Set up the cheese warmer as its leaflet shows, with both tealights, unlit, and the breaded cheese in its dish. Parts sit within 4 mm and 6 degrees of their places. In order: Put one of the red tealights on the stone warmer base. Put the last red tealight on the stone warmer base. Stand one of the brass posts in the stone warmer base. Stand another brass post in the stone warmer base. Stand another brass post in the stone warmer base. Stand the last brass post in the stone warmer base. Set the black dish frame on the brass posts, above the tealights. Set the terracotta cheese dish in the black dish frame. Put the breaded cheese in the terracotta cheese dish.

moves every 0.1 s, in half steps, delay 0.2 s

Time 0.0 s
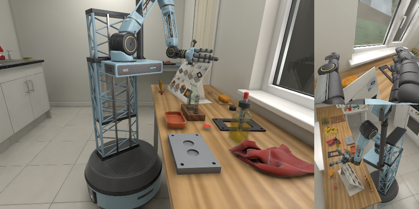C519 R583517541584507446448485416152t500408676i530590678m500590678r470590678e498402602

hold
R500498500
R500490500e500490500
R500480500e501480502
R499470498e501470502
R499464498e500464500
R500500500e504500502
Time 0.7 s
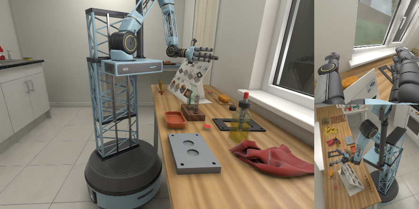C519 R583515541584507446448485416152t500408676i530590678m500590678r470590678e498399601

Re501518502
hold
hold
hold
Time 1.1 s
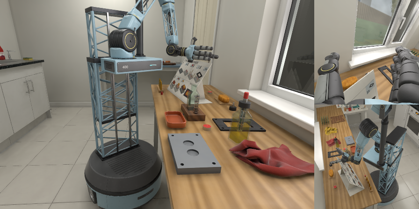C519 R584514541584508446448485416152t500408676i530590678m500590678r470590678e498398602

hold
Ri500503499r500503499
Ri500513494r500513494
Ri500520490r500520490
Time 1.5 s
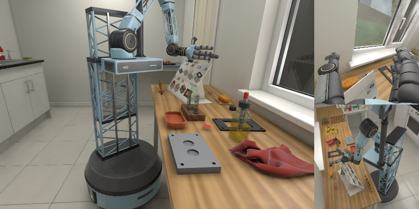C519 R584513541584507446448485416152t500408676i530590678m500590678r470590678e498398602

Ri500528482r500528482
Ri500522485r500522485
Ri500515489r500515489
Ri500508494r500508494
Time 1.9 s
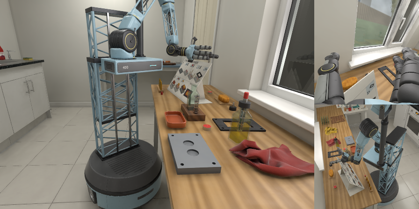C519 R583513541584507446448485416152t500408676i530605672m500590678r470605672e498398602

hold
hold
hold
Ri500501499r500501499e508494484
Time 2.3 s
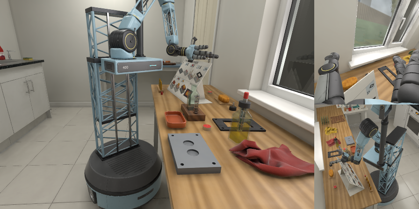C519 R583513541584507446448485416152t500407676i530624658m500590678r470624658e498398602

Re512492473
Re512492473
Re510494474
R500500497i500502498r500502498e514490469
R501498482502504503500e510484454
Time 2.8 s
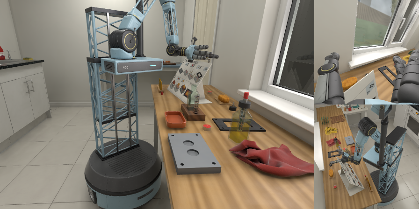C519 R583513541584507446448485416152t500407676i530623658m500590678r470623658e500396597

R501498466508508507500e501474443
R502498448513510510500
R503500429515510513500
R502506409519510518500
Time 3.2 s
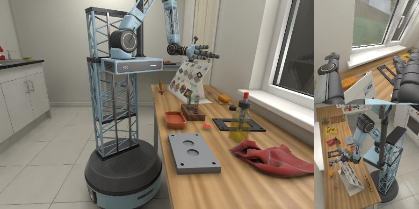C519 R584513538582511444445486418152t500407676i530623659m500590678r470623659e501393588

R502510399523508523500
R501514395524506521500
R499516394524504521500
R496520394523502520500
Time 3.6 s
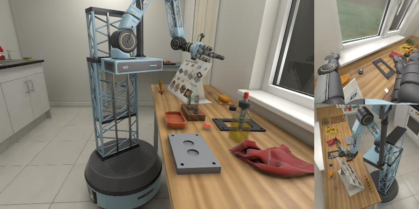C519 R585515519575529441441490420152t500407676i530623659m500590678r470623659e497385572

R491520395523504520500
R490522396522504518500e488490443
R489520402521504517500e495494448
R488518413517504512500
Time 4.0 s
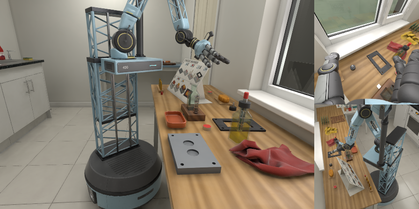C519 R584520496568549445440495420152t500407676i530623659m500590678r470623659e493380555

R490514429513504510500
R493510449508504507500
R497504470505502503500
R499502486
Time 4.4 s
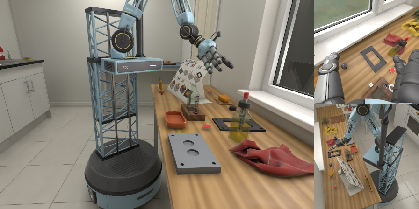C519 R582524478561562451438499422152t500407676i530623659m500590678r470623659e493380544

hold
hold
hold
hold
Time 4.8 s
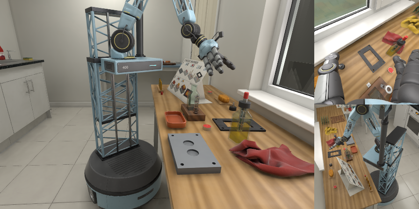C519 R581525473560564452437500422152t500407676i530623659m500590678r470623659e494380541

R500498500
R500492500
R500484500e501484504
R498474501e505472503
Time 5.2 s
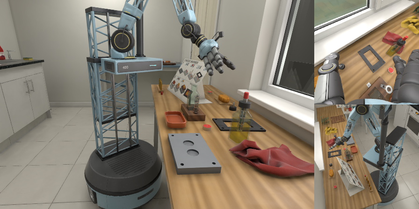C519 R582525473560564452437500422152t500407676i530623659m500590678r470623659e494380541

R501464502e504462502
R500458500e498458501
R499448498e490454500
R499450498e491454502
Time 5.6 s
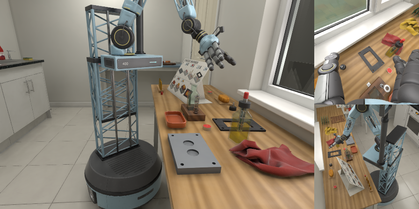C519 R582518474560564452437500422152t500407676i530623659m500590678r470623659e493375542

R499456498e498458501
R500460500e500460500
R500460500e500460500
R500460500e502460499
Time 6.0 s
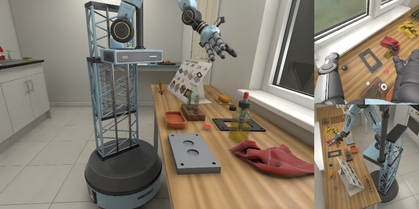C519 R581508473560564452437500422152t500407676i530623659m500590678r470623659e492365542

R500460500e502460499
R500458500e498458501
R500460500e500460500
R499462498e503462500
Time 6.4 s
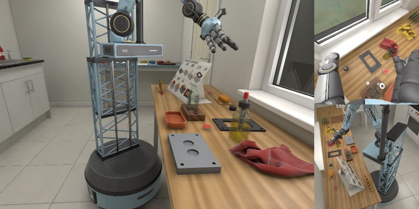C519 R582499473560564452437500422152t500407676i530623659m500590678r470623659e492356542

R499460498e500460500
R500458500e498458501
R498460501e502460499
R500462500e503460500
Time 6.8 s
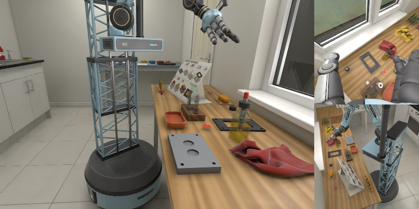C519 R582490473560564452437500422152t500407676i530623659m500590678r470623659e492347542

R500460500e500460500
R500460500e500460500
R499460498e500460500
R500460500e500460500
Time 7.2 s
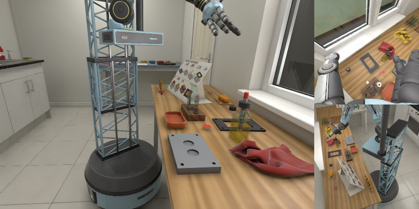C519 R582481474560564452437500422152t500407676i530623659m500590678r470623659e492338542

R500460500e500460500
R500462500e503460500
R500468500e509464498
R500478500e513470497
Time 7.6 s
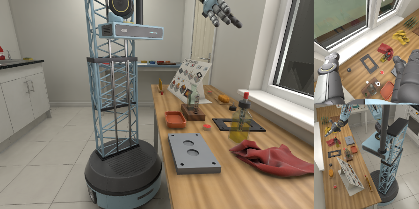C519 R581472473560564452437500422152t500407676i530623659m500590678r470623659e492330542

R499488498e509484498
Re500496500
hold
hold
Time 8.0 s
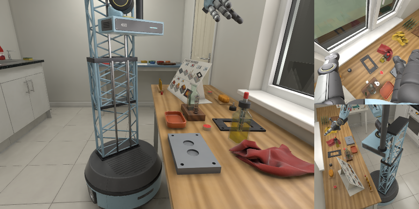C519 R581468473559564452437500422152t500407676i530623659m500590678r470623659e494324542

hold
hold
R500500500 B500500502
B500500510
B500500520
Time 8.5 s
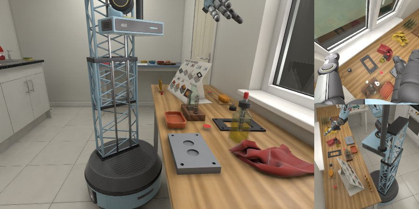C519 R581468473560564452437500422152t500407676i530623659m500590678r470623659e494324542

R500498503 B500500531
R501498504 B500500541
B500500550
B500500557
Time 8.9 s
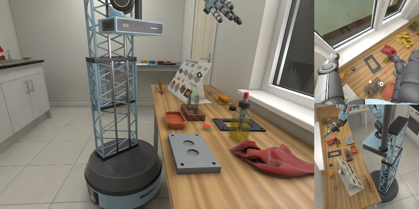C519 R587468484563564456443500418152t500407676i530623659m500590678r470623659e494324545

R500500500 B500500563
B500500568
B500500572
R500498503 B500500574
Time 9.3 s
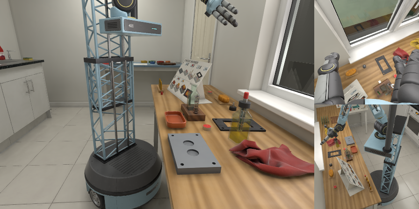C519 R597468513570564468458500409152t500407676i530623659m500590678r470623659e495324556

B500500574
B500500573
R499500498 B500500571
B500500567
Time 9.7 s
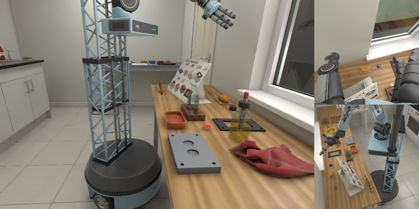C519 R603468551575564484479500402152t500407676i530623659m500590678r470623659e494324570

B500500561
R500500497 B500500554
B500500545
B500500536
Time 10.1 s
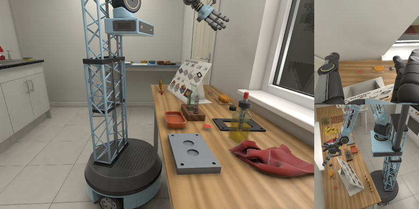C519 R601468581577564498497500400152t500407676i530623659m500590678r470623659e490324582

B500500527
R500498497 B500500517
R501498494
hold
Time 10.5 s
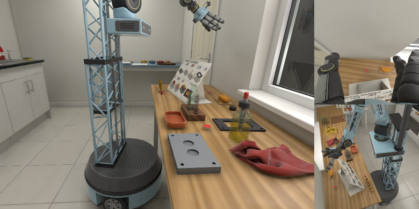C519 R597468601576564507509500400152t500407676i530623659m500590678r470623659e486324588

hold
hold
R500502500i500502498r500502498
R503508490500496503500t500504500m500496500
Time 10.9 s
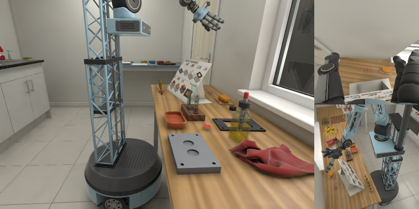C519 R597468601576564507510500400152t500407676i530623659m500590678r470623659e486324588

R506518482499494506500t500507500m500493500
R512528473499492511500t500510500m500490500e532508485
R515534470498490514500t500511500m500490500
R519540470497490515500t500510499m500490499
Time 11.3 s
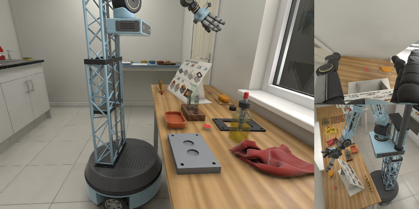C519 R598471598574566509512500401149t500413676i530622660m500585679r470622660e489324586

R527548469495494519500t500508499m500489499
R535554473496496524500t500507499m500489499
R539564482495502527500t500506500m500489500
R544578488495510527500t500507500m500489500
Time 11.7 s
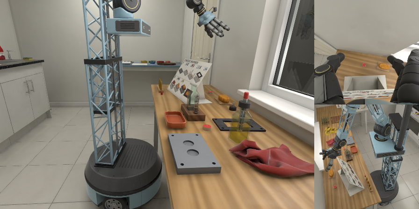C519 R603481592564576511518499402124t500424676i530622660m500571678r470622660e499327582

R541588504497520525500t500507500m500489500
R532594515496528521500t500508500m500489500
R522596521498532514500t500509500m500488500
R510598523499534508500t500509500m500488501
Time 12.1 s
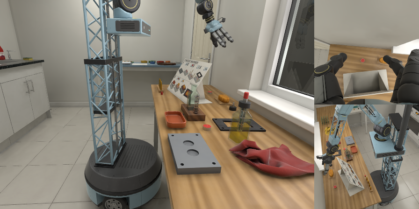C519 R611499591549587503508499400104t500431676i530622660m500558678r470622660e516337583

R500600520498534504500t500509500m500488500
R495602519497534500500t500509500m500488500
R489602519498536497500t500509500m500495500
R485600517498536497500t500509500m500495500
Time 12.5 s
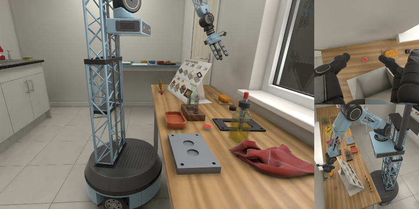C519 R613519594542590492486498401084t500439676i530622660m500546678r470622660e527355605

R483600511496534495500t500509500m500496500
R482598506496534495500t500510500
R480596503496534495500t500512500
R480594500495532494500t500502499m500496499
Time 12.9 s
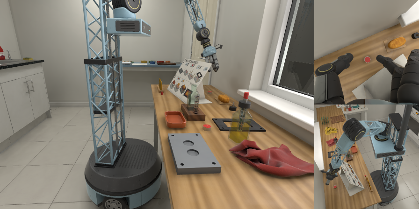C519 R610544597539589478457497410065t500450676i530622660m500538678r470622660e529378629

R480590498495530494500t500501500m500499500
R483578498496526495500t500502500e477606558
R486564495496520495500t500505500e479584542
R489546496498514497500m500501500e481562530
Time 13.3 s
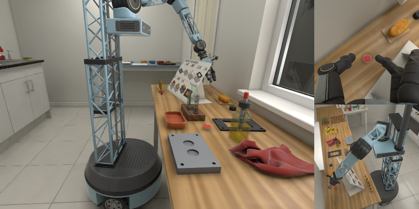C519 R605564597536587466436496423057t500455676i530622660m500535678r470622660e525404648

R493528498498510497500t500504499m500494499e486544521
R497512500t500514497i500499500m500479494r500499500e493522511
Rt500502500i500503497m500501500r500503497e500504500
Ri500505496r500505496
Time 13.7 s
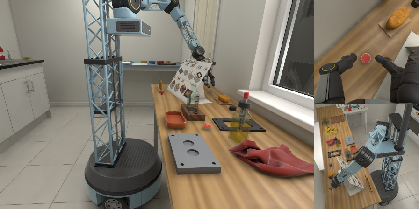C519 R603573596534585461429497430050t500460675i530622660m500534677r470622660e521418655

Ri500503497r500503497
Ri500505496r500505496
Rr500502498
hold
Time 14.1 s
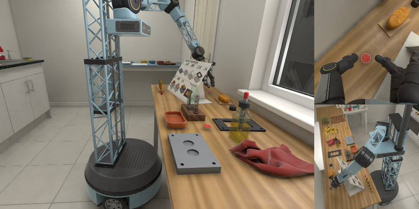C519 R603573596534585461429497430048t500463675i530623659m500534678r470623659e521419655

hold
R500512500
R497528500
R497544500
R500550500
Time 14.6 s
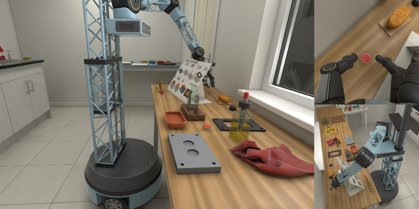C519 R603575596534585461429497430051t500462676i530625657m500536678r470625657e521420655

R500544500
R499532498
R500516500
hold
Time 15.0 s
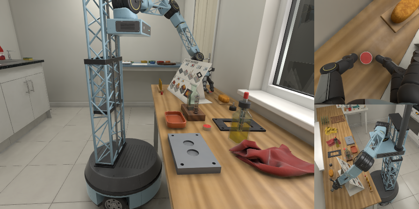C519 R603585596534585461429496430051t500462676i530625657m500536678r470625657e522429655

hold
R500504497t500501500m500499500
R500506497t500504500m500495500
R499506498t500508500m500492500
Rt500511500m500489500
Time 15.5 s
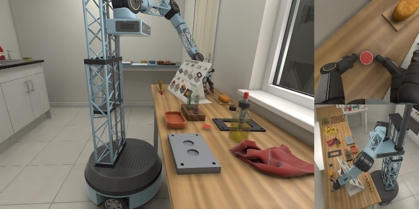C519 R603586596535585461429497430050t500463675i530625657m500536678r470625657e523430655

Rt500511500m500489500
Rt500510500m500496500
Rt500501500m500499500
Rt500503499i500497502m500495498r500497502
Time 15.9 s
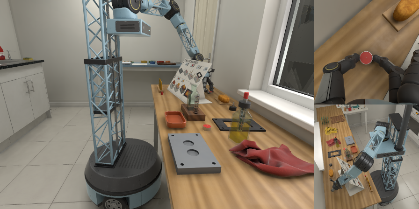C519 R603586596535585462429498430034t500469676i530625657m500527678r470625657e523430655

Rt500505498i500493506m500489497r500493506
Rt500507498i500493506m500488496r500493506
R498504497t500509498i500492506r500492506
R499494496i500492506r500492506
R502480493i500492506r500492506
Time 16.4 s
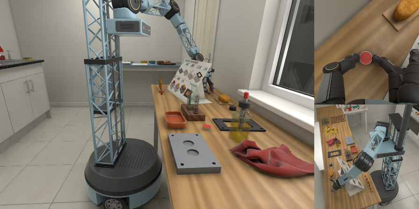C519 R603586596535585462429498430033t500468676i530619662m500525677r470619662e523430655

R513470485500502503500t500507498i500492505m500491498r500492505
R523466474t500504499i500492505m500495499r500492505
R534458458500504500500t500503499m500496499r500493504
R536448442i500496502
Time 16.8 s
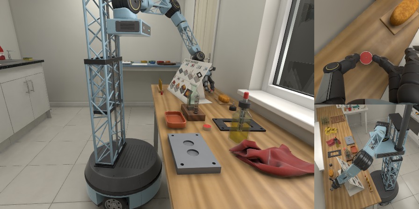C519 R605581594534586461428497431033t500469676i530609669m500526678r470609669e524427654

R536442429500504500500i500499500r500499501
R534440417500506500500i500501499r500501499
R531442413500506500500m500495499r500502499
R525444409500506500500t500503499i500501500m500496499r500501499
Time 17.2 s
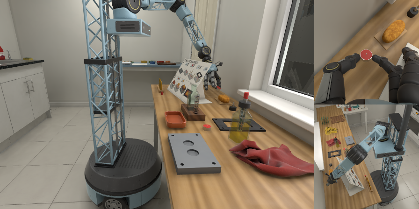C519 R613570580533586460426497433030t500470675i530604671m500524677r470605671e532418645

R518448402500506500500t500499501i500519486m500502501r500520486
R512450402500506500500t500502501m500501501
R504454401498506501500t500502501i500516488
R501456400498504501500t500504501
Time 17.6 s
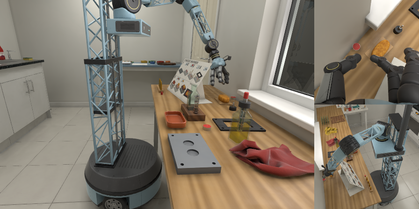C519 R618558560531586459423497436026t500472675i530614665m500521677r470615665e542405631

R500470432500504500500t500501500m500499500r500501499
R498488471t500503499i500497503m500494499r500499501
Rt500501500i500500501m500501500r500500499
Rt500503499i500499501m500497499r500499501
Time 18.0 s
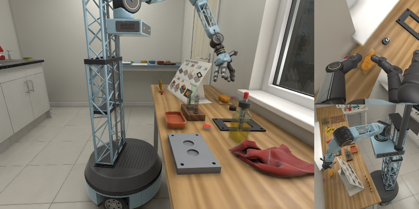C519 R618551543529586458421497438024t500474676i530625657m500522678r470624657e548396617

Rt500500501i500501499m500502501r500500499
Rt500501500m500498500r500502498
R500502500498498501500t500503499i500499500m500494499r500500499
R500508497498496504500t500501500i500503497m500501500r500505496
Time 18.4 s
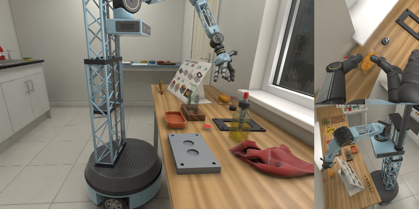C519 R618550543529586458421497438021t500476676i530622659m500520677r470622660e548396617

R501516492498494507500i500504496m500503501
R502524486495490509500t500499501i500503497r500505496
R503530485491484515500i500503497r500504496
R505534483490482516500i500503497r500502498
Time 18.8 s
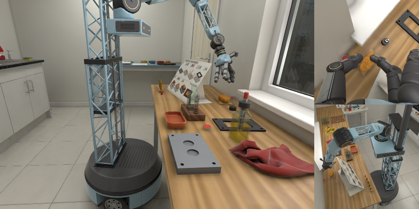C519 R618553542528586457424493436020t500477675i530621660m500520678r470622659e549398617

R505538481488482517500i500503497
R504540479485480517500
R505536483487482515500i500503497
R505528486487484513500i500503497
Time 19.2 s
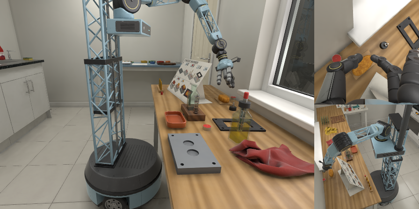C519 R619561538523585453435478427022t500476676i530619662m500521678r470625657e552407617

R501522489489488509500i500503497
R499516493492492506500
R501508494495496504500i500505496
Ri500506495
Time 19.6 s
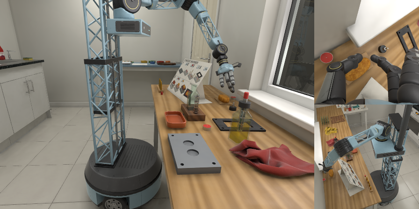C519 R620567535521583448446466423022t500476676i530616664m500521678r470625657e553418621

hold
Ri500505496
Ri500505496
hold
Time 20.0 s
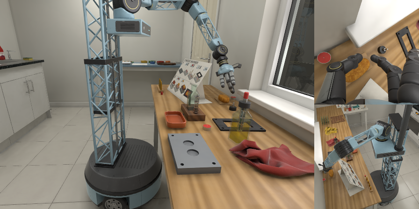C519 R620567535521582447447464423022t500476676i530619662m500521678r470625657e553420622

Ri500503497
Rt500495500
Rt500492502
Ri500503497
Rt500492502
Rt500492501
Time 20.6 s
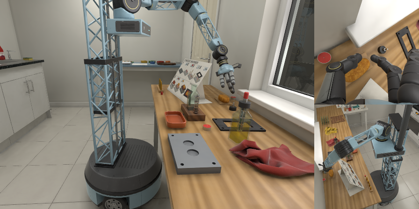C519 R620567535521582447447464423025t500473676i530621660m500521678r470625657e553420622

Rt500492501
Rt500492501
Rt500492501
Rt500492501
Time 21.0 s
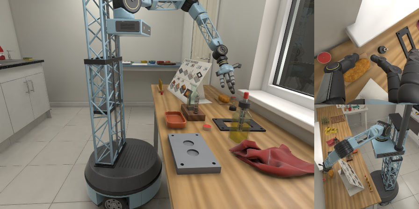C519 R620567535521583447447464423033t500465678i530621660m500521678r470625657e553420622

Rt500492501
Rt500492500
Rt500492500
Rt500492500
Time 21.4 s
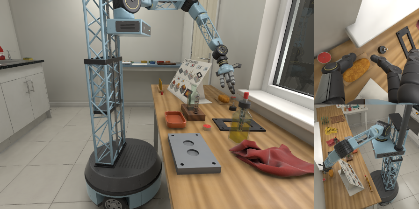C519 R620567535521583447447464423042t500456679i530621660m500521678r470625657e553420622

Rt500490500i500505495m500505501
Rt500476499i500503497m500529504r500498501
Rt500454491i500498500m500558500
Rt500442480i500494503m500579488r500495502
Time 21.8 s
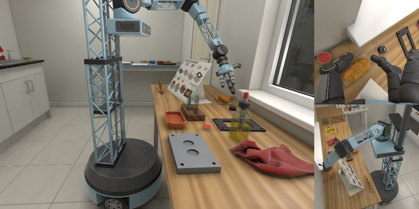C519 R620567535521583447447464423051t500448680i530621660m500522678r470625657e553420622

Ri500500499m500572478r500496502
Rt500470483i500502496
Rt500485490m500522487
Rt500492494
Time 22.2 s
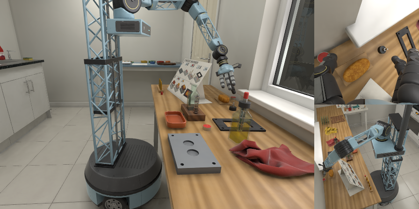C519 R620567535521583447447464423152t500396667i530615664m500597673r470620660e553420622

hold
hold
Rt500497497
R501506502
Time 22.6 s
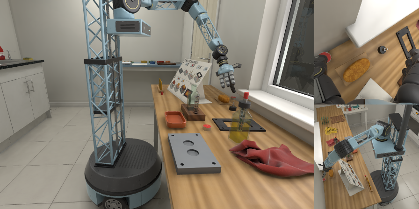C519 R620567535521582447447464423152t500383658i530619660m500619660r470619660e553420622

R504520505t500499499
R507530505
R505534503
R504530502
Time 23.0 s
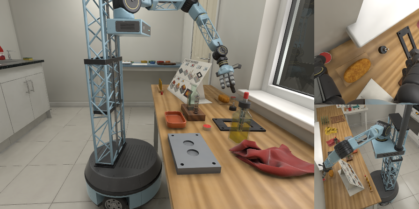C519 R620569535521583447447464423152t500380656i530619660m500619660r470619660e553422622

R501524502
R500514500
R498506501
hold
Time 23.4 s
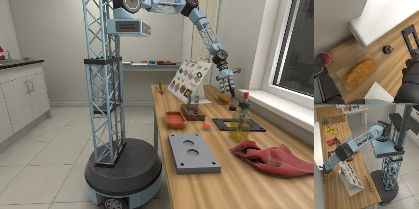C519 R621576536520582447447464423152t500380656i530619660m500619660r470619660e553428622

hold
Rt500501501
R497502502
R492502509
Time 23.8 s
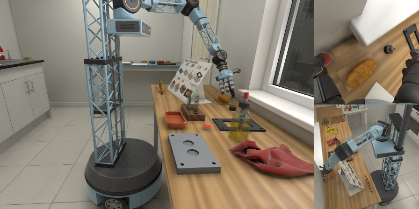C519 R621576536521583448447466423152t500380655i530619660m500619660r470619660e554428621

R484502515
R480502520t500502501
R477502523
R475502527
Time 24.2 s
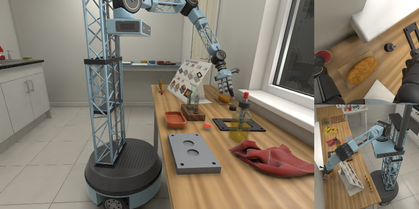C519 R620576538521583448446466423152t500380655i530619660m500619660r470619660e553427623

R472500532t500499500
R469498532
R471498531
R472500529
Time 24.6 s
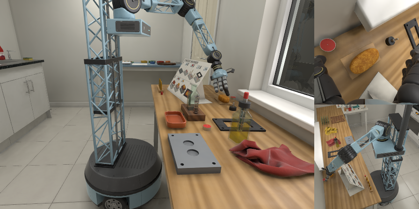C519 R613577545521583447447464423152t500381656i530619660m500619660r470619660e548428629

R475498530
R477492526
R484478515
R494460505
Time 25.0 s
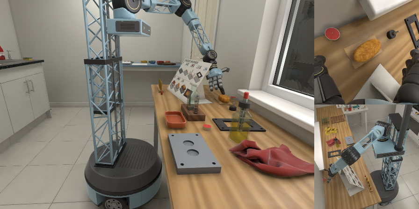C519 R607576551521582447447464423152t500380656i530619660m500619660r470619660e543427636

R498452501
R500458500
R499472498
hold
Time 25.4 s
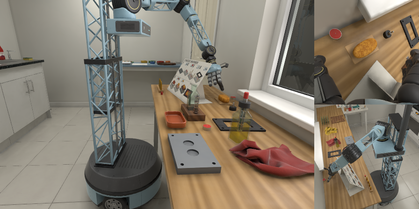C519 R606568553521582447447464423152t500380656i530619660m500619660r470619660e540420638

R500498500
hold
hold
hold
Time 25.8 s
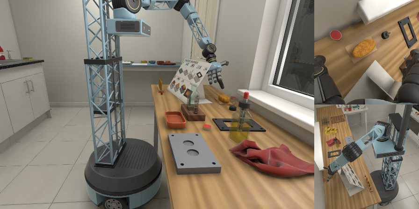C519 R606565552521582447447464423152t500380656i530619660m500619660r470619660e539417638

Rt500502501m500499501
Rt500508507i500502499m500492506r500502499
Rt500515512i500504498m500482512r500504498
Rt500521516i500501501m500480513
Rt500521515i500503498m500480512r500500501
Rt500517511i500502499m500486508r500502499
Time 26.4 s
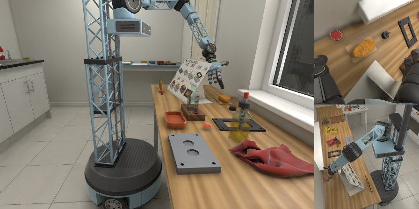C519 R606565553521582447447464423152t500385661i530621659m500612665r470621659e539417638

Rt500510506
hold
hold
R508502491502498499500
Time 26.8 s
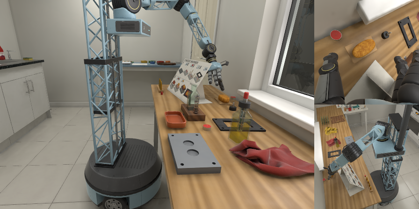C519 R606565552521582447447464423152t500405675i530625657m500592677r470624657e539417638

R518504478500494497500
R530508464499490496500
R537510456499488493500
R543512451501488492500
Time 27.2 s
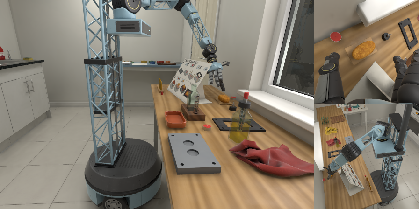C519 R608566550522582448448465422152t500407676i530625657m500591678r470625657e541417636

R545512447499486493500
R546512446499484493500
R545512450501486492500
R538518458501488492500
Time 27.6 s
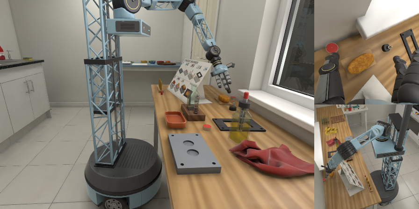C519 R617568540531581450454467418152t500407676i530625657m500591678r470625657e549420627

R532524470501492494500e522528470
R523528484500494497500
R513528497
R508524504
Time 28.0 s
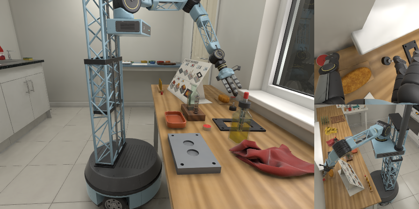C519 R626573531539579453460469414152t500407676i530625657m500591678r470625657e556424617

R505520509
R504512518
R500504523
R500500526
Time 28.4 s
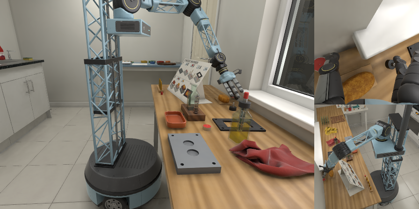C519 R628578531540579454461469413152t500407676i530625657m500591678r470625657e557429616

R498500527
R497500528
R498500530
R498500530
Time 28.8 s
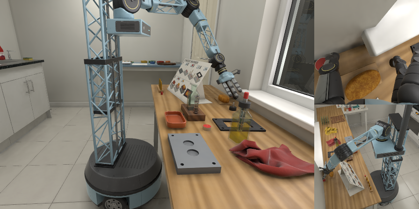C519 R628579537540579454461469413152t500407676i530625657m500591678r470625657e555430620

R498500530
R498500527
R499500524
R500500516
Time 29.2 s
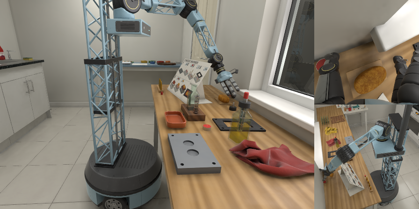C519 R628579543540579454461469413152t500407676i530625657m500591678r470625657e551431625

hold
hold
hold
R500498510
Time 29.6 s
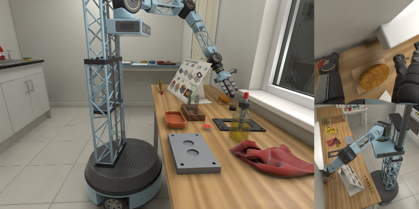C519 R628579547540579454461469413152t500407676i530625657m500591678r470625657e550432628

R499498521
R497500528
R495500529
R492500529
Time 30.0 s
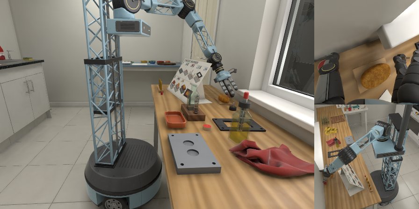C519 R628579549540579454461469413152t500407676i530625657m500591678r470625657e549432629

R488500527
R484500525
R482500522
R479500522
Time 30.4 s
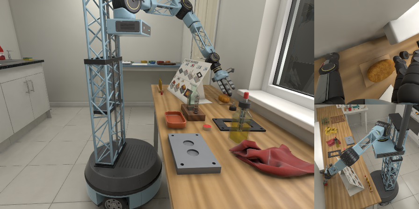C519 R626579555540579454461469413152t500407676i530625657m500591678r470625657e545432634

R479498522
R482494519
R487490513
R492474503
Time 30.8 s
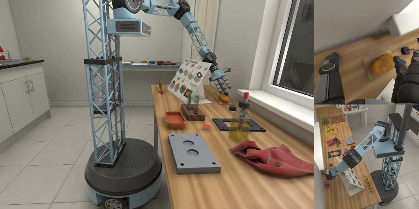C519 R621579560540579454461469413152t500407676i530625657m500591678r470625657e540432639

R500460497
R503460495
R501470494
R500484497
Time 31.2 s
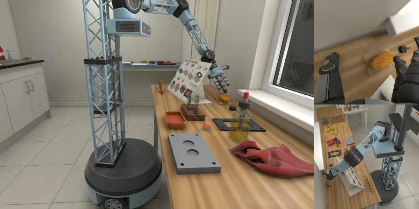C519 R620573562540579454461469413152t500407676i530625657m500591678r470625657e539427641

hold
hold
hold
R497486505502502499500t500503500m500496500
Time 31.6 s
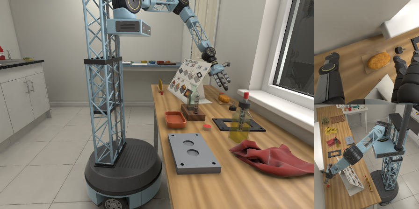C519 R620569561540579454461469413152t500407676i530625657m500591678r470625657e539423640

R493470511502504499500t500507500m500493500
R488450517502506499500t500510500m500490500
R483434524503508498500t500510499m500490499
R481414528505508496500t500509499m500489500
R482402529505508496500t500508499m500489500
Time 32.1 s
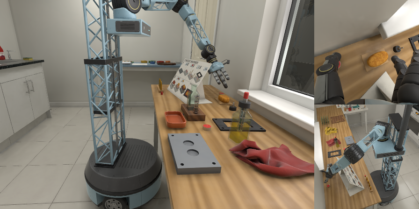C519 R619563563540579454459470414146t500414677i530625657m500584678r470625657e536417642

R485402527505508496500t500507500m500489500
R487412525506506495500t500507500m500489500
R493432523508504494500t500507500m500489500
R497458522508506494500t500507500m500489500
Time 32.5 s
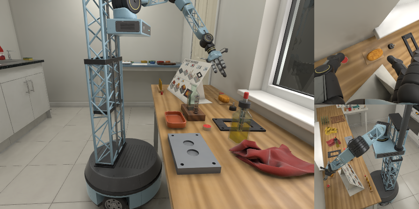C519 R615543570540580455453475415123t500424676i530625657m500570678r470625657e526399644

R505502526509510493500t500508500m500488500
R512542531508514491500t500508500m500488500
R517576532507516489500t500509500m500488500
R517594532505518491500t500509500m500488500e512602534
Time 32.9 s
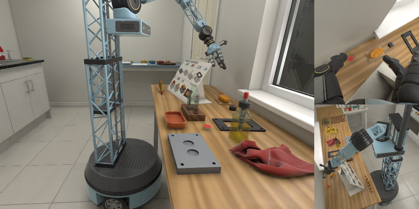C519 R614534575541581458447484417102t500431676i530625657m500557678r470625657e521390644

R519600528505518491500t500509500m500488500e507610532
R521600527505516491500t500509500m500490500e500620533
R520590525503512490500t500509500m500495500e495610527
R518576524501508492500t500509500m500496500e492594519
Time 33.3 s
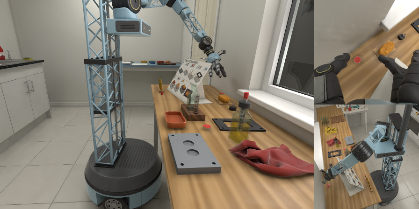C519 R618553582541580456435491424079t500441676i530625657m500543678r470625657e523411651

R515558513501506494500t500510500m500498500e497574510
R512538509502504496500t500511500e495546507
R507518505t500502500m500499500
Rt500502499i500498502m500494499r500498501
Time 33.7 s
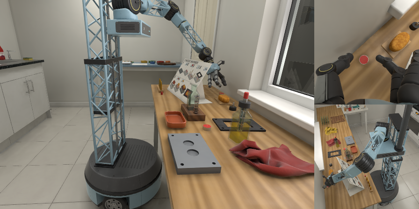C519 R622570586542578453429495430063t500450676i530625657m500537678r470625657e521433656

R501496502t500502500i500500499m500500499r500499500
Rt500505500m500501500r500500499
Rt500505500r500502499
Rt500501500i500503498m500500501
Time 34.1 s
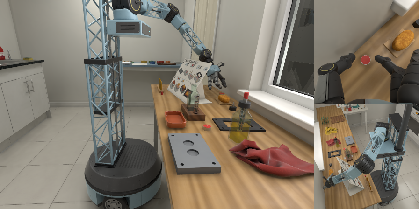C519 R623573587542578453429497430055t500455676i530624657m500534678r470623658e521436656

Rt500503499i500503497m500495499r500498502
Rt500501500i500504496m500499500r500499501
R499502498t500502500m500501500r500501499
R499512498
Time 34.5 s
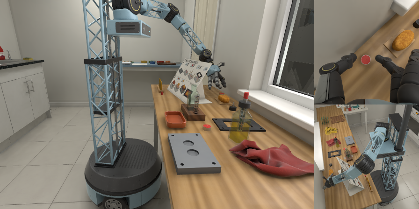C519 R623573587542578454429497430053t500459676i530622659m500535678r470625657e521436656

R500526497r500502498
R500542497t500501500r500502498
R499554498m500501500e496554501
R499548498
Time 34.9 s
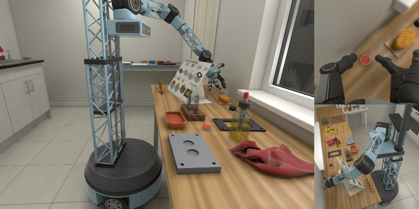C519 R623576587542578453429497430052t500461676i530624657m500536678r470623658e522438656

R500536500
R500520500
hold
hold
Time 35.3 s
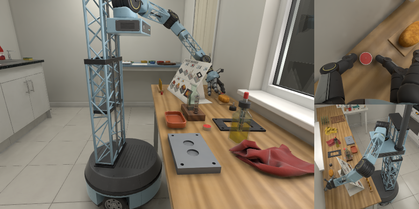C519 R623586586542578453429497430052t500461676i530624657m500536678r470623659e521449656

R500504500t500501500m500499500r500502498
R500506500t500505500m500495500
R499508498t500508500m500492500
Rt500511500m500489500
Rt500512500m500489500
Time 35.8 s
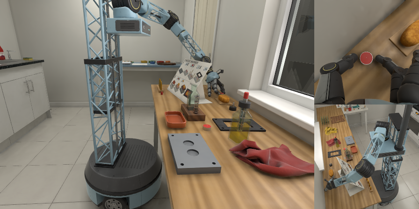C519 R623586587543578454429498430050t500462676i530624657m500535678r470622659e521449656

Rt500512500m500495500
Rt500501500m500499500
Rt500503498i500499501m500495498r500502498
Rt500505498i500494505m500490497r500499501
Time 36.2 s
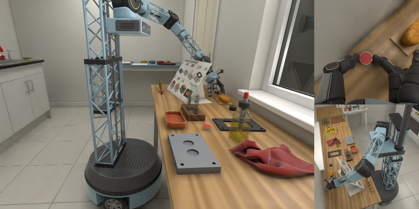C519 R623586587544578454429499430034t500469677i530624657m500526679r470622660e521449656

Rt500509497i500493506m500487496r500494505
R498504497i500492506m500490497r500492507
R496488495i500492506m500490497r500490507
R497470492i500492506r500491507
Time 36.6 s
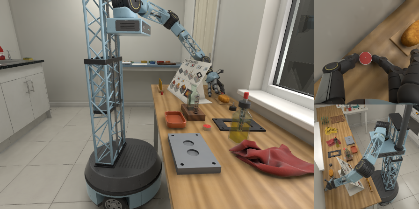C519 R623586587543578454429498430033t500467676i530619661m500524678r470620662e521449656

R498450481498506501500t500508498i500492505m500492497r500494504
R495440461498512501500t500505499i500492505m500495499
R493436437500518500500t500504499i500492505m500496499r500503497
R492438415500522500500r500507495
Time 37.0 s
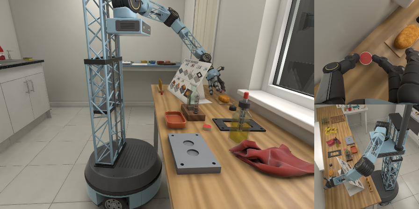C519 R622579584541578452427497432033t500468676i530610668m500524678r470607671e522444656

R490444403500524500500i500498501r500509494
R489450402500526500500i500501499
R487456399498526501500i500502499
R485462397498524501500m500494498e542474460
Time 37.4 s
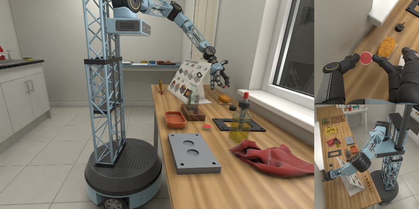C519 R620566565533578447417497445033t500469676i530604672m500525678r470609669e527433652

R484466396500522500500r500502499e544474455
R486466394500522500500i500501500e543478454
R480468394500522500500
R480470394500520500500
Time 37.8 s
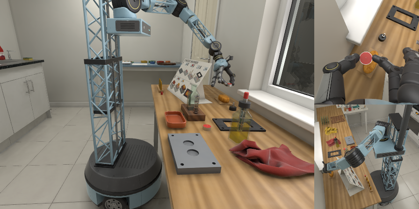C519 R617558543523578442408497460033t500469676i530606670m500525678r470614666e536427643

R477474393498518501500
R475478393498516501500
R473478397500514500500
R471480395500512500500i500501499
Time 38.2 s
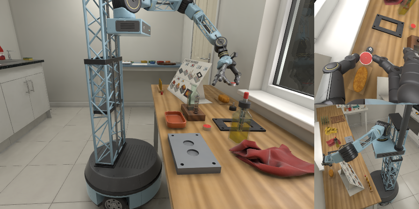C519 R612552520514578439403497474033t500469676i530607670m500525678r470613667e546422632

R466482395500510500500
R464484396500508500500
R460486397500506500500
R454488396
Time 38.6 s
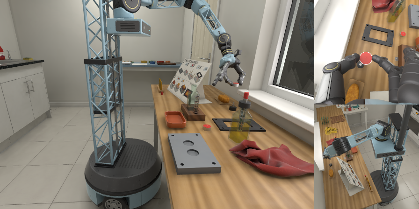C519 R606547497509578438402497482033t500469676i530608670m500525678r470613667e555416616

R454490399i500499500
R451492401
R446496405498496501500t500505499i500497502m500493498r500501499
R444498406498494501500t500506499i500495503m500491497r500499501
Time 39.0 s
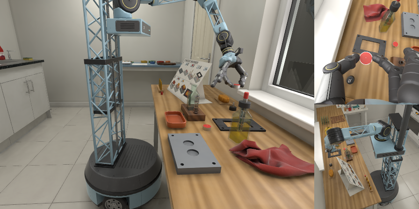C519 R596545474507578438401497484033t500469676i530607670m500525678r470613667e563407595

R441500409500492500500t500507499i500493504m500490497r500498502e506454365
R438502411502490499500t500508498i500492504m500488496r500498501e500464370
R436508415502488499500i500493503r500497502e495474374
R433510418500486500500i500495503e490480371
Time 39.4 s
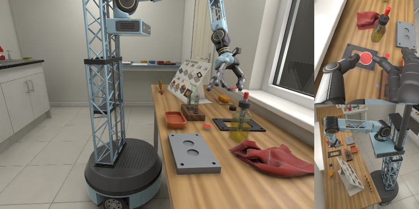C519 R584545454510578438402496479033t500469676i530602673m500525678r470611668e566398568

R431512419500484500500i500497502e484484366
R428516421502482499500e478490365
R427520423502480499500
R424524425500478500500
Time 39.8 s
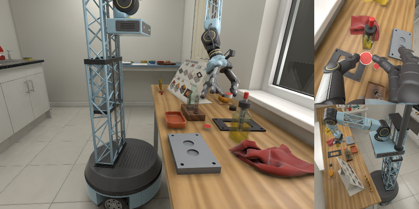C519 R570547436517578439405496468032t500469676i530596676m500525678r470606672e565393540

R422528426500478500500
R422532426500478500500e459528377
R422538429500478500500e457540381
R420544433502476499500e456550385
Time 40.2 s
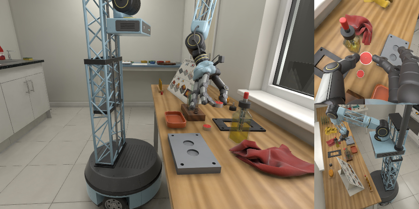C519 R554553420527578443412496453032t500469676i530596676m500525678r470606672e558395511

R419548436502476499500
R421554438500478500500
R427552446500482500500
R437550455500486500500e459560431
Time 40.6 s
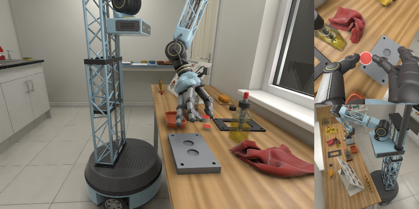C519 R538563405537578449421497439032t500469676i530595676m500525678r470606672e549406487

R453540466500488500500e470552452
R468530479500492500500t500506498i500499500m500490497r500502499
R481518489500496500500t500504499i500500499m500494498r500503498
Rt500503500i500505497m500495499r500505497
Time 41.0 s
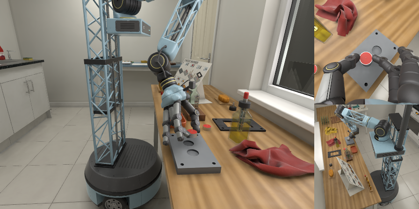C519 R525573396542578453428497431032t500469676i530595676m500525678r470606672e540418471

Ri500509496r500505496
R501500502i500509496r500505496
Rt500504499i500507496
hold
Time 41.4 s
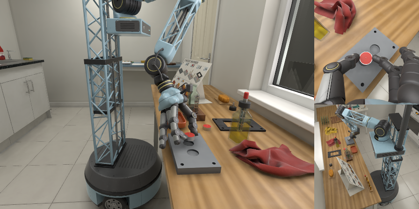C519 R524574395542578454429497430034t500468676i530601673m500525678r470609670e538421468

hold
R499512506
R500522510i500502499r500507495
R500526510
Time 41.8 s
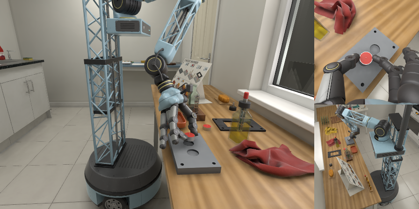C519 R524575395542578454429497430033t500469676i530606670m500526678r470608670e538421468

R501522504
R500514500
hold
Ri500499501m500493498r500502499
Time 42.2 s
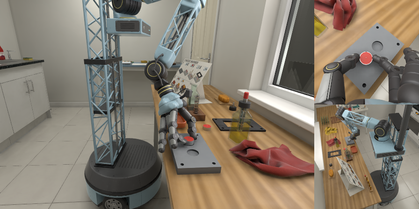C519 R524580397543578454429497430033t500469676i530607669m500526678r470612667e539426468

Rt500505499i500496502m500491498r500500499
Rt500504499m500493498r500499500
R500502500t500501500i500499500m500498500r500500501
Rt500499500i500503498m500501500r500497502
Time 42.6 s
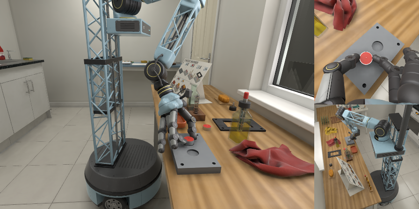C519 R524580397543578454429498430033t500469676i530605671m500525678r470612667e538426468

Rr500498502
Rt500498500m500501500r500501500
Rt500498500
Rt500495500m500503499
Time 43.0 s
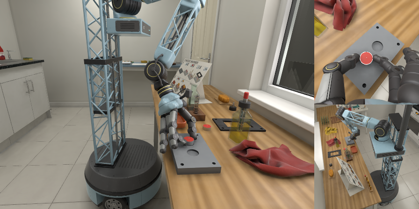C519 R524580397543578454429497430035t500469676i530607670m500527678r470607671e538426468

Rt500491500i500506496m500509499r500506495
Rt500487500i500512493m500511499r500509493
Rt500487500i500514491m500508500r500510492
Rt500488500i500510492r500508493
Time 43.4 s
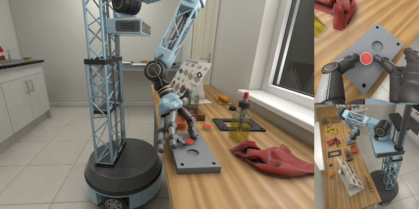C519 R524580397543578454429497430043t500465675i530609668m500532678r470614666e538426468

R500500500t500491501i500505495r500505496
Ri500504496r500503497
Rt500497501i500503497
Rt500499501i500506495
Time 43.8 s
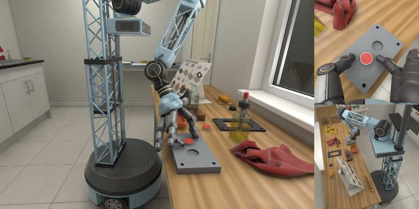C519 R524580397543578454429497430060t500454675i530619662m500538678r470624658e538426468

Rt500500501i500503497
Rt500501500r500503497
Rt500502500i500503497r500503497
Rt500503500r500506495
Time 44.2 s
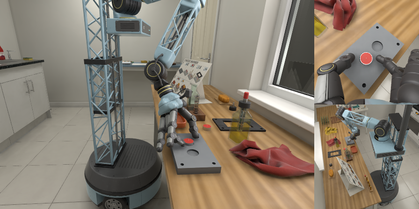C519 R524580397543578454429497430061t500454676i530621660m500538678r470619662e538425468

Rt500504500
Rt500504500
Rt500505500
R499496498t500503500m500499500e510502510
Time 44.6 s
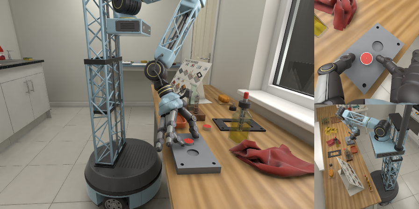C519 R524580397543578454429497430060t500455676i530624658m500538678r470621660e538425468

R499484498t500501499m500500501e506490508
R507472502500496503500t500503499i500499501m500495499r500499501e505474509
R516464508504490505500t500506499i500493506m500490498r500496504e504460512
R528462513506484508500t500503500i500501499m500499500r500500499e504450515
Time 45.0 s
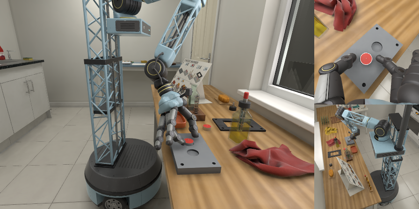C519 R524578397542578454429497430056t500458676i530624657m500538678r470625657e539425469

R538464523507476509500t500502500i500501499m500499500r500501499e502448516
R547468531507470509500i500504496m500505501e509458521
R552476538506468508500i500502498e514468525
R555484544505466506500e514476525
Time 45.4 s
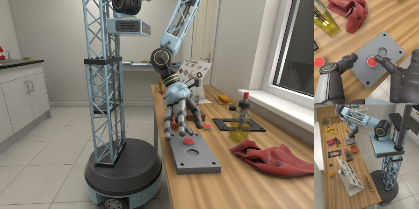C519 R531570401544582463440496420049t500461675i530623658m500533677r470624658e540415472

R551492549505464506500e517488525
R548498554504464505500e520496525
R544504559501466502500
R538512564501466502500
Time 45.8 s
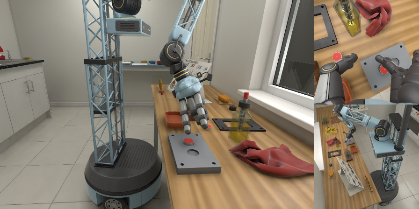C519 R542567411547585478463496407051t500461675i530624657m500536678r470625657e544410478

R533514568501464502500
R528516565502468499500
R519516556502472499500e516516518
R513514546500478500500e516518518
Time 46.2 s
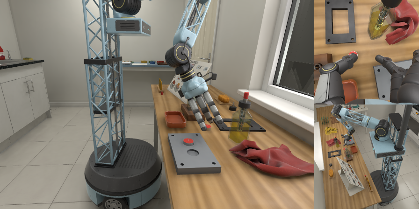C519 R551569426550586491489496401051t500461675i530624657m500536678r470625657e548410483

R509510534500484500500e510508513
R504506522e504506505
R502502509502496499500e501502502
R501500502
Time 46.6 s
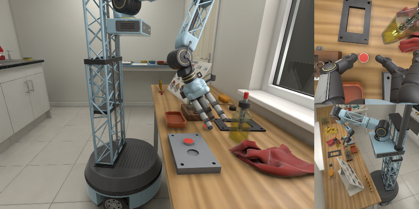C519 R553572435551586498503496400051t500461675i530624657m500536678r470625657e551413487

hold
hold
hold
R498514501
R497530502
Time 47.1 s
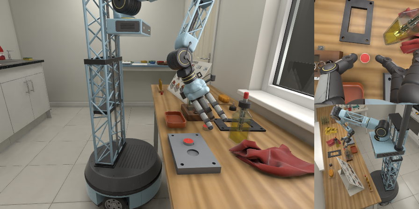C519 R553572436552586500505497400051t500461675i530624657m500536678r470625657e551414487

R498544504
R501550502
R500546500e505542496
R500532500
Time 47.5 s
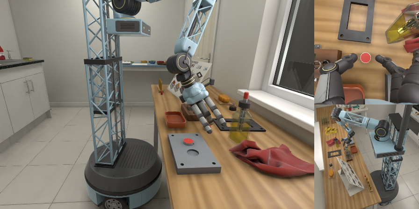C519 R553578436552586500505497400051t500461675i530624657m500536678r470625657e551419485

R498516501
R500504500
hold
hold
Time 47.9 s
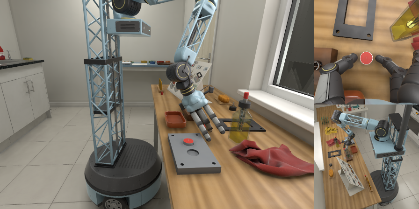C519 R553585436552586500505497400051t500461675i530624657m500536678r470625657e552426484

R500502500t500503500m500497500
R500504500t500506500m500494500
Rt500510500m500490500
Rt500511500m500489500
Rt500511500m500491500
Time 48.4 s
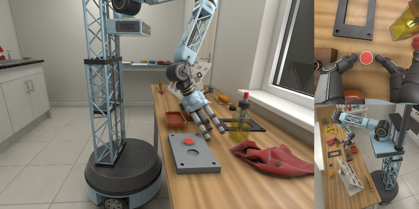C519 R553585437552586500505497400048t500462675i530624657m500534678r470625657e552426484

Rt500506500m500496500
Rt500501499i500499501r500499501
Rt500504498i500496504m500493497r500496503
Rt500507498i500493506m500488496r500493506
Ri500493506m500489496r500493506
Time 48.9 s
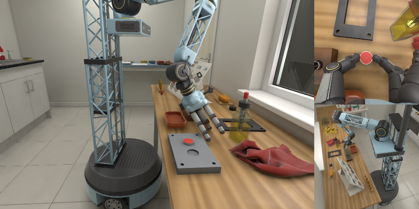C519 R553585437552586500505498400034t500469676i530624657m500526678r470625657e551426484

R500502500t500508498i500492506m500490497r500492506
R500490500i500492506r500492506
R500474497498502501500i500492506r500492506
R502458493498512501500t500507499i500492505m500492498r500492505
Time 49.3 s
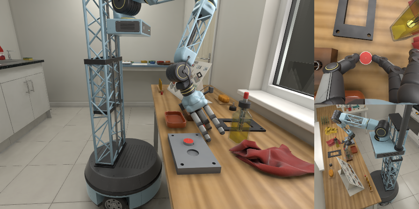C519 R553585437552586500504498400033t500468676i530617663m500525677r470617663e552426484

R501454489500520500500t500504499i500492505m500496499r500492505e503456513
R497458480500528500500r500496502
R491464472500532500500i500494503m500494499r500497502
R483468462500536500500t500505499m500492498r500496502
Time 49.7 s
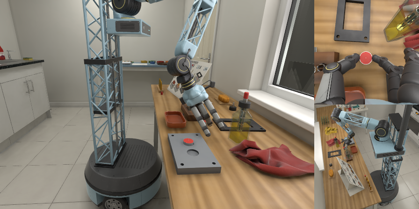C519 R553578435551586496496497400033t500469676i530607670m500525678r470607670e552418486

R475472456500536500500t500506499i500494503m500491498r500495503
R468478446500536500500t500507498i500494503m500490497e486480488
R460482440498536501500t500508498m500489496r500495502
R455484433498536501500i500496502
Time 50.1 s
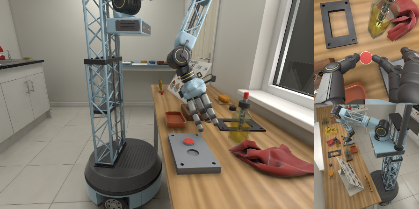C519 R550571427548586483470497405033t500469676i530601673m500525678r470603673e549410485

R451486424499536498500i500497501m500488496r500497501e473490468
R450492417499536498500m500489497r500497501e470496465
R449498413498536501500e469500463
R454504412498536501500e472508464
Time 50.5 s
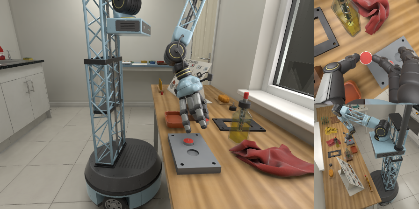C519 R540567412542586470446497416032t500469676i530596676m500525677r470597675e544407479

R458510414500534500500e474520464
R466520425500530500500
R476526440498526501500
R484526460498520501500
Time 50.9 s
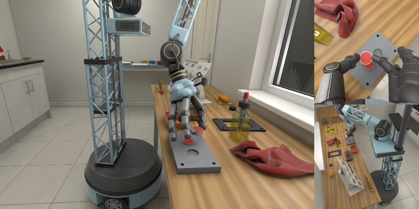C519 R531568395533586461427497431033t500469676i530594676m500525678r470596676e537409471

R491522476498512501500
R496512488
Rt500506499m500492498
Rt500504499i500504499m500495499r500503499
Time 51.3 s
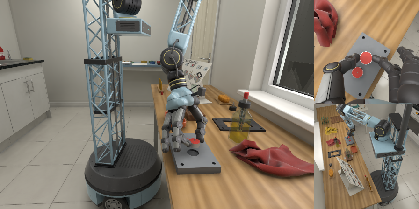C519 R526574382526586456416497446033t500469676i530595676m500525678r470595676e534414466

R501498502500502500500i500507497r500506497
Ri500509496r500508496
R500500500i500507496r500508496
hold
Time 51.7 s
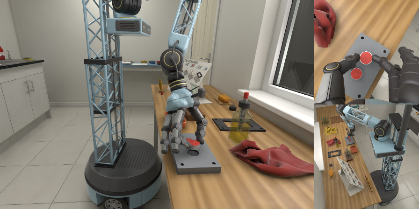C519 R526574382525586455416497446033t500469676i530598675m500526678r470598675e534414466

Ri500504498r500504498
R500502500
R500512503
R498524504e510528503
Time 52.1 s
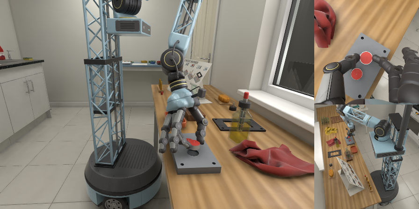C519 R526574382525586455416497447033t500469676i530605671m500526678r470606671e534414466

R498526504
R501522502
R500512500
R500504500
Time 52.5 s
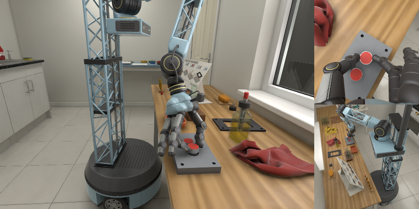C519 R525578382525586455415497447033t500469676i530607670m500526678r470606670e535419466

hold
Rm500493498
Ri500499500m500494498r500499501
Rt500501500m500498500r500499500
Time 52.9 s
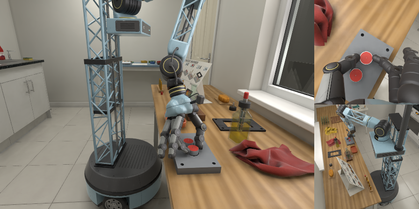C519 R525580382525586455416497447033t500470675i530607670m500526678r470607670e535420465

R500500500t500499500i500501500m500501500r500499500
Ri500501500r500501500
Rt500498500m500501500
hold
Rt500496500m500503500r500499500
Rt500491500i500506496m500509499r500505496
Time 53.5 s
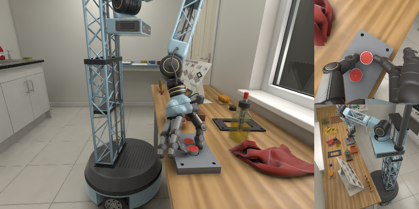C519 R525580382525586455415497447036t500469675i530607670m500528679r470607670e535420465

Rt500487500i500511492m500510499r500510493
Rt500487501i500512491m500507500r500514490
Rt500489501i500511491m500503500r500512491
Rt500492501i500508493r500508493
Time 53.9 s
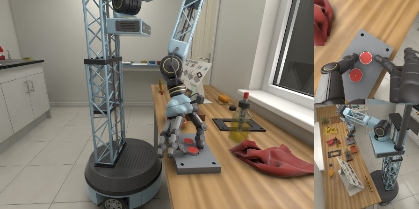C519 R525580382525586455415497447048t500463675i530611668m500535678r470611668e535420465

Ri500506495
R502498499t500498500i500504497m500498500r500503497
R500488500t500505500m500495500
R500474503t500511500m500491500
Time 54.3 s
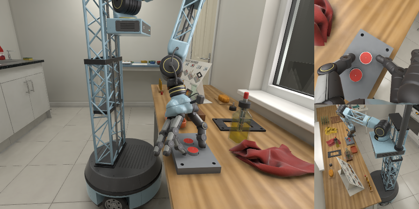C519 R525580382525586455415497447060t500455676i530622659m500537678r470622659e535420465

R502458519499498498500t500512500m500489500
R505450539496498498500t500512500m500495500e527460537
R511444563493498495500t500512500m500495500e543458558
R517442580492498493500t500503499i500499501m500496499r500499501e550460570
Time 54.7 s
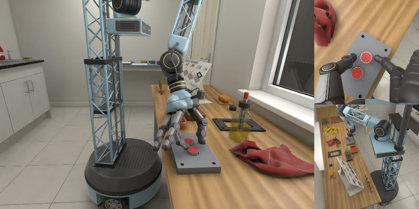C519 R525576383525586455416497446049t500459676i530625657m500532678r470624657e535415467

R518444588491500495500t500501500i500500499m500499500r500501500e549458576
R519446592491502495500t500502500m500499500e549462581
R520450594492502493500t500502500i500500499m500499500e548466584
R523452594492504493500t500505499i500501499m500494498r500497502e543468588
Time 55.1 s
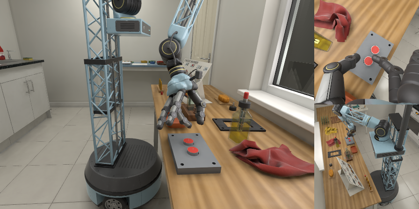C519 R529562400529582450416497445033t500469676i530624658m500525678r470624657e545406481

R522456597491506495500t500502500i500504496m500500501r500500499e542470592
R524458598491506495500m500498500r500501499e538472597
R525460600493506495500t500504499i500503498m500495499r500502498e536474601
R525464600493506495500t500501500i500505496m500501500r500505496e533476607
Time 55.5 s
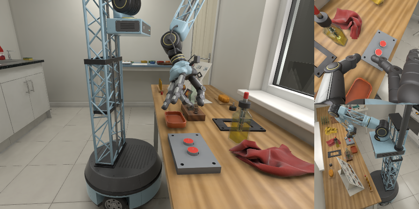C519 R533551420531577445415497448027t500472675i530619662m500522677r470620661e554398500

R525466600493508495500e528478610
R525470603493508495500i500503497e524480618
R526474604492510496500r500504496e520482626
R523478607493510498500i500502498e514484634
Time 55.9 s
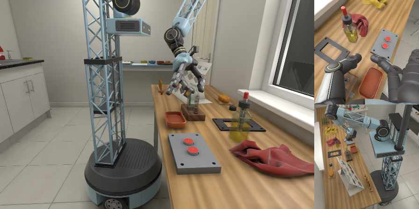C519 R538542441531573439412498453026t500473675i530623659m500522677r470621660e561392523

R521482608495510497500i500504496m500501500e506486635
R517486606495510497500r500504496e499490635
R514492606496510498500i500504496e493494637
R513496607497508500500i500504496e485496639
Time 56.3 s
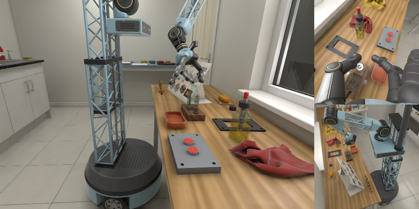C519 R542537464528569434409498459028t500473675i530622660m500524678r470622660e563388551

R509502609497508500500e476500635
R504508609499508498500r500504496e470506630
R497512606499506498500
R491516606
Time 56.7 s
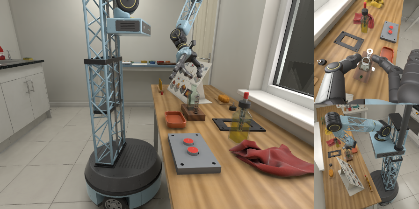C519 R545536488525567430406498465028t500473675i530622659m500525678r470622659e560387580

R486522605500502500500r500503497
R481524602e454520607
R475528601e452522604
R472528601503498500500r500503497e450520592
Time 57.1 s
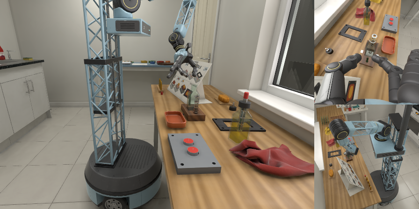C519 R543539511523567429405499468028t500473675i530622659m500525678r470622659e552389606

R467530597503496500500e451518584
R463532595503496500500
R460532595503496500500
R459530593501494502500r500503497
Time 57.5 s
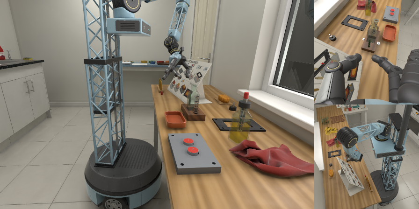C519 R536545533524567430406499467028t500473675i530622659m500525678r470621660e541394627

R458528592501494502500
R456528593503494500500e443510560
R453528593504494502500r500503497e442510553
R452526594504494502500
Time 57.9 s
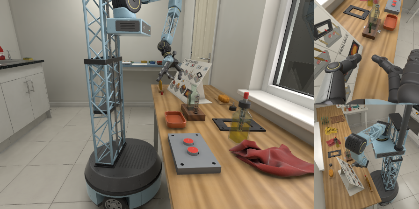C519 R527552553527568431407500463028t500473675i530622659m500525678r470620661e529398642

R454524594503494500500r500503497
R456520593503494500500r500503497
R457518595503494500500r500503497
R459516593501496502500r500503497
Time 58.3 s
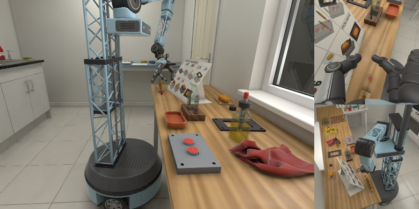C519 R516557574530569434409500459028t500473675i530622659m500525678r470618663e517400652

R466512583501498502500
R476508570503498500500r500505496
R484506551
R489504534501500502500
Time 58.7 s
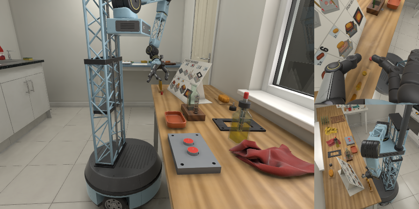C519 R507560594532570436410500456028t500473675i530622659m500525678r470616665e509400657

R495502517r500505496
R499500506r500505496
R500500500
hold
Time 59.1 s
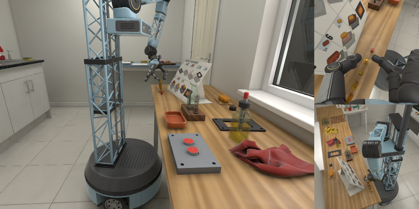C519 R505561602532570436410500456028t500473675i530622659m500525678r470621660e508400658

hold
R499512498
R496526498
R497540500
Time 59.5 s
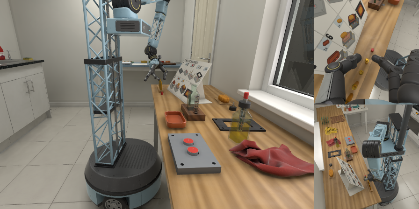C519 R505561602531571437410500456028t500473675i530622659m500525678r470625657e508400658

R500546500
R499540498
R499528498
R500516500
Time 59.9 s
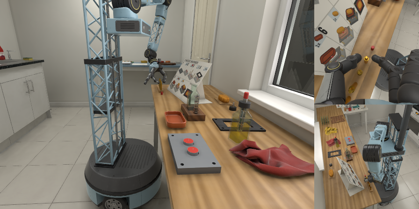C519 R504569602531571436410500456028t500473675i530622659m500525678r470625657e508408660

hold
hold
hold
Rt500502500i500503497m500497500
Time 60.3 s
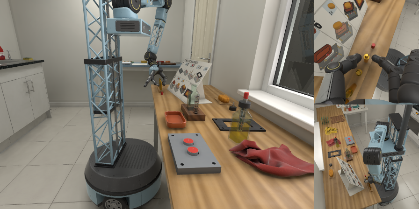C519 R504573602531571437410500456028t500473675i530622659m500525678r470625657e508413661

R500502500t500504500m500496500
Rm500496500
Rt500504500m500496500
Rt500504500m500496500
Rt500504500m500496500
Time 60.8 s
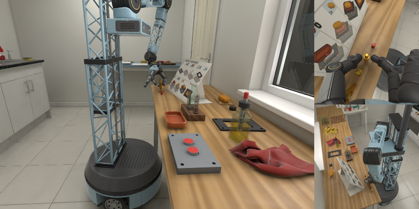C519 R504574602531571437410500456023t500476675i530621660m500522678r470625657e508413661

Rt500504500m500496500
Rt500504500m500496500
R502496499t500499500m500495500
R500486497t500503499i500502498m500493498r500498502
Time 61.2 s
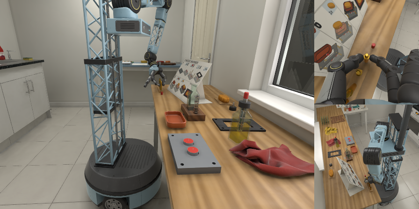C519 R504574602531571437410500456015t500480675i530621660m500518678r470625657e508413661

R499474498t500509496i500499501m500485493r500494505
R500470497t500515494i500495504m500480490r500493506e493468495
R507472492500502500500i500493506m500483491r500493506
R516472478500506500500t500514495i500492506m500482492r500492506
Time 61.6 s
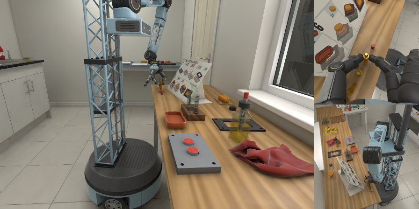C519 R504571602531571437410500456010t500480675i530620661m500514678r470623658e508410661

R527470463503512500500i500492506r500492506
R538462445503516500500i500493505r500492506
R547456430501518502500r500492505
R552452421501518502500
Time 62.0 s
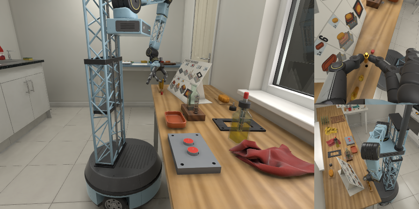C519 R507565598528571436408500460008t500482675i530612667m500514677r470614666e511403657

R556452416503516500500
R555452414503516500500r500495503
R552454411503514500500r500494503
R554456410503512500500
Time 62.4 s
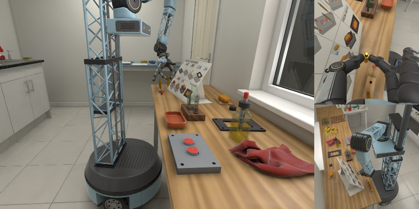C519 R519555581520573434404500472008t500482675i530608670m500514677r470605671e524391643

R551458409503512500500e533454428
R550460408503510500500r500496502
R550462408503508500500m500483492r500496502
R548466406503508500500t500509497m500488495
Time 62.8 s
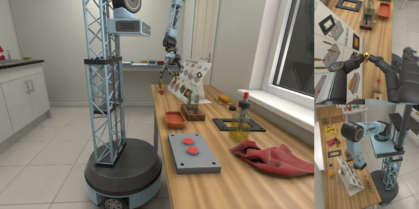C519 R530545562512575435402500482004t500484674i530608671m500511676r470600674e533380626

R547468405504508499500t500496502i500517486m500507504r500527482
R546468403504506499500t500499502m500504504
R544472400503504500500t500500502m500502503r500524483
R542476398503504500500t500502501m500498501e519480430
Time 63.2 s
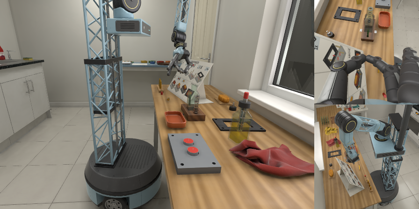C519 R541538542508577437401500488000t500487674i530610669m500507675r470601674e539371608

R539478398504502499500t500503501m500497501e517482431
R538480399t500504500m500497500e516484426
R535484396503500500500t500503499i500500501m500495498e517488421
R531488394504500499500t500509496i500496504m500486493r500498501e516492414
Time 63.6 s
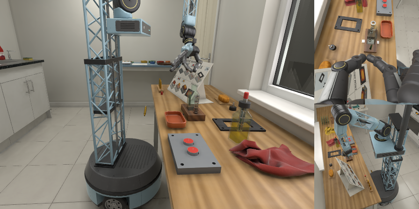C519 R550533520505579439400500491000t500487676i530624657m500509678r470623659e544366591

R527492392504498499500t500504498i500493506m500493497r500491507e516494406
R522496392503496500500t500503499i500493506m500495498r500493506
R518502390502494499500t500502499i500492506r500498501
R512508392502494499500i500492506m500496498e514508398
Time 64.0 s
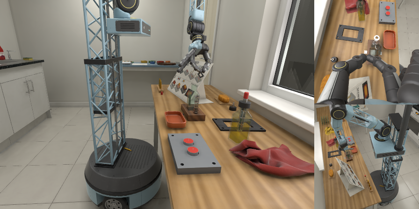C519 R558530497505581442400500491000t500489675i530622660m500507678r470617663e548364573

R506512391502492499500t500502499r500503497e515518415
R499518394502490499500i500495503e514524410
R493524394502488499500r500506496e510528403
R484530396500488500500t500502499e509534401
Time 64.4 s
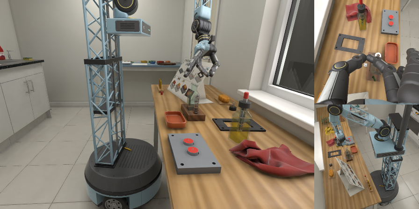C519 R561531476507582443401500487000t500488676i530614666m500508678r470611668e551366552

R479534402499488498500e504536398
R473538410496486498500e496538388
R465542410496484498500e489542382
R461548411495484497500t500502499
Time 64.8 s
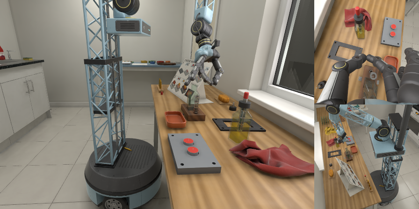C519 R558538450512582444403500478000t500488676i530610668m500508678r470614666e554374532

R459554415492484496500
R456556418489484496500
R454558422488486494500m500497499e486576404
R457556432489488493500e488580420
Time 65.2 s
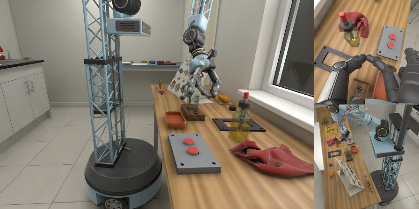C519 R550549430520580443406499466000t500488676i530610668m500508678r470614666e551384507

R464550444489488493500
R474538460489492493500
R482528474492496496500t500501499
R492516486496498498500
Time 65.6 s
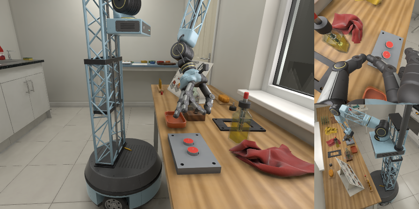C519 R542560415529574439410500457000t500488676i530610668m500508678r470614666e549401489

R498504497
Rt500502499
hold
hold
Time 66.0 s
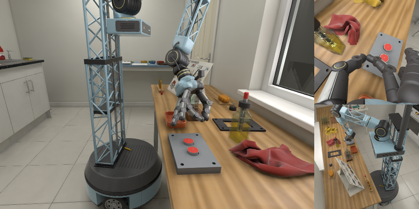C519 R539564411531571437410500455000t500488675i530610668m500508678r470614666e548407484

R501494512t500501500i500501499m500498499r500503498
R502484529501502502500t500495500i500506496m500505500r500505496
R504472548504506502500t500487500i500511493m500514500r500505496e516466540
R508462562504508502500t500484500i500511492m500518500r500506495
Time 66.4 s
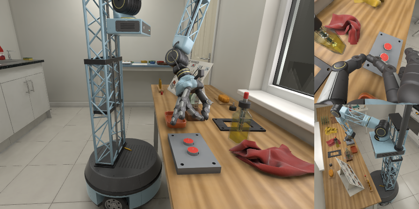C519 R539563413531571437410500456000t500487675i530610668m500508678r470616665e548406485

R509454579504510502500i500510492r500506495
R510448591507512502500t500493500r500505495
R511446595507512502500m500503500e512428587
R510446597507510502500i500501499r500503497e511432595
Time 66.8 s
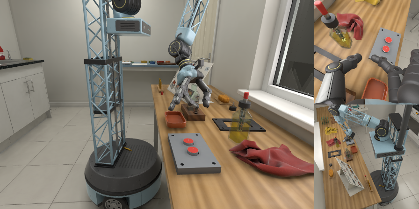C519 R541555428526574438408501462028t500473676i530623659m500525678r470622659e551396496

R509450599505510503500r500505496e507434596
R509452599505510503500t500501500m500499500e502438597
R511458601507510502500r500504497e502444603
R511464605506510501500r500501499e500452604
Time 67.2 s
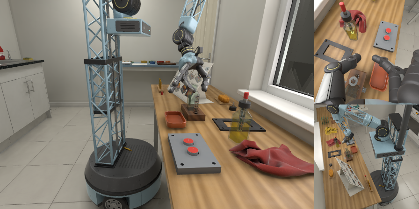C519 R542543449520577440405500469031t500472675i530624657m500526678r470623659e553381515

R509472609504508502500
R507478609502508503500
R505486610501506502500
R505492610503506500500e496488612
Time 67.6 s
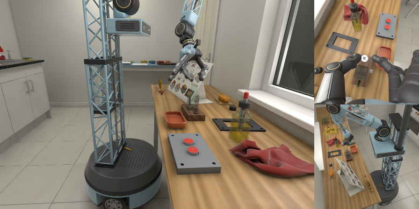C519 R544536472515580441403500475029t500473675i530625657m500525678r470624658e553370537

R499502610
R498508611501504502500
R495512611
R492516610500502500500e489514610
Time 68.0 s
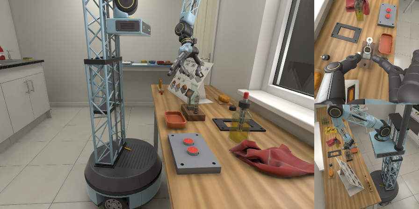C519 R544535497513580442402500479029t500473675i530625657m500525678r470623658e552367561

R487520610e487520607
R484524606e485522604
R481526606501498502500e479522600
R476526605e474522597
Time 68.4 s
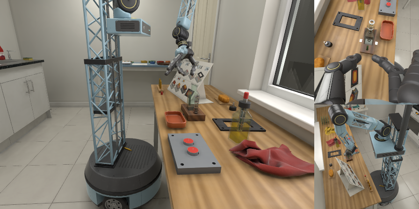C519 R542538518512580442402500481029t500473675i530625657m500525678r470623658e549370585

R473526605502496499500e470522592
R470526605502494499500e468522586
R466526603501494502500e464522581
R465524601501494502500e461520576
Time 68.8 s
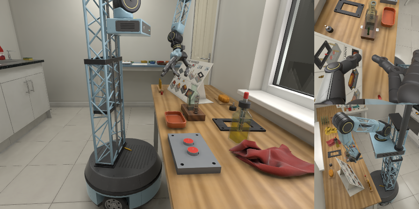C519 R535544544514580442402501478029t500473675i530625657m500525678r470623658e544376606

R462524601500494500500e460520575
R458524602500492500500e457520569
R454524600501490502500e457518565
R454524597501490502500e457518559
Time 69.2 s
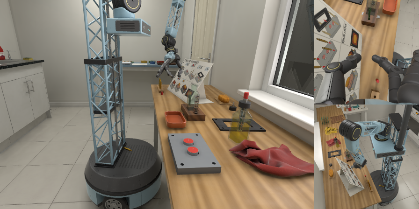C519 R527549566516580442404501474029t500473675i530625657m500525678r470623658e535380624

R454524597503490500500e458518556
R451522597503490500500
R448522596501488502500
R450524592500488500500
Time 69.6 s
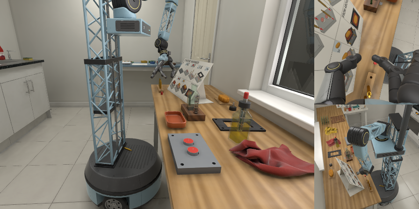C519 R517554588520581445406501466029t500473675i530625657m500525678r470623658e525385638

R459522583500490500500
R464518571501490502500
R474514551503492500500
R483510534503494500500
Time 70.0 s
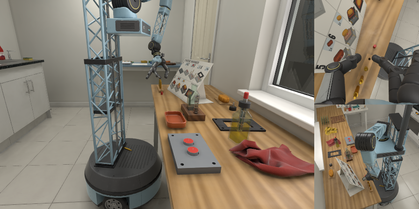C519 R507559607525580446409500458029t500473675i530625657m500525678r470623658e516390648

R492506516
hold
hold
hold
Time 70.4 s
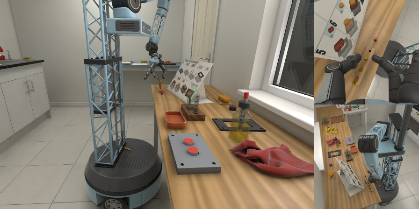C519 R503561613527581448411500455029t500473675i530625657m500525678r470623658e512392652

hold
R502512499
R502526499
R500540500
R501546502
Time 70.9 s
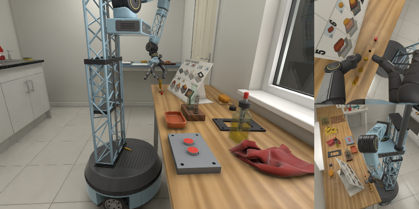C519 R504562613526581448411500455029t500473675i530625657m500525678r470623658e512393652

R500542500
R500530500
R499514498
R499504498
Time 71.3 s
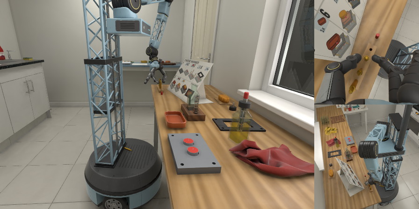C519 R504571613526581448410500455029t500473675i530625657m500525678r470623658e513403656

hold
hold
R500500500t500502500m500497500
R500502500t500504500m500496500
Rm500496500
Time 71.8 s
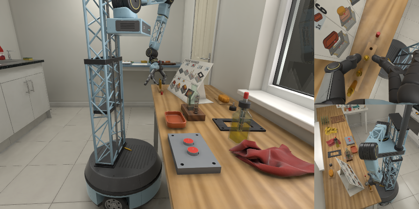C519 R504573613526581448411500455029t500473675i530625657m500525678r470623658e513405656

Rt500504500m500496500
Rt500504500m500496500
Rt500504500m500496500
Rt500504500m500496500
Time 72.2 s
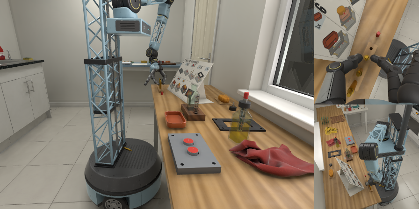C519 R504573613526581448411500455020t500477675i530625657m500521678r470623658e513405656

Rt500504500m500496500
Rt500504500m500496500
Rt500502499m500496498r500501499
R500498500t500506497i500494505m500488495r500498502
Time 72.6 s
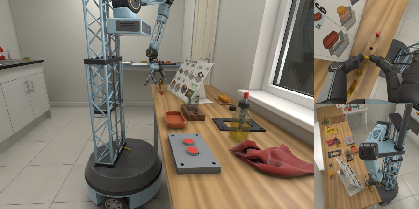C519 R504573613526581448411500455014t500480676i530625657m500517678r470623658e513405656

R500486500t500511495i500493506m500480491r500494505
R499474498t500513495i500493506m500480491r500491507
R501470494t500513495i500492506m500480491r500491507e494470492
R504472492i500492506r500493505
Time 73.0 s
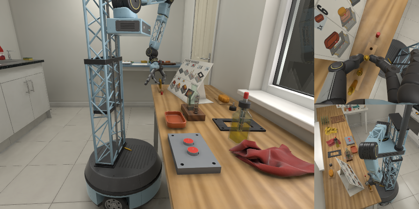C519 R504571613526581448411500455010t500481675i530620661m500515677r470619662e513404656

R514474482500504500500i500492506r500497502
R524472463500506500500i500492505
R537468443500506500500i500492505r500501499
R544462430498508501500i500492505
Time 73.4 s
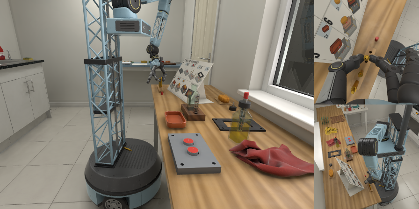C519 R505566611526581448410500456010t500482675i530612667m500515677r470607671e513397653

R550458421500508500500i500492505
R552458414499508498500
R549458411499508498500
R549458411500508500500
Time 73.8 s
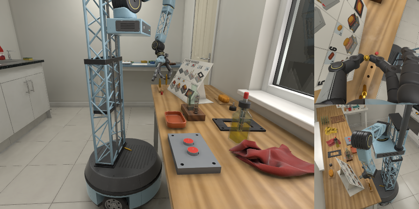C519 R516557594522581446408500462010t500482675i530602674m500515677r470603673e521389644

R549462411500506500500
R551462409498506501500e528466442
R548464409e527466441
R547464407499504498500e529468434
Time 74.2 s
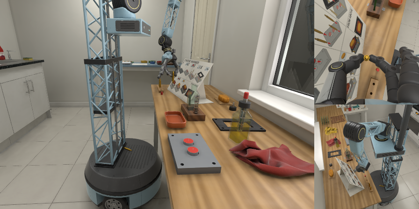C519 R527549575519582445406500467010t500482675i530599675m500515677r470603673e529380631

R546466406499506498500e529470429
R546468406e529470427
R543470405500502500500e528474425
R542472404500502500500e525474425
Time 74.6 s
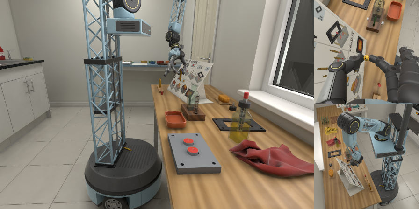C519 R537541555517581445405500470010t500482675i530599675m500515677r470603673e535372616

R542472401499504498500e522476422
R539474401e521480420
R536478400e520482418
R535480399500500500500e517484418
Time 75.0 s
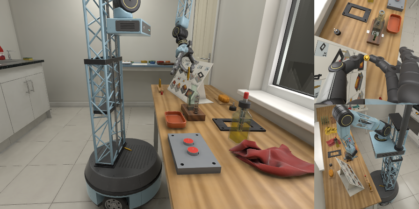C519 R547535534516582444404500472010t500482675i530599675m500515677r470603673e541366599

R534484397e515486415
R530486395e515490412
R524490395e512494409
R523494393e513498406
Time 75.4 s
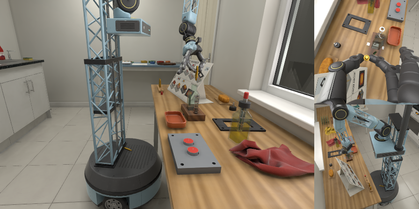C519 R555532512515582445404500473010t500482675i530599675m500515677r470603673e545363580

R517500392e512502402
R512504392e509506399
R505510392502498499500e506510394
R500514393502496499500
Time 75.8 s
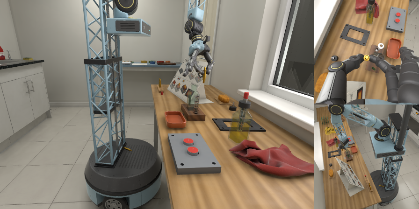C519 R559531491516582445404500473010t500482675i530599675m500515677r470603673e548363560

R493520394499494498500
R485528397499494498500
R481534401500494500500
R475536403500494500500e488536387
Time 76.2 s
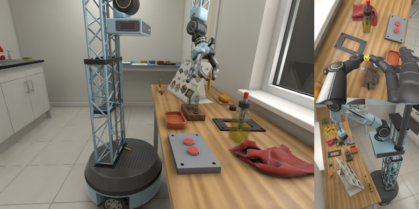C519 R559536465517582445405500470010t500482675i530599675m500515677r470603673e550366536

R469540405499492498500e482540387
R467544406499490498500e477544386
R464548409500488500500e470546387
R461550411500486500500e464548389
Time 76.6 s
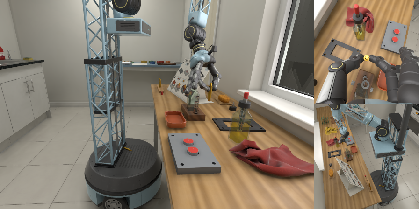C519 R554544443520582446406500465010t500482675i530599675m500515677r470603673e548374512

R461550414499486498500e459552392
R461550418499484498500e453552397
R466546427499484498500e453546410
R472538438500486500500e456540428
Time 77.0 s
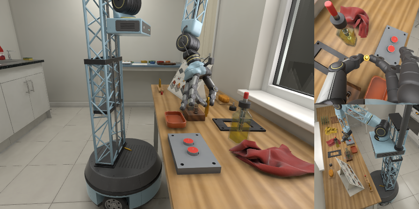C519 R546555424526581448410500455010t500482675i530599675m500515677r470603673e541385488

R480526455500490500500e464528447
R485518471499492498500e474518464
R493508488e489512483
R498502497e496500495
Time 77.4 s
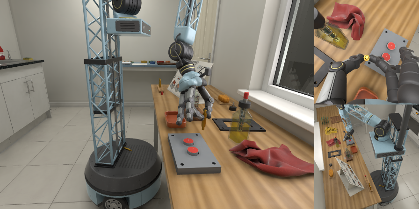C519 R541563411531581450415500447010t500482675i530599675m500515677r470603673e532394472

Re501498502
hold
hold
R492502506
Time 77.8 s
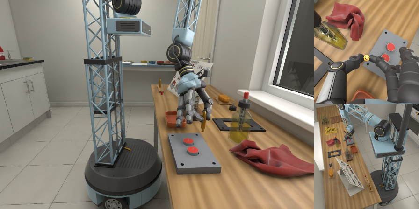C519 R540564410532581450416500446010t500482675i530599675m500515677r470603673e530395469

R484508512
R480514516
R481516515
R487518510
R495516504
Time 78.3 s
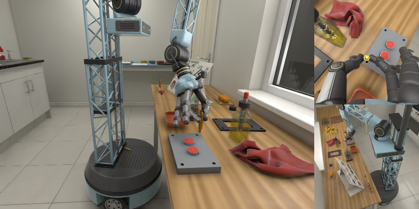C519 R538566412532581450416500446010t500482675i530599675m500515677r470603673e530397469

R500518500e506518498
R500520500e505518496
R500520500e505520496
R500518500e506518498
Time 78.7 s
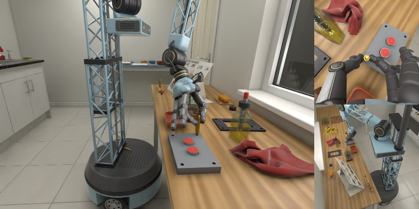C519 R536570413532581450416500446010t500482675i530599675m500515677r470603673e531400468

Re504512499
hold
R498502501
hold
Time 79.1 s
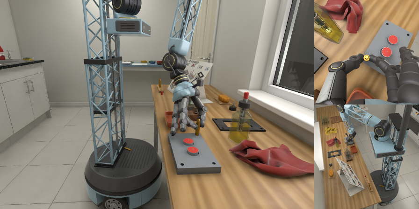C519 R536573413532581450416500446010t500482675i530599675m500515677r470603673e532404467

R500502500503500500500t500510496m500485494r500504498
Rt500503499m500495498r500501499
R500500500500500500500t500499500m500501500r500499500
Rr500499501
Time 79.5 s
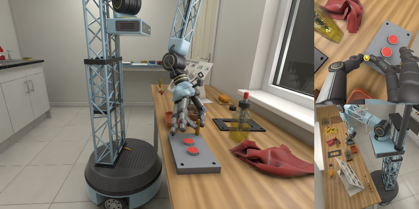C519 R536573413532581451416500446010t500482675i530599675m500515677r470603673e531404467

Rt500499500
Rt500499500m500500499
Rt500496500i500503498m500503500r500501499
Rt500492500i500511494m500508500r500508495
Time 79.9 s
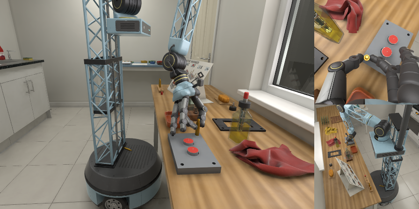C519 R536573413532581450416500446014t500480675i530599675m500517678r470604673e532404467

Ri500515491m500508500r500512492
Rt500496500i500514491m500505500r500513491
Ri500508494m500502501r500509493
R500490500i500506495r500506495
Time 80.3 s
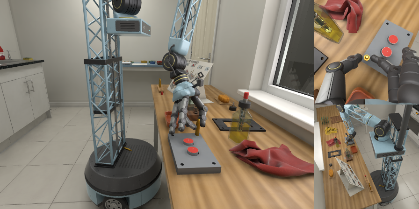C519 R536573413532581451416500446022t500476675i530606672m500522677r470607671e532404467

R498478501i500505496r500505496
R501458507500502500500i500506495r500505496
R504440515500504500500r500505496e502442529
R510430533500510500500i500505496r500505495e514430550
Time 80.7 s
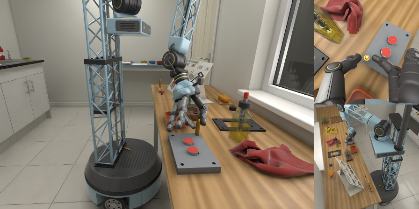C519 R536571413532581450416500446029t500473675i530615665m500525678r470617664e531402467

R516430559501520502500i500505496r500504496e532428577
R519434579501526502500e545432597
R521438588501526502500i500505495r500503497e548438607
R519446592500526500500i500503497e548446613
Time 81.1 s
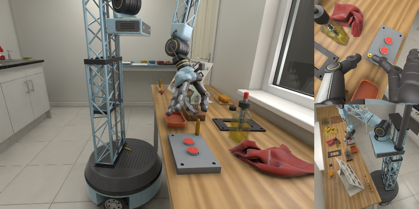C519 R538557421528581449411500453029t500473675i530620661m500525678r470621661e534387477

R518452598500526500500e545454619
R516460602501524502500r500503497e541460620
R513464601501522502500e537466621
R511468598500520500500r500503497e531472621
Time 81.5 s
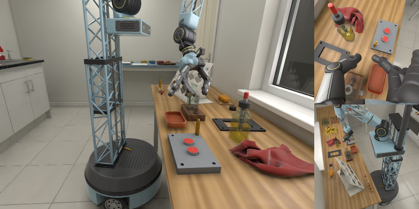C519 R541545441517582445404501471029t500473675i530624657m500525678r470619662e543375501

R509474599500518500500r500506494e524476618
R506478602500516503500e515476610
R505480603500514503500e509480609
R503484604500512500500e507484616
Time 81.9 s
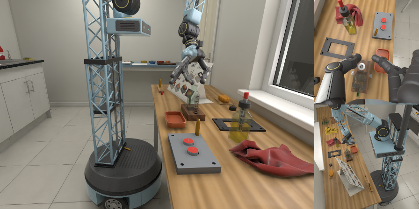C519 R543537462509582443401501486029t500473675i530624657m500525678r470618663e548368526

R500488607500512500500e505490620
R497490609500510500500r500506495e500492617
R494494609500508500500r500503497
R490498607501506502500r500503497
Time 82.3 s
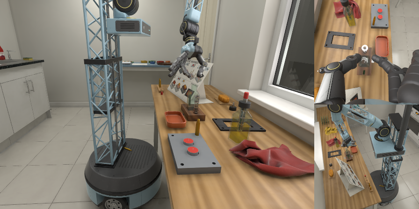C519 R543534482504582443400501494029t500473675i530624657m500525678r470619662e549364550

R487502607500504503500r500503497
R485506608
R483510608
R479512606500498500500
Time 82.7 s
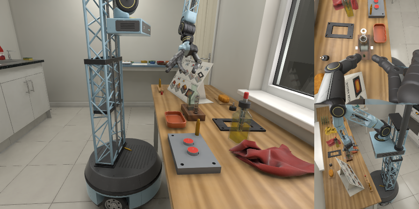C519 R541533509500582442400500500029t500473675i530624657m500525678r470622659e547363573

R476514605500496500500
R475516604500496500500
R473518602500494500500e480516574
R471522602501492502500e478518576
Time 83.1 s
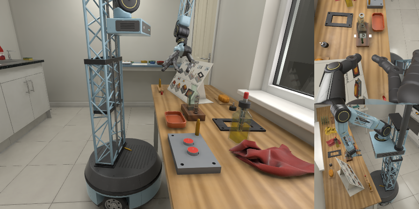C519 R536535532501581442400501499029t500473675i530624657m500525678r470624657e543364591

R468524601501490502500
R466524600500488500500
R465526598500488500500
R464528600501488502500
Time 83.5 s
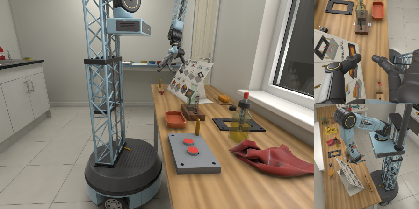C519 R529539555505581442400500493029t500473675i530624657m500525678r470624657e538369608

R462528598501484502500
R461530596500482500500
R461530596500482500500
R461530596501482502500
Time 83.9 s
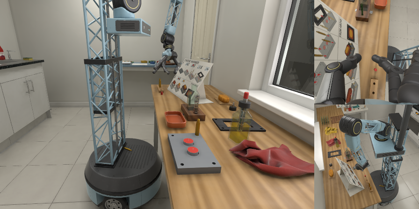C519 R521545576510581442402500482029t500473675i530624657m500525678r470624657e532375623

R461532596503480500500
R461532596502478499500
R461532596500476500500
R465530591501476502500
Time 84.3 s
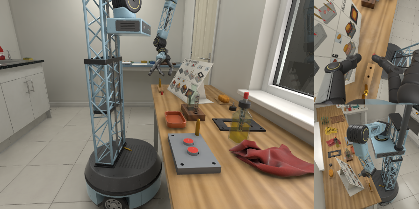C519 R513552597519581444405500468029t500473675i530624657m500525678r470624657e523382638

R469526577501478502500e451526548
R475520563502482499500e455522540
R483516546502486499500
R492510529502490499500
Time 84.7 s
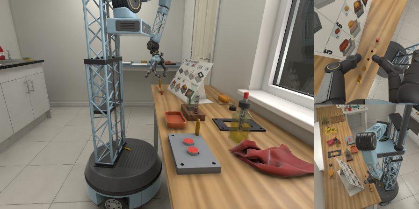C519 R505558617528581448412500453029t500473675i530624657m500525678r470624657e513390650

R497504512
R497500502501500502500
R499500498
hold
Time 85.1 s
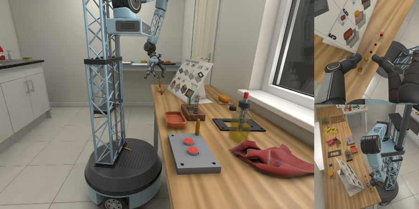C519 R503561624532581450416501446029t500473675i530624657m500525678r470624657e508393654

hold
hold
hold
R500512500
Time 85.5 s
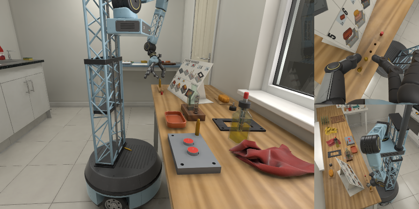C519 R503561624531581451416500446029t500473675i530624657m500525678r470624657e509392654

R500526500
R500540500
R501546502
R500542500
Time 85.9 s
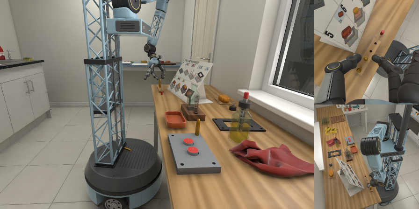C519 R503565624531581451415500447029t500473675i530624657m500525678r470624657e509395655

R500530500
R502516499
hold
hold
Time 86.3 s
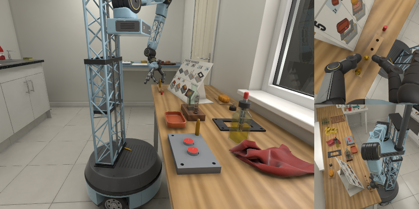C519 R503573624531581450415500447029t500473675i530624657m500525678r470624657e509404658

hold
Rt500502501m500496500
R500502500t500504501m500494500
hold
Rt500505500m500494500
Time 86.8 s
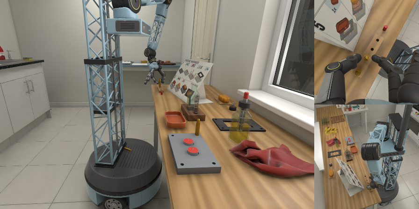C519 R503573624531581451415500447027t500474676i530624657m500524678r470624657e510405658

Rt500506500m500494500
Rt500506500m500494500
Rt500506500m500494500
Rt500503499m500495498
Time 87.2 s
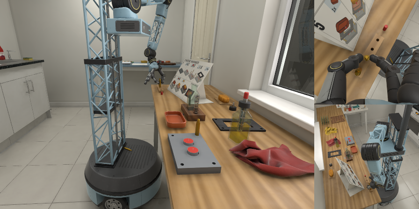C519 R503573624531581451415500447014t500479676i530624657m500517679r470624657e510405658

Rt500507496i500496504m500487494r500495504
R499500498t500512494i500493506m500479490r500493506
Rt500514493m500478489r500493506
Rt500514494i500492506m500478490r500492506
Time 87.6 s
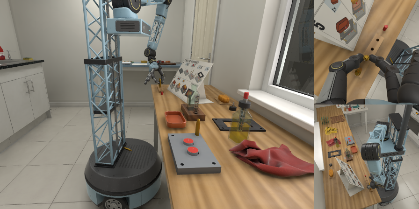C519 R503573624531581451415500447011t500481676i530623658m500515678r470623659e510405658

R500492500i500492506r500492506
R500478500i500492506r500492506
R500472497i500492505r500492505
R502472496i500492505r500492505
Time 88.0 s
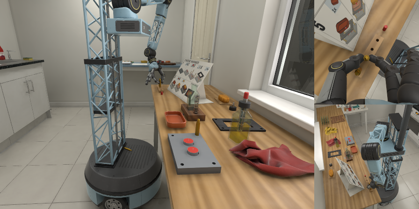C519 R503572624531581451416500447010t500481675i530614666m500515678r470613666e510404658

R510476487i500492505r500492505
R519478470i500492505r500492505
R530476451500502500500r500492504
R541472435500504500500
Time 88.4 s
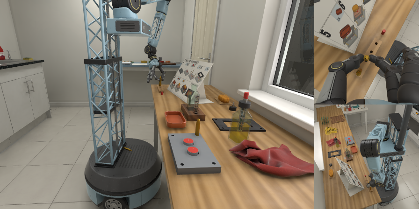C519 R504567622531581451416500446010t500481675i530604672m500515678r470604672e510399656

R550470421499504498500e528468468
R552466414499506498500r500497501e527466463
R551466409e534466458
R551466407498506501500e536466452
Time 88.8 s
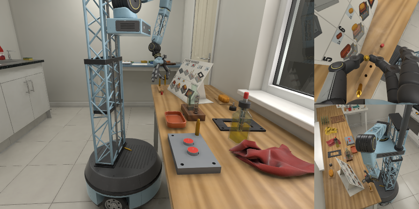C519 R514561607531581450414501449010t500482675i530600675m500515678r470597675e515392650

R551466407498506501500e536468449
R550466408499504498500
R548468406499504498500
R547468405499506498500
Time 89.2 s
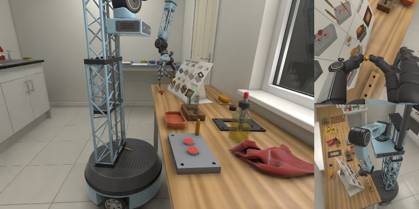C519 R525553587528581449412500452010t500482675i530600675m500514678r470595676e523385639

R546470403
R544470404500504500500
R543470403500504500500
R542470401499504498500
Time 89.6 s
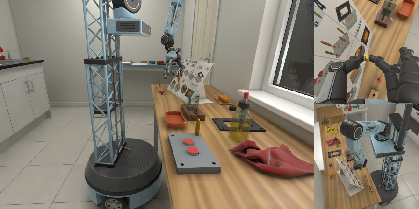C519 R536547566527581448411500455010t500482675i530600675m500514678r470595676e533379625

R539472401499504498500e530478425
R539474401499504498500
R538474399
R534476397500502500500
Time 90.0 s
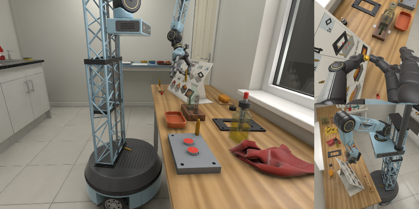C519 R544542548525581447409500458010t500482675i530600675m500514678r470595676e541373608

R531476397500502500500
R528478397e515482415
R527480395499502498500e513486416
R524482395
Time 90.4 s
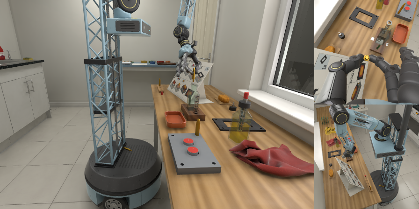C519 R553536523524581447409500459010t500482675i530600675m500514678r470595676e547368587

R520486393
R516488391
R512490392500498500500
R509494391e499498404
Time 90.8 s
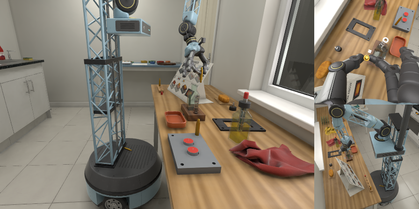C519 R558533499524581446408501460010t500482675i530600675m500514678r470595676e549365567

R503498391500496500500
R501502390
R495506390500496500500
R492510389500496500500e487514399
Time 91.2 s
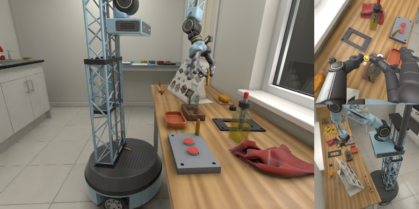C519 R560532476525581447409500458010t500482675i530600675m500514678r470595676e549364545

R489514392499496498500e485518400
R486516394499494498500e481520398
R481520395500494500500e475522397
R479524395500494500500e471526398
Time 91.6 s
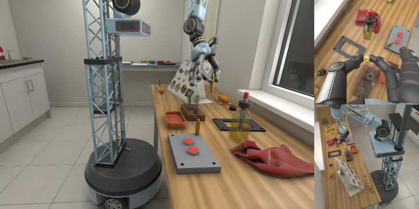C519 R559535455526581447410500456010t500482675i530600675m500514678r470595676e547367523

R477528396500494500500e468530401
R477530399e465534403
R475532400500496500500e463536407
R475532400500494500500e461538411
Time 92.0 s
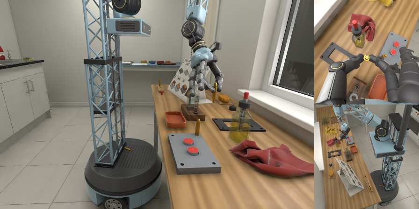C519 R554541429528581449412500452010t500482675i530600675m500514678r470595676e541373501

R475534400e458540414
R475536400499496498500e455544416
R478536400499496498500e453546420
R479536402e451548424
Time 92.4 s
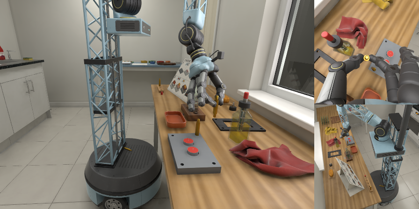C519 R549549406530581450414500449010t500482675i530600675m500514678r470595676e533381481

R481536401500498500500e449550428
R482536400e446552431
R486532407500498500500e446550438
R488528420e452544449
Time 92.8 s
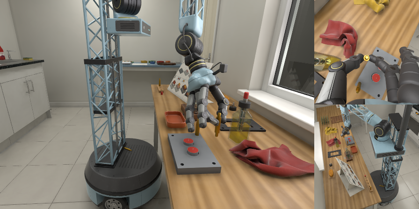C519 R546556387531581450415500447010t500482675i530600675m500515678r470595676e523392464

R493520439e462536461
R498512456e473524475
R500506474e486518485
R501502492e496506495
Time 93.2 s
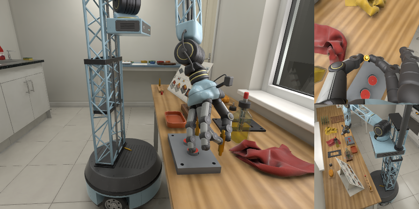C519 R543563368531581451415500447010t500482675i530600675m500515678r470595676e512402452

Re500500500
Re501500502
hold
R500498500
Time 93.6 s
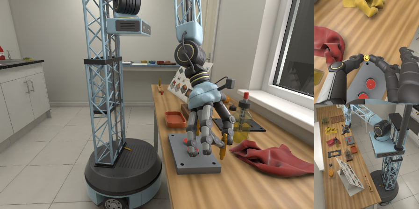C519 R543564366531581450415500447010t500482675i530600675m500514678r470595676e510404450

hold
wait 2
R492504506e503502500
R484508512e503502500
R481514515e502506499
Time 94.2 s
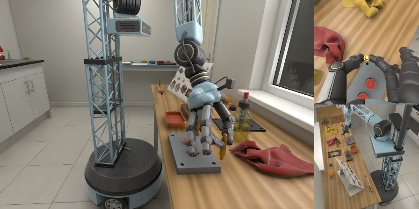C519 R543564366531581450415500447010t500482675i530600675m500514678r470595676e510404450

R483518511e503512498
R488518507e503514498
R495516504e503514498
R500516500e503516498
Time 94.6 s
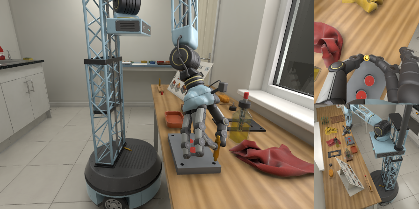C519 R540567368531581450415500447010t500482675i530600675m500515678r470595676e510405450

R500518500e505520496
R500520500e505520496
R500518500e503516498
R500510500e502510499
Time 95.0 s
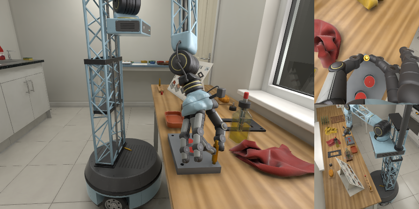C519 R539571368531581450415500447010t500482675i530600675m500515678r470595676e511409450

Re500502500
hold
hold
Rt500510497m500483493
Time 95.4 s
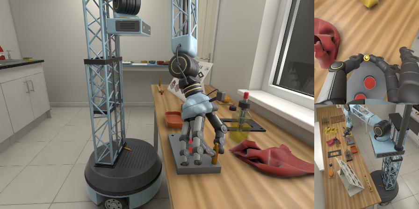C519 R539573368531581450415500447010t500482675i530600675m500514678r470595676e512411449

R500498500t500503499m500494498
Rt500499500m500501500
hold
Rt500499500
Rm500500499
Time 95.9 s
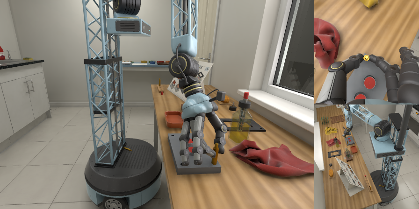C519 R539573368531581450415500447013t500480676i530600675m500516678r470595676e511411449

Rt500497500m500502500
Rt500493500i500508495m500509500r500510495
Rt500491500i500514491m500510500r500517491
Rt500494500i500519487m500507500r500517490
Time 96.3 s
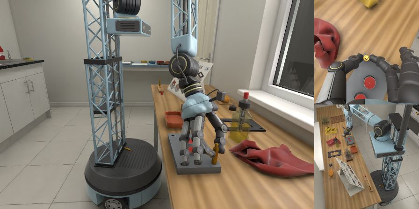C519 R539573368531581450415500447016t500478676i530600675m500518678r470595676e511411449

Rt500498500i500515489m500502500r500516489
R500490503i500512491r500514489e501494502
R500476503t500501500i500508494e499478506
R501454507r500507494e497460510
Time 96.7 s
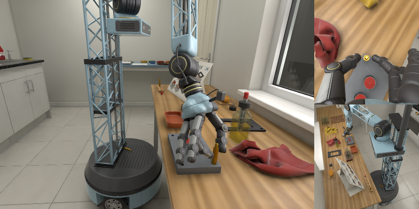C519 R539573368531581450415500447030t500472676i530616664m500525678r470613666e511411449

R502438516r500504497e499440518
R506432541502502499500i500502498e517432535
R511434570502504499500e538426554
R515442590500506500500e550430567
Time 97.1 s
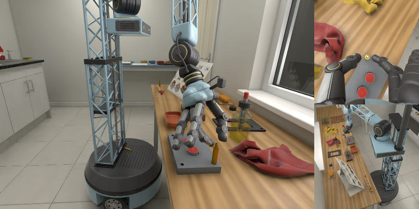C519 R539562371531581450415500447029t500472676i530623659m500525678r470624657e511402452

R516448599501508502500e555436574
R515458603501508502500e557444580
R516462604500508500500e557452582
R514468609500508500500e555458584
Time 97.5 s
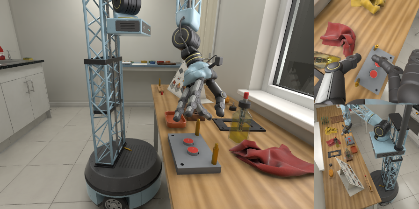C519 R542551388530581449413501450029t500473676i530623659m500525678r470625657e521387466

R515470607501508502500e552460586
R514474609501508502500e549466589
R515476610500508500500
R514478609500508500500
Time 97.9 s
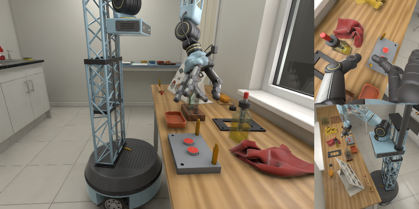C519 R545543414526581448410501456029t500473676i530623659m500525678r470625657e532377483

R512480610501508502500
R512484610501508502500e542480602
R512486613500508500500
R512486613500508500500
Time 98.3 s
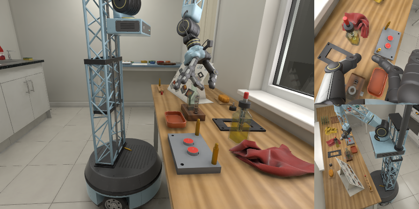C519 R547538438523581447408501462029t500473676i530623659m500525678r470625657e540370503

R508490611500508500500
R505492610500508500500e528492610
R506494612500506500500
R506496612500506503500
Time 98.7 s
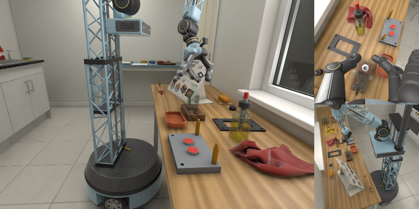C519 R549535462520581445406501467029t500473676i530623659m500525678r470625657e547367525

R502498610500506503500
R499500612500506500500e506500615
R498504614e500504614
R495506613500502500500e496506615
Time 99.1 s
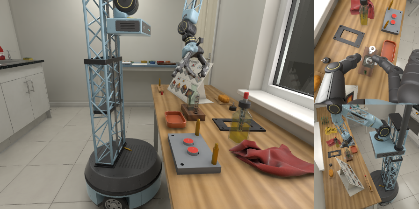C519 R549534486517581444404500472029t500473676i530623659m500525678r470625657e551366549

R494506612500502500500e490506614
R489508610e484508612
R488512611
R485514611
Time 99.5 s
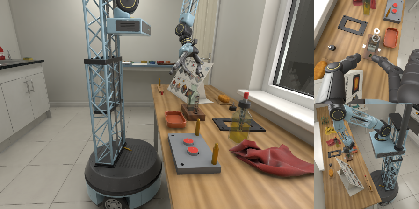C519 R548535508516581444404501473029t500473676i530623659m500525678r470625657e550366574

R481516609500498500500
R477518607501494502500e466516600
R474518607501492502500e461516596
R471518606500492500500
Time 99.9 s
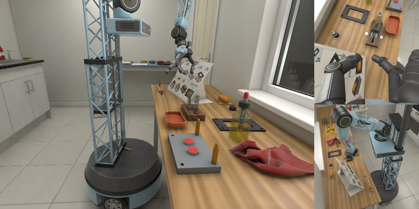C519 R543538535517581444404501472029t500473676i530623659m500525678r470625657e544369597

R467520604500490500500
R466522603500488500500
R463522602500488500500
R459522600500486500500e448518576
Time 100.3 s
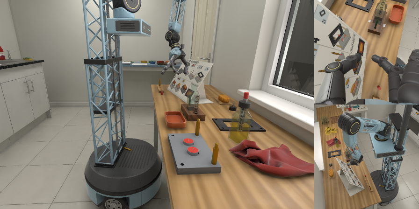C519 R537542558521581445406500465029t500473676i530623659m500525678r470625657e535373617

R456524600501484502500
R455524601501482502500
R455522599500482500500
R452524598500480500500
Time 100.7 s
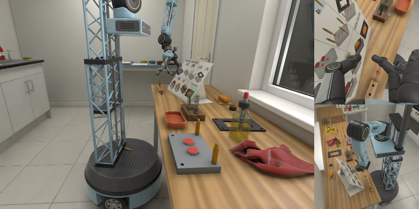C519 R529546577526581447410500457029t500473676i530623659m500525678r470625657e524377634

R452524598501480502500
R452522598503478500500
R451522597501478502500e438520551
R451524597500478500500e441524548
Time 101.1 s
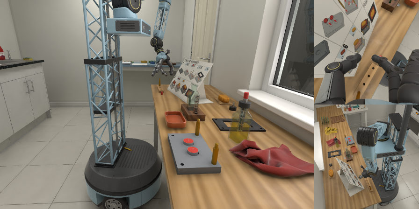C519 R517552602534581452418500442029t500473676i530623659m500525678r470625657e512382646

R454524597502478499500e446524542
R459524588503478500500e452524535
R465520576501482502500
R474516558500486500500
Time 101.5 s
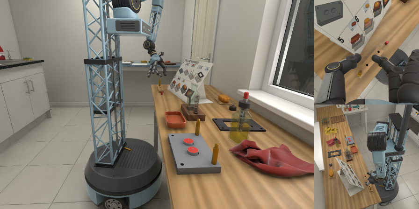C519 R507557623542581458429500430029t500473676i530623659m500525678r470625657e499387657

R485512540500490500500
R489508521
R496502508503498500500
hold
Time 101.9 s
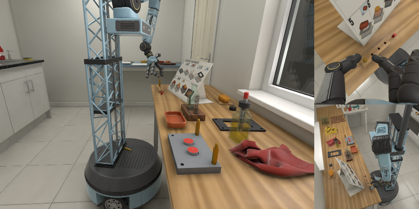C519 R502561635545581462436500423029t500473676i530623659m500525678r470625657e493391661

hold
hold
R502512499
R502528499
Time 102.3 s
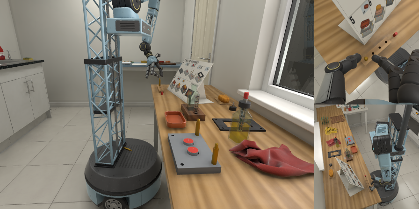C519 R502561635545581463436500423029t500473676i530623659m500525678r470625657e492391662

R502542499
R502548499
R500542500
R500530500
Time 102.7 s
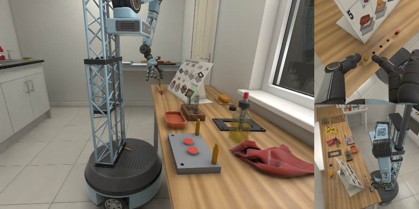C519 R502566635545581463436500423029t500473676i530623659m500525678r470625657e493396664

R500516500
hold
hold
hold
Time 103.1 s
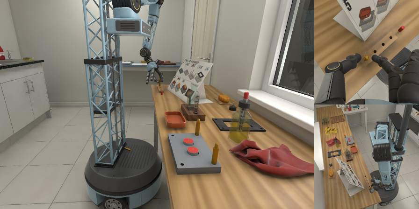C519 R502573635545581463436500423029t500473676i530623659m500525678r470625657e493404666

Rt500503500i500502498m500497500
R500502500t500505500m500495500
Rm500495500
Rt500505500m500495500
Rt500505500m500495500
Rt500505500m500495500
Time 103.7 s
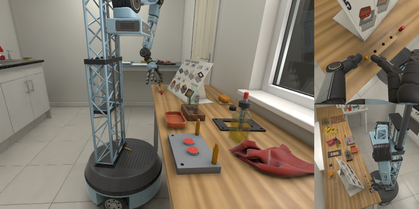C519 R502574635545581463436500423022t500476676i530622659m500521678r470625657e493404666

Rt500505500m500495500
Rt500501500m500499500
Rt500505498i500501499m500492497r500498502
Rt500510496i500497502m500483493r500493506
R502498499t500514494i500493505m500478490
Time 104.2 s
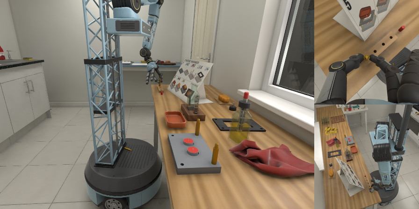C519 R502574635545581463436501423013t500481676i530622659m500517679r470625657e493404666

R502486499i500492506r500492506
R499474498t500514494i500494504m500479490r500492506
R499470496i500498502r500492506e494470492
R504472492500502500500r500492505e495472491
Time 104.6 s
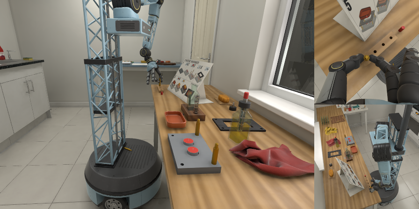C519 R502572635545581463436500423010t500482675i530612668m500515678r470618663e493403666

R513476477500508500500i500502499r500492505
R524476459500514500500r500492505
R533472438501520502500r500492505
R539466424501524502500r500492505
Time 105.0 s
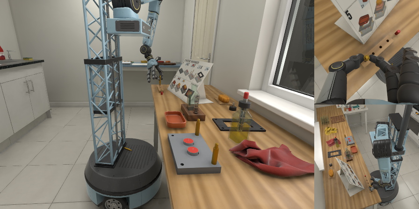C519 R503567633544581462434501425010t500482675i530609670m500515678r470608669e494396663

R543460413501526502500
R545460409501526502500
R544460407501526502500
R544460404501526502500
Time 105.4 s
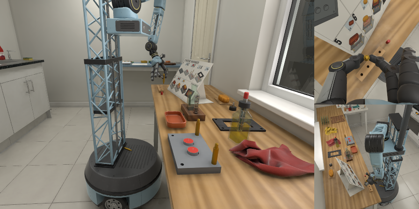C519 R511560617537582456423501437010t500482675i530607671m500515678r470600675e505389655

R544460404501526502500e549456436
R543460403501524502500
R540460405500522500500
R542460404500522500500
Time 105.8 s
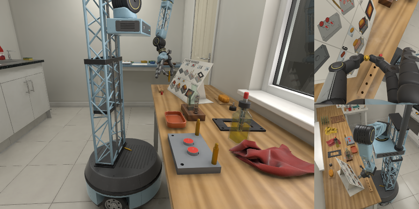C519 R521551596526583451412501453010t500482675i530607671m500515678r470598675e517379641

R540460402500520500500
R538462402500518500500
R535462402500516500500
R536462400500516500500
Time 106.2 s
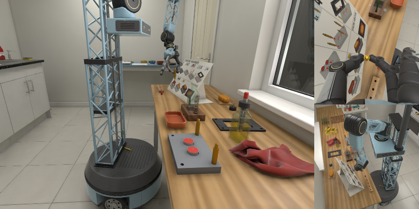C519 R530542575518584449405501468010t500482675i530607671m500515678r470598675e527370624

R534462400500514500500e517466428
R532464399500512500500e513468432
R529466398500510500500
R528466399500508500500
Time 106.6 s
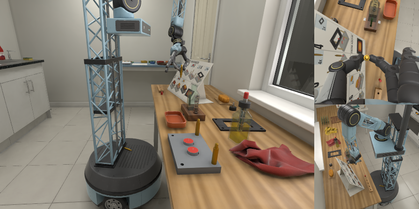C519 R538534554511584448402500479010t500482675i530607671m500515678r470598675e532361607

R525468396
R521470394499502498500
R517472392
R516474394500498500500e505482422
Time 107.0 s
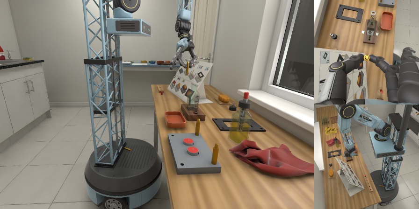C519 R544527532508585448401500485010t500482675i530607671m500515678r470598675e535355591

R510480396500494500500e507490431
R503484396499492498500e509496437
R498488400499488498500e510500431
R494494405499486498500e509502424
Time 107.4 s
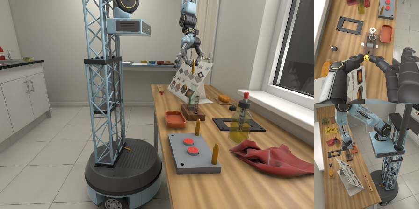C519 R548522508509585448401500483010t500482675i530607671m500515678r470598675e537351574

R490500409499486498500e511506417
R485504410497484500500e511510413
R481508411498482501500e511516413
R475516410500480500500e516524414
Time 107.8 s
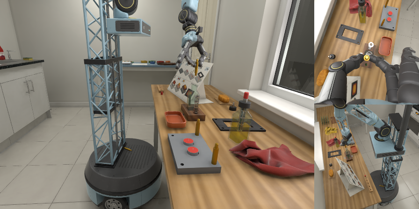C519 R547521487514585449403500474010t500482675i530607671m500515678r470598675e539352557

R472520413499478498500e520534416
R469526415499478498500e520542416
R467530419499480498500e512544405
R464534419500480500500e502544392
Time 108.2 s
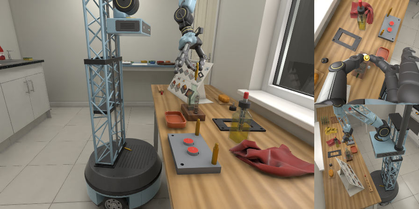C519 R542524467521584451408500460010t500482675i530607671m500515678r470598675e543357538

R460540417499480498500
R458546414497480500500
R456552415497480500500e491568385
R456556418499482498500e488574390
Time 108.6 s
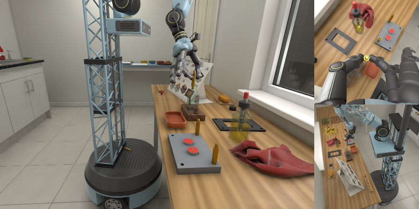C519 R535532449529584454415500447010t500482675i530607671m500515678r470598675e544367516

R456560418499484498500e481578395
R457562419498486497500e480580404
R458564421498490497500e479582412
R462562426496492498500e478578423
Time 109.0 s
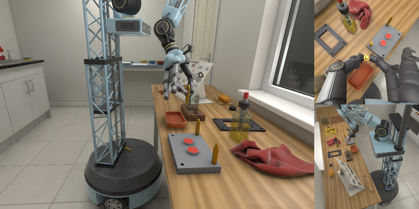C519 R526545431536583458424500435010t500482675i530607671m500515678r470598675e542383491

R468556436496494498500e480570439
R476546450e481558454
R486532465e487540470
R493520478497500500500e495526484
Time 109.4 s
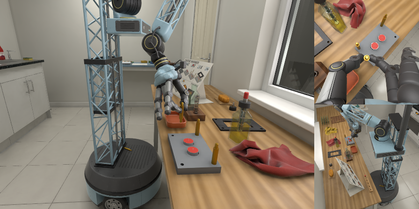C519 R518559415541582459428501430010t500482675i530607671m500515678r470598675e537400474

R497508490e501514494
hold
hold
hold
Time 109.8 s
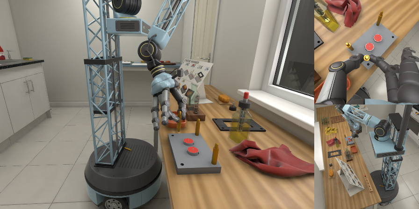C519 R516564409541581458429500430010t500482675i530607671m500515678r470598675e535406469

hold
R491502505
R479508509
R473514511
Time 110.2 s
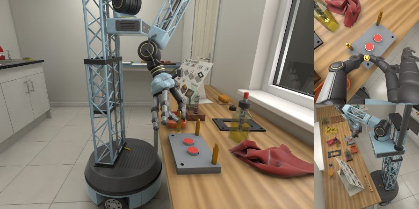C519 R516564409541581458429500430010t500482675i530607671m500515678r470598675e535406469

R475516510
R485516507
R494516502e502522496
R500518500e503522498
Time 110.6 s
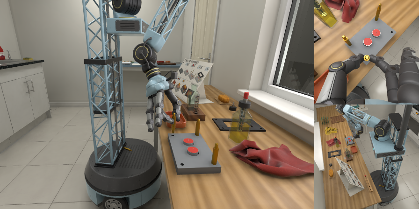C519 R511567411541581458429500430010t500482675i530607671m500515678r470598675e534409467

R502520499e503522498
R498522501e502522496
R500526503e502526496
R501522502
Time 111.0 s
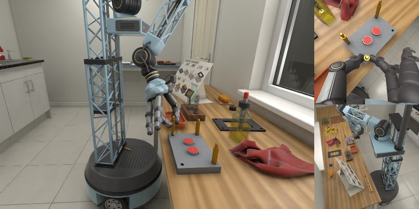C519 R511570411541581458429500430009t500482675i530607671m500515677r470598675e534413466

hold
hold
hold
R501498502
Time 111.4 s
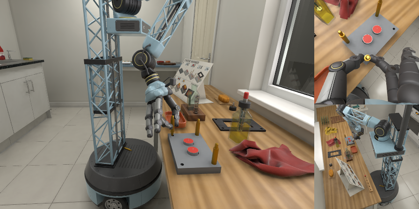C519 R511572411541581458429500430009t500483675i530607671m500515677r470598675e535416466

R501488502
R501474502
R500462500
R498464501e495466507
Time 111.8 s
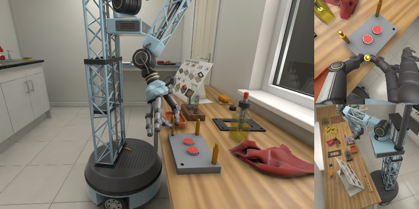C519 R511571411541581458429500430010t500482675i530607671m500515677r470598675e535415466

R500472500e499476508
Re501488504
hold
hold
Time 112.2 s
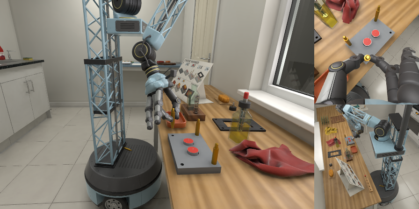C519 R511564411541581458429500430010t500482675i530607671m500515677r470598675e534408468

R500498500
hold
hold
hold
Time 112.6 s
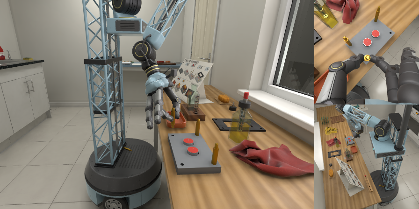C519 R511564411541581458429500430010t500482675i530607671m500515677r470598675e534407468

R502514499
R500528497
R500532497e502534493
R500528497e503532495
R500524500e501526494
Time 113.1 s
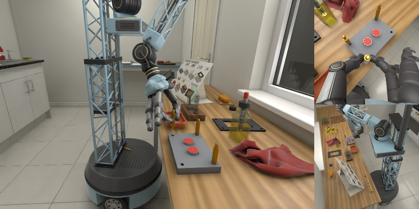C519 R511566411541581458429500430010t500482675i530607671m500515677r470598675e534410467

R500522500e502524496
R500524500e502526496
R500522500e502522496
R498514501e500514497
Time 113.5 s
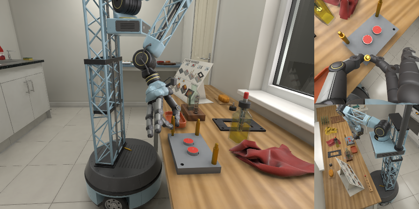C519 R511573411541581458429500430010t500482675i530607671m500515677r470598675e534416466

Re499506498
hold
hold
R502498499t500510497i500501500m500484494
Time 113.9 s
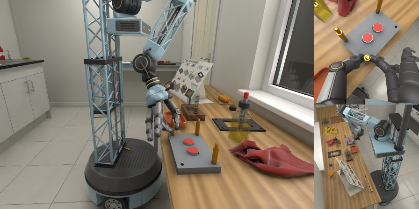C519 R511576411541581458429500430010t500482675i530607671m500515677r470598675e535419465

Rt500503499m500494498
R500498500t500499500m500501500
Ri500501500
Ri500498502
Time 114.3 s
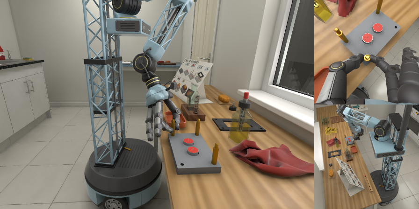C519 R511576411541581458429500430010t500482675i530607671m500516678r470598675e535419465

R500498500t500499499m500500499
Rt500497499i500499501m500502499
Rt500493500i500506496m500507500r500509495
Rt500492500i500507495m500508500r500515491
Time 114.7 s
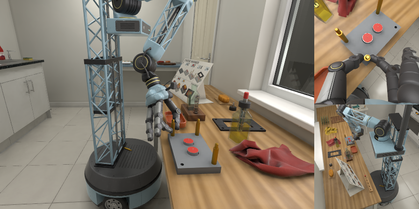C519 R511576411541581458429500430014t500480675i530606671m500518678r470598675e534419465

Rt500495501i500512491m500506501r500515491
R500498500i500507494r500513491
R500490500i500510492r500510493
R498478501i500509492
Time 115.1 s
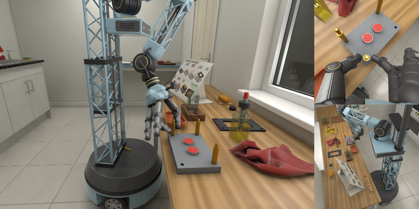C519 R511575411541581458429500430028t500473675i530611668m500524678r470611668e534419465

R498466501r500505495e502470509
R500458500i500505496r500506494e501462512
R503448500e497450512
R500440500r500504497e493440513
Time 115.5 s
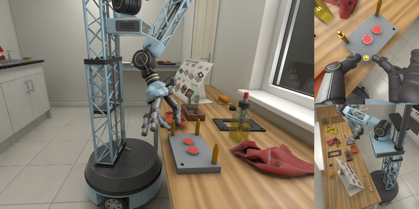C519 R511571411541581458428500430029t500473676i530622659m500525678r470619661e534414466

R498438501e491438515
R498444501e491444515
R502456499e491456512
R500470500e493470508
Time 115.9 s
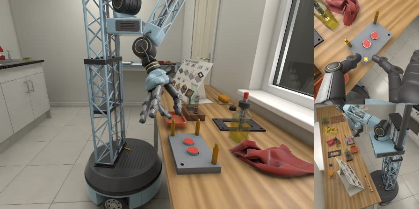C519 R511559411541581458429500430029t500473676i530625657m500525678r470625656e533402469

R500486500e495486504
Re497496500
R500500500
hold
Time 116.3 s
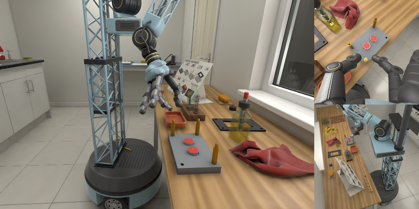C519 R511552411541581458429500430029t500473676i530625657m500525678r470625657e532395471

hold
B495500500
B487500500
B477500500
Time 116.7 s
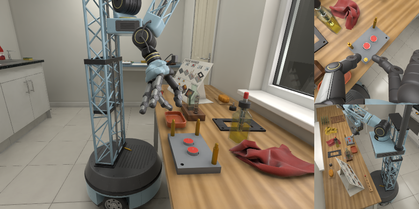C519 R511552411541581458429500430029t500473676i530625657m500525678r470625657e532395471

B468500500
B459500500
B452500500
B445500500
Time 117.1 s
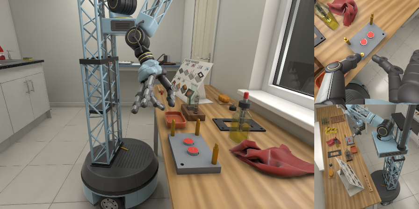C519 R502552412541581458429500430029t500473676i530625657m500525678r470625657e523395472

B440500500
B436500500
B433500500
B431500500
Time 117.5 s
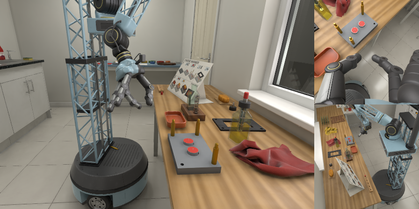C519 R482552414541581458429500430029t500473676i530625657m500525678r470625657e500395475

B431500500
B433500500
B436500500
B440500500
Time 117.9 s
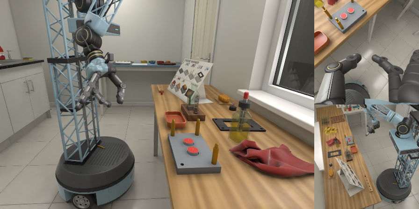C519 R449552418541581458429500430029t500473676i530625657m500525678r470625657e470395478

B445500500
B451500500
B458500500
B467500500
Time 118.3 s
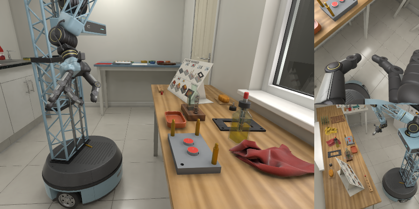C519 R423552421541581458429500430029t500473676i530625657m500525678r470625657e444395481

B476500500
B485500500
hold
hold
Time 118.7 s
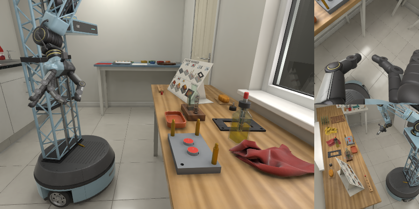C519 R409552423541581458429500430029t500473676i530625657m500525678r470625657e429395483

hold
hold
hold
hold
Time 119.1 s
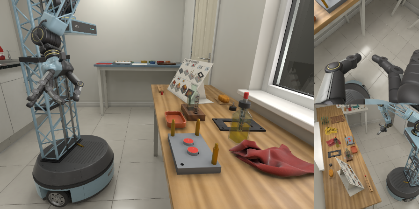C519 R407552423541581458429500430029t500473676i530625657m500525678r470625657e427395483

hold
Rt500494502m500506501
Rt500468505i500498501m500531504r500498501
Rt500436497i500500499m500558499
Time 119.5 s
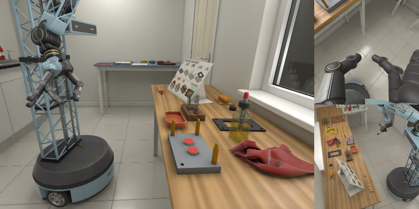C519 R406552423541581458429500430029t500473676i530625657m500525678r470625657e427395483

Rt500423485i500496501m500572489r500499500
Rt500435479i500496502m500566479r500496502
Rt500458480m500542481
Rt500478486i500498501m500522487
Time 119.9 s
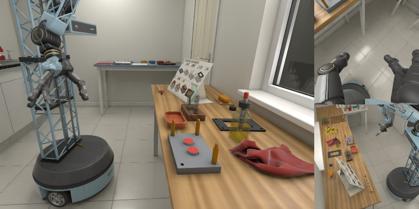C519 R406552423541581458429500430128t500424678i530623658m500576680r470623658e427395483

Rt500490492m500508494r500499500
Rt500495496
Rt500496496
hold
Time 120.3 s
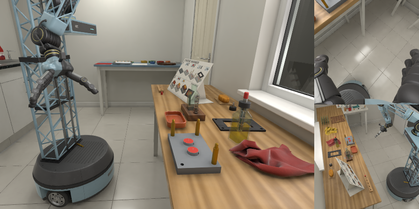C519 R406552423541581458429500430152t500385660i530619660m500617662r470619660e427395483

R500502500
R500508500e500508500
R500516500e500516500
R500524500e500524500
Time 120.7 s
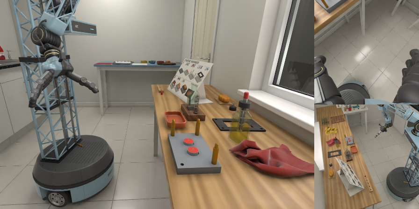C519 R406552423541581458429500430152t500381656i530618660m500619660r470619660e427395483

R500532500e500532500
R500540500e500540500
R500546500e500546500
R500550500e500550497
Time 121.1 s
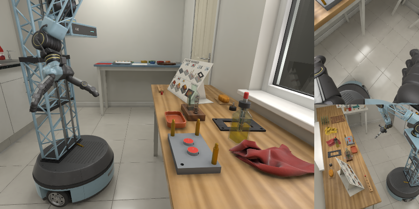C519 R406557423541581458429500430152t500381656i530618660m500619660r470619660e427401483

R500548500e500548497
R500542500e500542500
R498542501e500542500
R500542503e500542500
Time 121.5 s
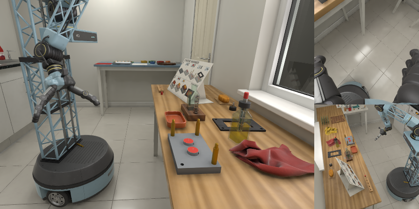C519 R406568423541581458429500430152t500381656i530618660m500619660r470619660e427411482

R500540500e500540500
R500540500e500540500
R500538500e501540502
R500536500e501538502
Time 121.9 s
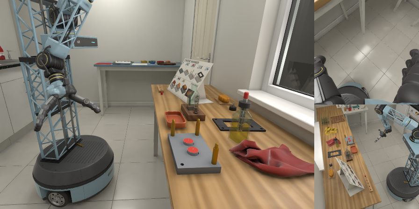C519 R406577423541581458429500430152t500381656i530618660m500619660r470619660e427421482

R500536500e500536500
R500538500e500538500
R500538500e500538500
R500538500e500538500
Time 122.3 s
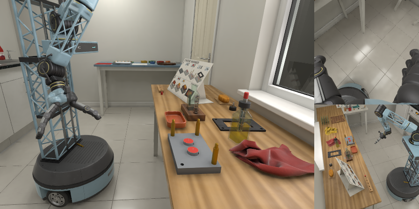C519 R406586423541581458429500430152t500381656i530618660m500619660r470619660e428429482

R500538500e500538500
R500538500e500538500
R500536500e500536500
R498536501e500536500
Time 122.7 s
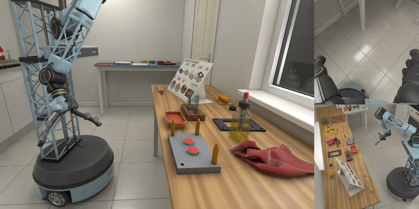C519 R406594423541581458429500430152t500381656i530618660m500619660r470619660e428438482

R500536500e500536500
R500536500e500536500
R501536502e500538500
R500536503e500536500
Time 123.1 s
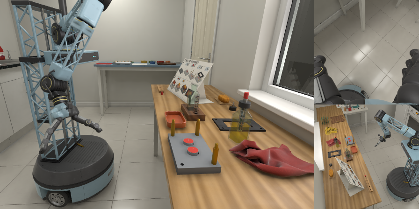C519 R406602423541581458429500430152t500381656i530618660m500619660r470619660e427446482

R500534500e498534501
R499538498e500540500
R500538500e500540500
R501538502e500538500
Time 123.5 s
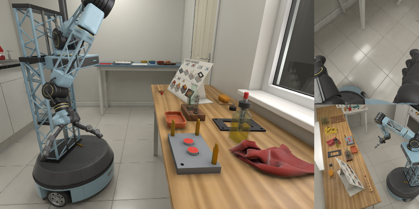C519 R406610423541581458429500430152t500381656i530618660m500619660r470619660e427454482

R500538500e500538500
R500538500e500538500
R500536500e500536500
R500532500e500532503
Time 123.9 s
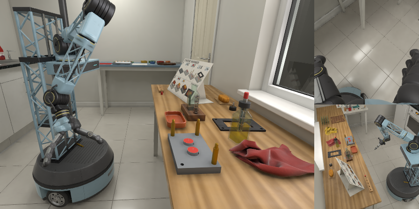C519 R406619423541581458429500430152t500381656i530618660m500619660r470619660e427462482

R500524500e499526506
R500516500e498518504
hold
hold
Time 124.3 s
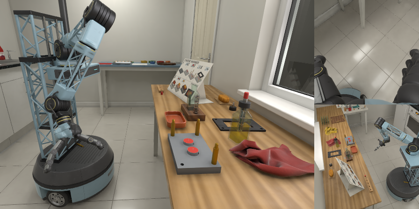C519 R406626423541581458429500430152t500381656i530618660m500619660r470619660e427469483

hold
hold
hold
R501504514501498502500
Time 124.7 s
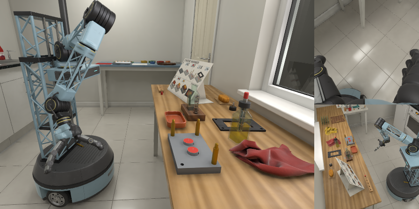C519 R406626423541581458429500430152t500381656i530618660m500619660r470619660e427470483

R502508532502496503500
R502512552504494505500
R503516569507490505500e524506521
R505518585509488508500e531508529
R506522599509486511500e534508534
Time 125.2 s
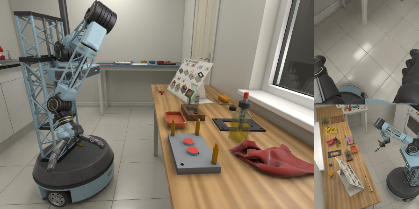C519 R407628429540583461431500428152t500381656i530618660m500619660r470619660e429470485

R506522605509484511500e538510539
R507522606509484511500e538512542
R507522606509484511500e540514545
R507524606509486511500e544516549
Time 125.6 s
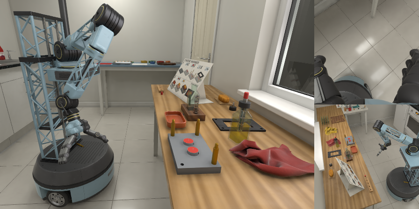C519 R407632447538587468437499422152t500381656i530618660m500619660r470619660e437472492

R507524606510486513500e542518554
R506524605510484513500e543518558
R507522606509484511500e542522564
R507524606507486512500e541522569
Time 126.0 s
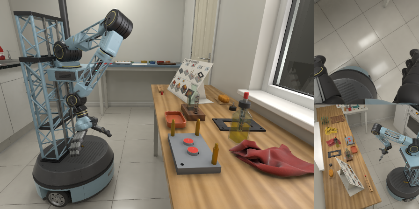C519 R409637474533592479448499415152t500381656i530618660m500619660r470619660e446476504

R507524606507486512500e542518574
R507522606507484512500e541520582
R507524606507484512500e539520586
R503524607505486513500e535520590
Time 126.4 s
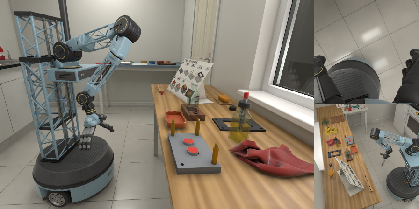C519 R410643497526596487458500409152t500381656i530618660m500619660r470619660e456480519

R497526604505486513500e532520589
R492528600505486513500e527526590
R481530596505488513500e525532587
R473532592504488515500e520538584
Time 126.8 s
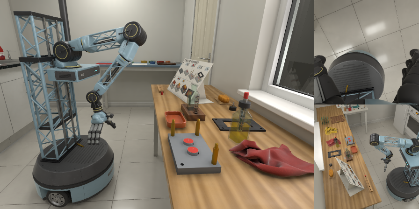C519 R410648520518598494468500405152t500381656i530618660m500619660r470619660e463485539

R467534587504490515500e516542579
R462534581505490513500e512548574
R454536574505492513500e509556569
R447536569503494513500e507558563
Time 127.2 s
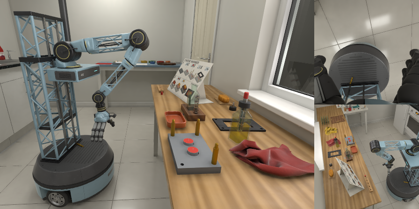C519 R404655541508600497477499403152t500381656i530618660m500619660r470619660e468494559

R443536563503494513500e502564557
R440536557504494512500
R438536551504496512500
R436536548501496512500e495568545
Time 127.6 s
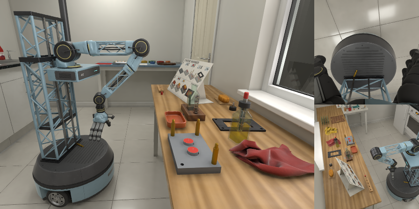C519 R392663556498600500482499402152t500381656i530618660m500619660r470619660e469507574

R436538548501496512500e491570553
R436536548503496510500e490568549
R436536548503498510500e487566545
R435536546501498512500e483564544
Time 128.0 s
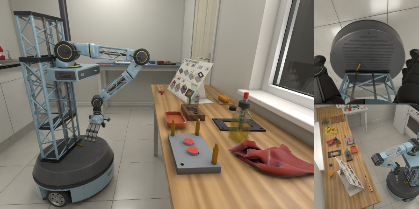C519 R378671567489599501485499401152t500381656i530618660m500619660r470619660e468522584

R435536541501498512500e483562536
R436534532502498509500e479566532
R439534522503498508500e477568523
R440534517502498506500e478568514
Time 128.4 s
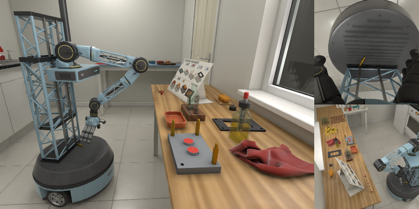C519 R365678576482598502487499401152t500381656i530618660m500619660r470619660e464537594

R441532513502500506500e479564512
R445528510501500504500e479560506
R457522506501500504500e481548505
R470518503e485534504
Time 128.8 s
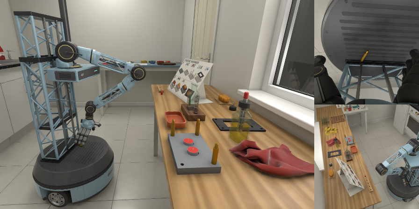C519 R350686581476597503488500401152t500381656i530618660m500619660r470619660e459552599

R484510502e493518501
hold
hold
hold
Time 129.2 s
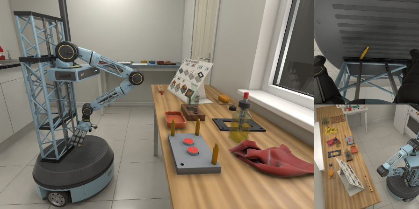C519 R343690582475597503488500401152t500381656i530618660m500619660r470619660e456560600

hold
R500498500
Re501502502
Re504504502
Re507508502
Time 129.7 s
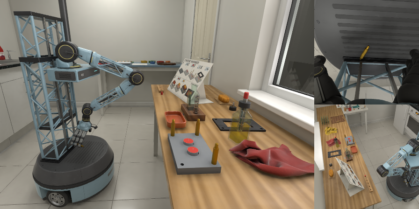C519 R343690582475597503488500401152t500381656i530618660m500619660r470619660e456560599

R500498500e507510502
Re508512504
Re508512504
Re508514504
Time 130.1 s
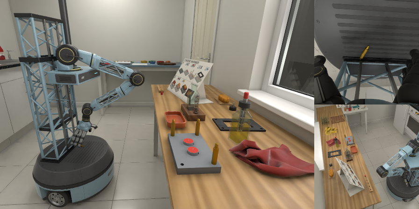C519 R343689582475597503488500401152t500381656i530618660m500619660r470619660e457562600

Re510514503
R498500501e508514501
Re507512502
Re505510503
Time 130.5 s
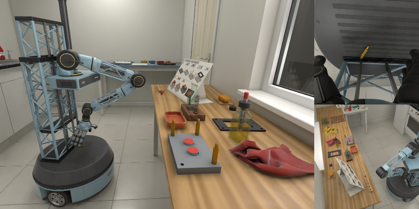C519 R343690582475597503488500401152t500381656i530618660m500619660r470619660e458565601

R499502498e505512503
Re506508501
R500502500
Re502502499
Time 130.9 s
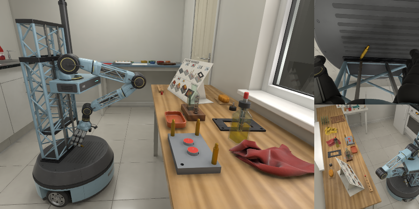C519 R343690582475597503488500401152t500381656i530618660m500619660r470619660e460567601

hold
hold
hold
R496508501498500501500
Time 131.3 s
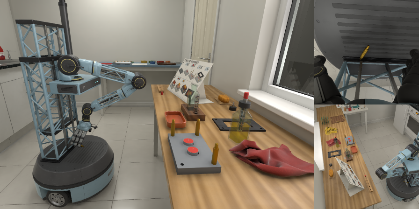C519 R343690582475597503488500401152t500381656i530618660m500619660r470619660e460568601

R490518503498500504500
R484526505498500504500
R481532508497500505500
R479534509497500505500
R481532508497500505500e485526520
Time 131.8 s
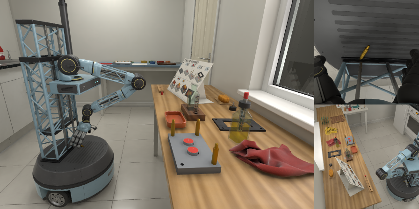C519 R341693582473596502488499401152t500381656i530618660m500619660r470619660e459571602

R484526505e486524518
R488520504497500502500
R494510502
hold
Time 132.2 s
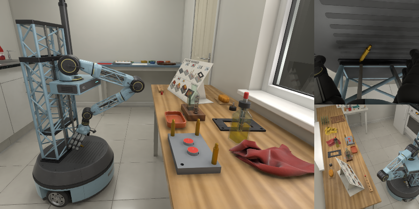C519 R336700584470595500488496401152t500381656i530618660m500619660r470619660e456577606

hold
R500500500
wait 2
Rt500501501m500499501
Rt500507507i500502499m500492506r500502499
Rt500517514i500505498m500482512r500501500
Rt500524518i500501501m500476516r500504498
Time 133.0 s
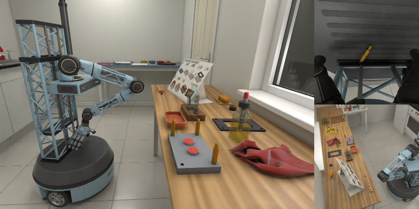C519 R335701584469595499488495401152t500381656i530618660m500618660r470619660e455578607

Rt500522515i500503498m500479513r500501501
Ri500502499m500486508
Rr500502499
Rr500502498
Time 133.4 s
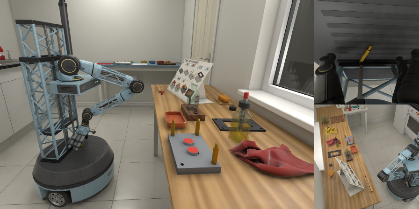C519 R335701584469595499488495401152t500402673i530622659m500595676r470623658e455578607

hold
Rt500504500m500496500
Rt500507500m500493500
Rt500510500m500490500
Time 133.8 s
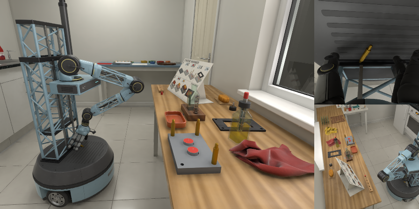C519 R335701584469595499488495401152t500407676i530625657m500591678r470624657e455578607

Rt500511500m500490500
Rt500510500m500489500
Rt500508500m500489500
Rt500507500m500489500
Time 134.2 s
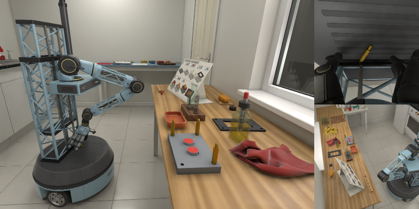C519 R335701584469595499488495401137t500419676i530625657m500579678r470624657e455578607

Rt500506500m500489500
Rt500506500m500489500
Rt500507500m500489500
Rt500508500m500489500
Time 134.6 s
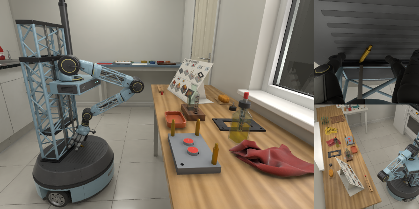C519 R335701584469595499488495401115t500427676i530625657m500565678r470624657e455578607

Rt500508500m500488500
Rt500509499m500488498
Rt500509499m500488493
Rt500509499m500489488
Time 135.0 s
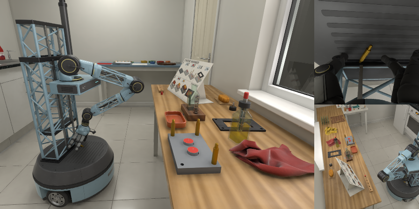C519 R335701584469595499488495401094t500434676i530625657m500552678r470624657e455578607

Rt500509500m500489485
Rt500510500m500490488
Rt500510498m500490493
Rt500511493m500491498
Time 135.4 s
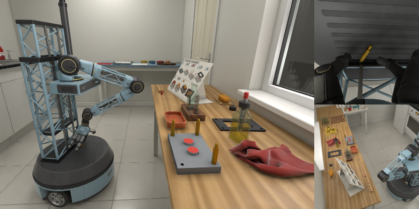C519 R335701584469595499488495401069t500444676i530625657m500536665r470624657e455578607

Rt500511488m500497500
Rt500511484m500496500
Rt500511488
Rt500510493
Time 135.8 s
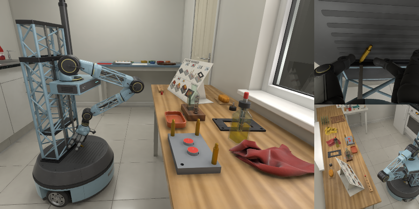C519 R335701584469595499488495401046t500458668i530625657m500528661r470624657e455578607

Rt500508498
Rt500506500
Rt500495503m500496498r500499501
Rt500502501m500500499r500501500
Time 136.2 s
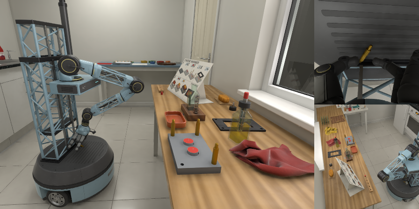C519 R335701584469595499488495401033t500469657i530625657m500526660r470624657e455578607

Rt500502500m500501500
Rm500502501
hold
hold
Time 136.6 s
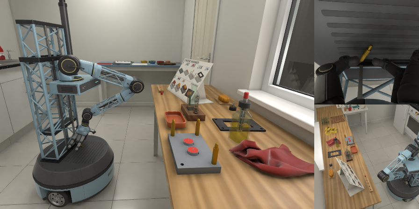C519 R335701584469595499488495401031t500470659i530625657m500525660r470625657e455578607

R499506498502502499500
R500512497502506499500
R500516497502510496500
R500516497501510494500
R499518496500508497500
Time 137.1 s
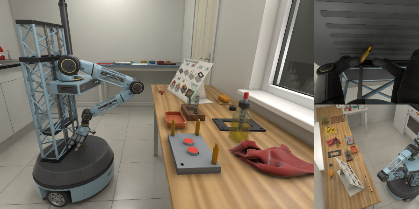C519 R335703584469595500486495401031t500472658i530625657m500526660r470623658e455579604

R499518496
R499514498502502499500
R501510502
R500506500
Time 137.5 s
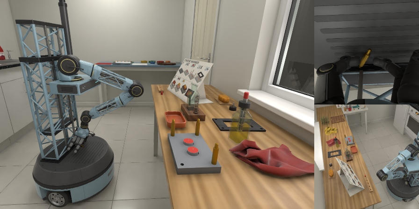C519 R335706583471596502480496402031t500472658i530625657m500526660r470623658e455584599

hold
hold
hold
hold
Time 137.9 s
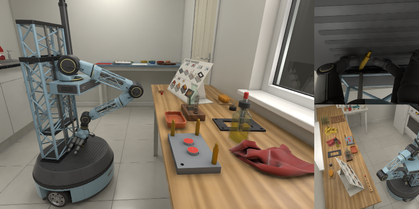C519 R335708583472596503480497402031t500472658i530625657m500526660r470623658e455585598

Rt500503500m500496500
Rt500505500m500495500
Rm500495500
Rt500504499m500495500
Rt500503499m500495500
Rt500503499m500495500
Rt500503500m500495500
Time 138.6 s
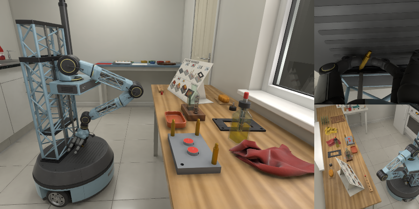C519 R335708583472596503480497402022t500476658i530625657m500521660r470623658e455585598

Rt500504500m500495500
Rt500499500m500495500
Rt500500499m500498499r500501499
Rt500502498i500497502m500495497r500498501
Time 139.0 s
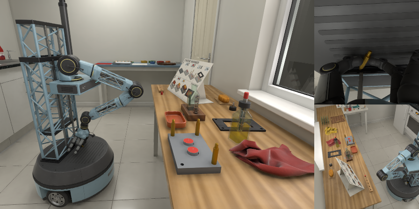C519 R335708583472596503480497402014t500479658i530625657m500516660r470623658e455585598

Ri500493506r500494505
Rt500504499i500492507m500495498r500493506
Rt500504499i500492506m500496498r500495504
Ri500492506r500497502
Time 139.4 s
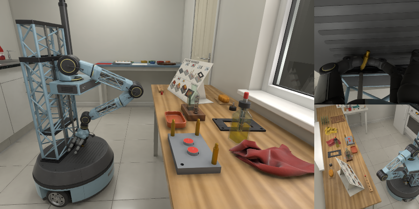C519 R335708583472596503480497402011t500479658i530621660m500513660r470618662e455585598

Rr500497502
R500500500i500492505
R503498500500500500500t500505497i500492505m500493496r500496503
R509496498500502497500t500506497i500492505m500491495r500495503
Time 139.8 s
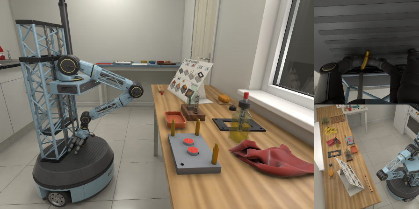C519 R335708583472596502479497402011t500479658i530615665m500513660r470612667e455585598

R512494496i500492505r500495503e503492498
R513492497500502497500t500506497i500492505m500491496r500498501
R513490497501500494500t500507497i500492505r500496502
R513488497501500494500i500492505r500495503
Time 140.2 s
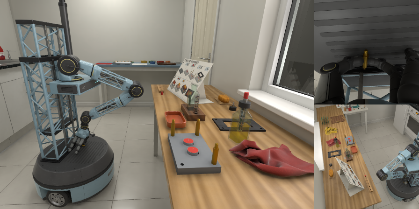C519 R337707583473596502478496402008t500480658i530609669m500512659r470607671e455584598

R513486497501500494500i500493504r500495503
R513486497501500494500r500495502
R512488496501500494500
R513488497501500494500
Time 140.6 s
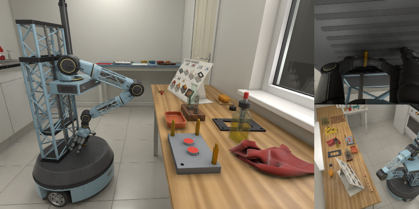C519 R340704582477597502478497403008t500481658i530600675m500512660r470603673e456582598

R510490497499500496500m500490495r500495502
R504494499t500505498i500499500m500493497
Rt500505497m500492496
Rt500506497m500491495
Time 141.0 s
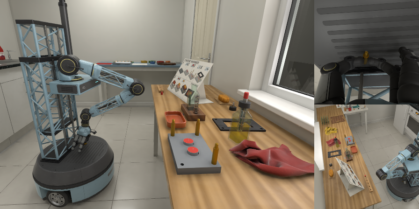C519 R343702582480598502478498403008t500481658i530598676m500512660r470599674e457580597

Ri500498500m500490494
hold
Rt500507496m500489494
hold
hold
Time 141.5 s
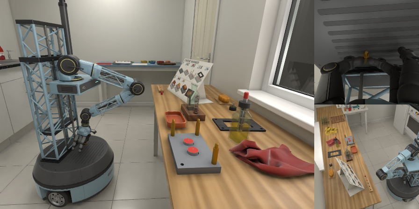C519 R343702582481598502478498403008t500481658i530595676m500512660r470595676e457580598

R509502498498500497500
R519506498495498494500
R526508497492498493500e496486534
R529508495489498493500e496482537
R529508495489498493500e494482535
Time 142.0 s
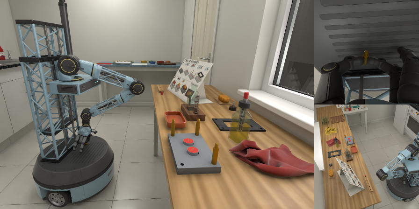C519 R345703581483599500478496402008t500481658i530594676m500512660r470595676e457579600

R529508495491498492500e495486532
R530508497493498491500e497488528
R529506495494498492500e502490506
R528506496494498492500e507492489
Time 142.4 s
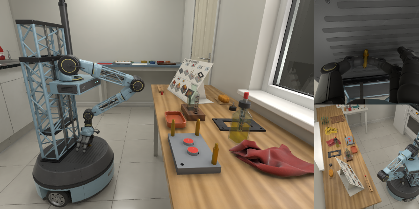C519 R352705580489599493480490403007t500481658i530594676m500512660r470595676e456575607

R526506495494498492500e506496488
R525506496495498494500e503494500
R525506496495498494500e500492510
R520504497496498495500e499492508
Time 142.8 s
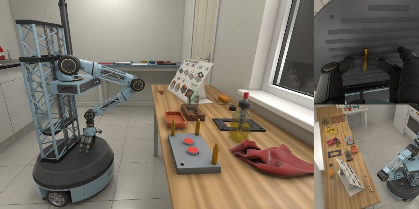C519 R358706579494599488480487403007t500481658i530594676m500511660r470595676e456574606

R516504498t500505498m500494497e500494503
R509504498t500503500i500502500m500498500r500501499
Rt500498502i500530481m500504503r500530481
Rt500500501i500528483m500500502r500528483
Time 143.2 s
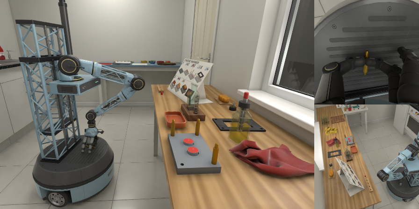C519 R362707578497599486481486403000t500485656i530594676m500505656r470595676e457572608

Rt500503499i500516490m500496499r500516490
Rt500505498i500494504m500492497r500497502
Rt500505498i500492506r500492506
Rt500505498i500492506m500493497r500492506
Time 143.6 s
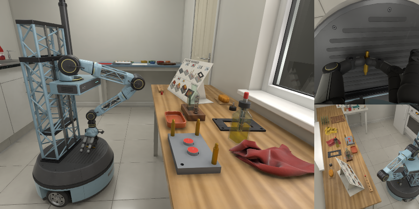C519 R362707578497599486481486403000t500485657i530619662m500505658r470619662e457572608

Rt500505498i500492505r500492505
Ri500492505r500492505
Rt500505498i500492505r500492505
R500498500i500494503r500493504
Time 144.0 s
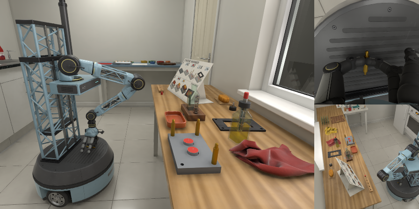C519 R362707578497599486481486403000t500486657i530608670m500505658r470609669e457572608

R500492500502500499500t500501498i500502499m500499498r500501499
R497484500504500499500t500493501i500514491m500510501r500514491
R493482501507502499500t500489501i500520486m500518502r500516489
R488482501510502497500t500489501i500518486m500517502r500516489
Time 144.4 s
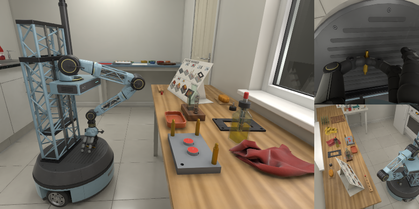C519 R362706578498599487481487403000t500486657i530604672m500505658r470604672e457571607

R486482501513502497500i500510491r500507494
R486484501513502497500i500505495
R487486500510502497500i500502498r500505496
R488490501509502498500r500505496
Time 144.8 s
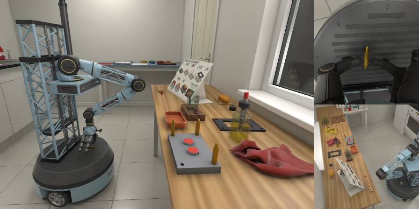C519 R360702579499600495479495402024t500475658i530623658m500522660r470618663e459573601

Rr500505496
Rr500504496
hold
Rr500503497
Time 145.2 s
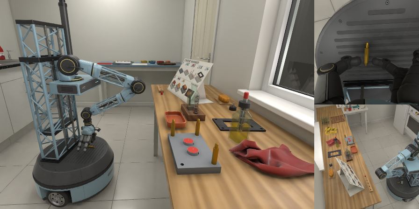C519 R358700579500600500478500402026t500474658i530625657m500523660r470623659e459576596

Rm500501500
Rt500488508i500499501m500512507r500504496
Rt500458515i500497502m500543515r500501498
Rt500426508i500495503m500569512r500499500
Rt500420493i500495503m500577496r500502497
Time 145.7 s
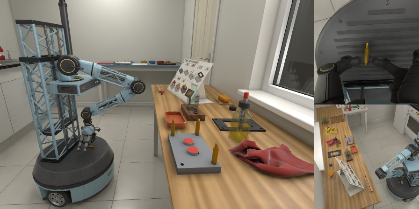C519 R358700579500600500478500402029t500473659i530624657m500525662r470622660e459576596

Rt500441485i500497501m500552487r500504495
Rm500529486r500504495
Rt500486491m500514491r500504495
Rt500492495
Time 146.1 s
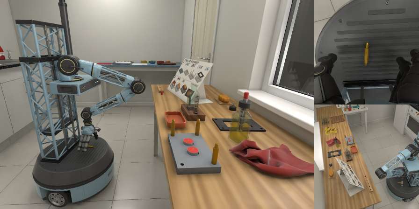C519 R358700579500600500478500402152t500396666i530619660m500604669r470617664e459576596

Rr500504496
hold
Rr500504495
Rr500505494
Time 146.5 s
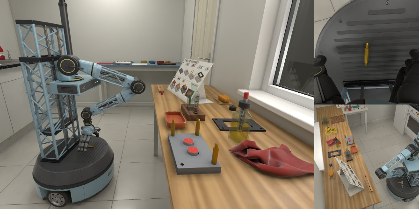C519 R358700579500600500478500402152t500381656i530618660m500617661r470616665e459576596

Rr500505494
hold
Rr500505494
Rr500501498
R498502501
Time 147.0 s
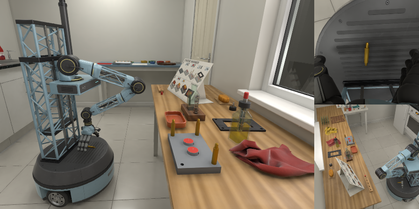C519 R358700579500600500478500402152t500380656i530618660m500617661r470618662e459576596

R497510500e495510507
R497518500e491516505
R496520501e492516503
R496518501
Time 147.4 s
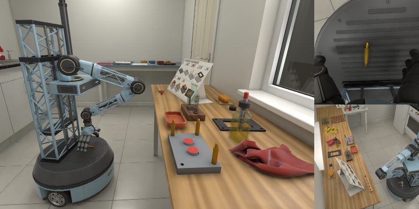C519 R358702579500600500478500402152t500380656i530618660m500617661r470619660e459577596

R497510500
hold
hold
hold
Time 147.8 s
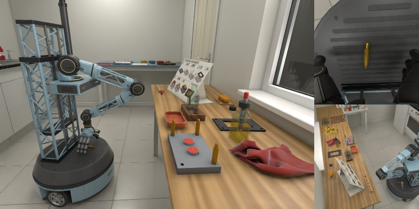C519 R357705579500600500478500402152t500380656i530618660m500617661r470619660e457580596

Rt500502502i500502499m500499501
Rt500509508i500503499m500491507r500502499
Rt500519515i500501501m500481513
Rt500524517i500501500m500476515r500501501
Rt500521514i500501500m500480512r500501500
Ri500503498r500502499
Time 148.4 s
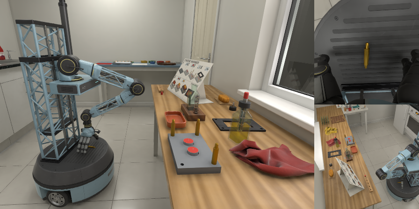C519 R357705579500600500478500402152t500390665i530620660m500606669r470621659e457580596

Ri500503498r500503498
Ri500503498
Rt500502501m500499500
Rt500505500m500496500
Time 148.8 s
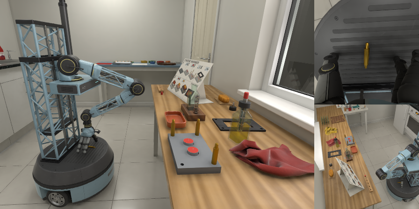C519 R357705579500600500478500402152t500406675i530623658m500591678r470625657e457580596

Rt500508500m500492500
Rt500510500m500490500
Rt500510500m500489500
Rt500510500m500490500
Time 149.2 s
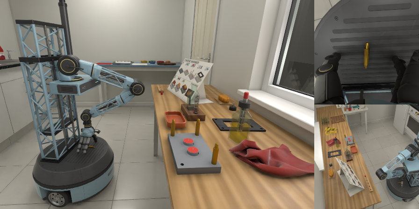C519 R357705579500600500478500402148t500413676i530625657m500584678r470623659e457580596

Rt500508500m500490500
Rt500507499m500489499
Rt500506499m500489499
Rt500506499m500489500
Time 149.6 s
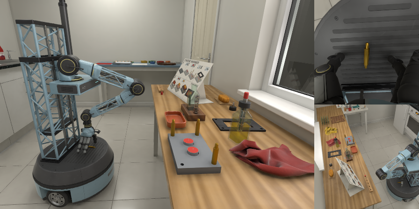C519 R357705579500600500478500402124t500424677i530625657m500572678r470623659e457580596

Rt500507500m500495501
Rt500508500m500495501
Rt500509500m500497500
Rt500499500m500498500
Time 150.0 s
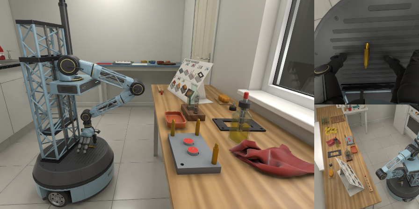C519 R357705579500600500478500402107t500431676i530625657m500561678r470623659e457580596

Rt500501501i500498501m500493500r500500499
Rt500499500i500499500m500499500r500502498
Rt500504500i500500499
Rt500502500m500501500
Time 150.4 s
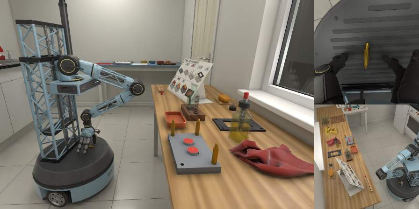C519 R357705579500600500478500402100t500434676i530623658m500557678r470621660e457580596

Rt500506500i500499501m500494500r500502498
Rt500502500i500501500m500501500r500503497
Rt500503500m500502500r500504496
hold
hold
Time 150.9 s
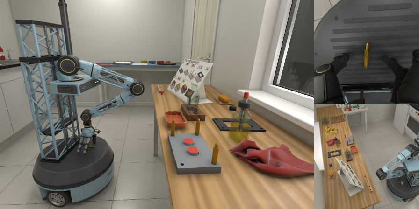C519 R357705579500600500478500402093t500438676i530624657m500554678r470621661e457580596

Rm500500499r500504497
Rt500504500m500496500
Rt500507500m500492500
Rt500510499m500490500
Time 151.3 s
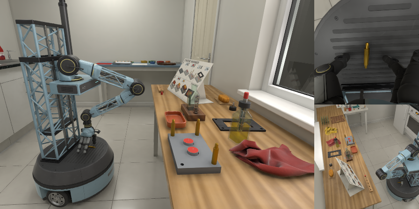C519 R357705579500600500478500402095t500439676i530625657m500557678r470623659e457580596

Rt500510500m500488500
Rt500508500m500488500
Rt500508500m500488500
Rt500509500m500488500
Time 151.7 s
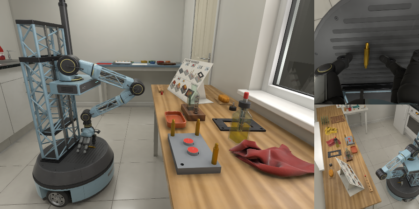C519 R357705579500600500478500402078t500447676i530625657m500548678r470624657e457580596

Rt500511500m500488500
Rt500512500m500488500
Rt500512500m500494500
Rt500512500m500495500
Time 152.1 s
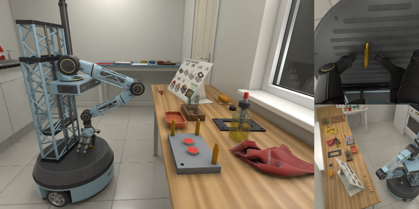C519 R357705579500600500478500402051t500458676i530625657m500533678r470625657e457580596

Rt500502499m500497499
Rt500504499i500498502m500491498r500497503
Rt500502500i500500499m500498500r500500499
Rt500505500
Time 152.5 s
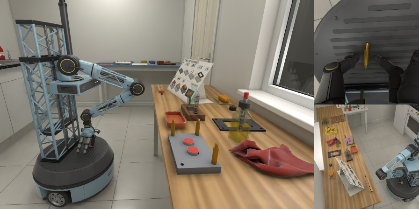C519 R357705579500600500478500402036t500467676i530625657m500526678r470625657e457580596

Ri500501499r500501499
Rt500501500m500499500
Rt500503499i500502498m500493498r500502498
Rt500502500i500503497m500501500r500503497
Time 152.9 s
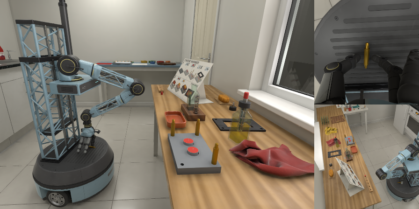C519 R357705579500600500478500402030t500471676i530621660m500524678r470621660e457580596

Ri500502498m500498500
Ri500505496m500504501r500505496
hold
Ri500503497m500501500r500503497
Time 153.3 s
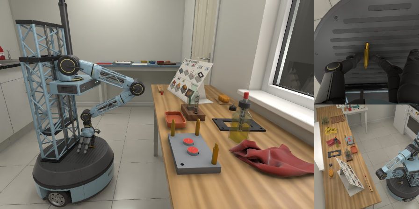C519 R357705579500600500478500402026t500473676i530621661m500522677r470621661e457580596

Rt500503500i500501499m500496500r500501499
Rt500504500
Rt500504500
Rt500504500m500496500
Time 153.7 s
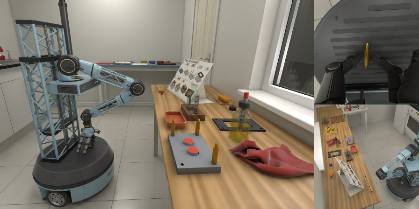C519 R357705579500600500478500402025t500474676i530624657m500522678r470624657e457580596

Rt500504500m500496500
Rt500504500m500496500
Rt500504500m500496500
Rt500504500m500496500
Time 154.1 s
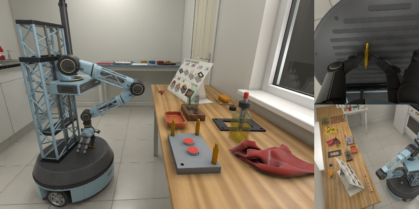C519 R357705579500600500478500402017t500478676i530625657m500518678r470625657e457580596

Rt500504500m500501500
Rt500499500m500499500
Rt500502499i500498502m500495498r500498502
Rt500504498i500494505m500489496r500494505
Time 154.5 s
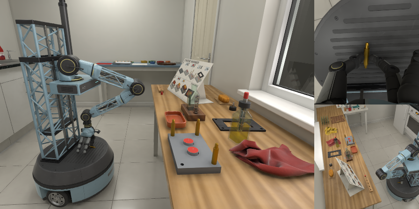C519 R357705579500600500478500402012t500481676i530625657m500516678r470625657e457580596

Rt500506498i500493506m500488496r500493506
Rt500506498i500493506r500492506
Rt500507498i500492506r500492506
Ri500492506r500492506
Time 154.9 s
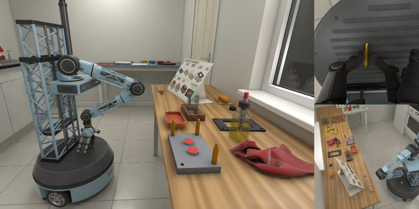C519 R357705579500600500478500402009t500481675i530620661m500514677r470620661e457580596

Ri500492506r500492505
Ri500492505r500492505
Ri500493504r500492505
R500498500i500497502r500492505
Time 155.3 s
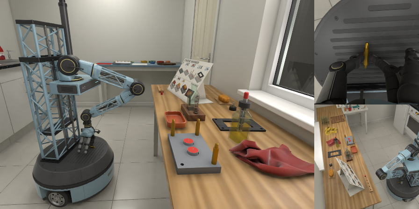C519 R357705579500600500478500402009t500482675i530611668m500514678r470609669e457580596

R500492500i500495503r500492505
R500486500
R500484500i500498501m500492497r500497501
R500486500t500502500i500501499m500498500r500502498
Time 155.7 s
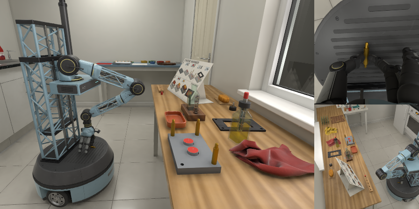C519 R357704579500600500478500402003t500484675i530605672m500510677r470600674e458579596

R500486500t500502500i500503498m500498500
R500486500t500497502i500508495m500505503r500510494
R500486500t500500501i500521484m500501502r500525483
R500490500t500503501m500499502
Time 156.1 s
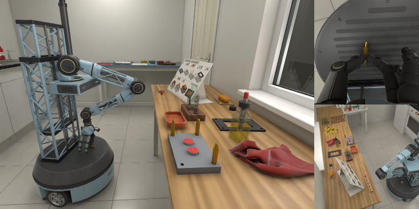C519 R357700579500600500478500402000t500486675i530604672m500507676r470601673e458577596

Ri500514489r500516488
Rt500505500
Rt500501500m500497499
Rt500504498i500497503m500492496r500499501
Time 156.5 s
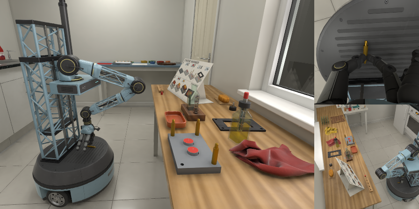C519 R357699579500600500478500402000t500487676i530624657m500508679r470624658e459576596

Rt500501500m500495498
Rt500487504i500498502m500515505
Rt500454509i500500499m500539508r500499500
Rt500434504i500502498m500568503r500501499
Rt500439499i500503497m500565497r500502498
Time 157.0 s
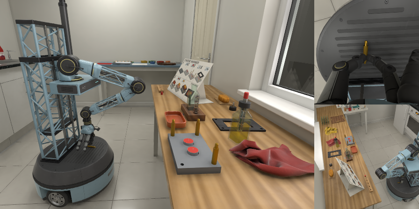C519 R357699579500600500478500402000t500486677i530622659m500509679r470624658e459576596

Rt500459494i500503497m500545494r500505496
Rt500475493i500505496m500525493
Rt500484495m500512496r500502498
Rt500490496
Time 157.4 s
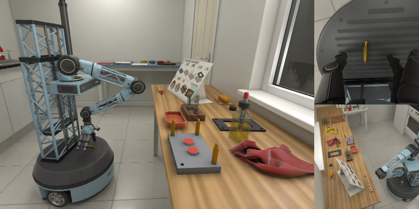C519 R357699579500600500478500402132t500423682i530621660m500579682r470623659e459576596

Rt500497497i500501499m500499499
Rt500504498m500494499
Rt500508499m500491500
Rt500510499m500490499
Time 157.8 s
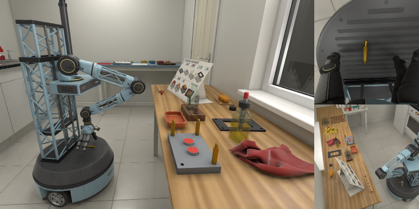C519 R357699579500600500478500402152t500409677i530625657m500590678r470625657e459576596

Rt500510500m500490500
Rt500509500m500489500
Rt500507500m500489500
Rt500506500m500489500
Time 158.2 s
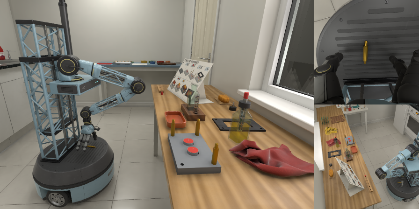C519 R357699579500600500478500402137t500418676i530625657m500579678r470625657e459576596

Rt500506500m500489500
Rt500507499m500489500
Rt500508499m500488500
Rt500508499m500488500
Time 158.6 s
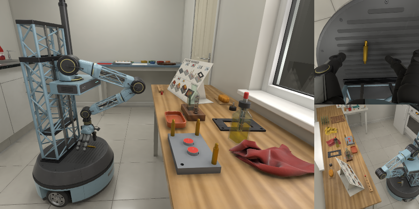C519 R357699579500600500478500402113t500428677i530625657m500564678r470625657e459576596

Rt500508500m500488499
Rt500509500m500488493
Rt500509500m500488488
Rt500510500m500489484
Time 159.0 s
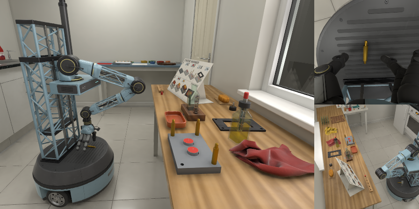C519 R357699579500600500478500402091t500436676i530625657m500550678r470625657e459576596

Rt500510500m500490488
Rt500510498m500490493
Rt500510493m500490498
Rt500511487m500494499
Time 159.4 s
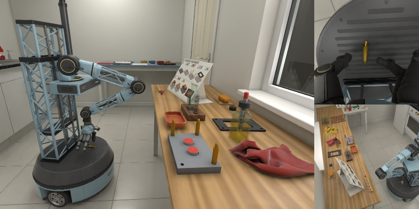C519 R357699579500600500478500402068t500445676i530625657m500536664r470625657e459576596

Rt500511484m500495500
Rt500511488
Rt500509493
Rt500507498
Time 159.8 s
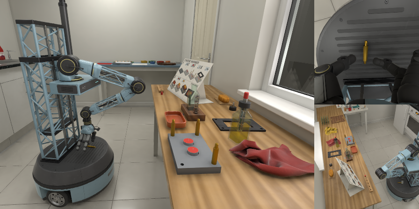C519 R357699579500600500478500402043t500460665i530625657m500526660r470625657e459576596

Rt500506500
Rt500506501
hold
hold
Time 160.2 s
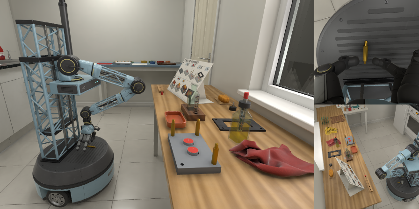C519 R357699579500600500478500402032t500469657i530625657m500524660r470625657e459576596

Rt500501500
hold
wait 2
R504508499
R510518500
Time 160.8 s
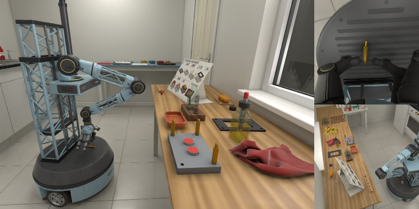C519 R357699579500600500478500402027t500474658i530625657m500524660r470625657e459576596

R513528500497500500500
R511530501
R508526501
R504520499e497506505
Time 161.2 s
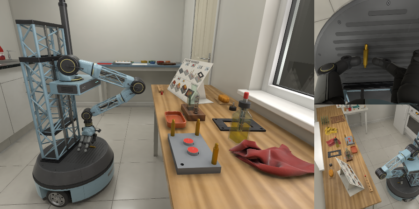C519 R359703579500600499478499402027t500474658i530625657m500524660r470625657e459576596

R502518499
R500514500
R499508498
hold
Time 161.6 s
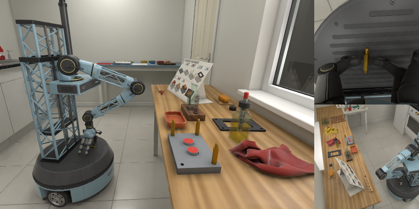C519 R360707579500600499478499402027t500474658i530625657m500524660r470625657e458578596

R500500500
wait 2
Rt500501500m500498500
Rt500504500m500495500
Rt500505500m500495500
Rm500495500
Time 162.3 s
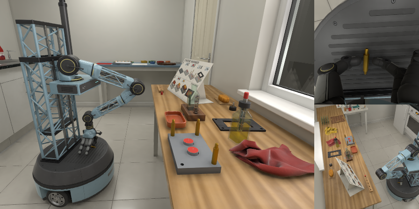C519 R360709579500600499478498402026t500474658i530625657m500524660r470625657e458579596

Rt500504500m500495500
Rt500503500m500495500
Rt500503500m500495500
Rt500504499m500495500
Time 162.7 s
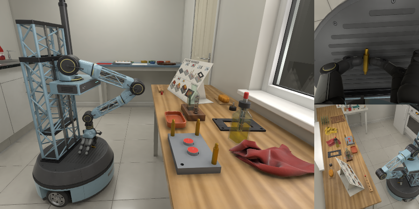C519 R360708579500600499478498402015t500479658i530625657m500517660r470625657e458579596

Rt500504499m500495500
Rt500504500m500499500
Rt500500499i500499501m500498498r500499501
Rt500502498i500495504m500495497r500494505
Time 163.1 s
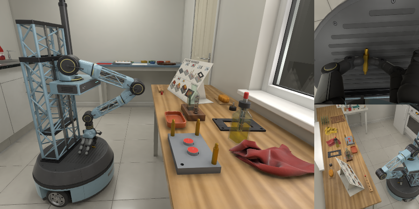C519 R360708579500600499478498402008t500482658i530625657m500513661r470625657e458579596

Rt500501498i500493506r500493506
Rt500503498i500493506m500494497r500493506
Ri500492506r500492506
Ri500492506r500492506
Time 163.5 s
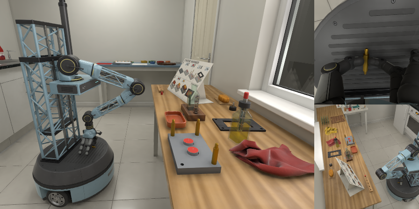C519 R360708579500600498478498402008t500482658i530620661m500513660r470619661e458579596

Ri500492506r500492506
Ri500492505m500493497r500492505
R500496500t500505498i500493504m500491496r500493504
R500490500i500494503
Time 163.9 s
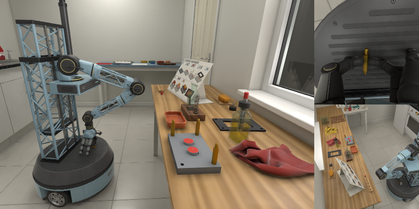C519 R360708579500600498478498402008t500482658i530611668m500513660r470611668e458579596

R500488500t500506497i500493504m500490495r500493504
R498488501i500492504r500492504
R498488501i500492504r500492504
R500488500
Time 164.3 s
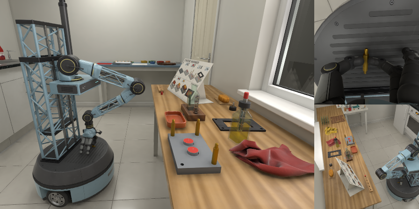C519 R360707579500600498478498402008t500481658i530603672m500513660r470604672e458578596

Ri500495502r500495502
hold
R500498500
hold
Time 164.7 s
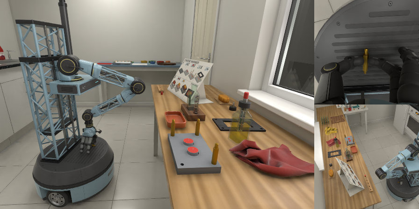C519 R360705579500600498478498402008t500481658i530596676m500513661r470596675e459577596

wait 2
R500498500
R500494500
R500486500e499484506
R500480500e498476507
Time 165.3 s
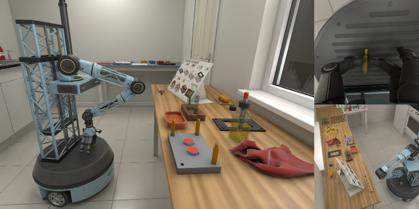C519 R360704579500600498478498402008t500481658i530595676m500513661r470595676e459577596

R500474500e500472503
R500468500e500468500
R500460500e500460500
R500456500e500454500
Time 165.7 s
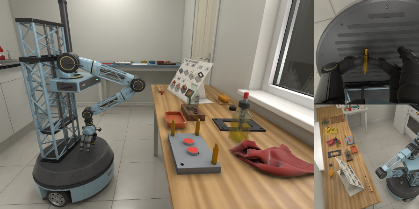C519 R360700579500600498478498402008t500481658i530595676m500513661r470595676e459572597

R500450500e502452499
R500444500e504448499
R500448500e503452500
R499456498e502458499
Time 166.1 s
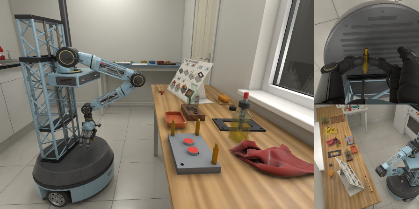C519 R360689580500600498478498402008t500481658i530595676m500513661r470595676e459563596

R499460498e500460500
R500460500e500458500
R500458500e500456500
R500454500e502454499
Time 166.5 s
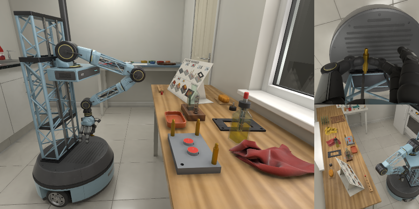C519 R360679579500600499478499402008t500481658i530595676m500513661r470595676e459553596

R500456500e500456500
R500456500e500456500
R499456498e500456500
R500454500e500454500
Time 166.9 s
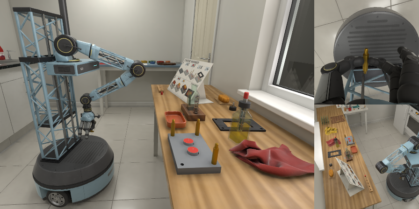C519 R360670579500600498478499402008t500481658i530595676m500513661r470595676e459543596

R500454500e502454499
R500456500e500456500
R500456500e500456500
R500456500e500456500
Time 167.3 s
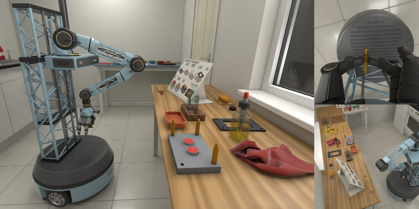C519 R360660579500600498478498402008t500481658i530595676m500513661r470595676e459533596

R500456500e500456500
R500458500e500456500
R500456500e500456500
R500454500e500456500
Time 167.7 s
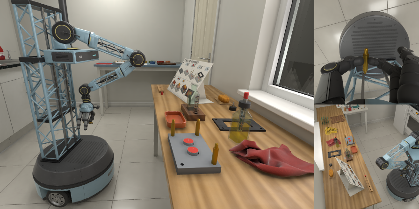C519 R360651579500600498478498402008t500481658i530595676m500513661r470595676e459524596

R500456500e500456500
R500458500e500456500
R499454498e500454500
R499452498e500454500
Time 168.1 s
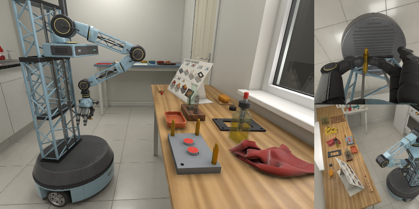C519 R360642579500600498478498402008t500481658i530595676m500513661r470595676e459514596

R500452500e502454499
R500456500e502456499
R500460500e500458500
R500458500e500456500
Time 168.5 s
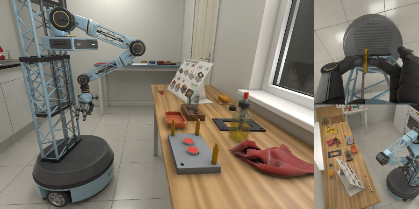C519 R360631579500600498478498402008t500481658i530595676m500513661r470595676e459504596

R500454500e500454500
R500454500e500454500
R498454501e500454500
R498454501e500454500
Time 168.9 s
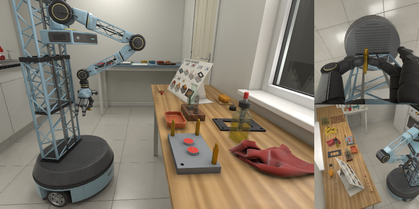C519 R360621579500600498478498402008t500481658i530595676m500513661r470595676e459495596

R500458500e500456500
R500466500e498460501
R500472500e498468501
R500478500e500476500
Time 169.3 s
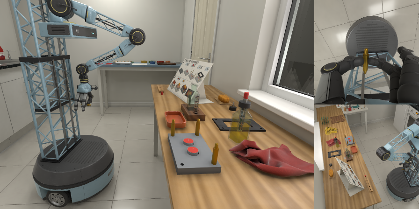C519 R360612580500600498478498402008t500481658i530595676m500513661r470595676e459485596

R502484499t500506498m500490494
hold
hold
hold
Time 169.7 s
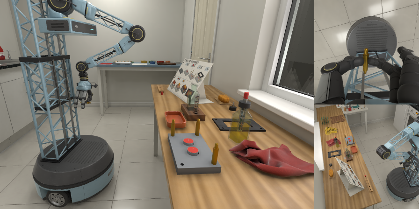C519 R360608579500600498478498402008t500481658i530595676m500513661r470595676e458480596

R502496499
R511496491499500498500
R523494484499502496500
R542490472499504493500
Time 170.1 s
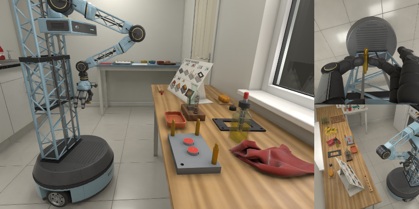C519 R360608579500600498478498402008t500482659i530595676m500513661r470595676e459480596

R559486462497506490500e520460467
R573484453496508488500e518452465
R579482448496508485500e522448460
R584480445496508485500e518446458
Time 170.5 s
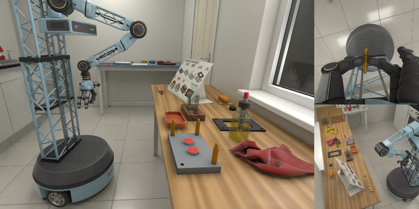C519 R371606573506600497475498403008t500482659i530595676m500513661r470595676e462474591

R582480443496510485500e518444458
R580480440495510484500e515450458
R576478435495508484500e511454453
R571474432495508484500e510454451
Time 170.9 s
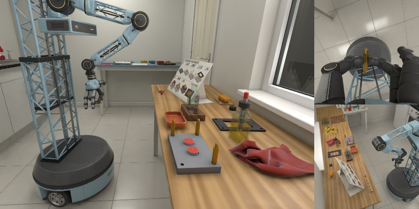C519 R390602560516598493468499405008t500482659i530595676m500513661r470595676e466462581

R567474430493508485500e507456454
R563474425493508485500e505460455
R560472420493510485500e503462452
R550470415493510485500e501468449
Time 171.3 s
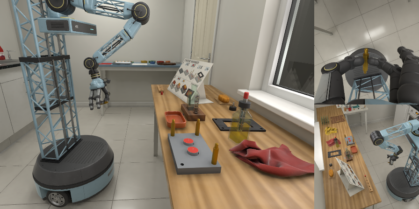C519 R405597545527596488462499407008t500482659i530595676m500513661r470595676e469452571

R543468413493508485500e497474444
R537466410493508485500e496476442
R531466410493508485500
R521466407493508488500e490482439
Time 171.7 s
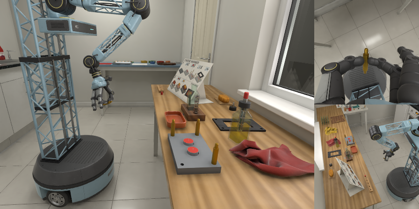C519 R417590527536591482456500410008t500482659i530595676m500513661r470595676e469444559

R514466405493506488500e491482436
R510464406493506488500e489484435
R503464404493506488500
R496464404493506491500e483486437
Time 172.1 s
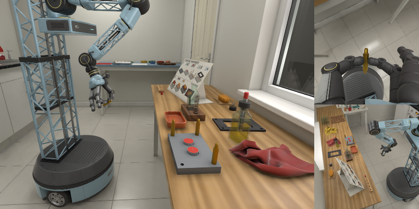C519 R421583506544587476452500413008t500482659i530595676m500513661r470595676e468439545

R489464405493506491500e482490438
R487462406494506489500e481488436
R482462405495506491500e477488434
R479464405494506492500e473488433
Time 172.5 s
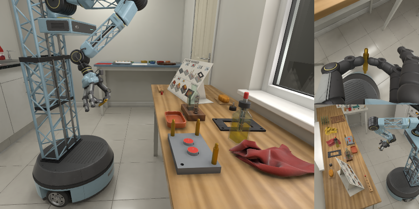C519 R421575485549582470448500415008t500482659i530594676m500513661r470595676e464435531

R480464406493504491500e474486434
R480464406493504491500e473484437
R482462405494506492500e469482441
R479462405494506492500e471486447
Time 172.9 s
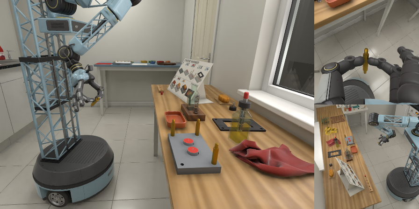C519 R417568466553578465445500417008t500482659i530594676m500513661r470595676e459432516

R480464406494504492500e468488446
R481464408494504492500e465486446
R480464406494506492500e465486449
R479462405491506492500e463488450
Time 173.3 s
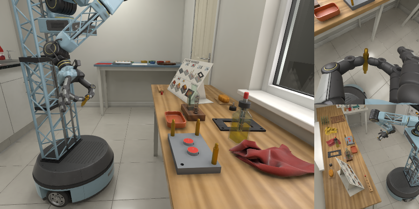C519 R413559443556572460442500419008t500482659i530594676m500513661r470595676e452429503

R480462406491506492500e462486451
R480464406494506492500e465484456
R480464406494504492500e467488457
R480464406494504492500e465488459
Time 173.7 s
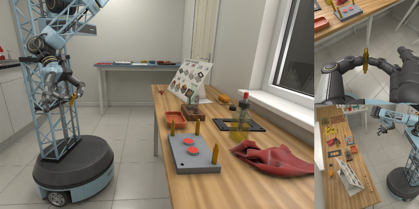C519 R409551422559566454439500421008t500482659i530594676m500513661r470595676e444426492

R480464409492506493500e461490460
R481466418492506493500e464490464
R486470430495504494500e473494473
R491478446496504495500
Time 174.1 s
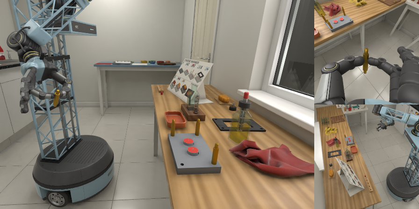C519 R405544401561561449436500423008t500482659i530594676m500513661r470595676e436423483

R492486463
R496492482497502500500
hold
hold
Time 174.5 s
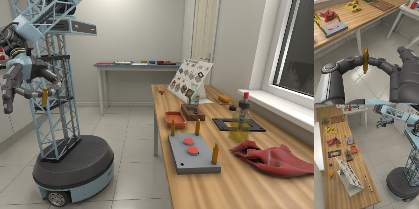C519 R403540391562558447435500424008t500482659i530594676m500513661r470595676e431422478

hold
hold
B502500500
B509500500
B518500500
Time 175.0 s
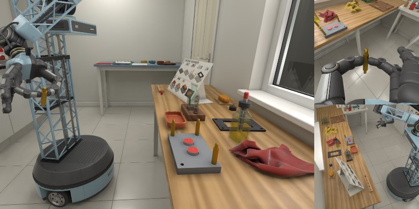C519 R403540390561558446434499425008t500482659i530594676m500513661r470595676e431422478

B528500500
B536500500
B544500500
B552500500
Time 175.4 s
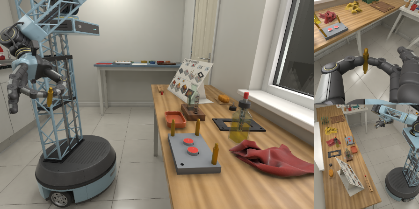C519 R410540390561558446434500425008t500482659i530594676m500513661r470595676e438422477

B558500500
B562500500
B566500500
B568500500
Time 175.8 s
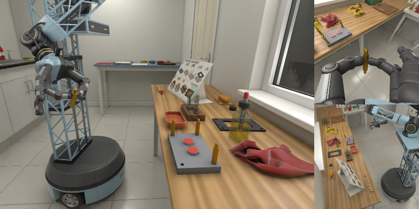C519 R432540387561558446434500425008t500482659i530594676m500513661r470595676e460422474

B568500500
B568500500
B566500500
B562500500
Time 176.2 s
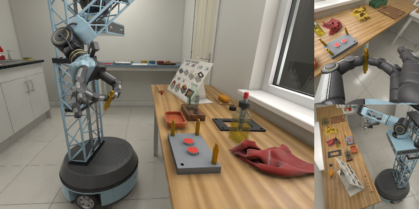C519 R461540384561558446434499425008t500482659i530594676m500513661r470595676e489422471

B557500500
B552500500
B545500500
B537500500
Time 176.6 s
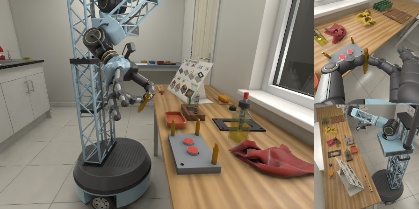C519 R485540381561558446434499425008t500482659i530594676m500513661r470595676e516422468

B528500500
B518500500
B509500500
hold
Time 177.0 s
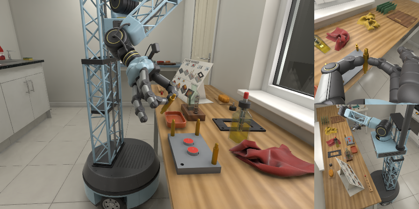C519 R503540379561558446434499425008t500482659i530594676m500513661r470595676e533422466

hold
hold
hold
R502504496498500497500
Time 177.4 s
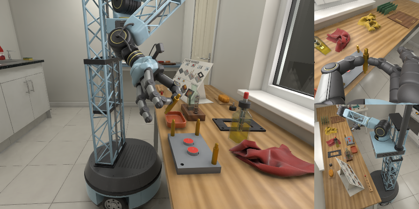C519 R507540378561558446434499425008t500482659i530594676m500513661r470595676e535422465

R504512489494500492500
R509522483489500486500
R514528476484500482500
R516532472482498481500
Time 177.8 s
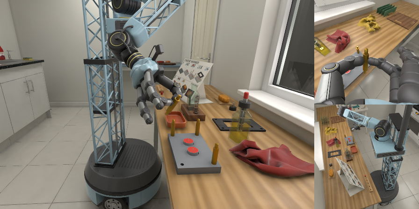C519 R507541377563555445434500425008t500482659i530594676m500513661r470595676e534424464

R517536469481498479500
R517538469482500476500
R517538469480500475500t500506496m500490495e465578474
R515542473480500478500
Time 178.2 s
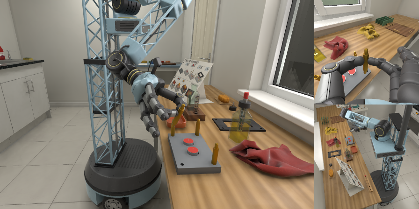C519 R510546372569541440435499424008t500482659i530594676m500513660r470595676e527435457

R512550480482500481500
R507554489488500484500
R502554496491500489500
R500546500494500492500
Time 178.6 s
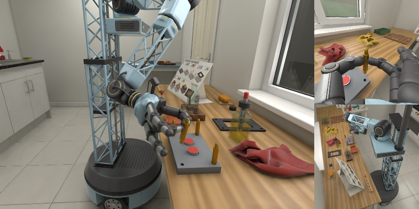C519 R514556365575518436435500424008t500482659i530594676m500513661r470595676e519451452

R500536503495500494500
R500518503
R501504502
Re505504503
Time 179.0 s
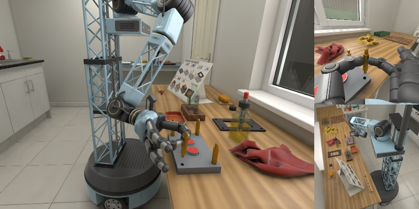C519 R514566364576509435435500424008t500482659i530594676m500513661r470595676e512463450

hold
hold
hold
R498510501
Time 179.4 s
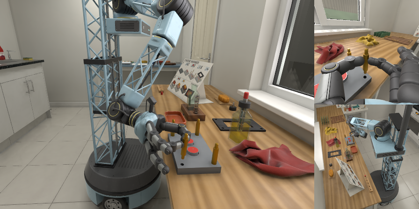C519 R515567364576509435435500424008t500482659i530594676m500513661r470595676e513464450

R498518501
R500520500
R500518500
R500514503
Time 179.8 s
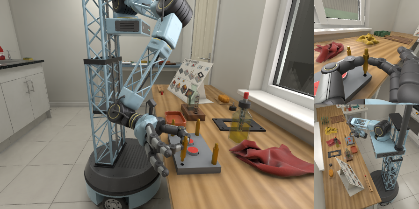C519 R514570364576509435435500424008t500482659i530594676m500513661r470595676e512466450

R498510501
R500508500
R500508500
hold
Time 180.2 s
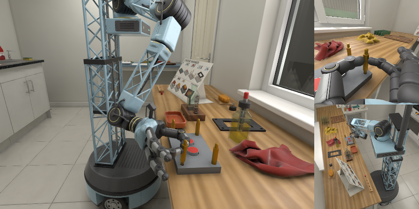C519 R514572364576509435435500424008t500482659i530594676m500513661r470595676e511469450

hold
hold
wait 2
R498500501499500498500
R498502501
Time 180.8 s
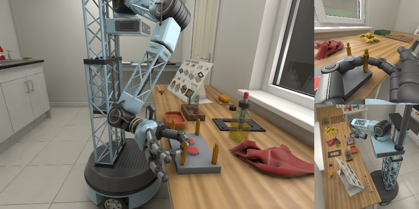C519 R514573364576509435435500424008t500482659i530594676m500513661r470595676e510470450

R498502501499500498500
R500502503498500497500
R500502503
R498502501498500497500
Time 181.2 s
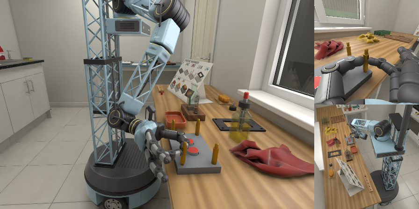C519 R514574365576507435435500424008t500482659i530594676m500513661r470595676e509470450

R498504501
R498508501499500498500
R501508502
R500508503499500498500
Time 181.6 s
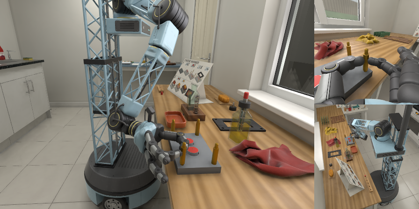C519 R514575365576505435435500424008t500482659i530594676m500513661r470595676e508472450

hold
hold
hold
R500498500t500503498m500495497
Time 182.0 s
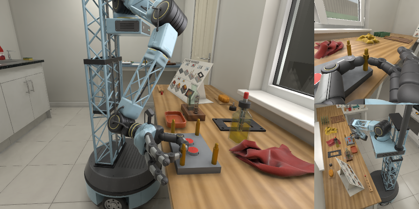C519 R514576365576504435435500424008t500482659i530594676m500513661r470595676e507474450

Rt500500501m500499500
R500496500t500499500m500501500
hold
Rt500498500m500502500
Rt500498500m500502500
Rt500495500i500502499m500506500r500502499
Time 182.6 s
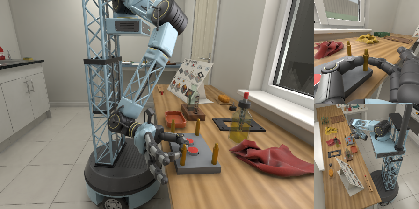C519 R514576365576504435435500424008t500481659i530594676m500513661r470595676e507474450

Rt500492499i500515492m500509499r500514492
Rt500492499i500520489m500510499r500520489
R500500500t500495499r500518490
Ri500515490r500513491
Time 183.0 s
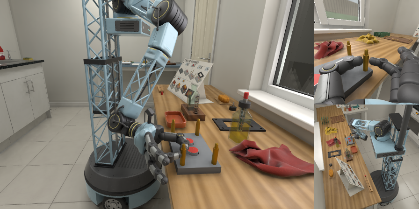C519 R514576365576504435435500424018t500477659i530598675m500518661r470598675e507474450

Ri500512491m500501500r500511491
R500498500i500509492r500509493
R500486500i500505495r500507495
R500472500e514482502
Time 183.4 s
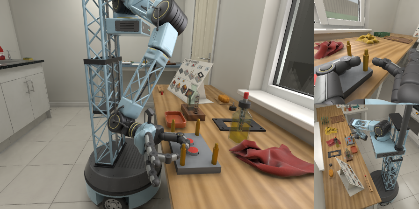C519 R514576365576504435435500424029t500472657i530619662m500525660r470617663e507474450

R500456500
R501446502
R500450500i500501500r500501499
R500466500
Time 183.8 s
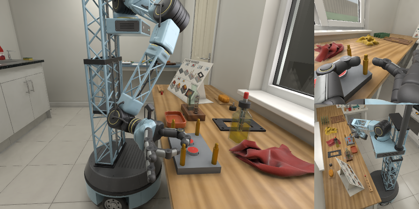C519 R514570365576504435435500424030t500472658i530624657m500525660r470624658e510470450

R500482500
Rr500502498
hold
hold
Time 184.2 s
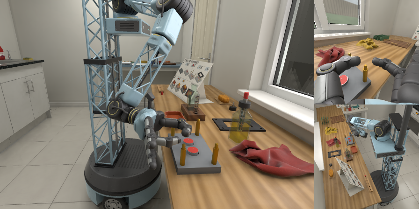C519 R514562365576504435435500424030t500472658i530625656m500525660r470623658e512462449

Rt500498503i500498501m500502502r500501499
Rt500486513i500490508m500516513r500493506
Rt500463521i500480514m500540520r500482512
Rt500447517i500474515m500551516r500474516
Rt500448507i500480510m500545506
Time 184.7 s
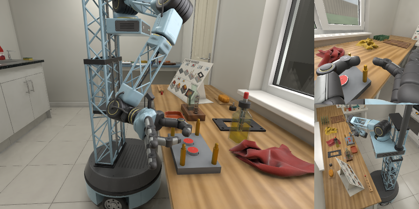C519 R514562365576504435435500424036t500469661i530620661m500529664r470621660e512462449

Rt500467499r500484508
Rt500483496i500495501m500514498r500491504
Rt500494498m500508499
hold
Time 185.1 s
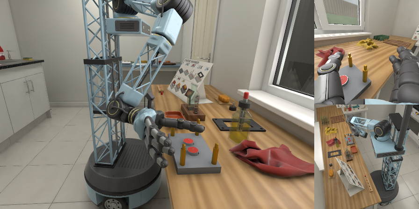C519 R514562365576504435435500424145t500413678i530593677m500582679r470596676e512462449

Re493496495
Re480482485
Re465472474
R497500500e458470472
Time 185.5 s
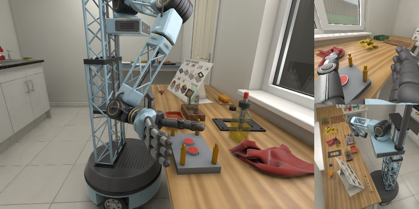C519 R514562365576504435435500424152t500408676i530591678m500590678r470591678e511462449

Re456472473
Re455474475
R498500501e453474476
Re452474477
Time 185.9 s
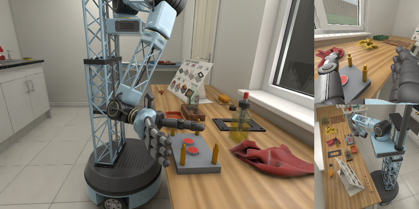C519 R514562365575503434434500425152t500407676i530591678m500590678r470591678e503456443

Re450476478
Re451480480
Re450480481
R498500501e448482482
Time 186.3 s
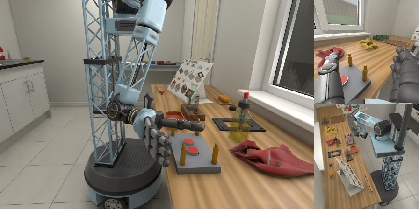C519 R514562365575503434434500425152t500407676i530591678m500590678r470591678e492451438

Re446484484
Re445486485
Re440486486
R498502501e442492487
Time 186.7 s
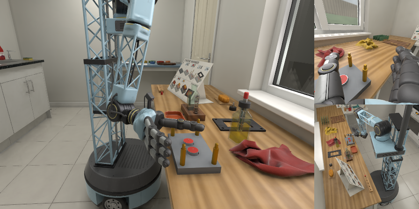C519 R514562365575503434434501424152t500407676i530591678m500590678r470591678e481448434

Re441492490
R498500501e443492492
R497498500498500501500e441492493
Re439498494
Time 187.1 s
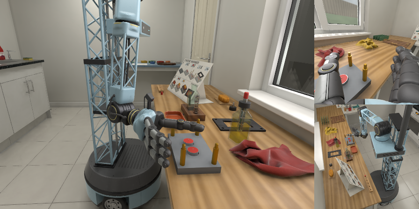C519 R514563365576504435435501424152t500407676i530591678m500590678r470591678e468446431

Re438500495
Re438500498
Re439502500
R500498503501498502500t500502500i500497500m500498500r500497500e444500500
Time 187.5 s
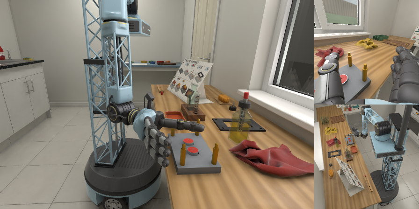C519 R514562365575503434434500425152t500407676i530591678m500590678r470591678e455446429

R498494514505498503500t500505500i500493500m500495500r500494500
R499480524508498507500t500509500i500491500m500492500r500491500
R503472543511498514500t500510499i500490500m500490499r500490500
R508466559515498519500t500510499i500490500m500490499r500490500
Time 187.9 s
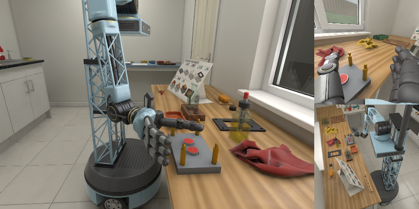C519 R514562366575505435434500424152t500410676i530587678m500588679r470588678e445445429

R518462575520496522500t500509499i500489500m500490499r500490500
R529462586523492526500t500507500i500489500m500490500r500489500
R537468590522490528500t500507500i500489500m500489500r500489500
R544476592523490530500t500507500i500495500m500495500r500496500
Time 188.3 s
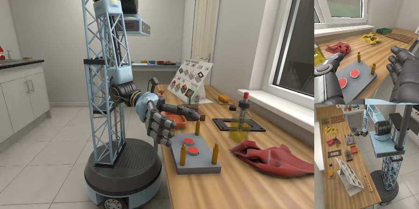C519 R515556376575519436435500424133t500420676i530576678m500577678r470576678e449425430

R549482591522488528500t500507500i500496500m500495500r500496500
R553486591521486530500t500503500i500499500m500499500r500500499
R557492590519486531500t500499500i500496500m500496500r500497500
R562496589519486531500t500499500i500499500m500498500r500499500
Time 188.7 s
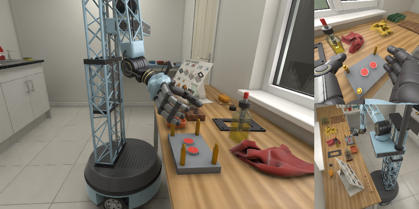C519 R524550399572547448442500419114t500429676i530565678m500566678r470566678e462403435

R565502586519484531500t500502500i500499500r500498500
R567504582519484531500m500499500
R570508577516484530500t500506500i500498500m500497500r500497500
R576512575515482532500t500502500i500501500m500499500r500499500
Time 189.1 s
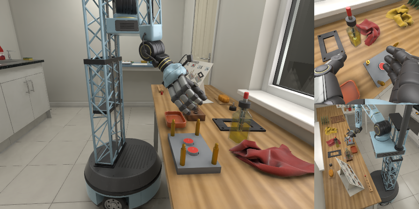C519 R537550418564568464451500413111t500429676i530563678m500564678r470564678e479388444

R578516571515482532500t500502500i500499500
R582518566513482530500t500501500i500501500m500501500r500501500
R586520557512482531500
R589524549510480533500m500501500
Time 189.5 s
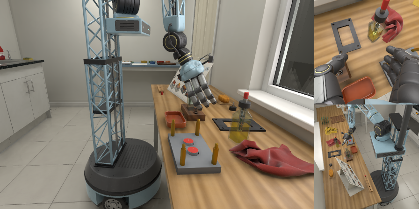C519 R550552434552582478461500408106t500433676i530563678m500562678r470563678e499380455

R590530541507480532500
R592534530506480531500
R593536518506480531500
R589536507505480529500e553566509
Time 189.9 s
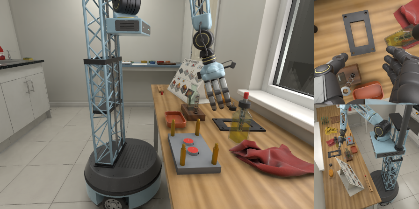C519 R571559447531595492477500403106t500434676i530563678m500563678r470563678e517383465

R574534498503482526500e544570504
R559530492500484520500
R544522491500488513500
R528514493499492508500
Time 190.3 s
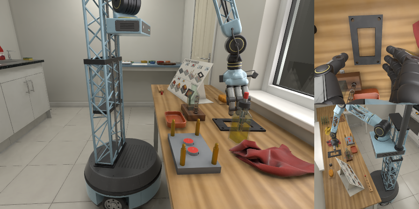C519 R587566450513599499490500401106t500434676i530563678m500563678r470563678e528396468

R512506496
hold
R498500501500500500500
hold
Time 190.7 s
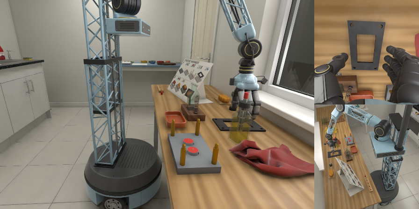C519 R596570448503600500498500400106t500434676i530563678m500563678r470563678e533404469

R500500500
hold
hold
hold
R500510503
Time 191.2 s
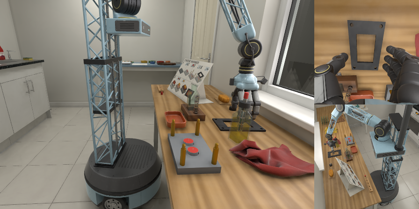C519 R596570448503600500498500400106t500434676i530563678m500563678r470563678e533404469

R500522503
R500536503500498500500
R500542503
R500542503
R500534500
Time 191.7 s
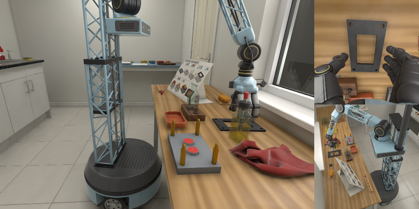C519 R596575448503600500499500400106t500434676i530563678m500563678r470563678e534408468

R499526498
R499518498
R500510500
hold
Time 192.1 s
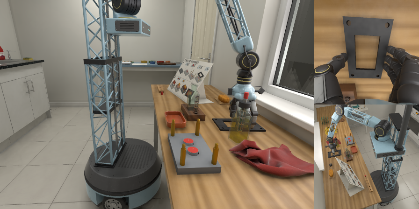C519 R595583449503600500499500400106t500434676i530563678m500563678r470563678e536415468

hold
Rt500504500i500496500m500496500r500496500
R498504501t500507500i500493500m500493500r500492500
Rt500511500i500490500m500489500r500489500
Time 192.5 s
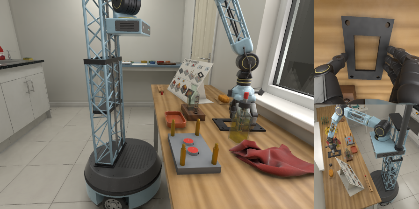C519 R596584449503600500499500400106t500434676i530563678m500563678r470564678e537416468

Rt500511500i500489500m500489500r500487500
Rt500509500i500501500m500501500r500494501
Rt500501500i500498500m500498500r500497500
Rt500510500i500494500m500494500r500493500
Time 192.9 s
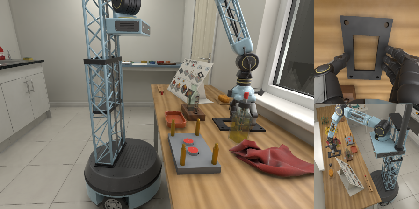C519 R595584448503600500499500400096t500439676i530558678m500558678r470558677e537416469

Rt500518499i500489500m500489500r500488500
Rt500521499i500488500m500488500r500487500
hold
hold
hold
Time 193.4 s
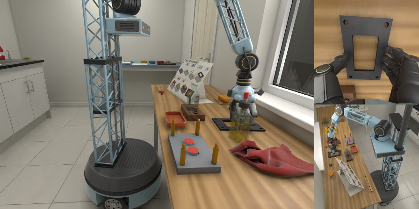C519 R595584449503600499499500400095t500439676i530557678m500557678r470557678e537415469

hold
R501492502
R500476503
R498458501502504499500
R491442502502508499500e483450498
R482422504500516500500e477428503
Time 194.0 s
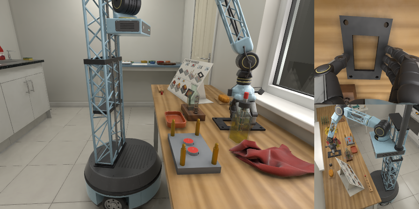C519 R595582449503600500499500400095t500439676i530557678m500557678r470557678e537414469

R472408504500524500500e477412513
R461400505500532500500e473402521
R452400507500536500500
R442402507501536502500
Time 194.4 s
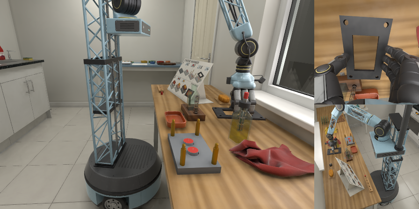C519 R592567449504600499487500401095t500439676i530557678m500557678r470557678e533399471

R434406503501536502500
R426414500501538502500
R417422494503538500500
R409438485502536499500
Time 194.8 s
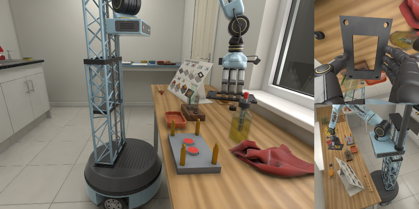C519 R580546451504600498461500408095t500439676i530557678m500557678r470557678e525377477

R401454471500536500500e440448498
R401476458501536502500e446470484
R407496443501536502500e452490471
R416514431501536502500
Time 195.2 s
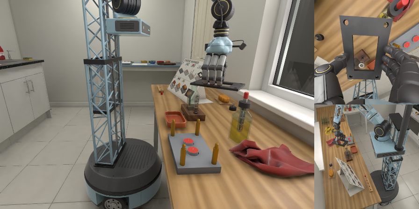C519 R560533447504600497436500423095t500439676i530557678m500557678r470557678e513361479

R424526422501534502500
R437532417500532500500
R447538412498532501500
R454540409498534501500
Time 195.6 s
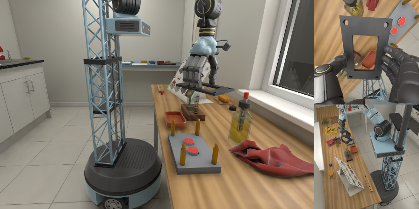C519 R542535433502600498418500443095t500439676i530557678m500557678r470557678e504363471

R460540407500534500500e481554449
R465538403500534500500e479558450
R470536404497534500500e485560455
R479532415497530500500e493554465
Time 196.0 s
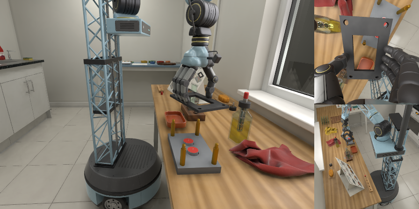C519 R533543415501600497407500463095t500439676i530557678m500557678r470557678e500374460

R484524428497524500500
R486516447497518500500
R492508463497512500500
R498502484
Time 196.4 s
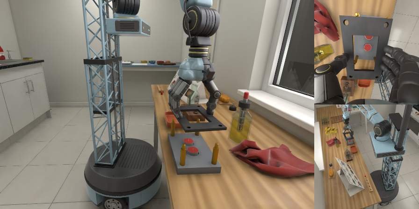C519 R527552394500600497401500488095t500439676i530557678m500557678r470557678e498386452

hold
R498498501500500500500
hold
hold
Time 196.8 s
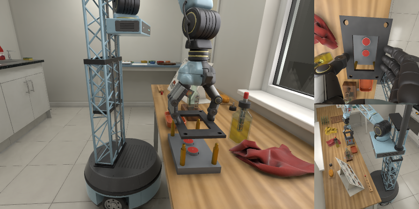C519 R526554388500600497400500494095t500439676i530557678m500557678r470557678e498389450

R501496502
R501496502
hold
R500500500
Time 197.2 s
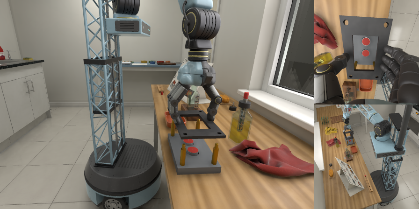C519 R526554388500600497400500494095t500439676i530557678m500557678r470557678e498389450

R500508503
R499518506
R497524505500498500500
R498524504
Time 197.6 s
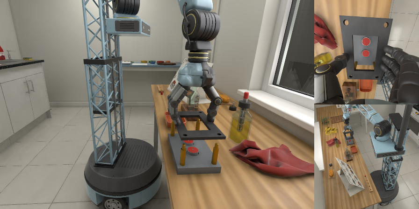C519 R526556389500600497400500494095t500439676i530557678m500557678r470557678e498390450

R498520501
R500518500
R500516500499500498500
R500514500
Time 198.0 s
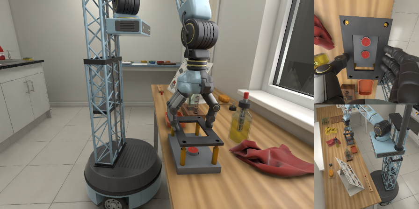C519 R525561389500600497400500493095t500439676i530557678m500557678r470557678e499394448

R498508501
hold
R501500502
hold
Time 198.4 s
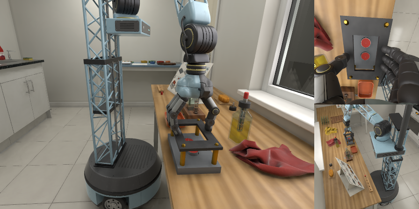C519 R525564389500600496400500493095t500439676i530548678m500557678r470558678e499397448

R501502502t500520499r500487500
Rt500513500i500504500m500493500r500493500
R498500501t500499501i500514501m500503500r500503501
Rt500490500i500520500m500510500r500509500
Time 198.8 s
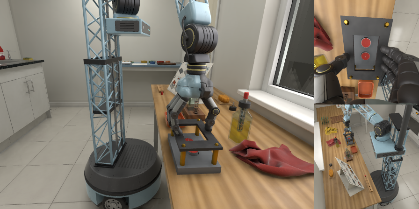C519 R526564389500600496400500493095t500440676i530547678m500558678r470558678e500397448

Rt500487500i500520500m500511500r500511500
Rt500486499i500514499r500511499
Rt500490498i500505499m500503499r500505499
Ri500501500r500501500
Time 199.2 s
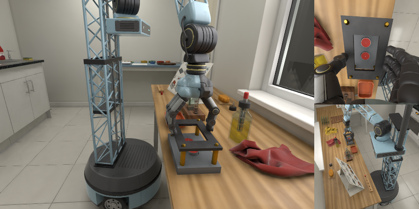C519 R525564389500600496400500493111t500432677i530566678m500567679r470567678e499397448

Rt500499499i500499500
Rt500502500
Rt500503501r500499500
R500496500
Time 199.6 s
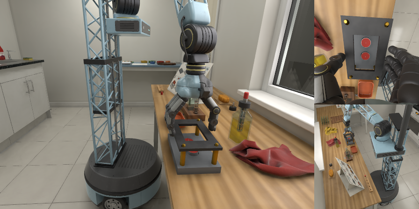C519 R525564389501600496400500493118t500427675i530569678m500568678r470569678e499397448

R500488500
R500478500
R501472502
R501472502
R500484500
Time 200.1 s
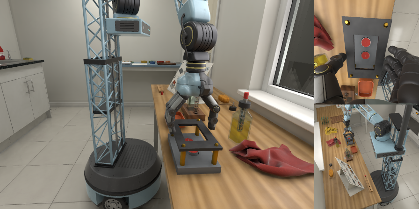C519 R525562389501600496400500493116t500429676i530569678m500568678r470568678e499395448

hold
hold
hold
Rr500501500
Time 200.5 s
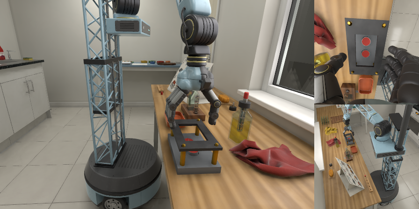C519 R526558389501600496400500493116t500429676i530569678m500568678r470568678e498392449

Rt500497501i500509500m500504501r500509500
Rt500489502i500524496m500511502r500525496
Rt500483501i500540489m500517501r500540489
Rt500483500i500541484m500517500r500541484
Rt500490500i500529486m500512499r500529486
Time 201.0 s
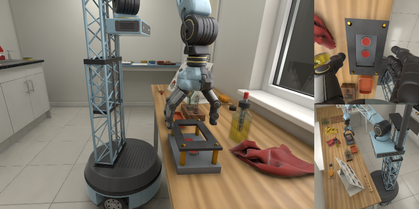C519 R526558389501600496400500493130t500423677i530583677m500576679r470584677e498392449

Rt500493498i500514491r500514491
Rt500497499i500509493r500509493
Ri500507495r500506495
R500498503r500505496
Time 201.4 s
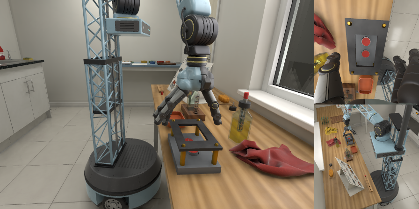C519 R526558389501600496400500493152t500409677i530619662m500591678r470619662e498392449

R499498508498496501500
R498498514497490500500e497490502
R499498524494484499500e494482505
R496496534492480499500
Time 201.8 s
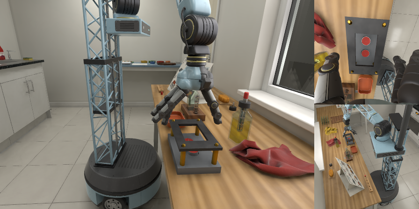C519 R525558390500600496400500492152t500407676i530624657m500591678r470625657e499391450

R496494544490474497500
R495492552490468497500
R492492555490466497500
R490492556489466496500
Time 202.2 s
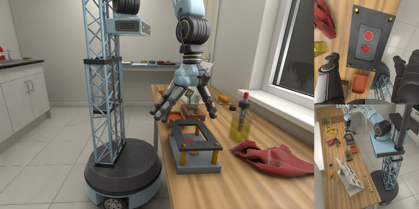C519 R525557398503599490404500474152t500407676i530624658m500591678r470625657e498386452

R492492557489466496500
R490492559491466495500
R490494559492466493500
R489496557492468493500
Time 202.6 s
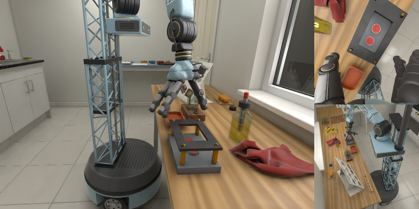C519 R523555410510598483414500449152t500407676i530624658m500591678r470625657e497379455

R490498559492468493500
R491500560494466492500
R491504560494466492500e486498495
R490506556493466491500e491504495
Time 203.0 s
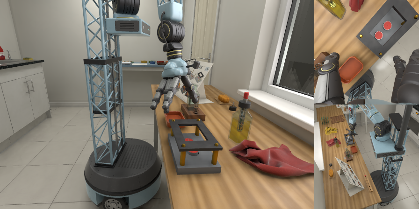C519 R521554423519596480430500429152t500407676i530624658m500591678r470625657e494375457

R494510558494466489500e485512487
R490514556497466490500e482518481
R491518553497466490500e482524476
R494522551497466490500e479530473
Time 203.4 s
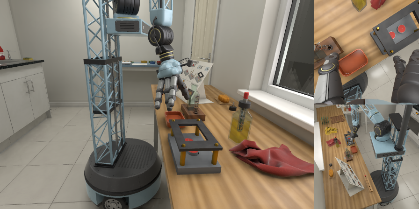C519 R519556436531593482451500413152t500407676i530624658m500591678r470625657e492375455

R496524546497466490500e475536471
R493528543499466488500e473542468
R496530537499466488500e468546466
R498532530499468488500e466548466
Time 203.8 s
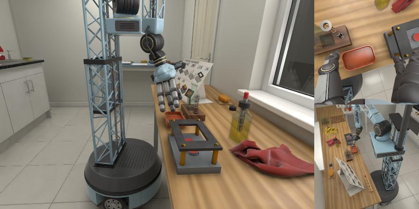C519 R518560446542590489475500403152t500407676i530624658m500591678r470625657e489381450

R500530523500472490500e467544470
R501526514501476492500e470538475
R501520507501482494500
R500514503501488494500
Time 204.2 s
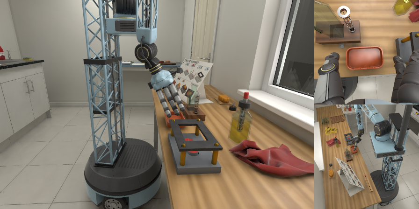C519 R518567453550586499498500400152t500407676i530624658m500591678r470625657e483391444

hold
hold
hold
hold
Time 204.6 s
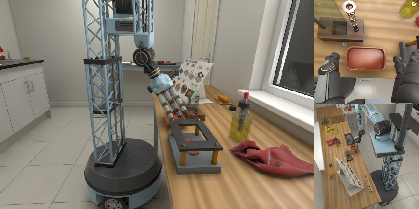C519 R518569453553585503506500400152t500407676i530624658m500591678r470625657e479395441

hold
R500514500
R500528500
R501542502500498500500
R500548500
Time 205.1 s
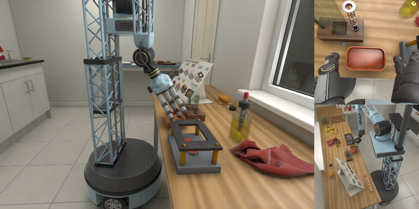C519 R518570453553585503506500400152t500407676i530624658m500591678r470625657e479396440

R498544501
R500532500
R500516500
hold
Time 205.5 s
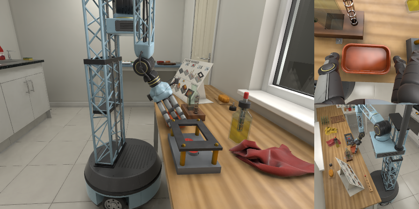C519 R518579453553585504507500400152t500407676i530624658m500591678r470625657e481406438

hold
Rt500502500m500498500
R500502500t500505500m500494500
Rt500508500m500491500
Rt500508500m500490500
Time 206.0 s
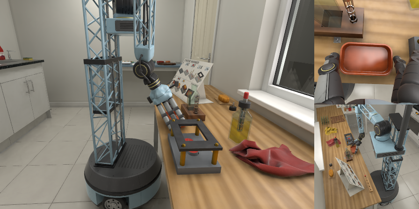C519 R518582453553585503506500400152t500408676i530624658m500591678r470625657e481408437

Rt500502501m500497502
Rt500508504i500498502m500484506r500495504
Rt500516506i500494505m500472507r500493506
Rt500520506i500490508m500467506r500493506
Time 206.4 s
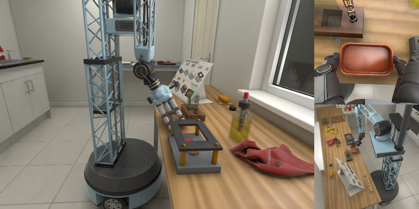C519 R518583453553585503506500400149t500413676i530624658m500585678r470625657e481409437

R500498500t500520505i500491507r500492506
R500486500t500520505i500492506r500492506
R500470500i500492505r500492506
R498450501i500492505r500492505
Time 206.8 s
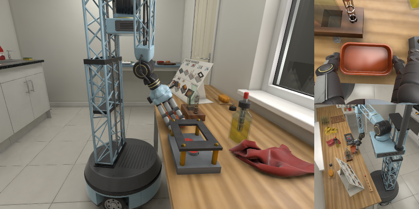C519 R518582453553585503506500400147t500413677i530617664m500583680r470618662e481408437

R498432497i500492505r500492505
R497416490i500492505r500492505
R496408478i500493504r500492505
R492412461e454414529
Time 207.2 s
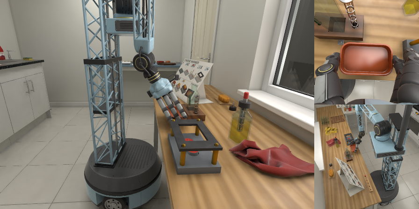C519 R518572453553585503506500400147t500413677i530606671m500584679r470607670e479398440

R490424439
R493448419
R496472404500498500500i500498501
R504488398
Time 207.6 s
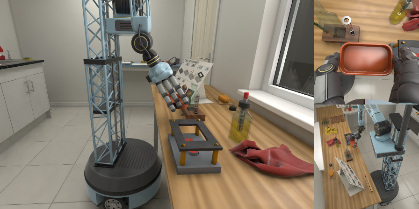C519 R517554445553585503506500400147t500413677i530600674m500583680r470600675e470380445

R508496397
R512496399
R512494399
R512498399e529528492
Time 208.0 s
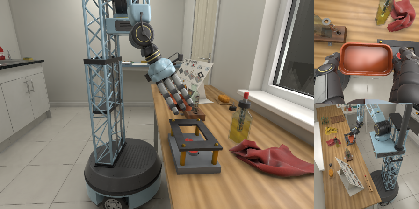C519 R517551423553585504507500400147t500413677i530598675m500583680r470599675e468380445

R509506404e523538487
R506512417e520540487
R505514432e512540486
R505514451e506532488
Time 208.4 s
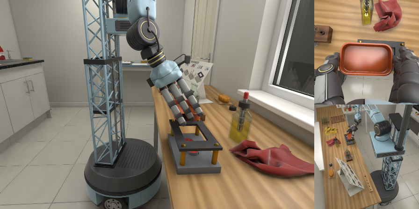C519 R520551401553585505508501400147t500413677i530598675m500583680r470599675e476386444

R503510468e504522492
R500504484e502510496
Re499502498
R500496500
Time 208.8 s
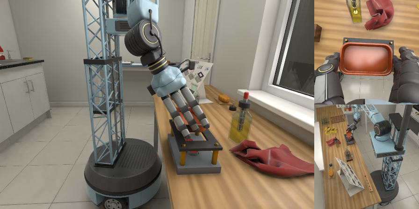C519 R521555389553585504508500400147t500413677i530598675m500583679r470599675e478394441

R498496501500502500500
hold
hold
R500498500
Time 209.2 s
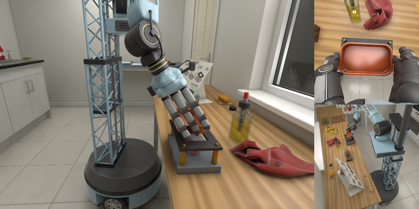C519 R521555389553585504507500400147t500413677i530598675m500583680r470599675e478394441

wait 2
R507502499
R514508499
R520516500
R520518500
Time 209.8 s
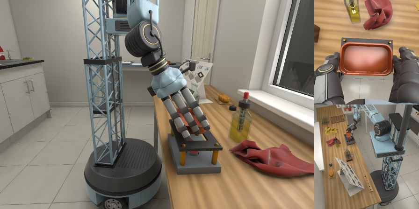C519 R522555389553585504506500400147t500413677i530598675m500583679r470599675e479394441

R513518500
R504516499e498516494
R500514500e492514493
R498512501e495512494
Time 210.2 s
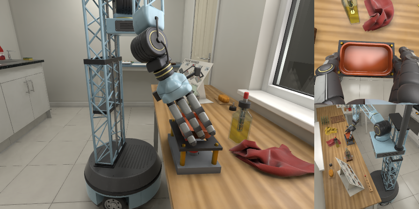C519 R526559388553585504507500400147t500413677i530598675m500583680r470599675e481398440

R501508502e499510496
hold
R498502501
hold
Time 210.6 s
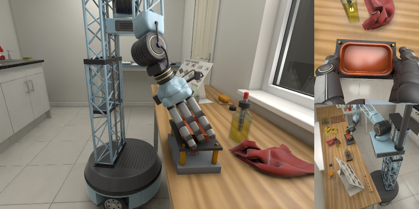C519 R526562388553585503507499400147t500413677i530598675m500583679r470600674e480400439

hold
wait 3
R500494500
R500488500
R503490500
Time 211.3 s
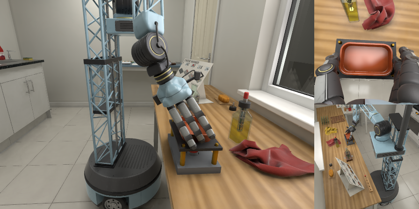C519 R526562388553585502507499400147t500413677i530598675m500583680r470601674e480400439

R506496501
R504504502
R501508502
R501506502
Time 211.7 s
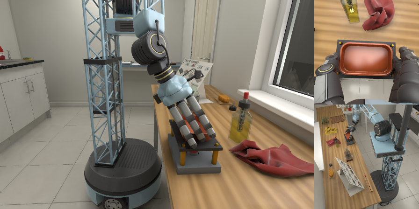C519 R526561388553585503506500400147t500413677i530598675m500583679r470600675e481400440

hold
hold
hold
R500494500
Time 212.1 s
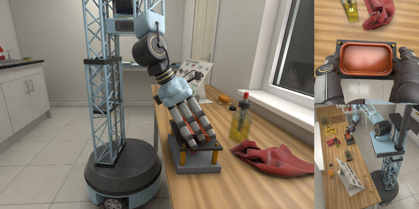C519 R526562388553585502506499400147t500413677i530598675m500583679r470601674e481400439

R500488500
hold
R503498500
R503504500
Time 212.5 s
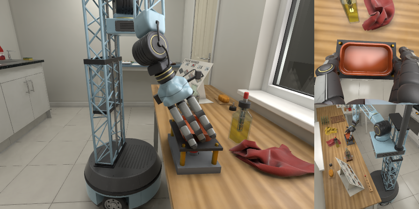C519 R526561388553585503506499400147t500413677i530598675m500583679r470600675e481400440

R501508502
hold
hold
R500502500
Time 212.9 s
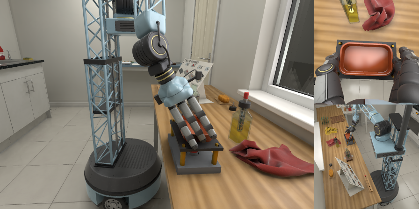C519 R527562388553585503506500400147t500413677i530598675m500583679r470600675e481400440

hold
hold
R500494500
R500488500t500520505i500499500m500470505r500499500
R502490499
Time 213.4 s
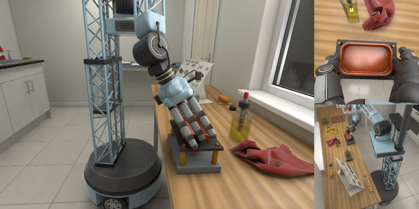C519 R527562388553585502507499400147t500413677i530598675m500583679r470601674e481400440

R503498498e499502498
R502504499i500498501r500497501e496508495
R500508500e498508497
R501506502e499506498
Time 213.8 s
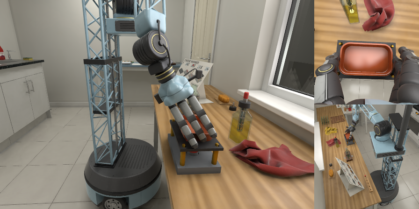C519 R527561388553585503507500400147t500414677i530597675m500584679r470599674e482400440

Rr500495502e499504498
hold
hold
hold
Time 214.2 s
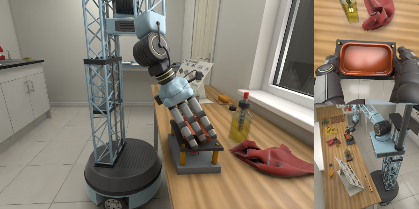C519 R527562388553585503507499400147t500414677i530595676m500584679r470599674e481401439

Rt500510503m500485504r500498501
R501500502t500499500m500500501r500500501
Rm500501500r500500501
Rt500499500r500499500
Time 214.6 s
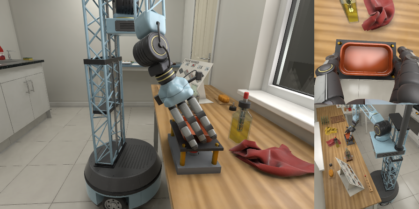C519 R527562388553585502507499400148t500414677i530595676m500584679r470599674e481401439

Rt500499500m500499500r500501499
Rm500500501
Rt500498501m500501501r500499501
Rr500498501
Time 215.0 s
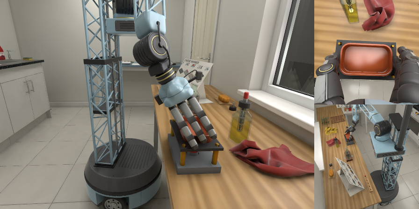C519 R527562388553585503506499400152t500411676i530595676m500586679r470600674e481400439

Rr500497501
Rt500501500
R500500500r500497501
R500490500
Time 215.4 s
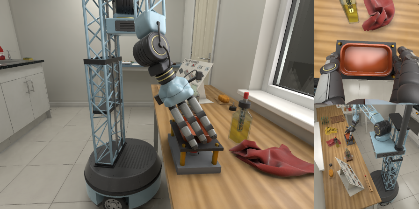C519 R527562388553585503506499400152t500409677i530595676m500588680r470600674e481400439

R500476500
R501460502
R501450502t500499499i500513493m500501499r500511494
R500456500t500498500i500517491m500502499r500515491e498464514
R499468498t500498499i500519489r500521487
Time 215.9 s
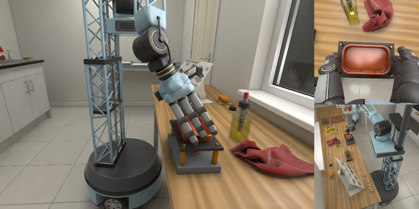C519 R527557388553585503506500400152t500410677i530595676m500587680r470597674e482397441

Ri500515490m500502499r500516489
R500494500r500512491
Ri500506495r500507495
Rt500499500i500505496
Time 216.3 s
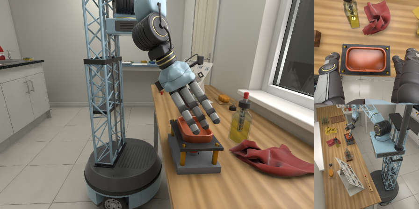C519 R527550388553585503506500400152t500409676i530615665m500589679r470617663e482391443

Rt500499500m500501500
Ri500499500r500495504
Ri500488508r500486511
R500500500i500479513r500475516
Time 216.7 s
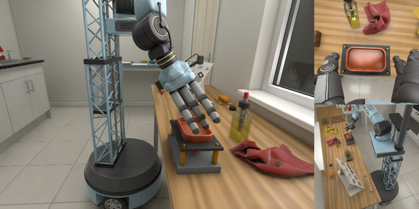C519 R527550388553585504506500400152t500407676i530621661m500590678r470624657e482391443

Ri500474515r500472516
Rr500478511
Ri500488506
hold
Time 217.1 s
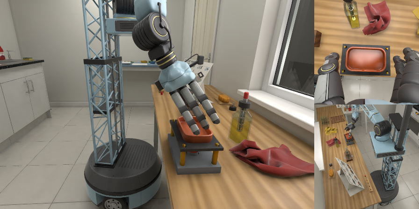C519 R527550388553585504506500400152t500407676i530603672m500591678r470602673e482391443

hold
R507494509500504500500t500502500i500497500m500498500r500497501
R516488523500510500500t500505500i500494500m500494500r500494500
R528482539500516500500t500508500i500492500m500491500r500491500
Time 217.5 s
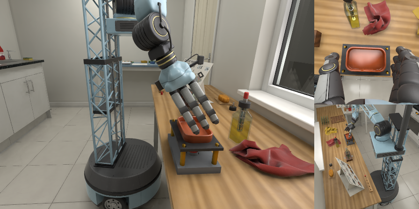C519 R527550388553585504506500400152t500407676i530591678m500591678r470591678e482391443

R538478554500520500500t500510500i500490500m500490500r500489500e499454521
R550474567498524501500t500510500i500490500m500490500r500489500e498448527
R556474578500524503500t500509500i500489500m500490500r500489500e502450529
R555480576502520503500t500507499i500489499m500490499r500489499e510460525
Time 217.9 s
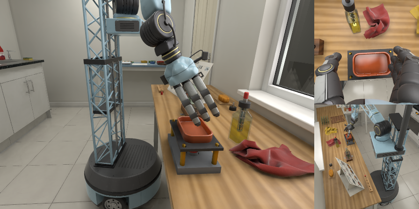C519 R533547396553585498495500400143t500415676i530582678m500581679r470581678e482384447

R549486569502516503500t500506499i500489500m500490499r500489500e506472518
R546490565502516503500t500506499i500489500m500490499r500489500e522476521
R547492567502516503500t500507500i500489500m500490500r500489500e556476535
R553494568502514503500t500509500i500489500m500489500r500488500e585478550
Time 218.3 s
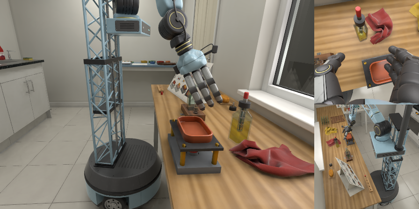C519 R544542412550586490479500402121t500425676i530568678m500569678r470567678e483375452

R555498566501514504500t500509500i500488500m500489500r500488500e595482560
R552502563501516504500t500510500i500488500m500488500r500488500e596486564
R551504565502516506500t500510500i500495500m500490500r500495500e596490567
R553506565502516506500t500510500i500495500m500495500r500495500e594494571
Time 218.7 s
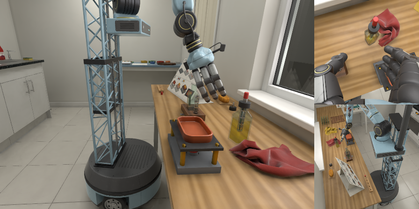C519 R555541426546587486468501405100t500433676i530555678m500556678r470554678e499370462

R555508566502518506500t500511500i500497500m500496500r500498500e589498575
R556508565504520505500t500510500e587500579
R556508568504520505500t500501500r500498500e584500584
R557512570502522506500t500506500i500495500m500495500r500495500
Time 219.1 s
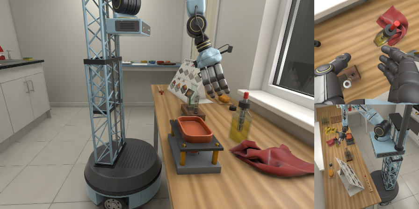C519 R566543440541590482456502410081t500443676i530548678m500548678r470547678e518369477

R558512571503524508500t500502500i500499500m500499500r500499500
R560510573505526506500i500499500m500499500e565508586
R559510576505528506500t500503500i500502500m500502500r500502500e558508584
R560510580505530506500i500501500e556512591
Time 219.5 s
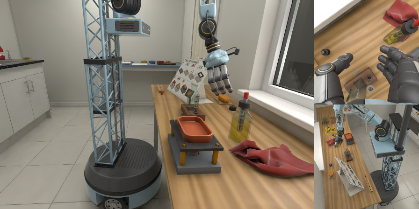C519 R578545456533592478441502419072t500449676i530545678m500544678r470544678e535370496

R558510584507530505500e554512598
R554508582507530505500e551514605
R549506579507530505500
R546506581508528504500
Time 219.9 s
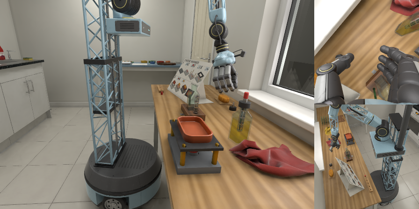C519 R590547473524594477425503434071t500451676i530546678m500546678r470546678e547372515

R543504581507528502500
R539504586508530504500
R539504592508532504500
R535506597510532503500
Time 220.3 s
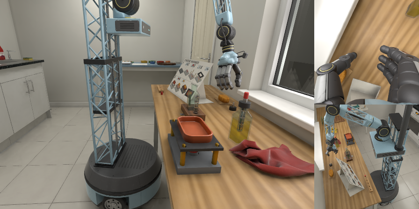C519 R599549488517596477414504450071t500452676i530546678m500546678r470546678e555376538

R528508600510532503500
R523514601512530503500
R519522602512526503500
R514536596511522501500
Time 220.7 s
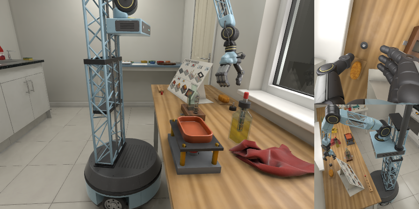C519 R607550512509598482403504476071t500452676i530546678m500546678r470546678e559381562

R512548587510518500500
R512556567510514500500
R513556549509508498500
R512546531506502498500
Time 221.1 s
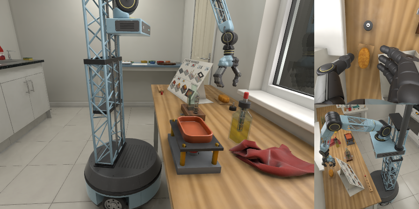C519 R610558533505599489400504494071t500452676i530546678m500546678r470546678e561388576

R508532517504500499500
R505516509
hold
hold
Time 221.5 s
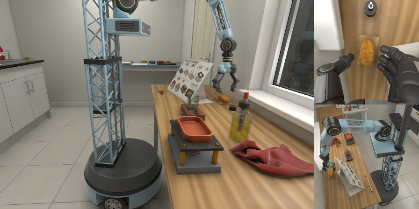C519 R612568541505600493400504498071t500452676i530546678m500546678r470546678e564396576

hold
hold
R499512506
R497526510
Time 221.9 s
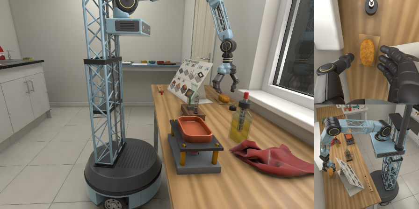C519 R612568541505600493400505498071t500452676i530546678m500546678r470546678e564397576

R497542510500498500500
R501548507
R498544504
R498530501
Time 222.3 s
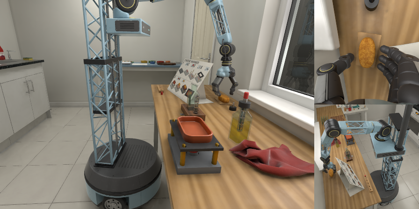C519 R612575543505600493400504497071t500452676i530546678m500546678r470546678e566401576

R500514500
hold
R500500500
hold
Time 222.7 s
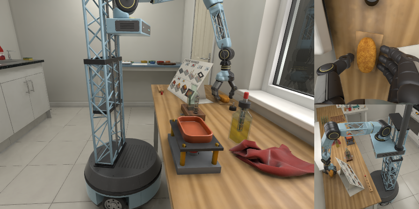C519 R612581543505600493400504497071t500452676i530546678m500546678r470546678e568407575

hold
R500502500t500504500i500496500m500497500r500497500
Rt500507500i500493500m500493500r500493500
Rt500510500i500490500m500490500r500490500
Rt500512500i500489500m500488500r500488500
Rt500512500i500489500m500488500r500488500
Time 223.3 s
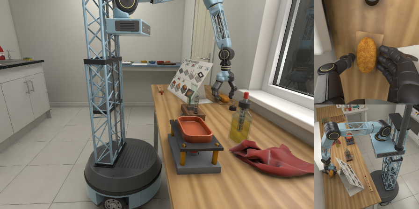C519 R612581543505600493400505497066t500454676i530543678m500544678r470544678e568407575

Rt500502499i500500499m500499500r500500499
Rt500504498i500501499m500499499r500501499
Rt500508497i500500499m500498498r500500499
Rr500498500
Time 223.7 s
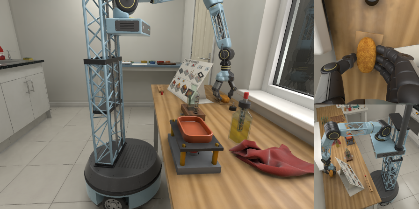C519 R612581543505600493400505497052t500461677i530534678m500537679r470535678e568407575

Rt500508498i500496499m500493499r500495499
hold
hold
Ri500496500r500496500
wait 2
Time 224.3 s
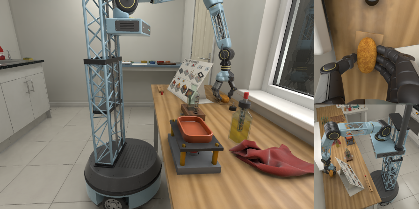C519 R612581543505600493400504497051t500463675i530534677m500537678r470535678e568407575

R500486500
R499470498
R499452496
R500442490
R499460493
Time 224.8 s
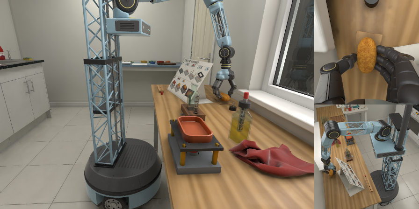C519 R612577543505600493400505497051t500463675i530534678m500537678r470535678e567404575

R500484497
hold
hold
hold
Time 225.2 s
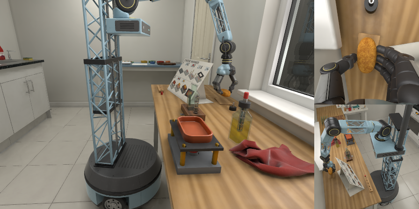C519 R612570542505600493400505497051t500463675i530534678m500537678r470535678e565398576

R496464472
R493432442500498500500
R482430415
R476452402
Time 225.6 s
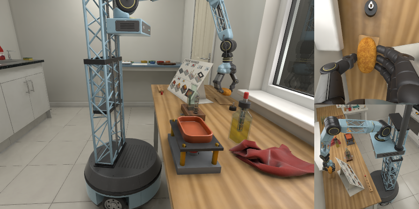C519 R612565538505600493400505497051t500463675i530534678m500537678r470535678e564396575

R471470395
R466478395
R459484395
R455488398498500501500
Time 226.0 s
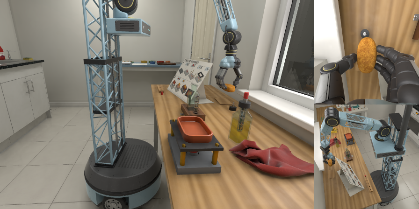C519 R607556517505600494400505496051t500463675i530534678m500537678r470535678e561385560

R452490400
R448492401e478484403
R445492401e472484400
R442490400e470484409
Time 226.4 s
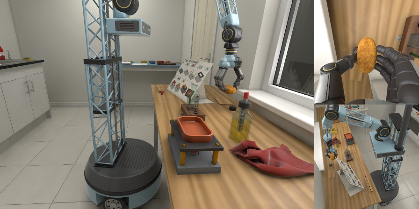C519 R598554498505600493400504496051t500463675i530534678m500537678r470535678e559381542

R440488404e469486415
R438488408e466486417
R436486408500498500500e461486421
R433486408
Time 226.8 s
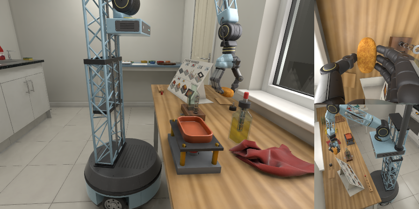C519 R584551474505600493400504496051t500463675i530534678m500537678r470535678e553378521

R434484409
R435484411
R433486411
R433486411
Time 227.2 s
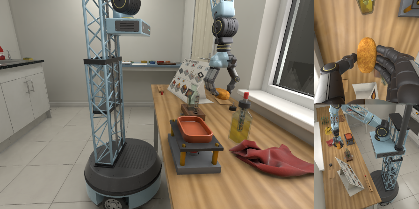C519 R571548453505600493400505495051t500463675i530534678m500537678r470535678e544375504

R434486409
R434488409500498500500
R434490409t500507499r500495498
R436492408
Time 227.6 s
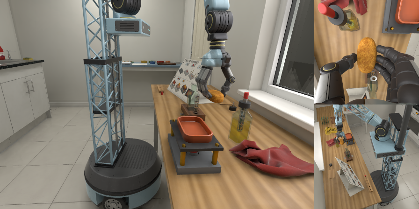C519 R556546433505600493400505495051t500463675i530534678m500537678r470535678e534374489

R438496408
R438500408
R437506407498500501500e456524443
R438510408
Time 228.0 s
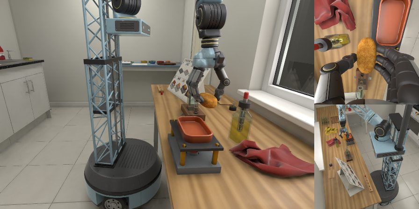C519 R543545413505600494400505494051t500462676i530533678m500536678r470534677e524376476

R446514421
R457514435
R469512453
R478510469
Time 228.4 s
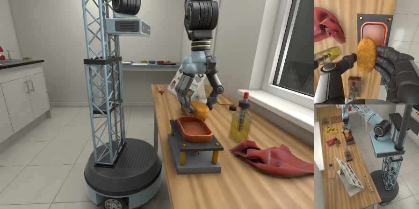C519 R530548394505600493400504494051t500462676i530533678m500536678r470534677e515382465

R490504485
R496500495
R500498500
hold
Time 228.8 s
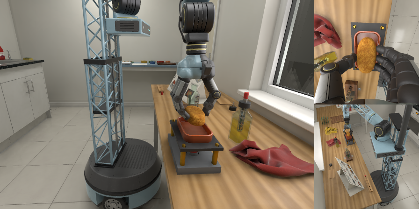C519 R527550388505600493400505494051t500462676i530533678m500536678r470534677e512386460

hold
R500510503500498500500
R500520503
R500528503
R501526502
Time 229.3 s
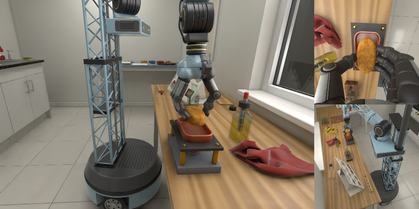C519 R527550389505600493400505493051t500462676i530533678m500536678r470534677e512387459

R500524503
R500518500
R500508500
R501502502500498500500t500509499i500496499r500497500
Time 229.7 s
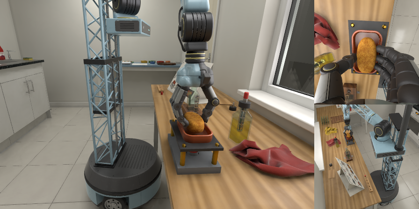C519 R526557389505600493400504493051t500462676i530533678m500536678r470534677e512391457

hold
R498500501
hold
hold
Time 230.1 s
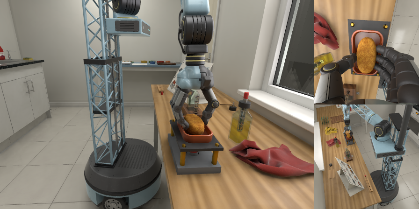C519 R527558389505600493400504492051t500462676i530533678m500536678r470534677e512392457

Rt500507499i500497499m500496499r500498500
R500498500t500502500i500499500m500499500r500499500
Rt500499500i500501500m500501500r500501500
hold
Rt500498500i500502500m500502500r500502500
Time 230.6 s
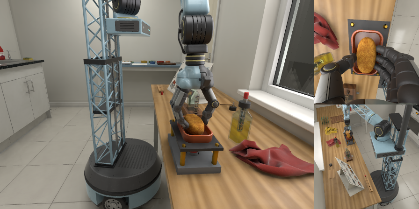C519 R527557389505600493400504492051t500462676i530533678m500536678r470533677e512392457

Rt500498500i500502500m500502500r500502500
Rt500496500i500504500m500504500r500504500
Rt500495500i500507500m500506500r500508500
Rm500506500r500509501
Rm500506500r500509501
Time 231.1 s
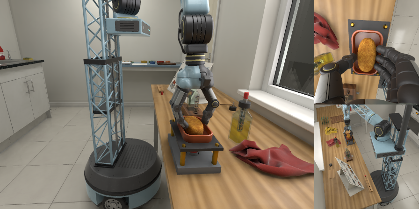C519 R527557389505600493400504492054t500460676i530535678m500537678r470535677e512392457

Rm500506500r500508501
Rr500508501
hold
Rm500503501
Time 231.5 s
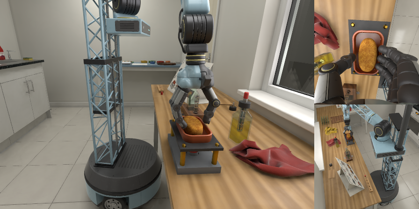C519 R527557389505600493400504492063t500456676i530541678m500543678r470540677e512392457

hold
R497500500t500497500i500504501m500505501r500509502
R498490501t500494499i500507500m500509500r500513501
R497476502t500491499i500510500m500514500r500518500
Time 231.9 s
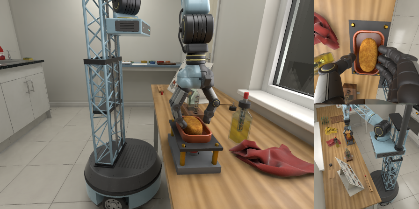C519 R527557389505600493400504492064t500456676i530541678m500544678r470542678e512392457

R497456502t500489500i500511500m500513500r500521499
R499440506t500488500i500512500m500509500r500511499
R500428510t500487500i500512500m500507500
R500424513t500487500i500512500m500508500r500503500
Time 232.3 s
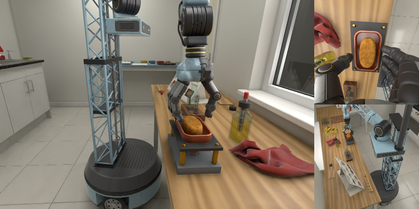C519 R526552389505600493400504492083t500449676i530550678m500556678r470558678e512387459

R498430514t500487500i500512500m500510500r500506500
R500444513t500487500i500512500m500511500r500509500
R500460510t500486500i500511500m500511500r500511500
R499474506t500490500i500508500m500507500
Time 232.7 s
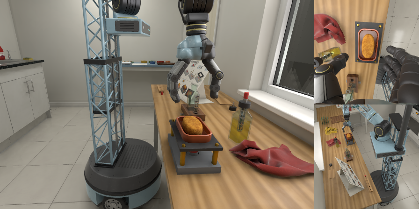C519 R526535392505600493400505492111t500433676i530566678m500567679r470566678e511375466

R498488504t500494500
Rt500498500
hold
hold
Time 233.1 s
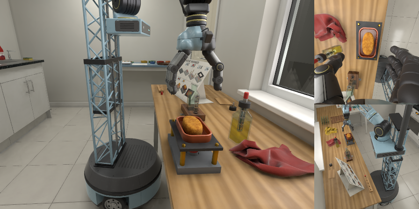C519 R526530393505600493400504492129t500422676i530575678m500575679r470575678e510370469

hold
hold
hold
hold
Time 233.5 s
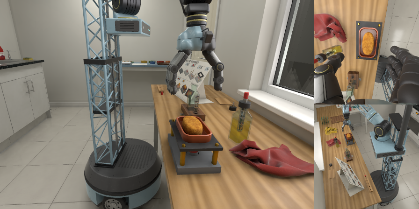C519 R526530393505600493400504492130t500422676i530575678m500575679r470575678e510370469

hold
hold
hold
hold
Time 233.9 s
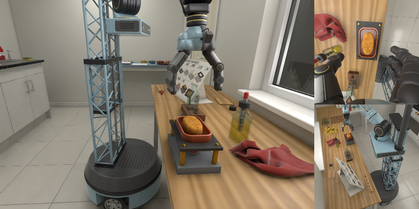C519 R526530393505600493400504492130t500422676i530575678m500575679r470575678e510370469

done
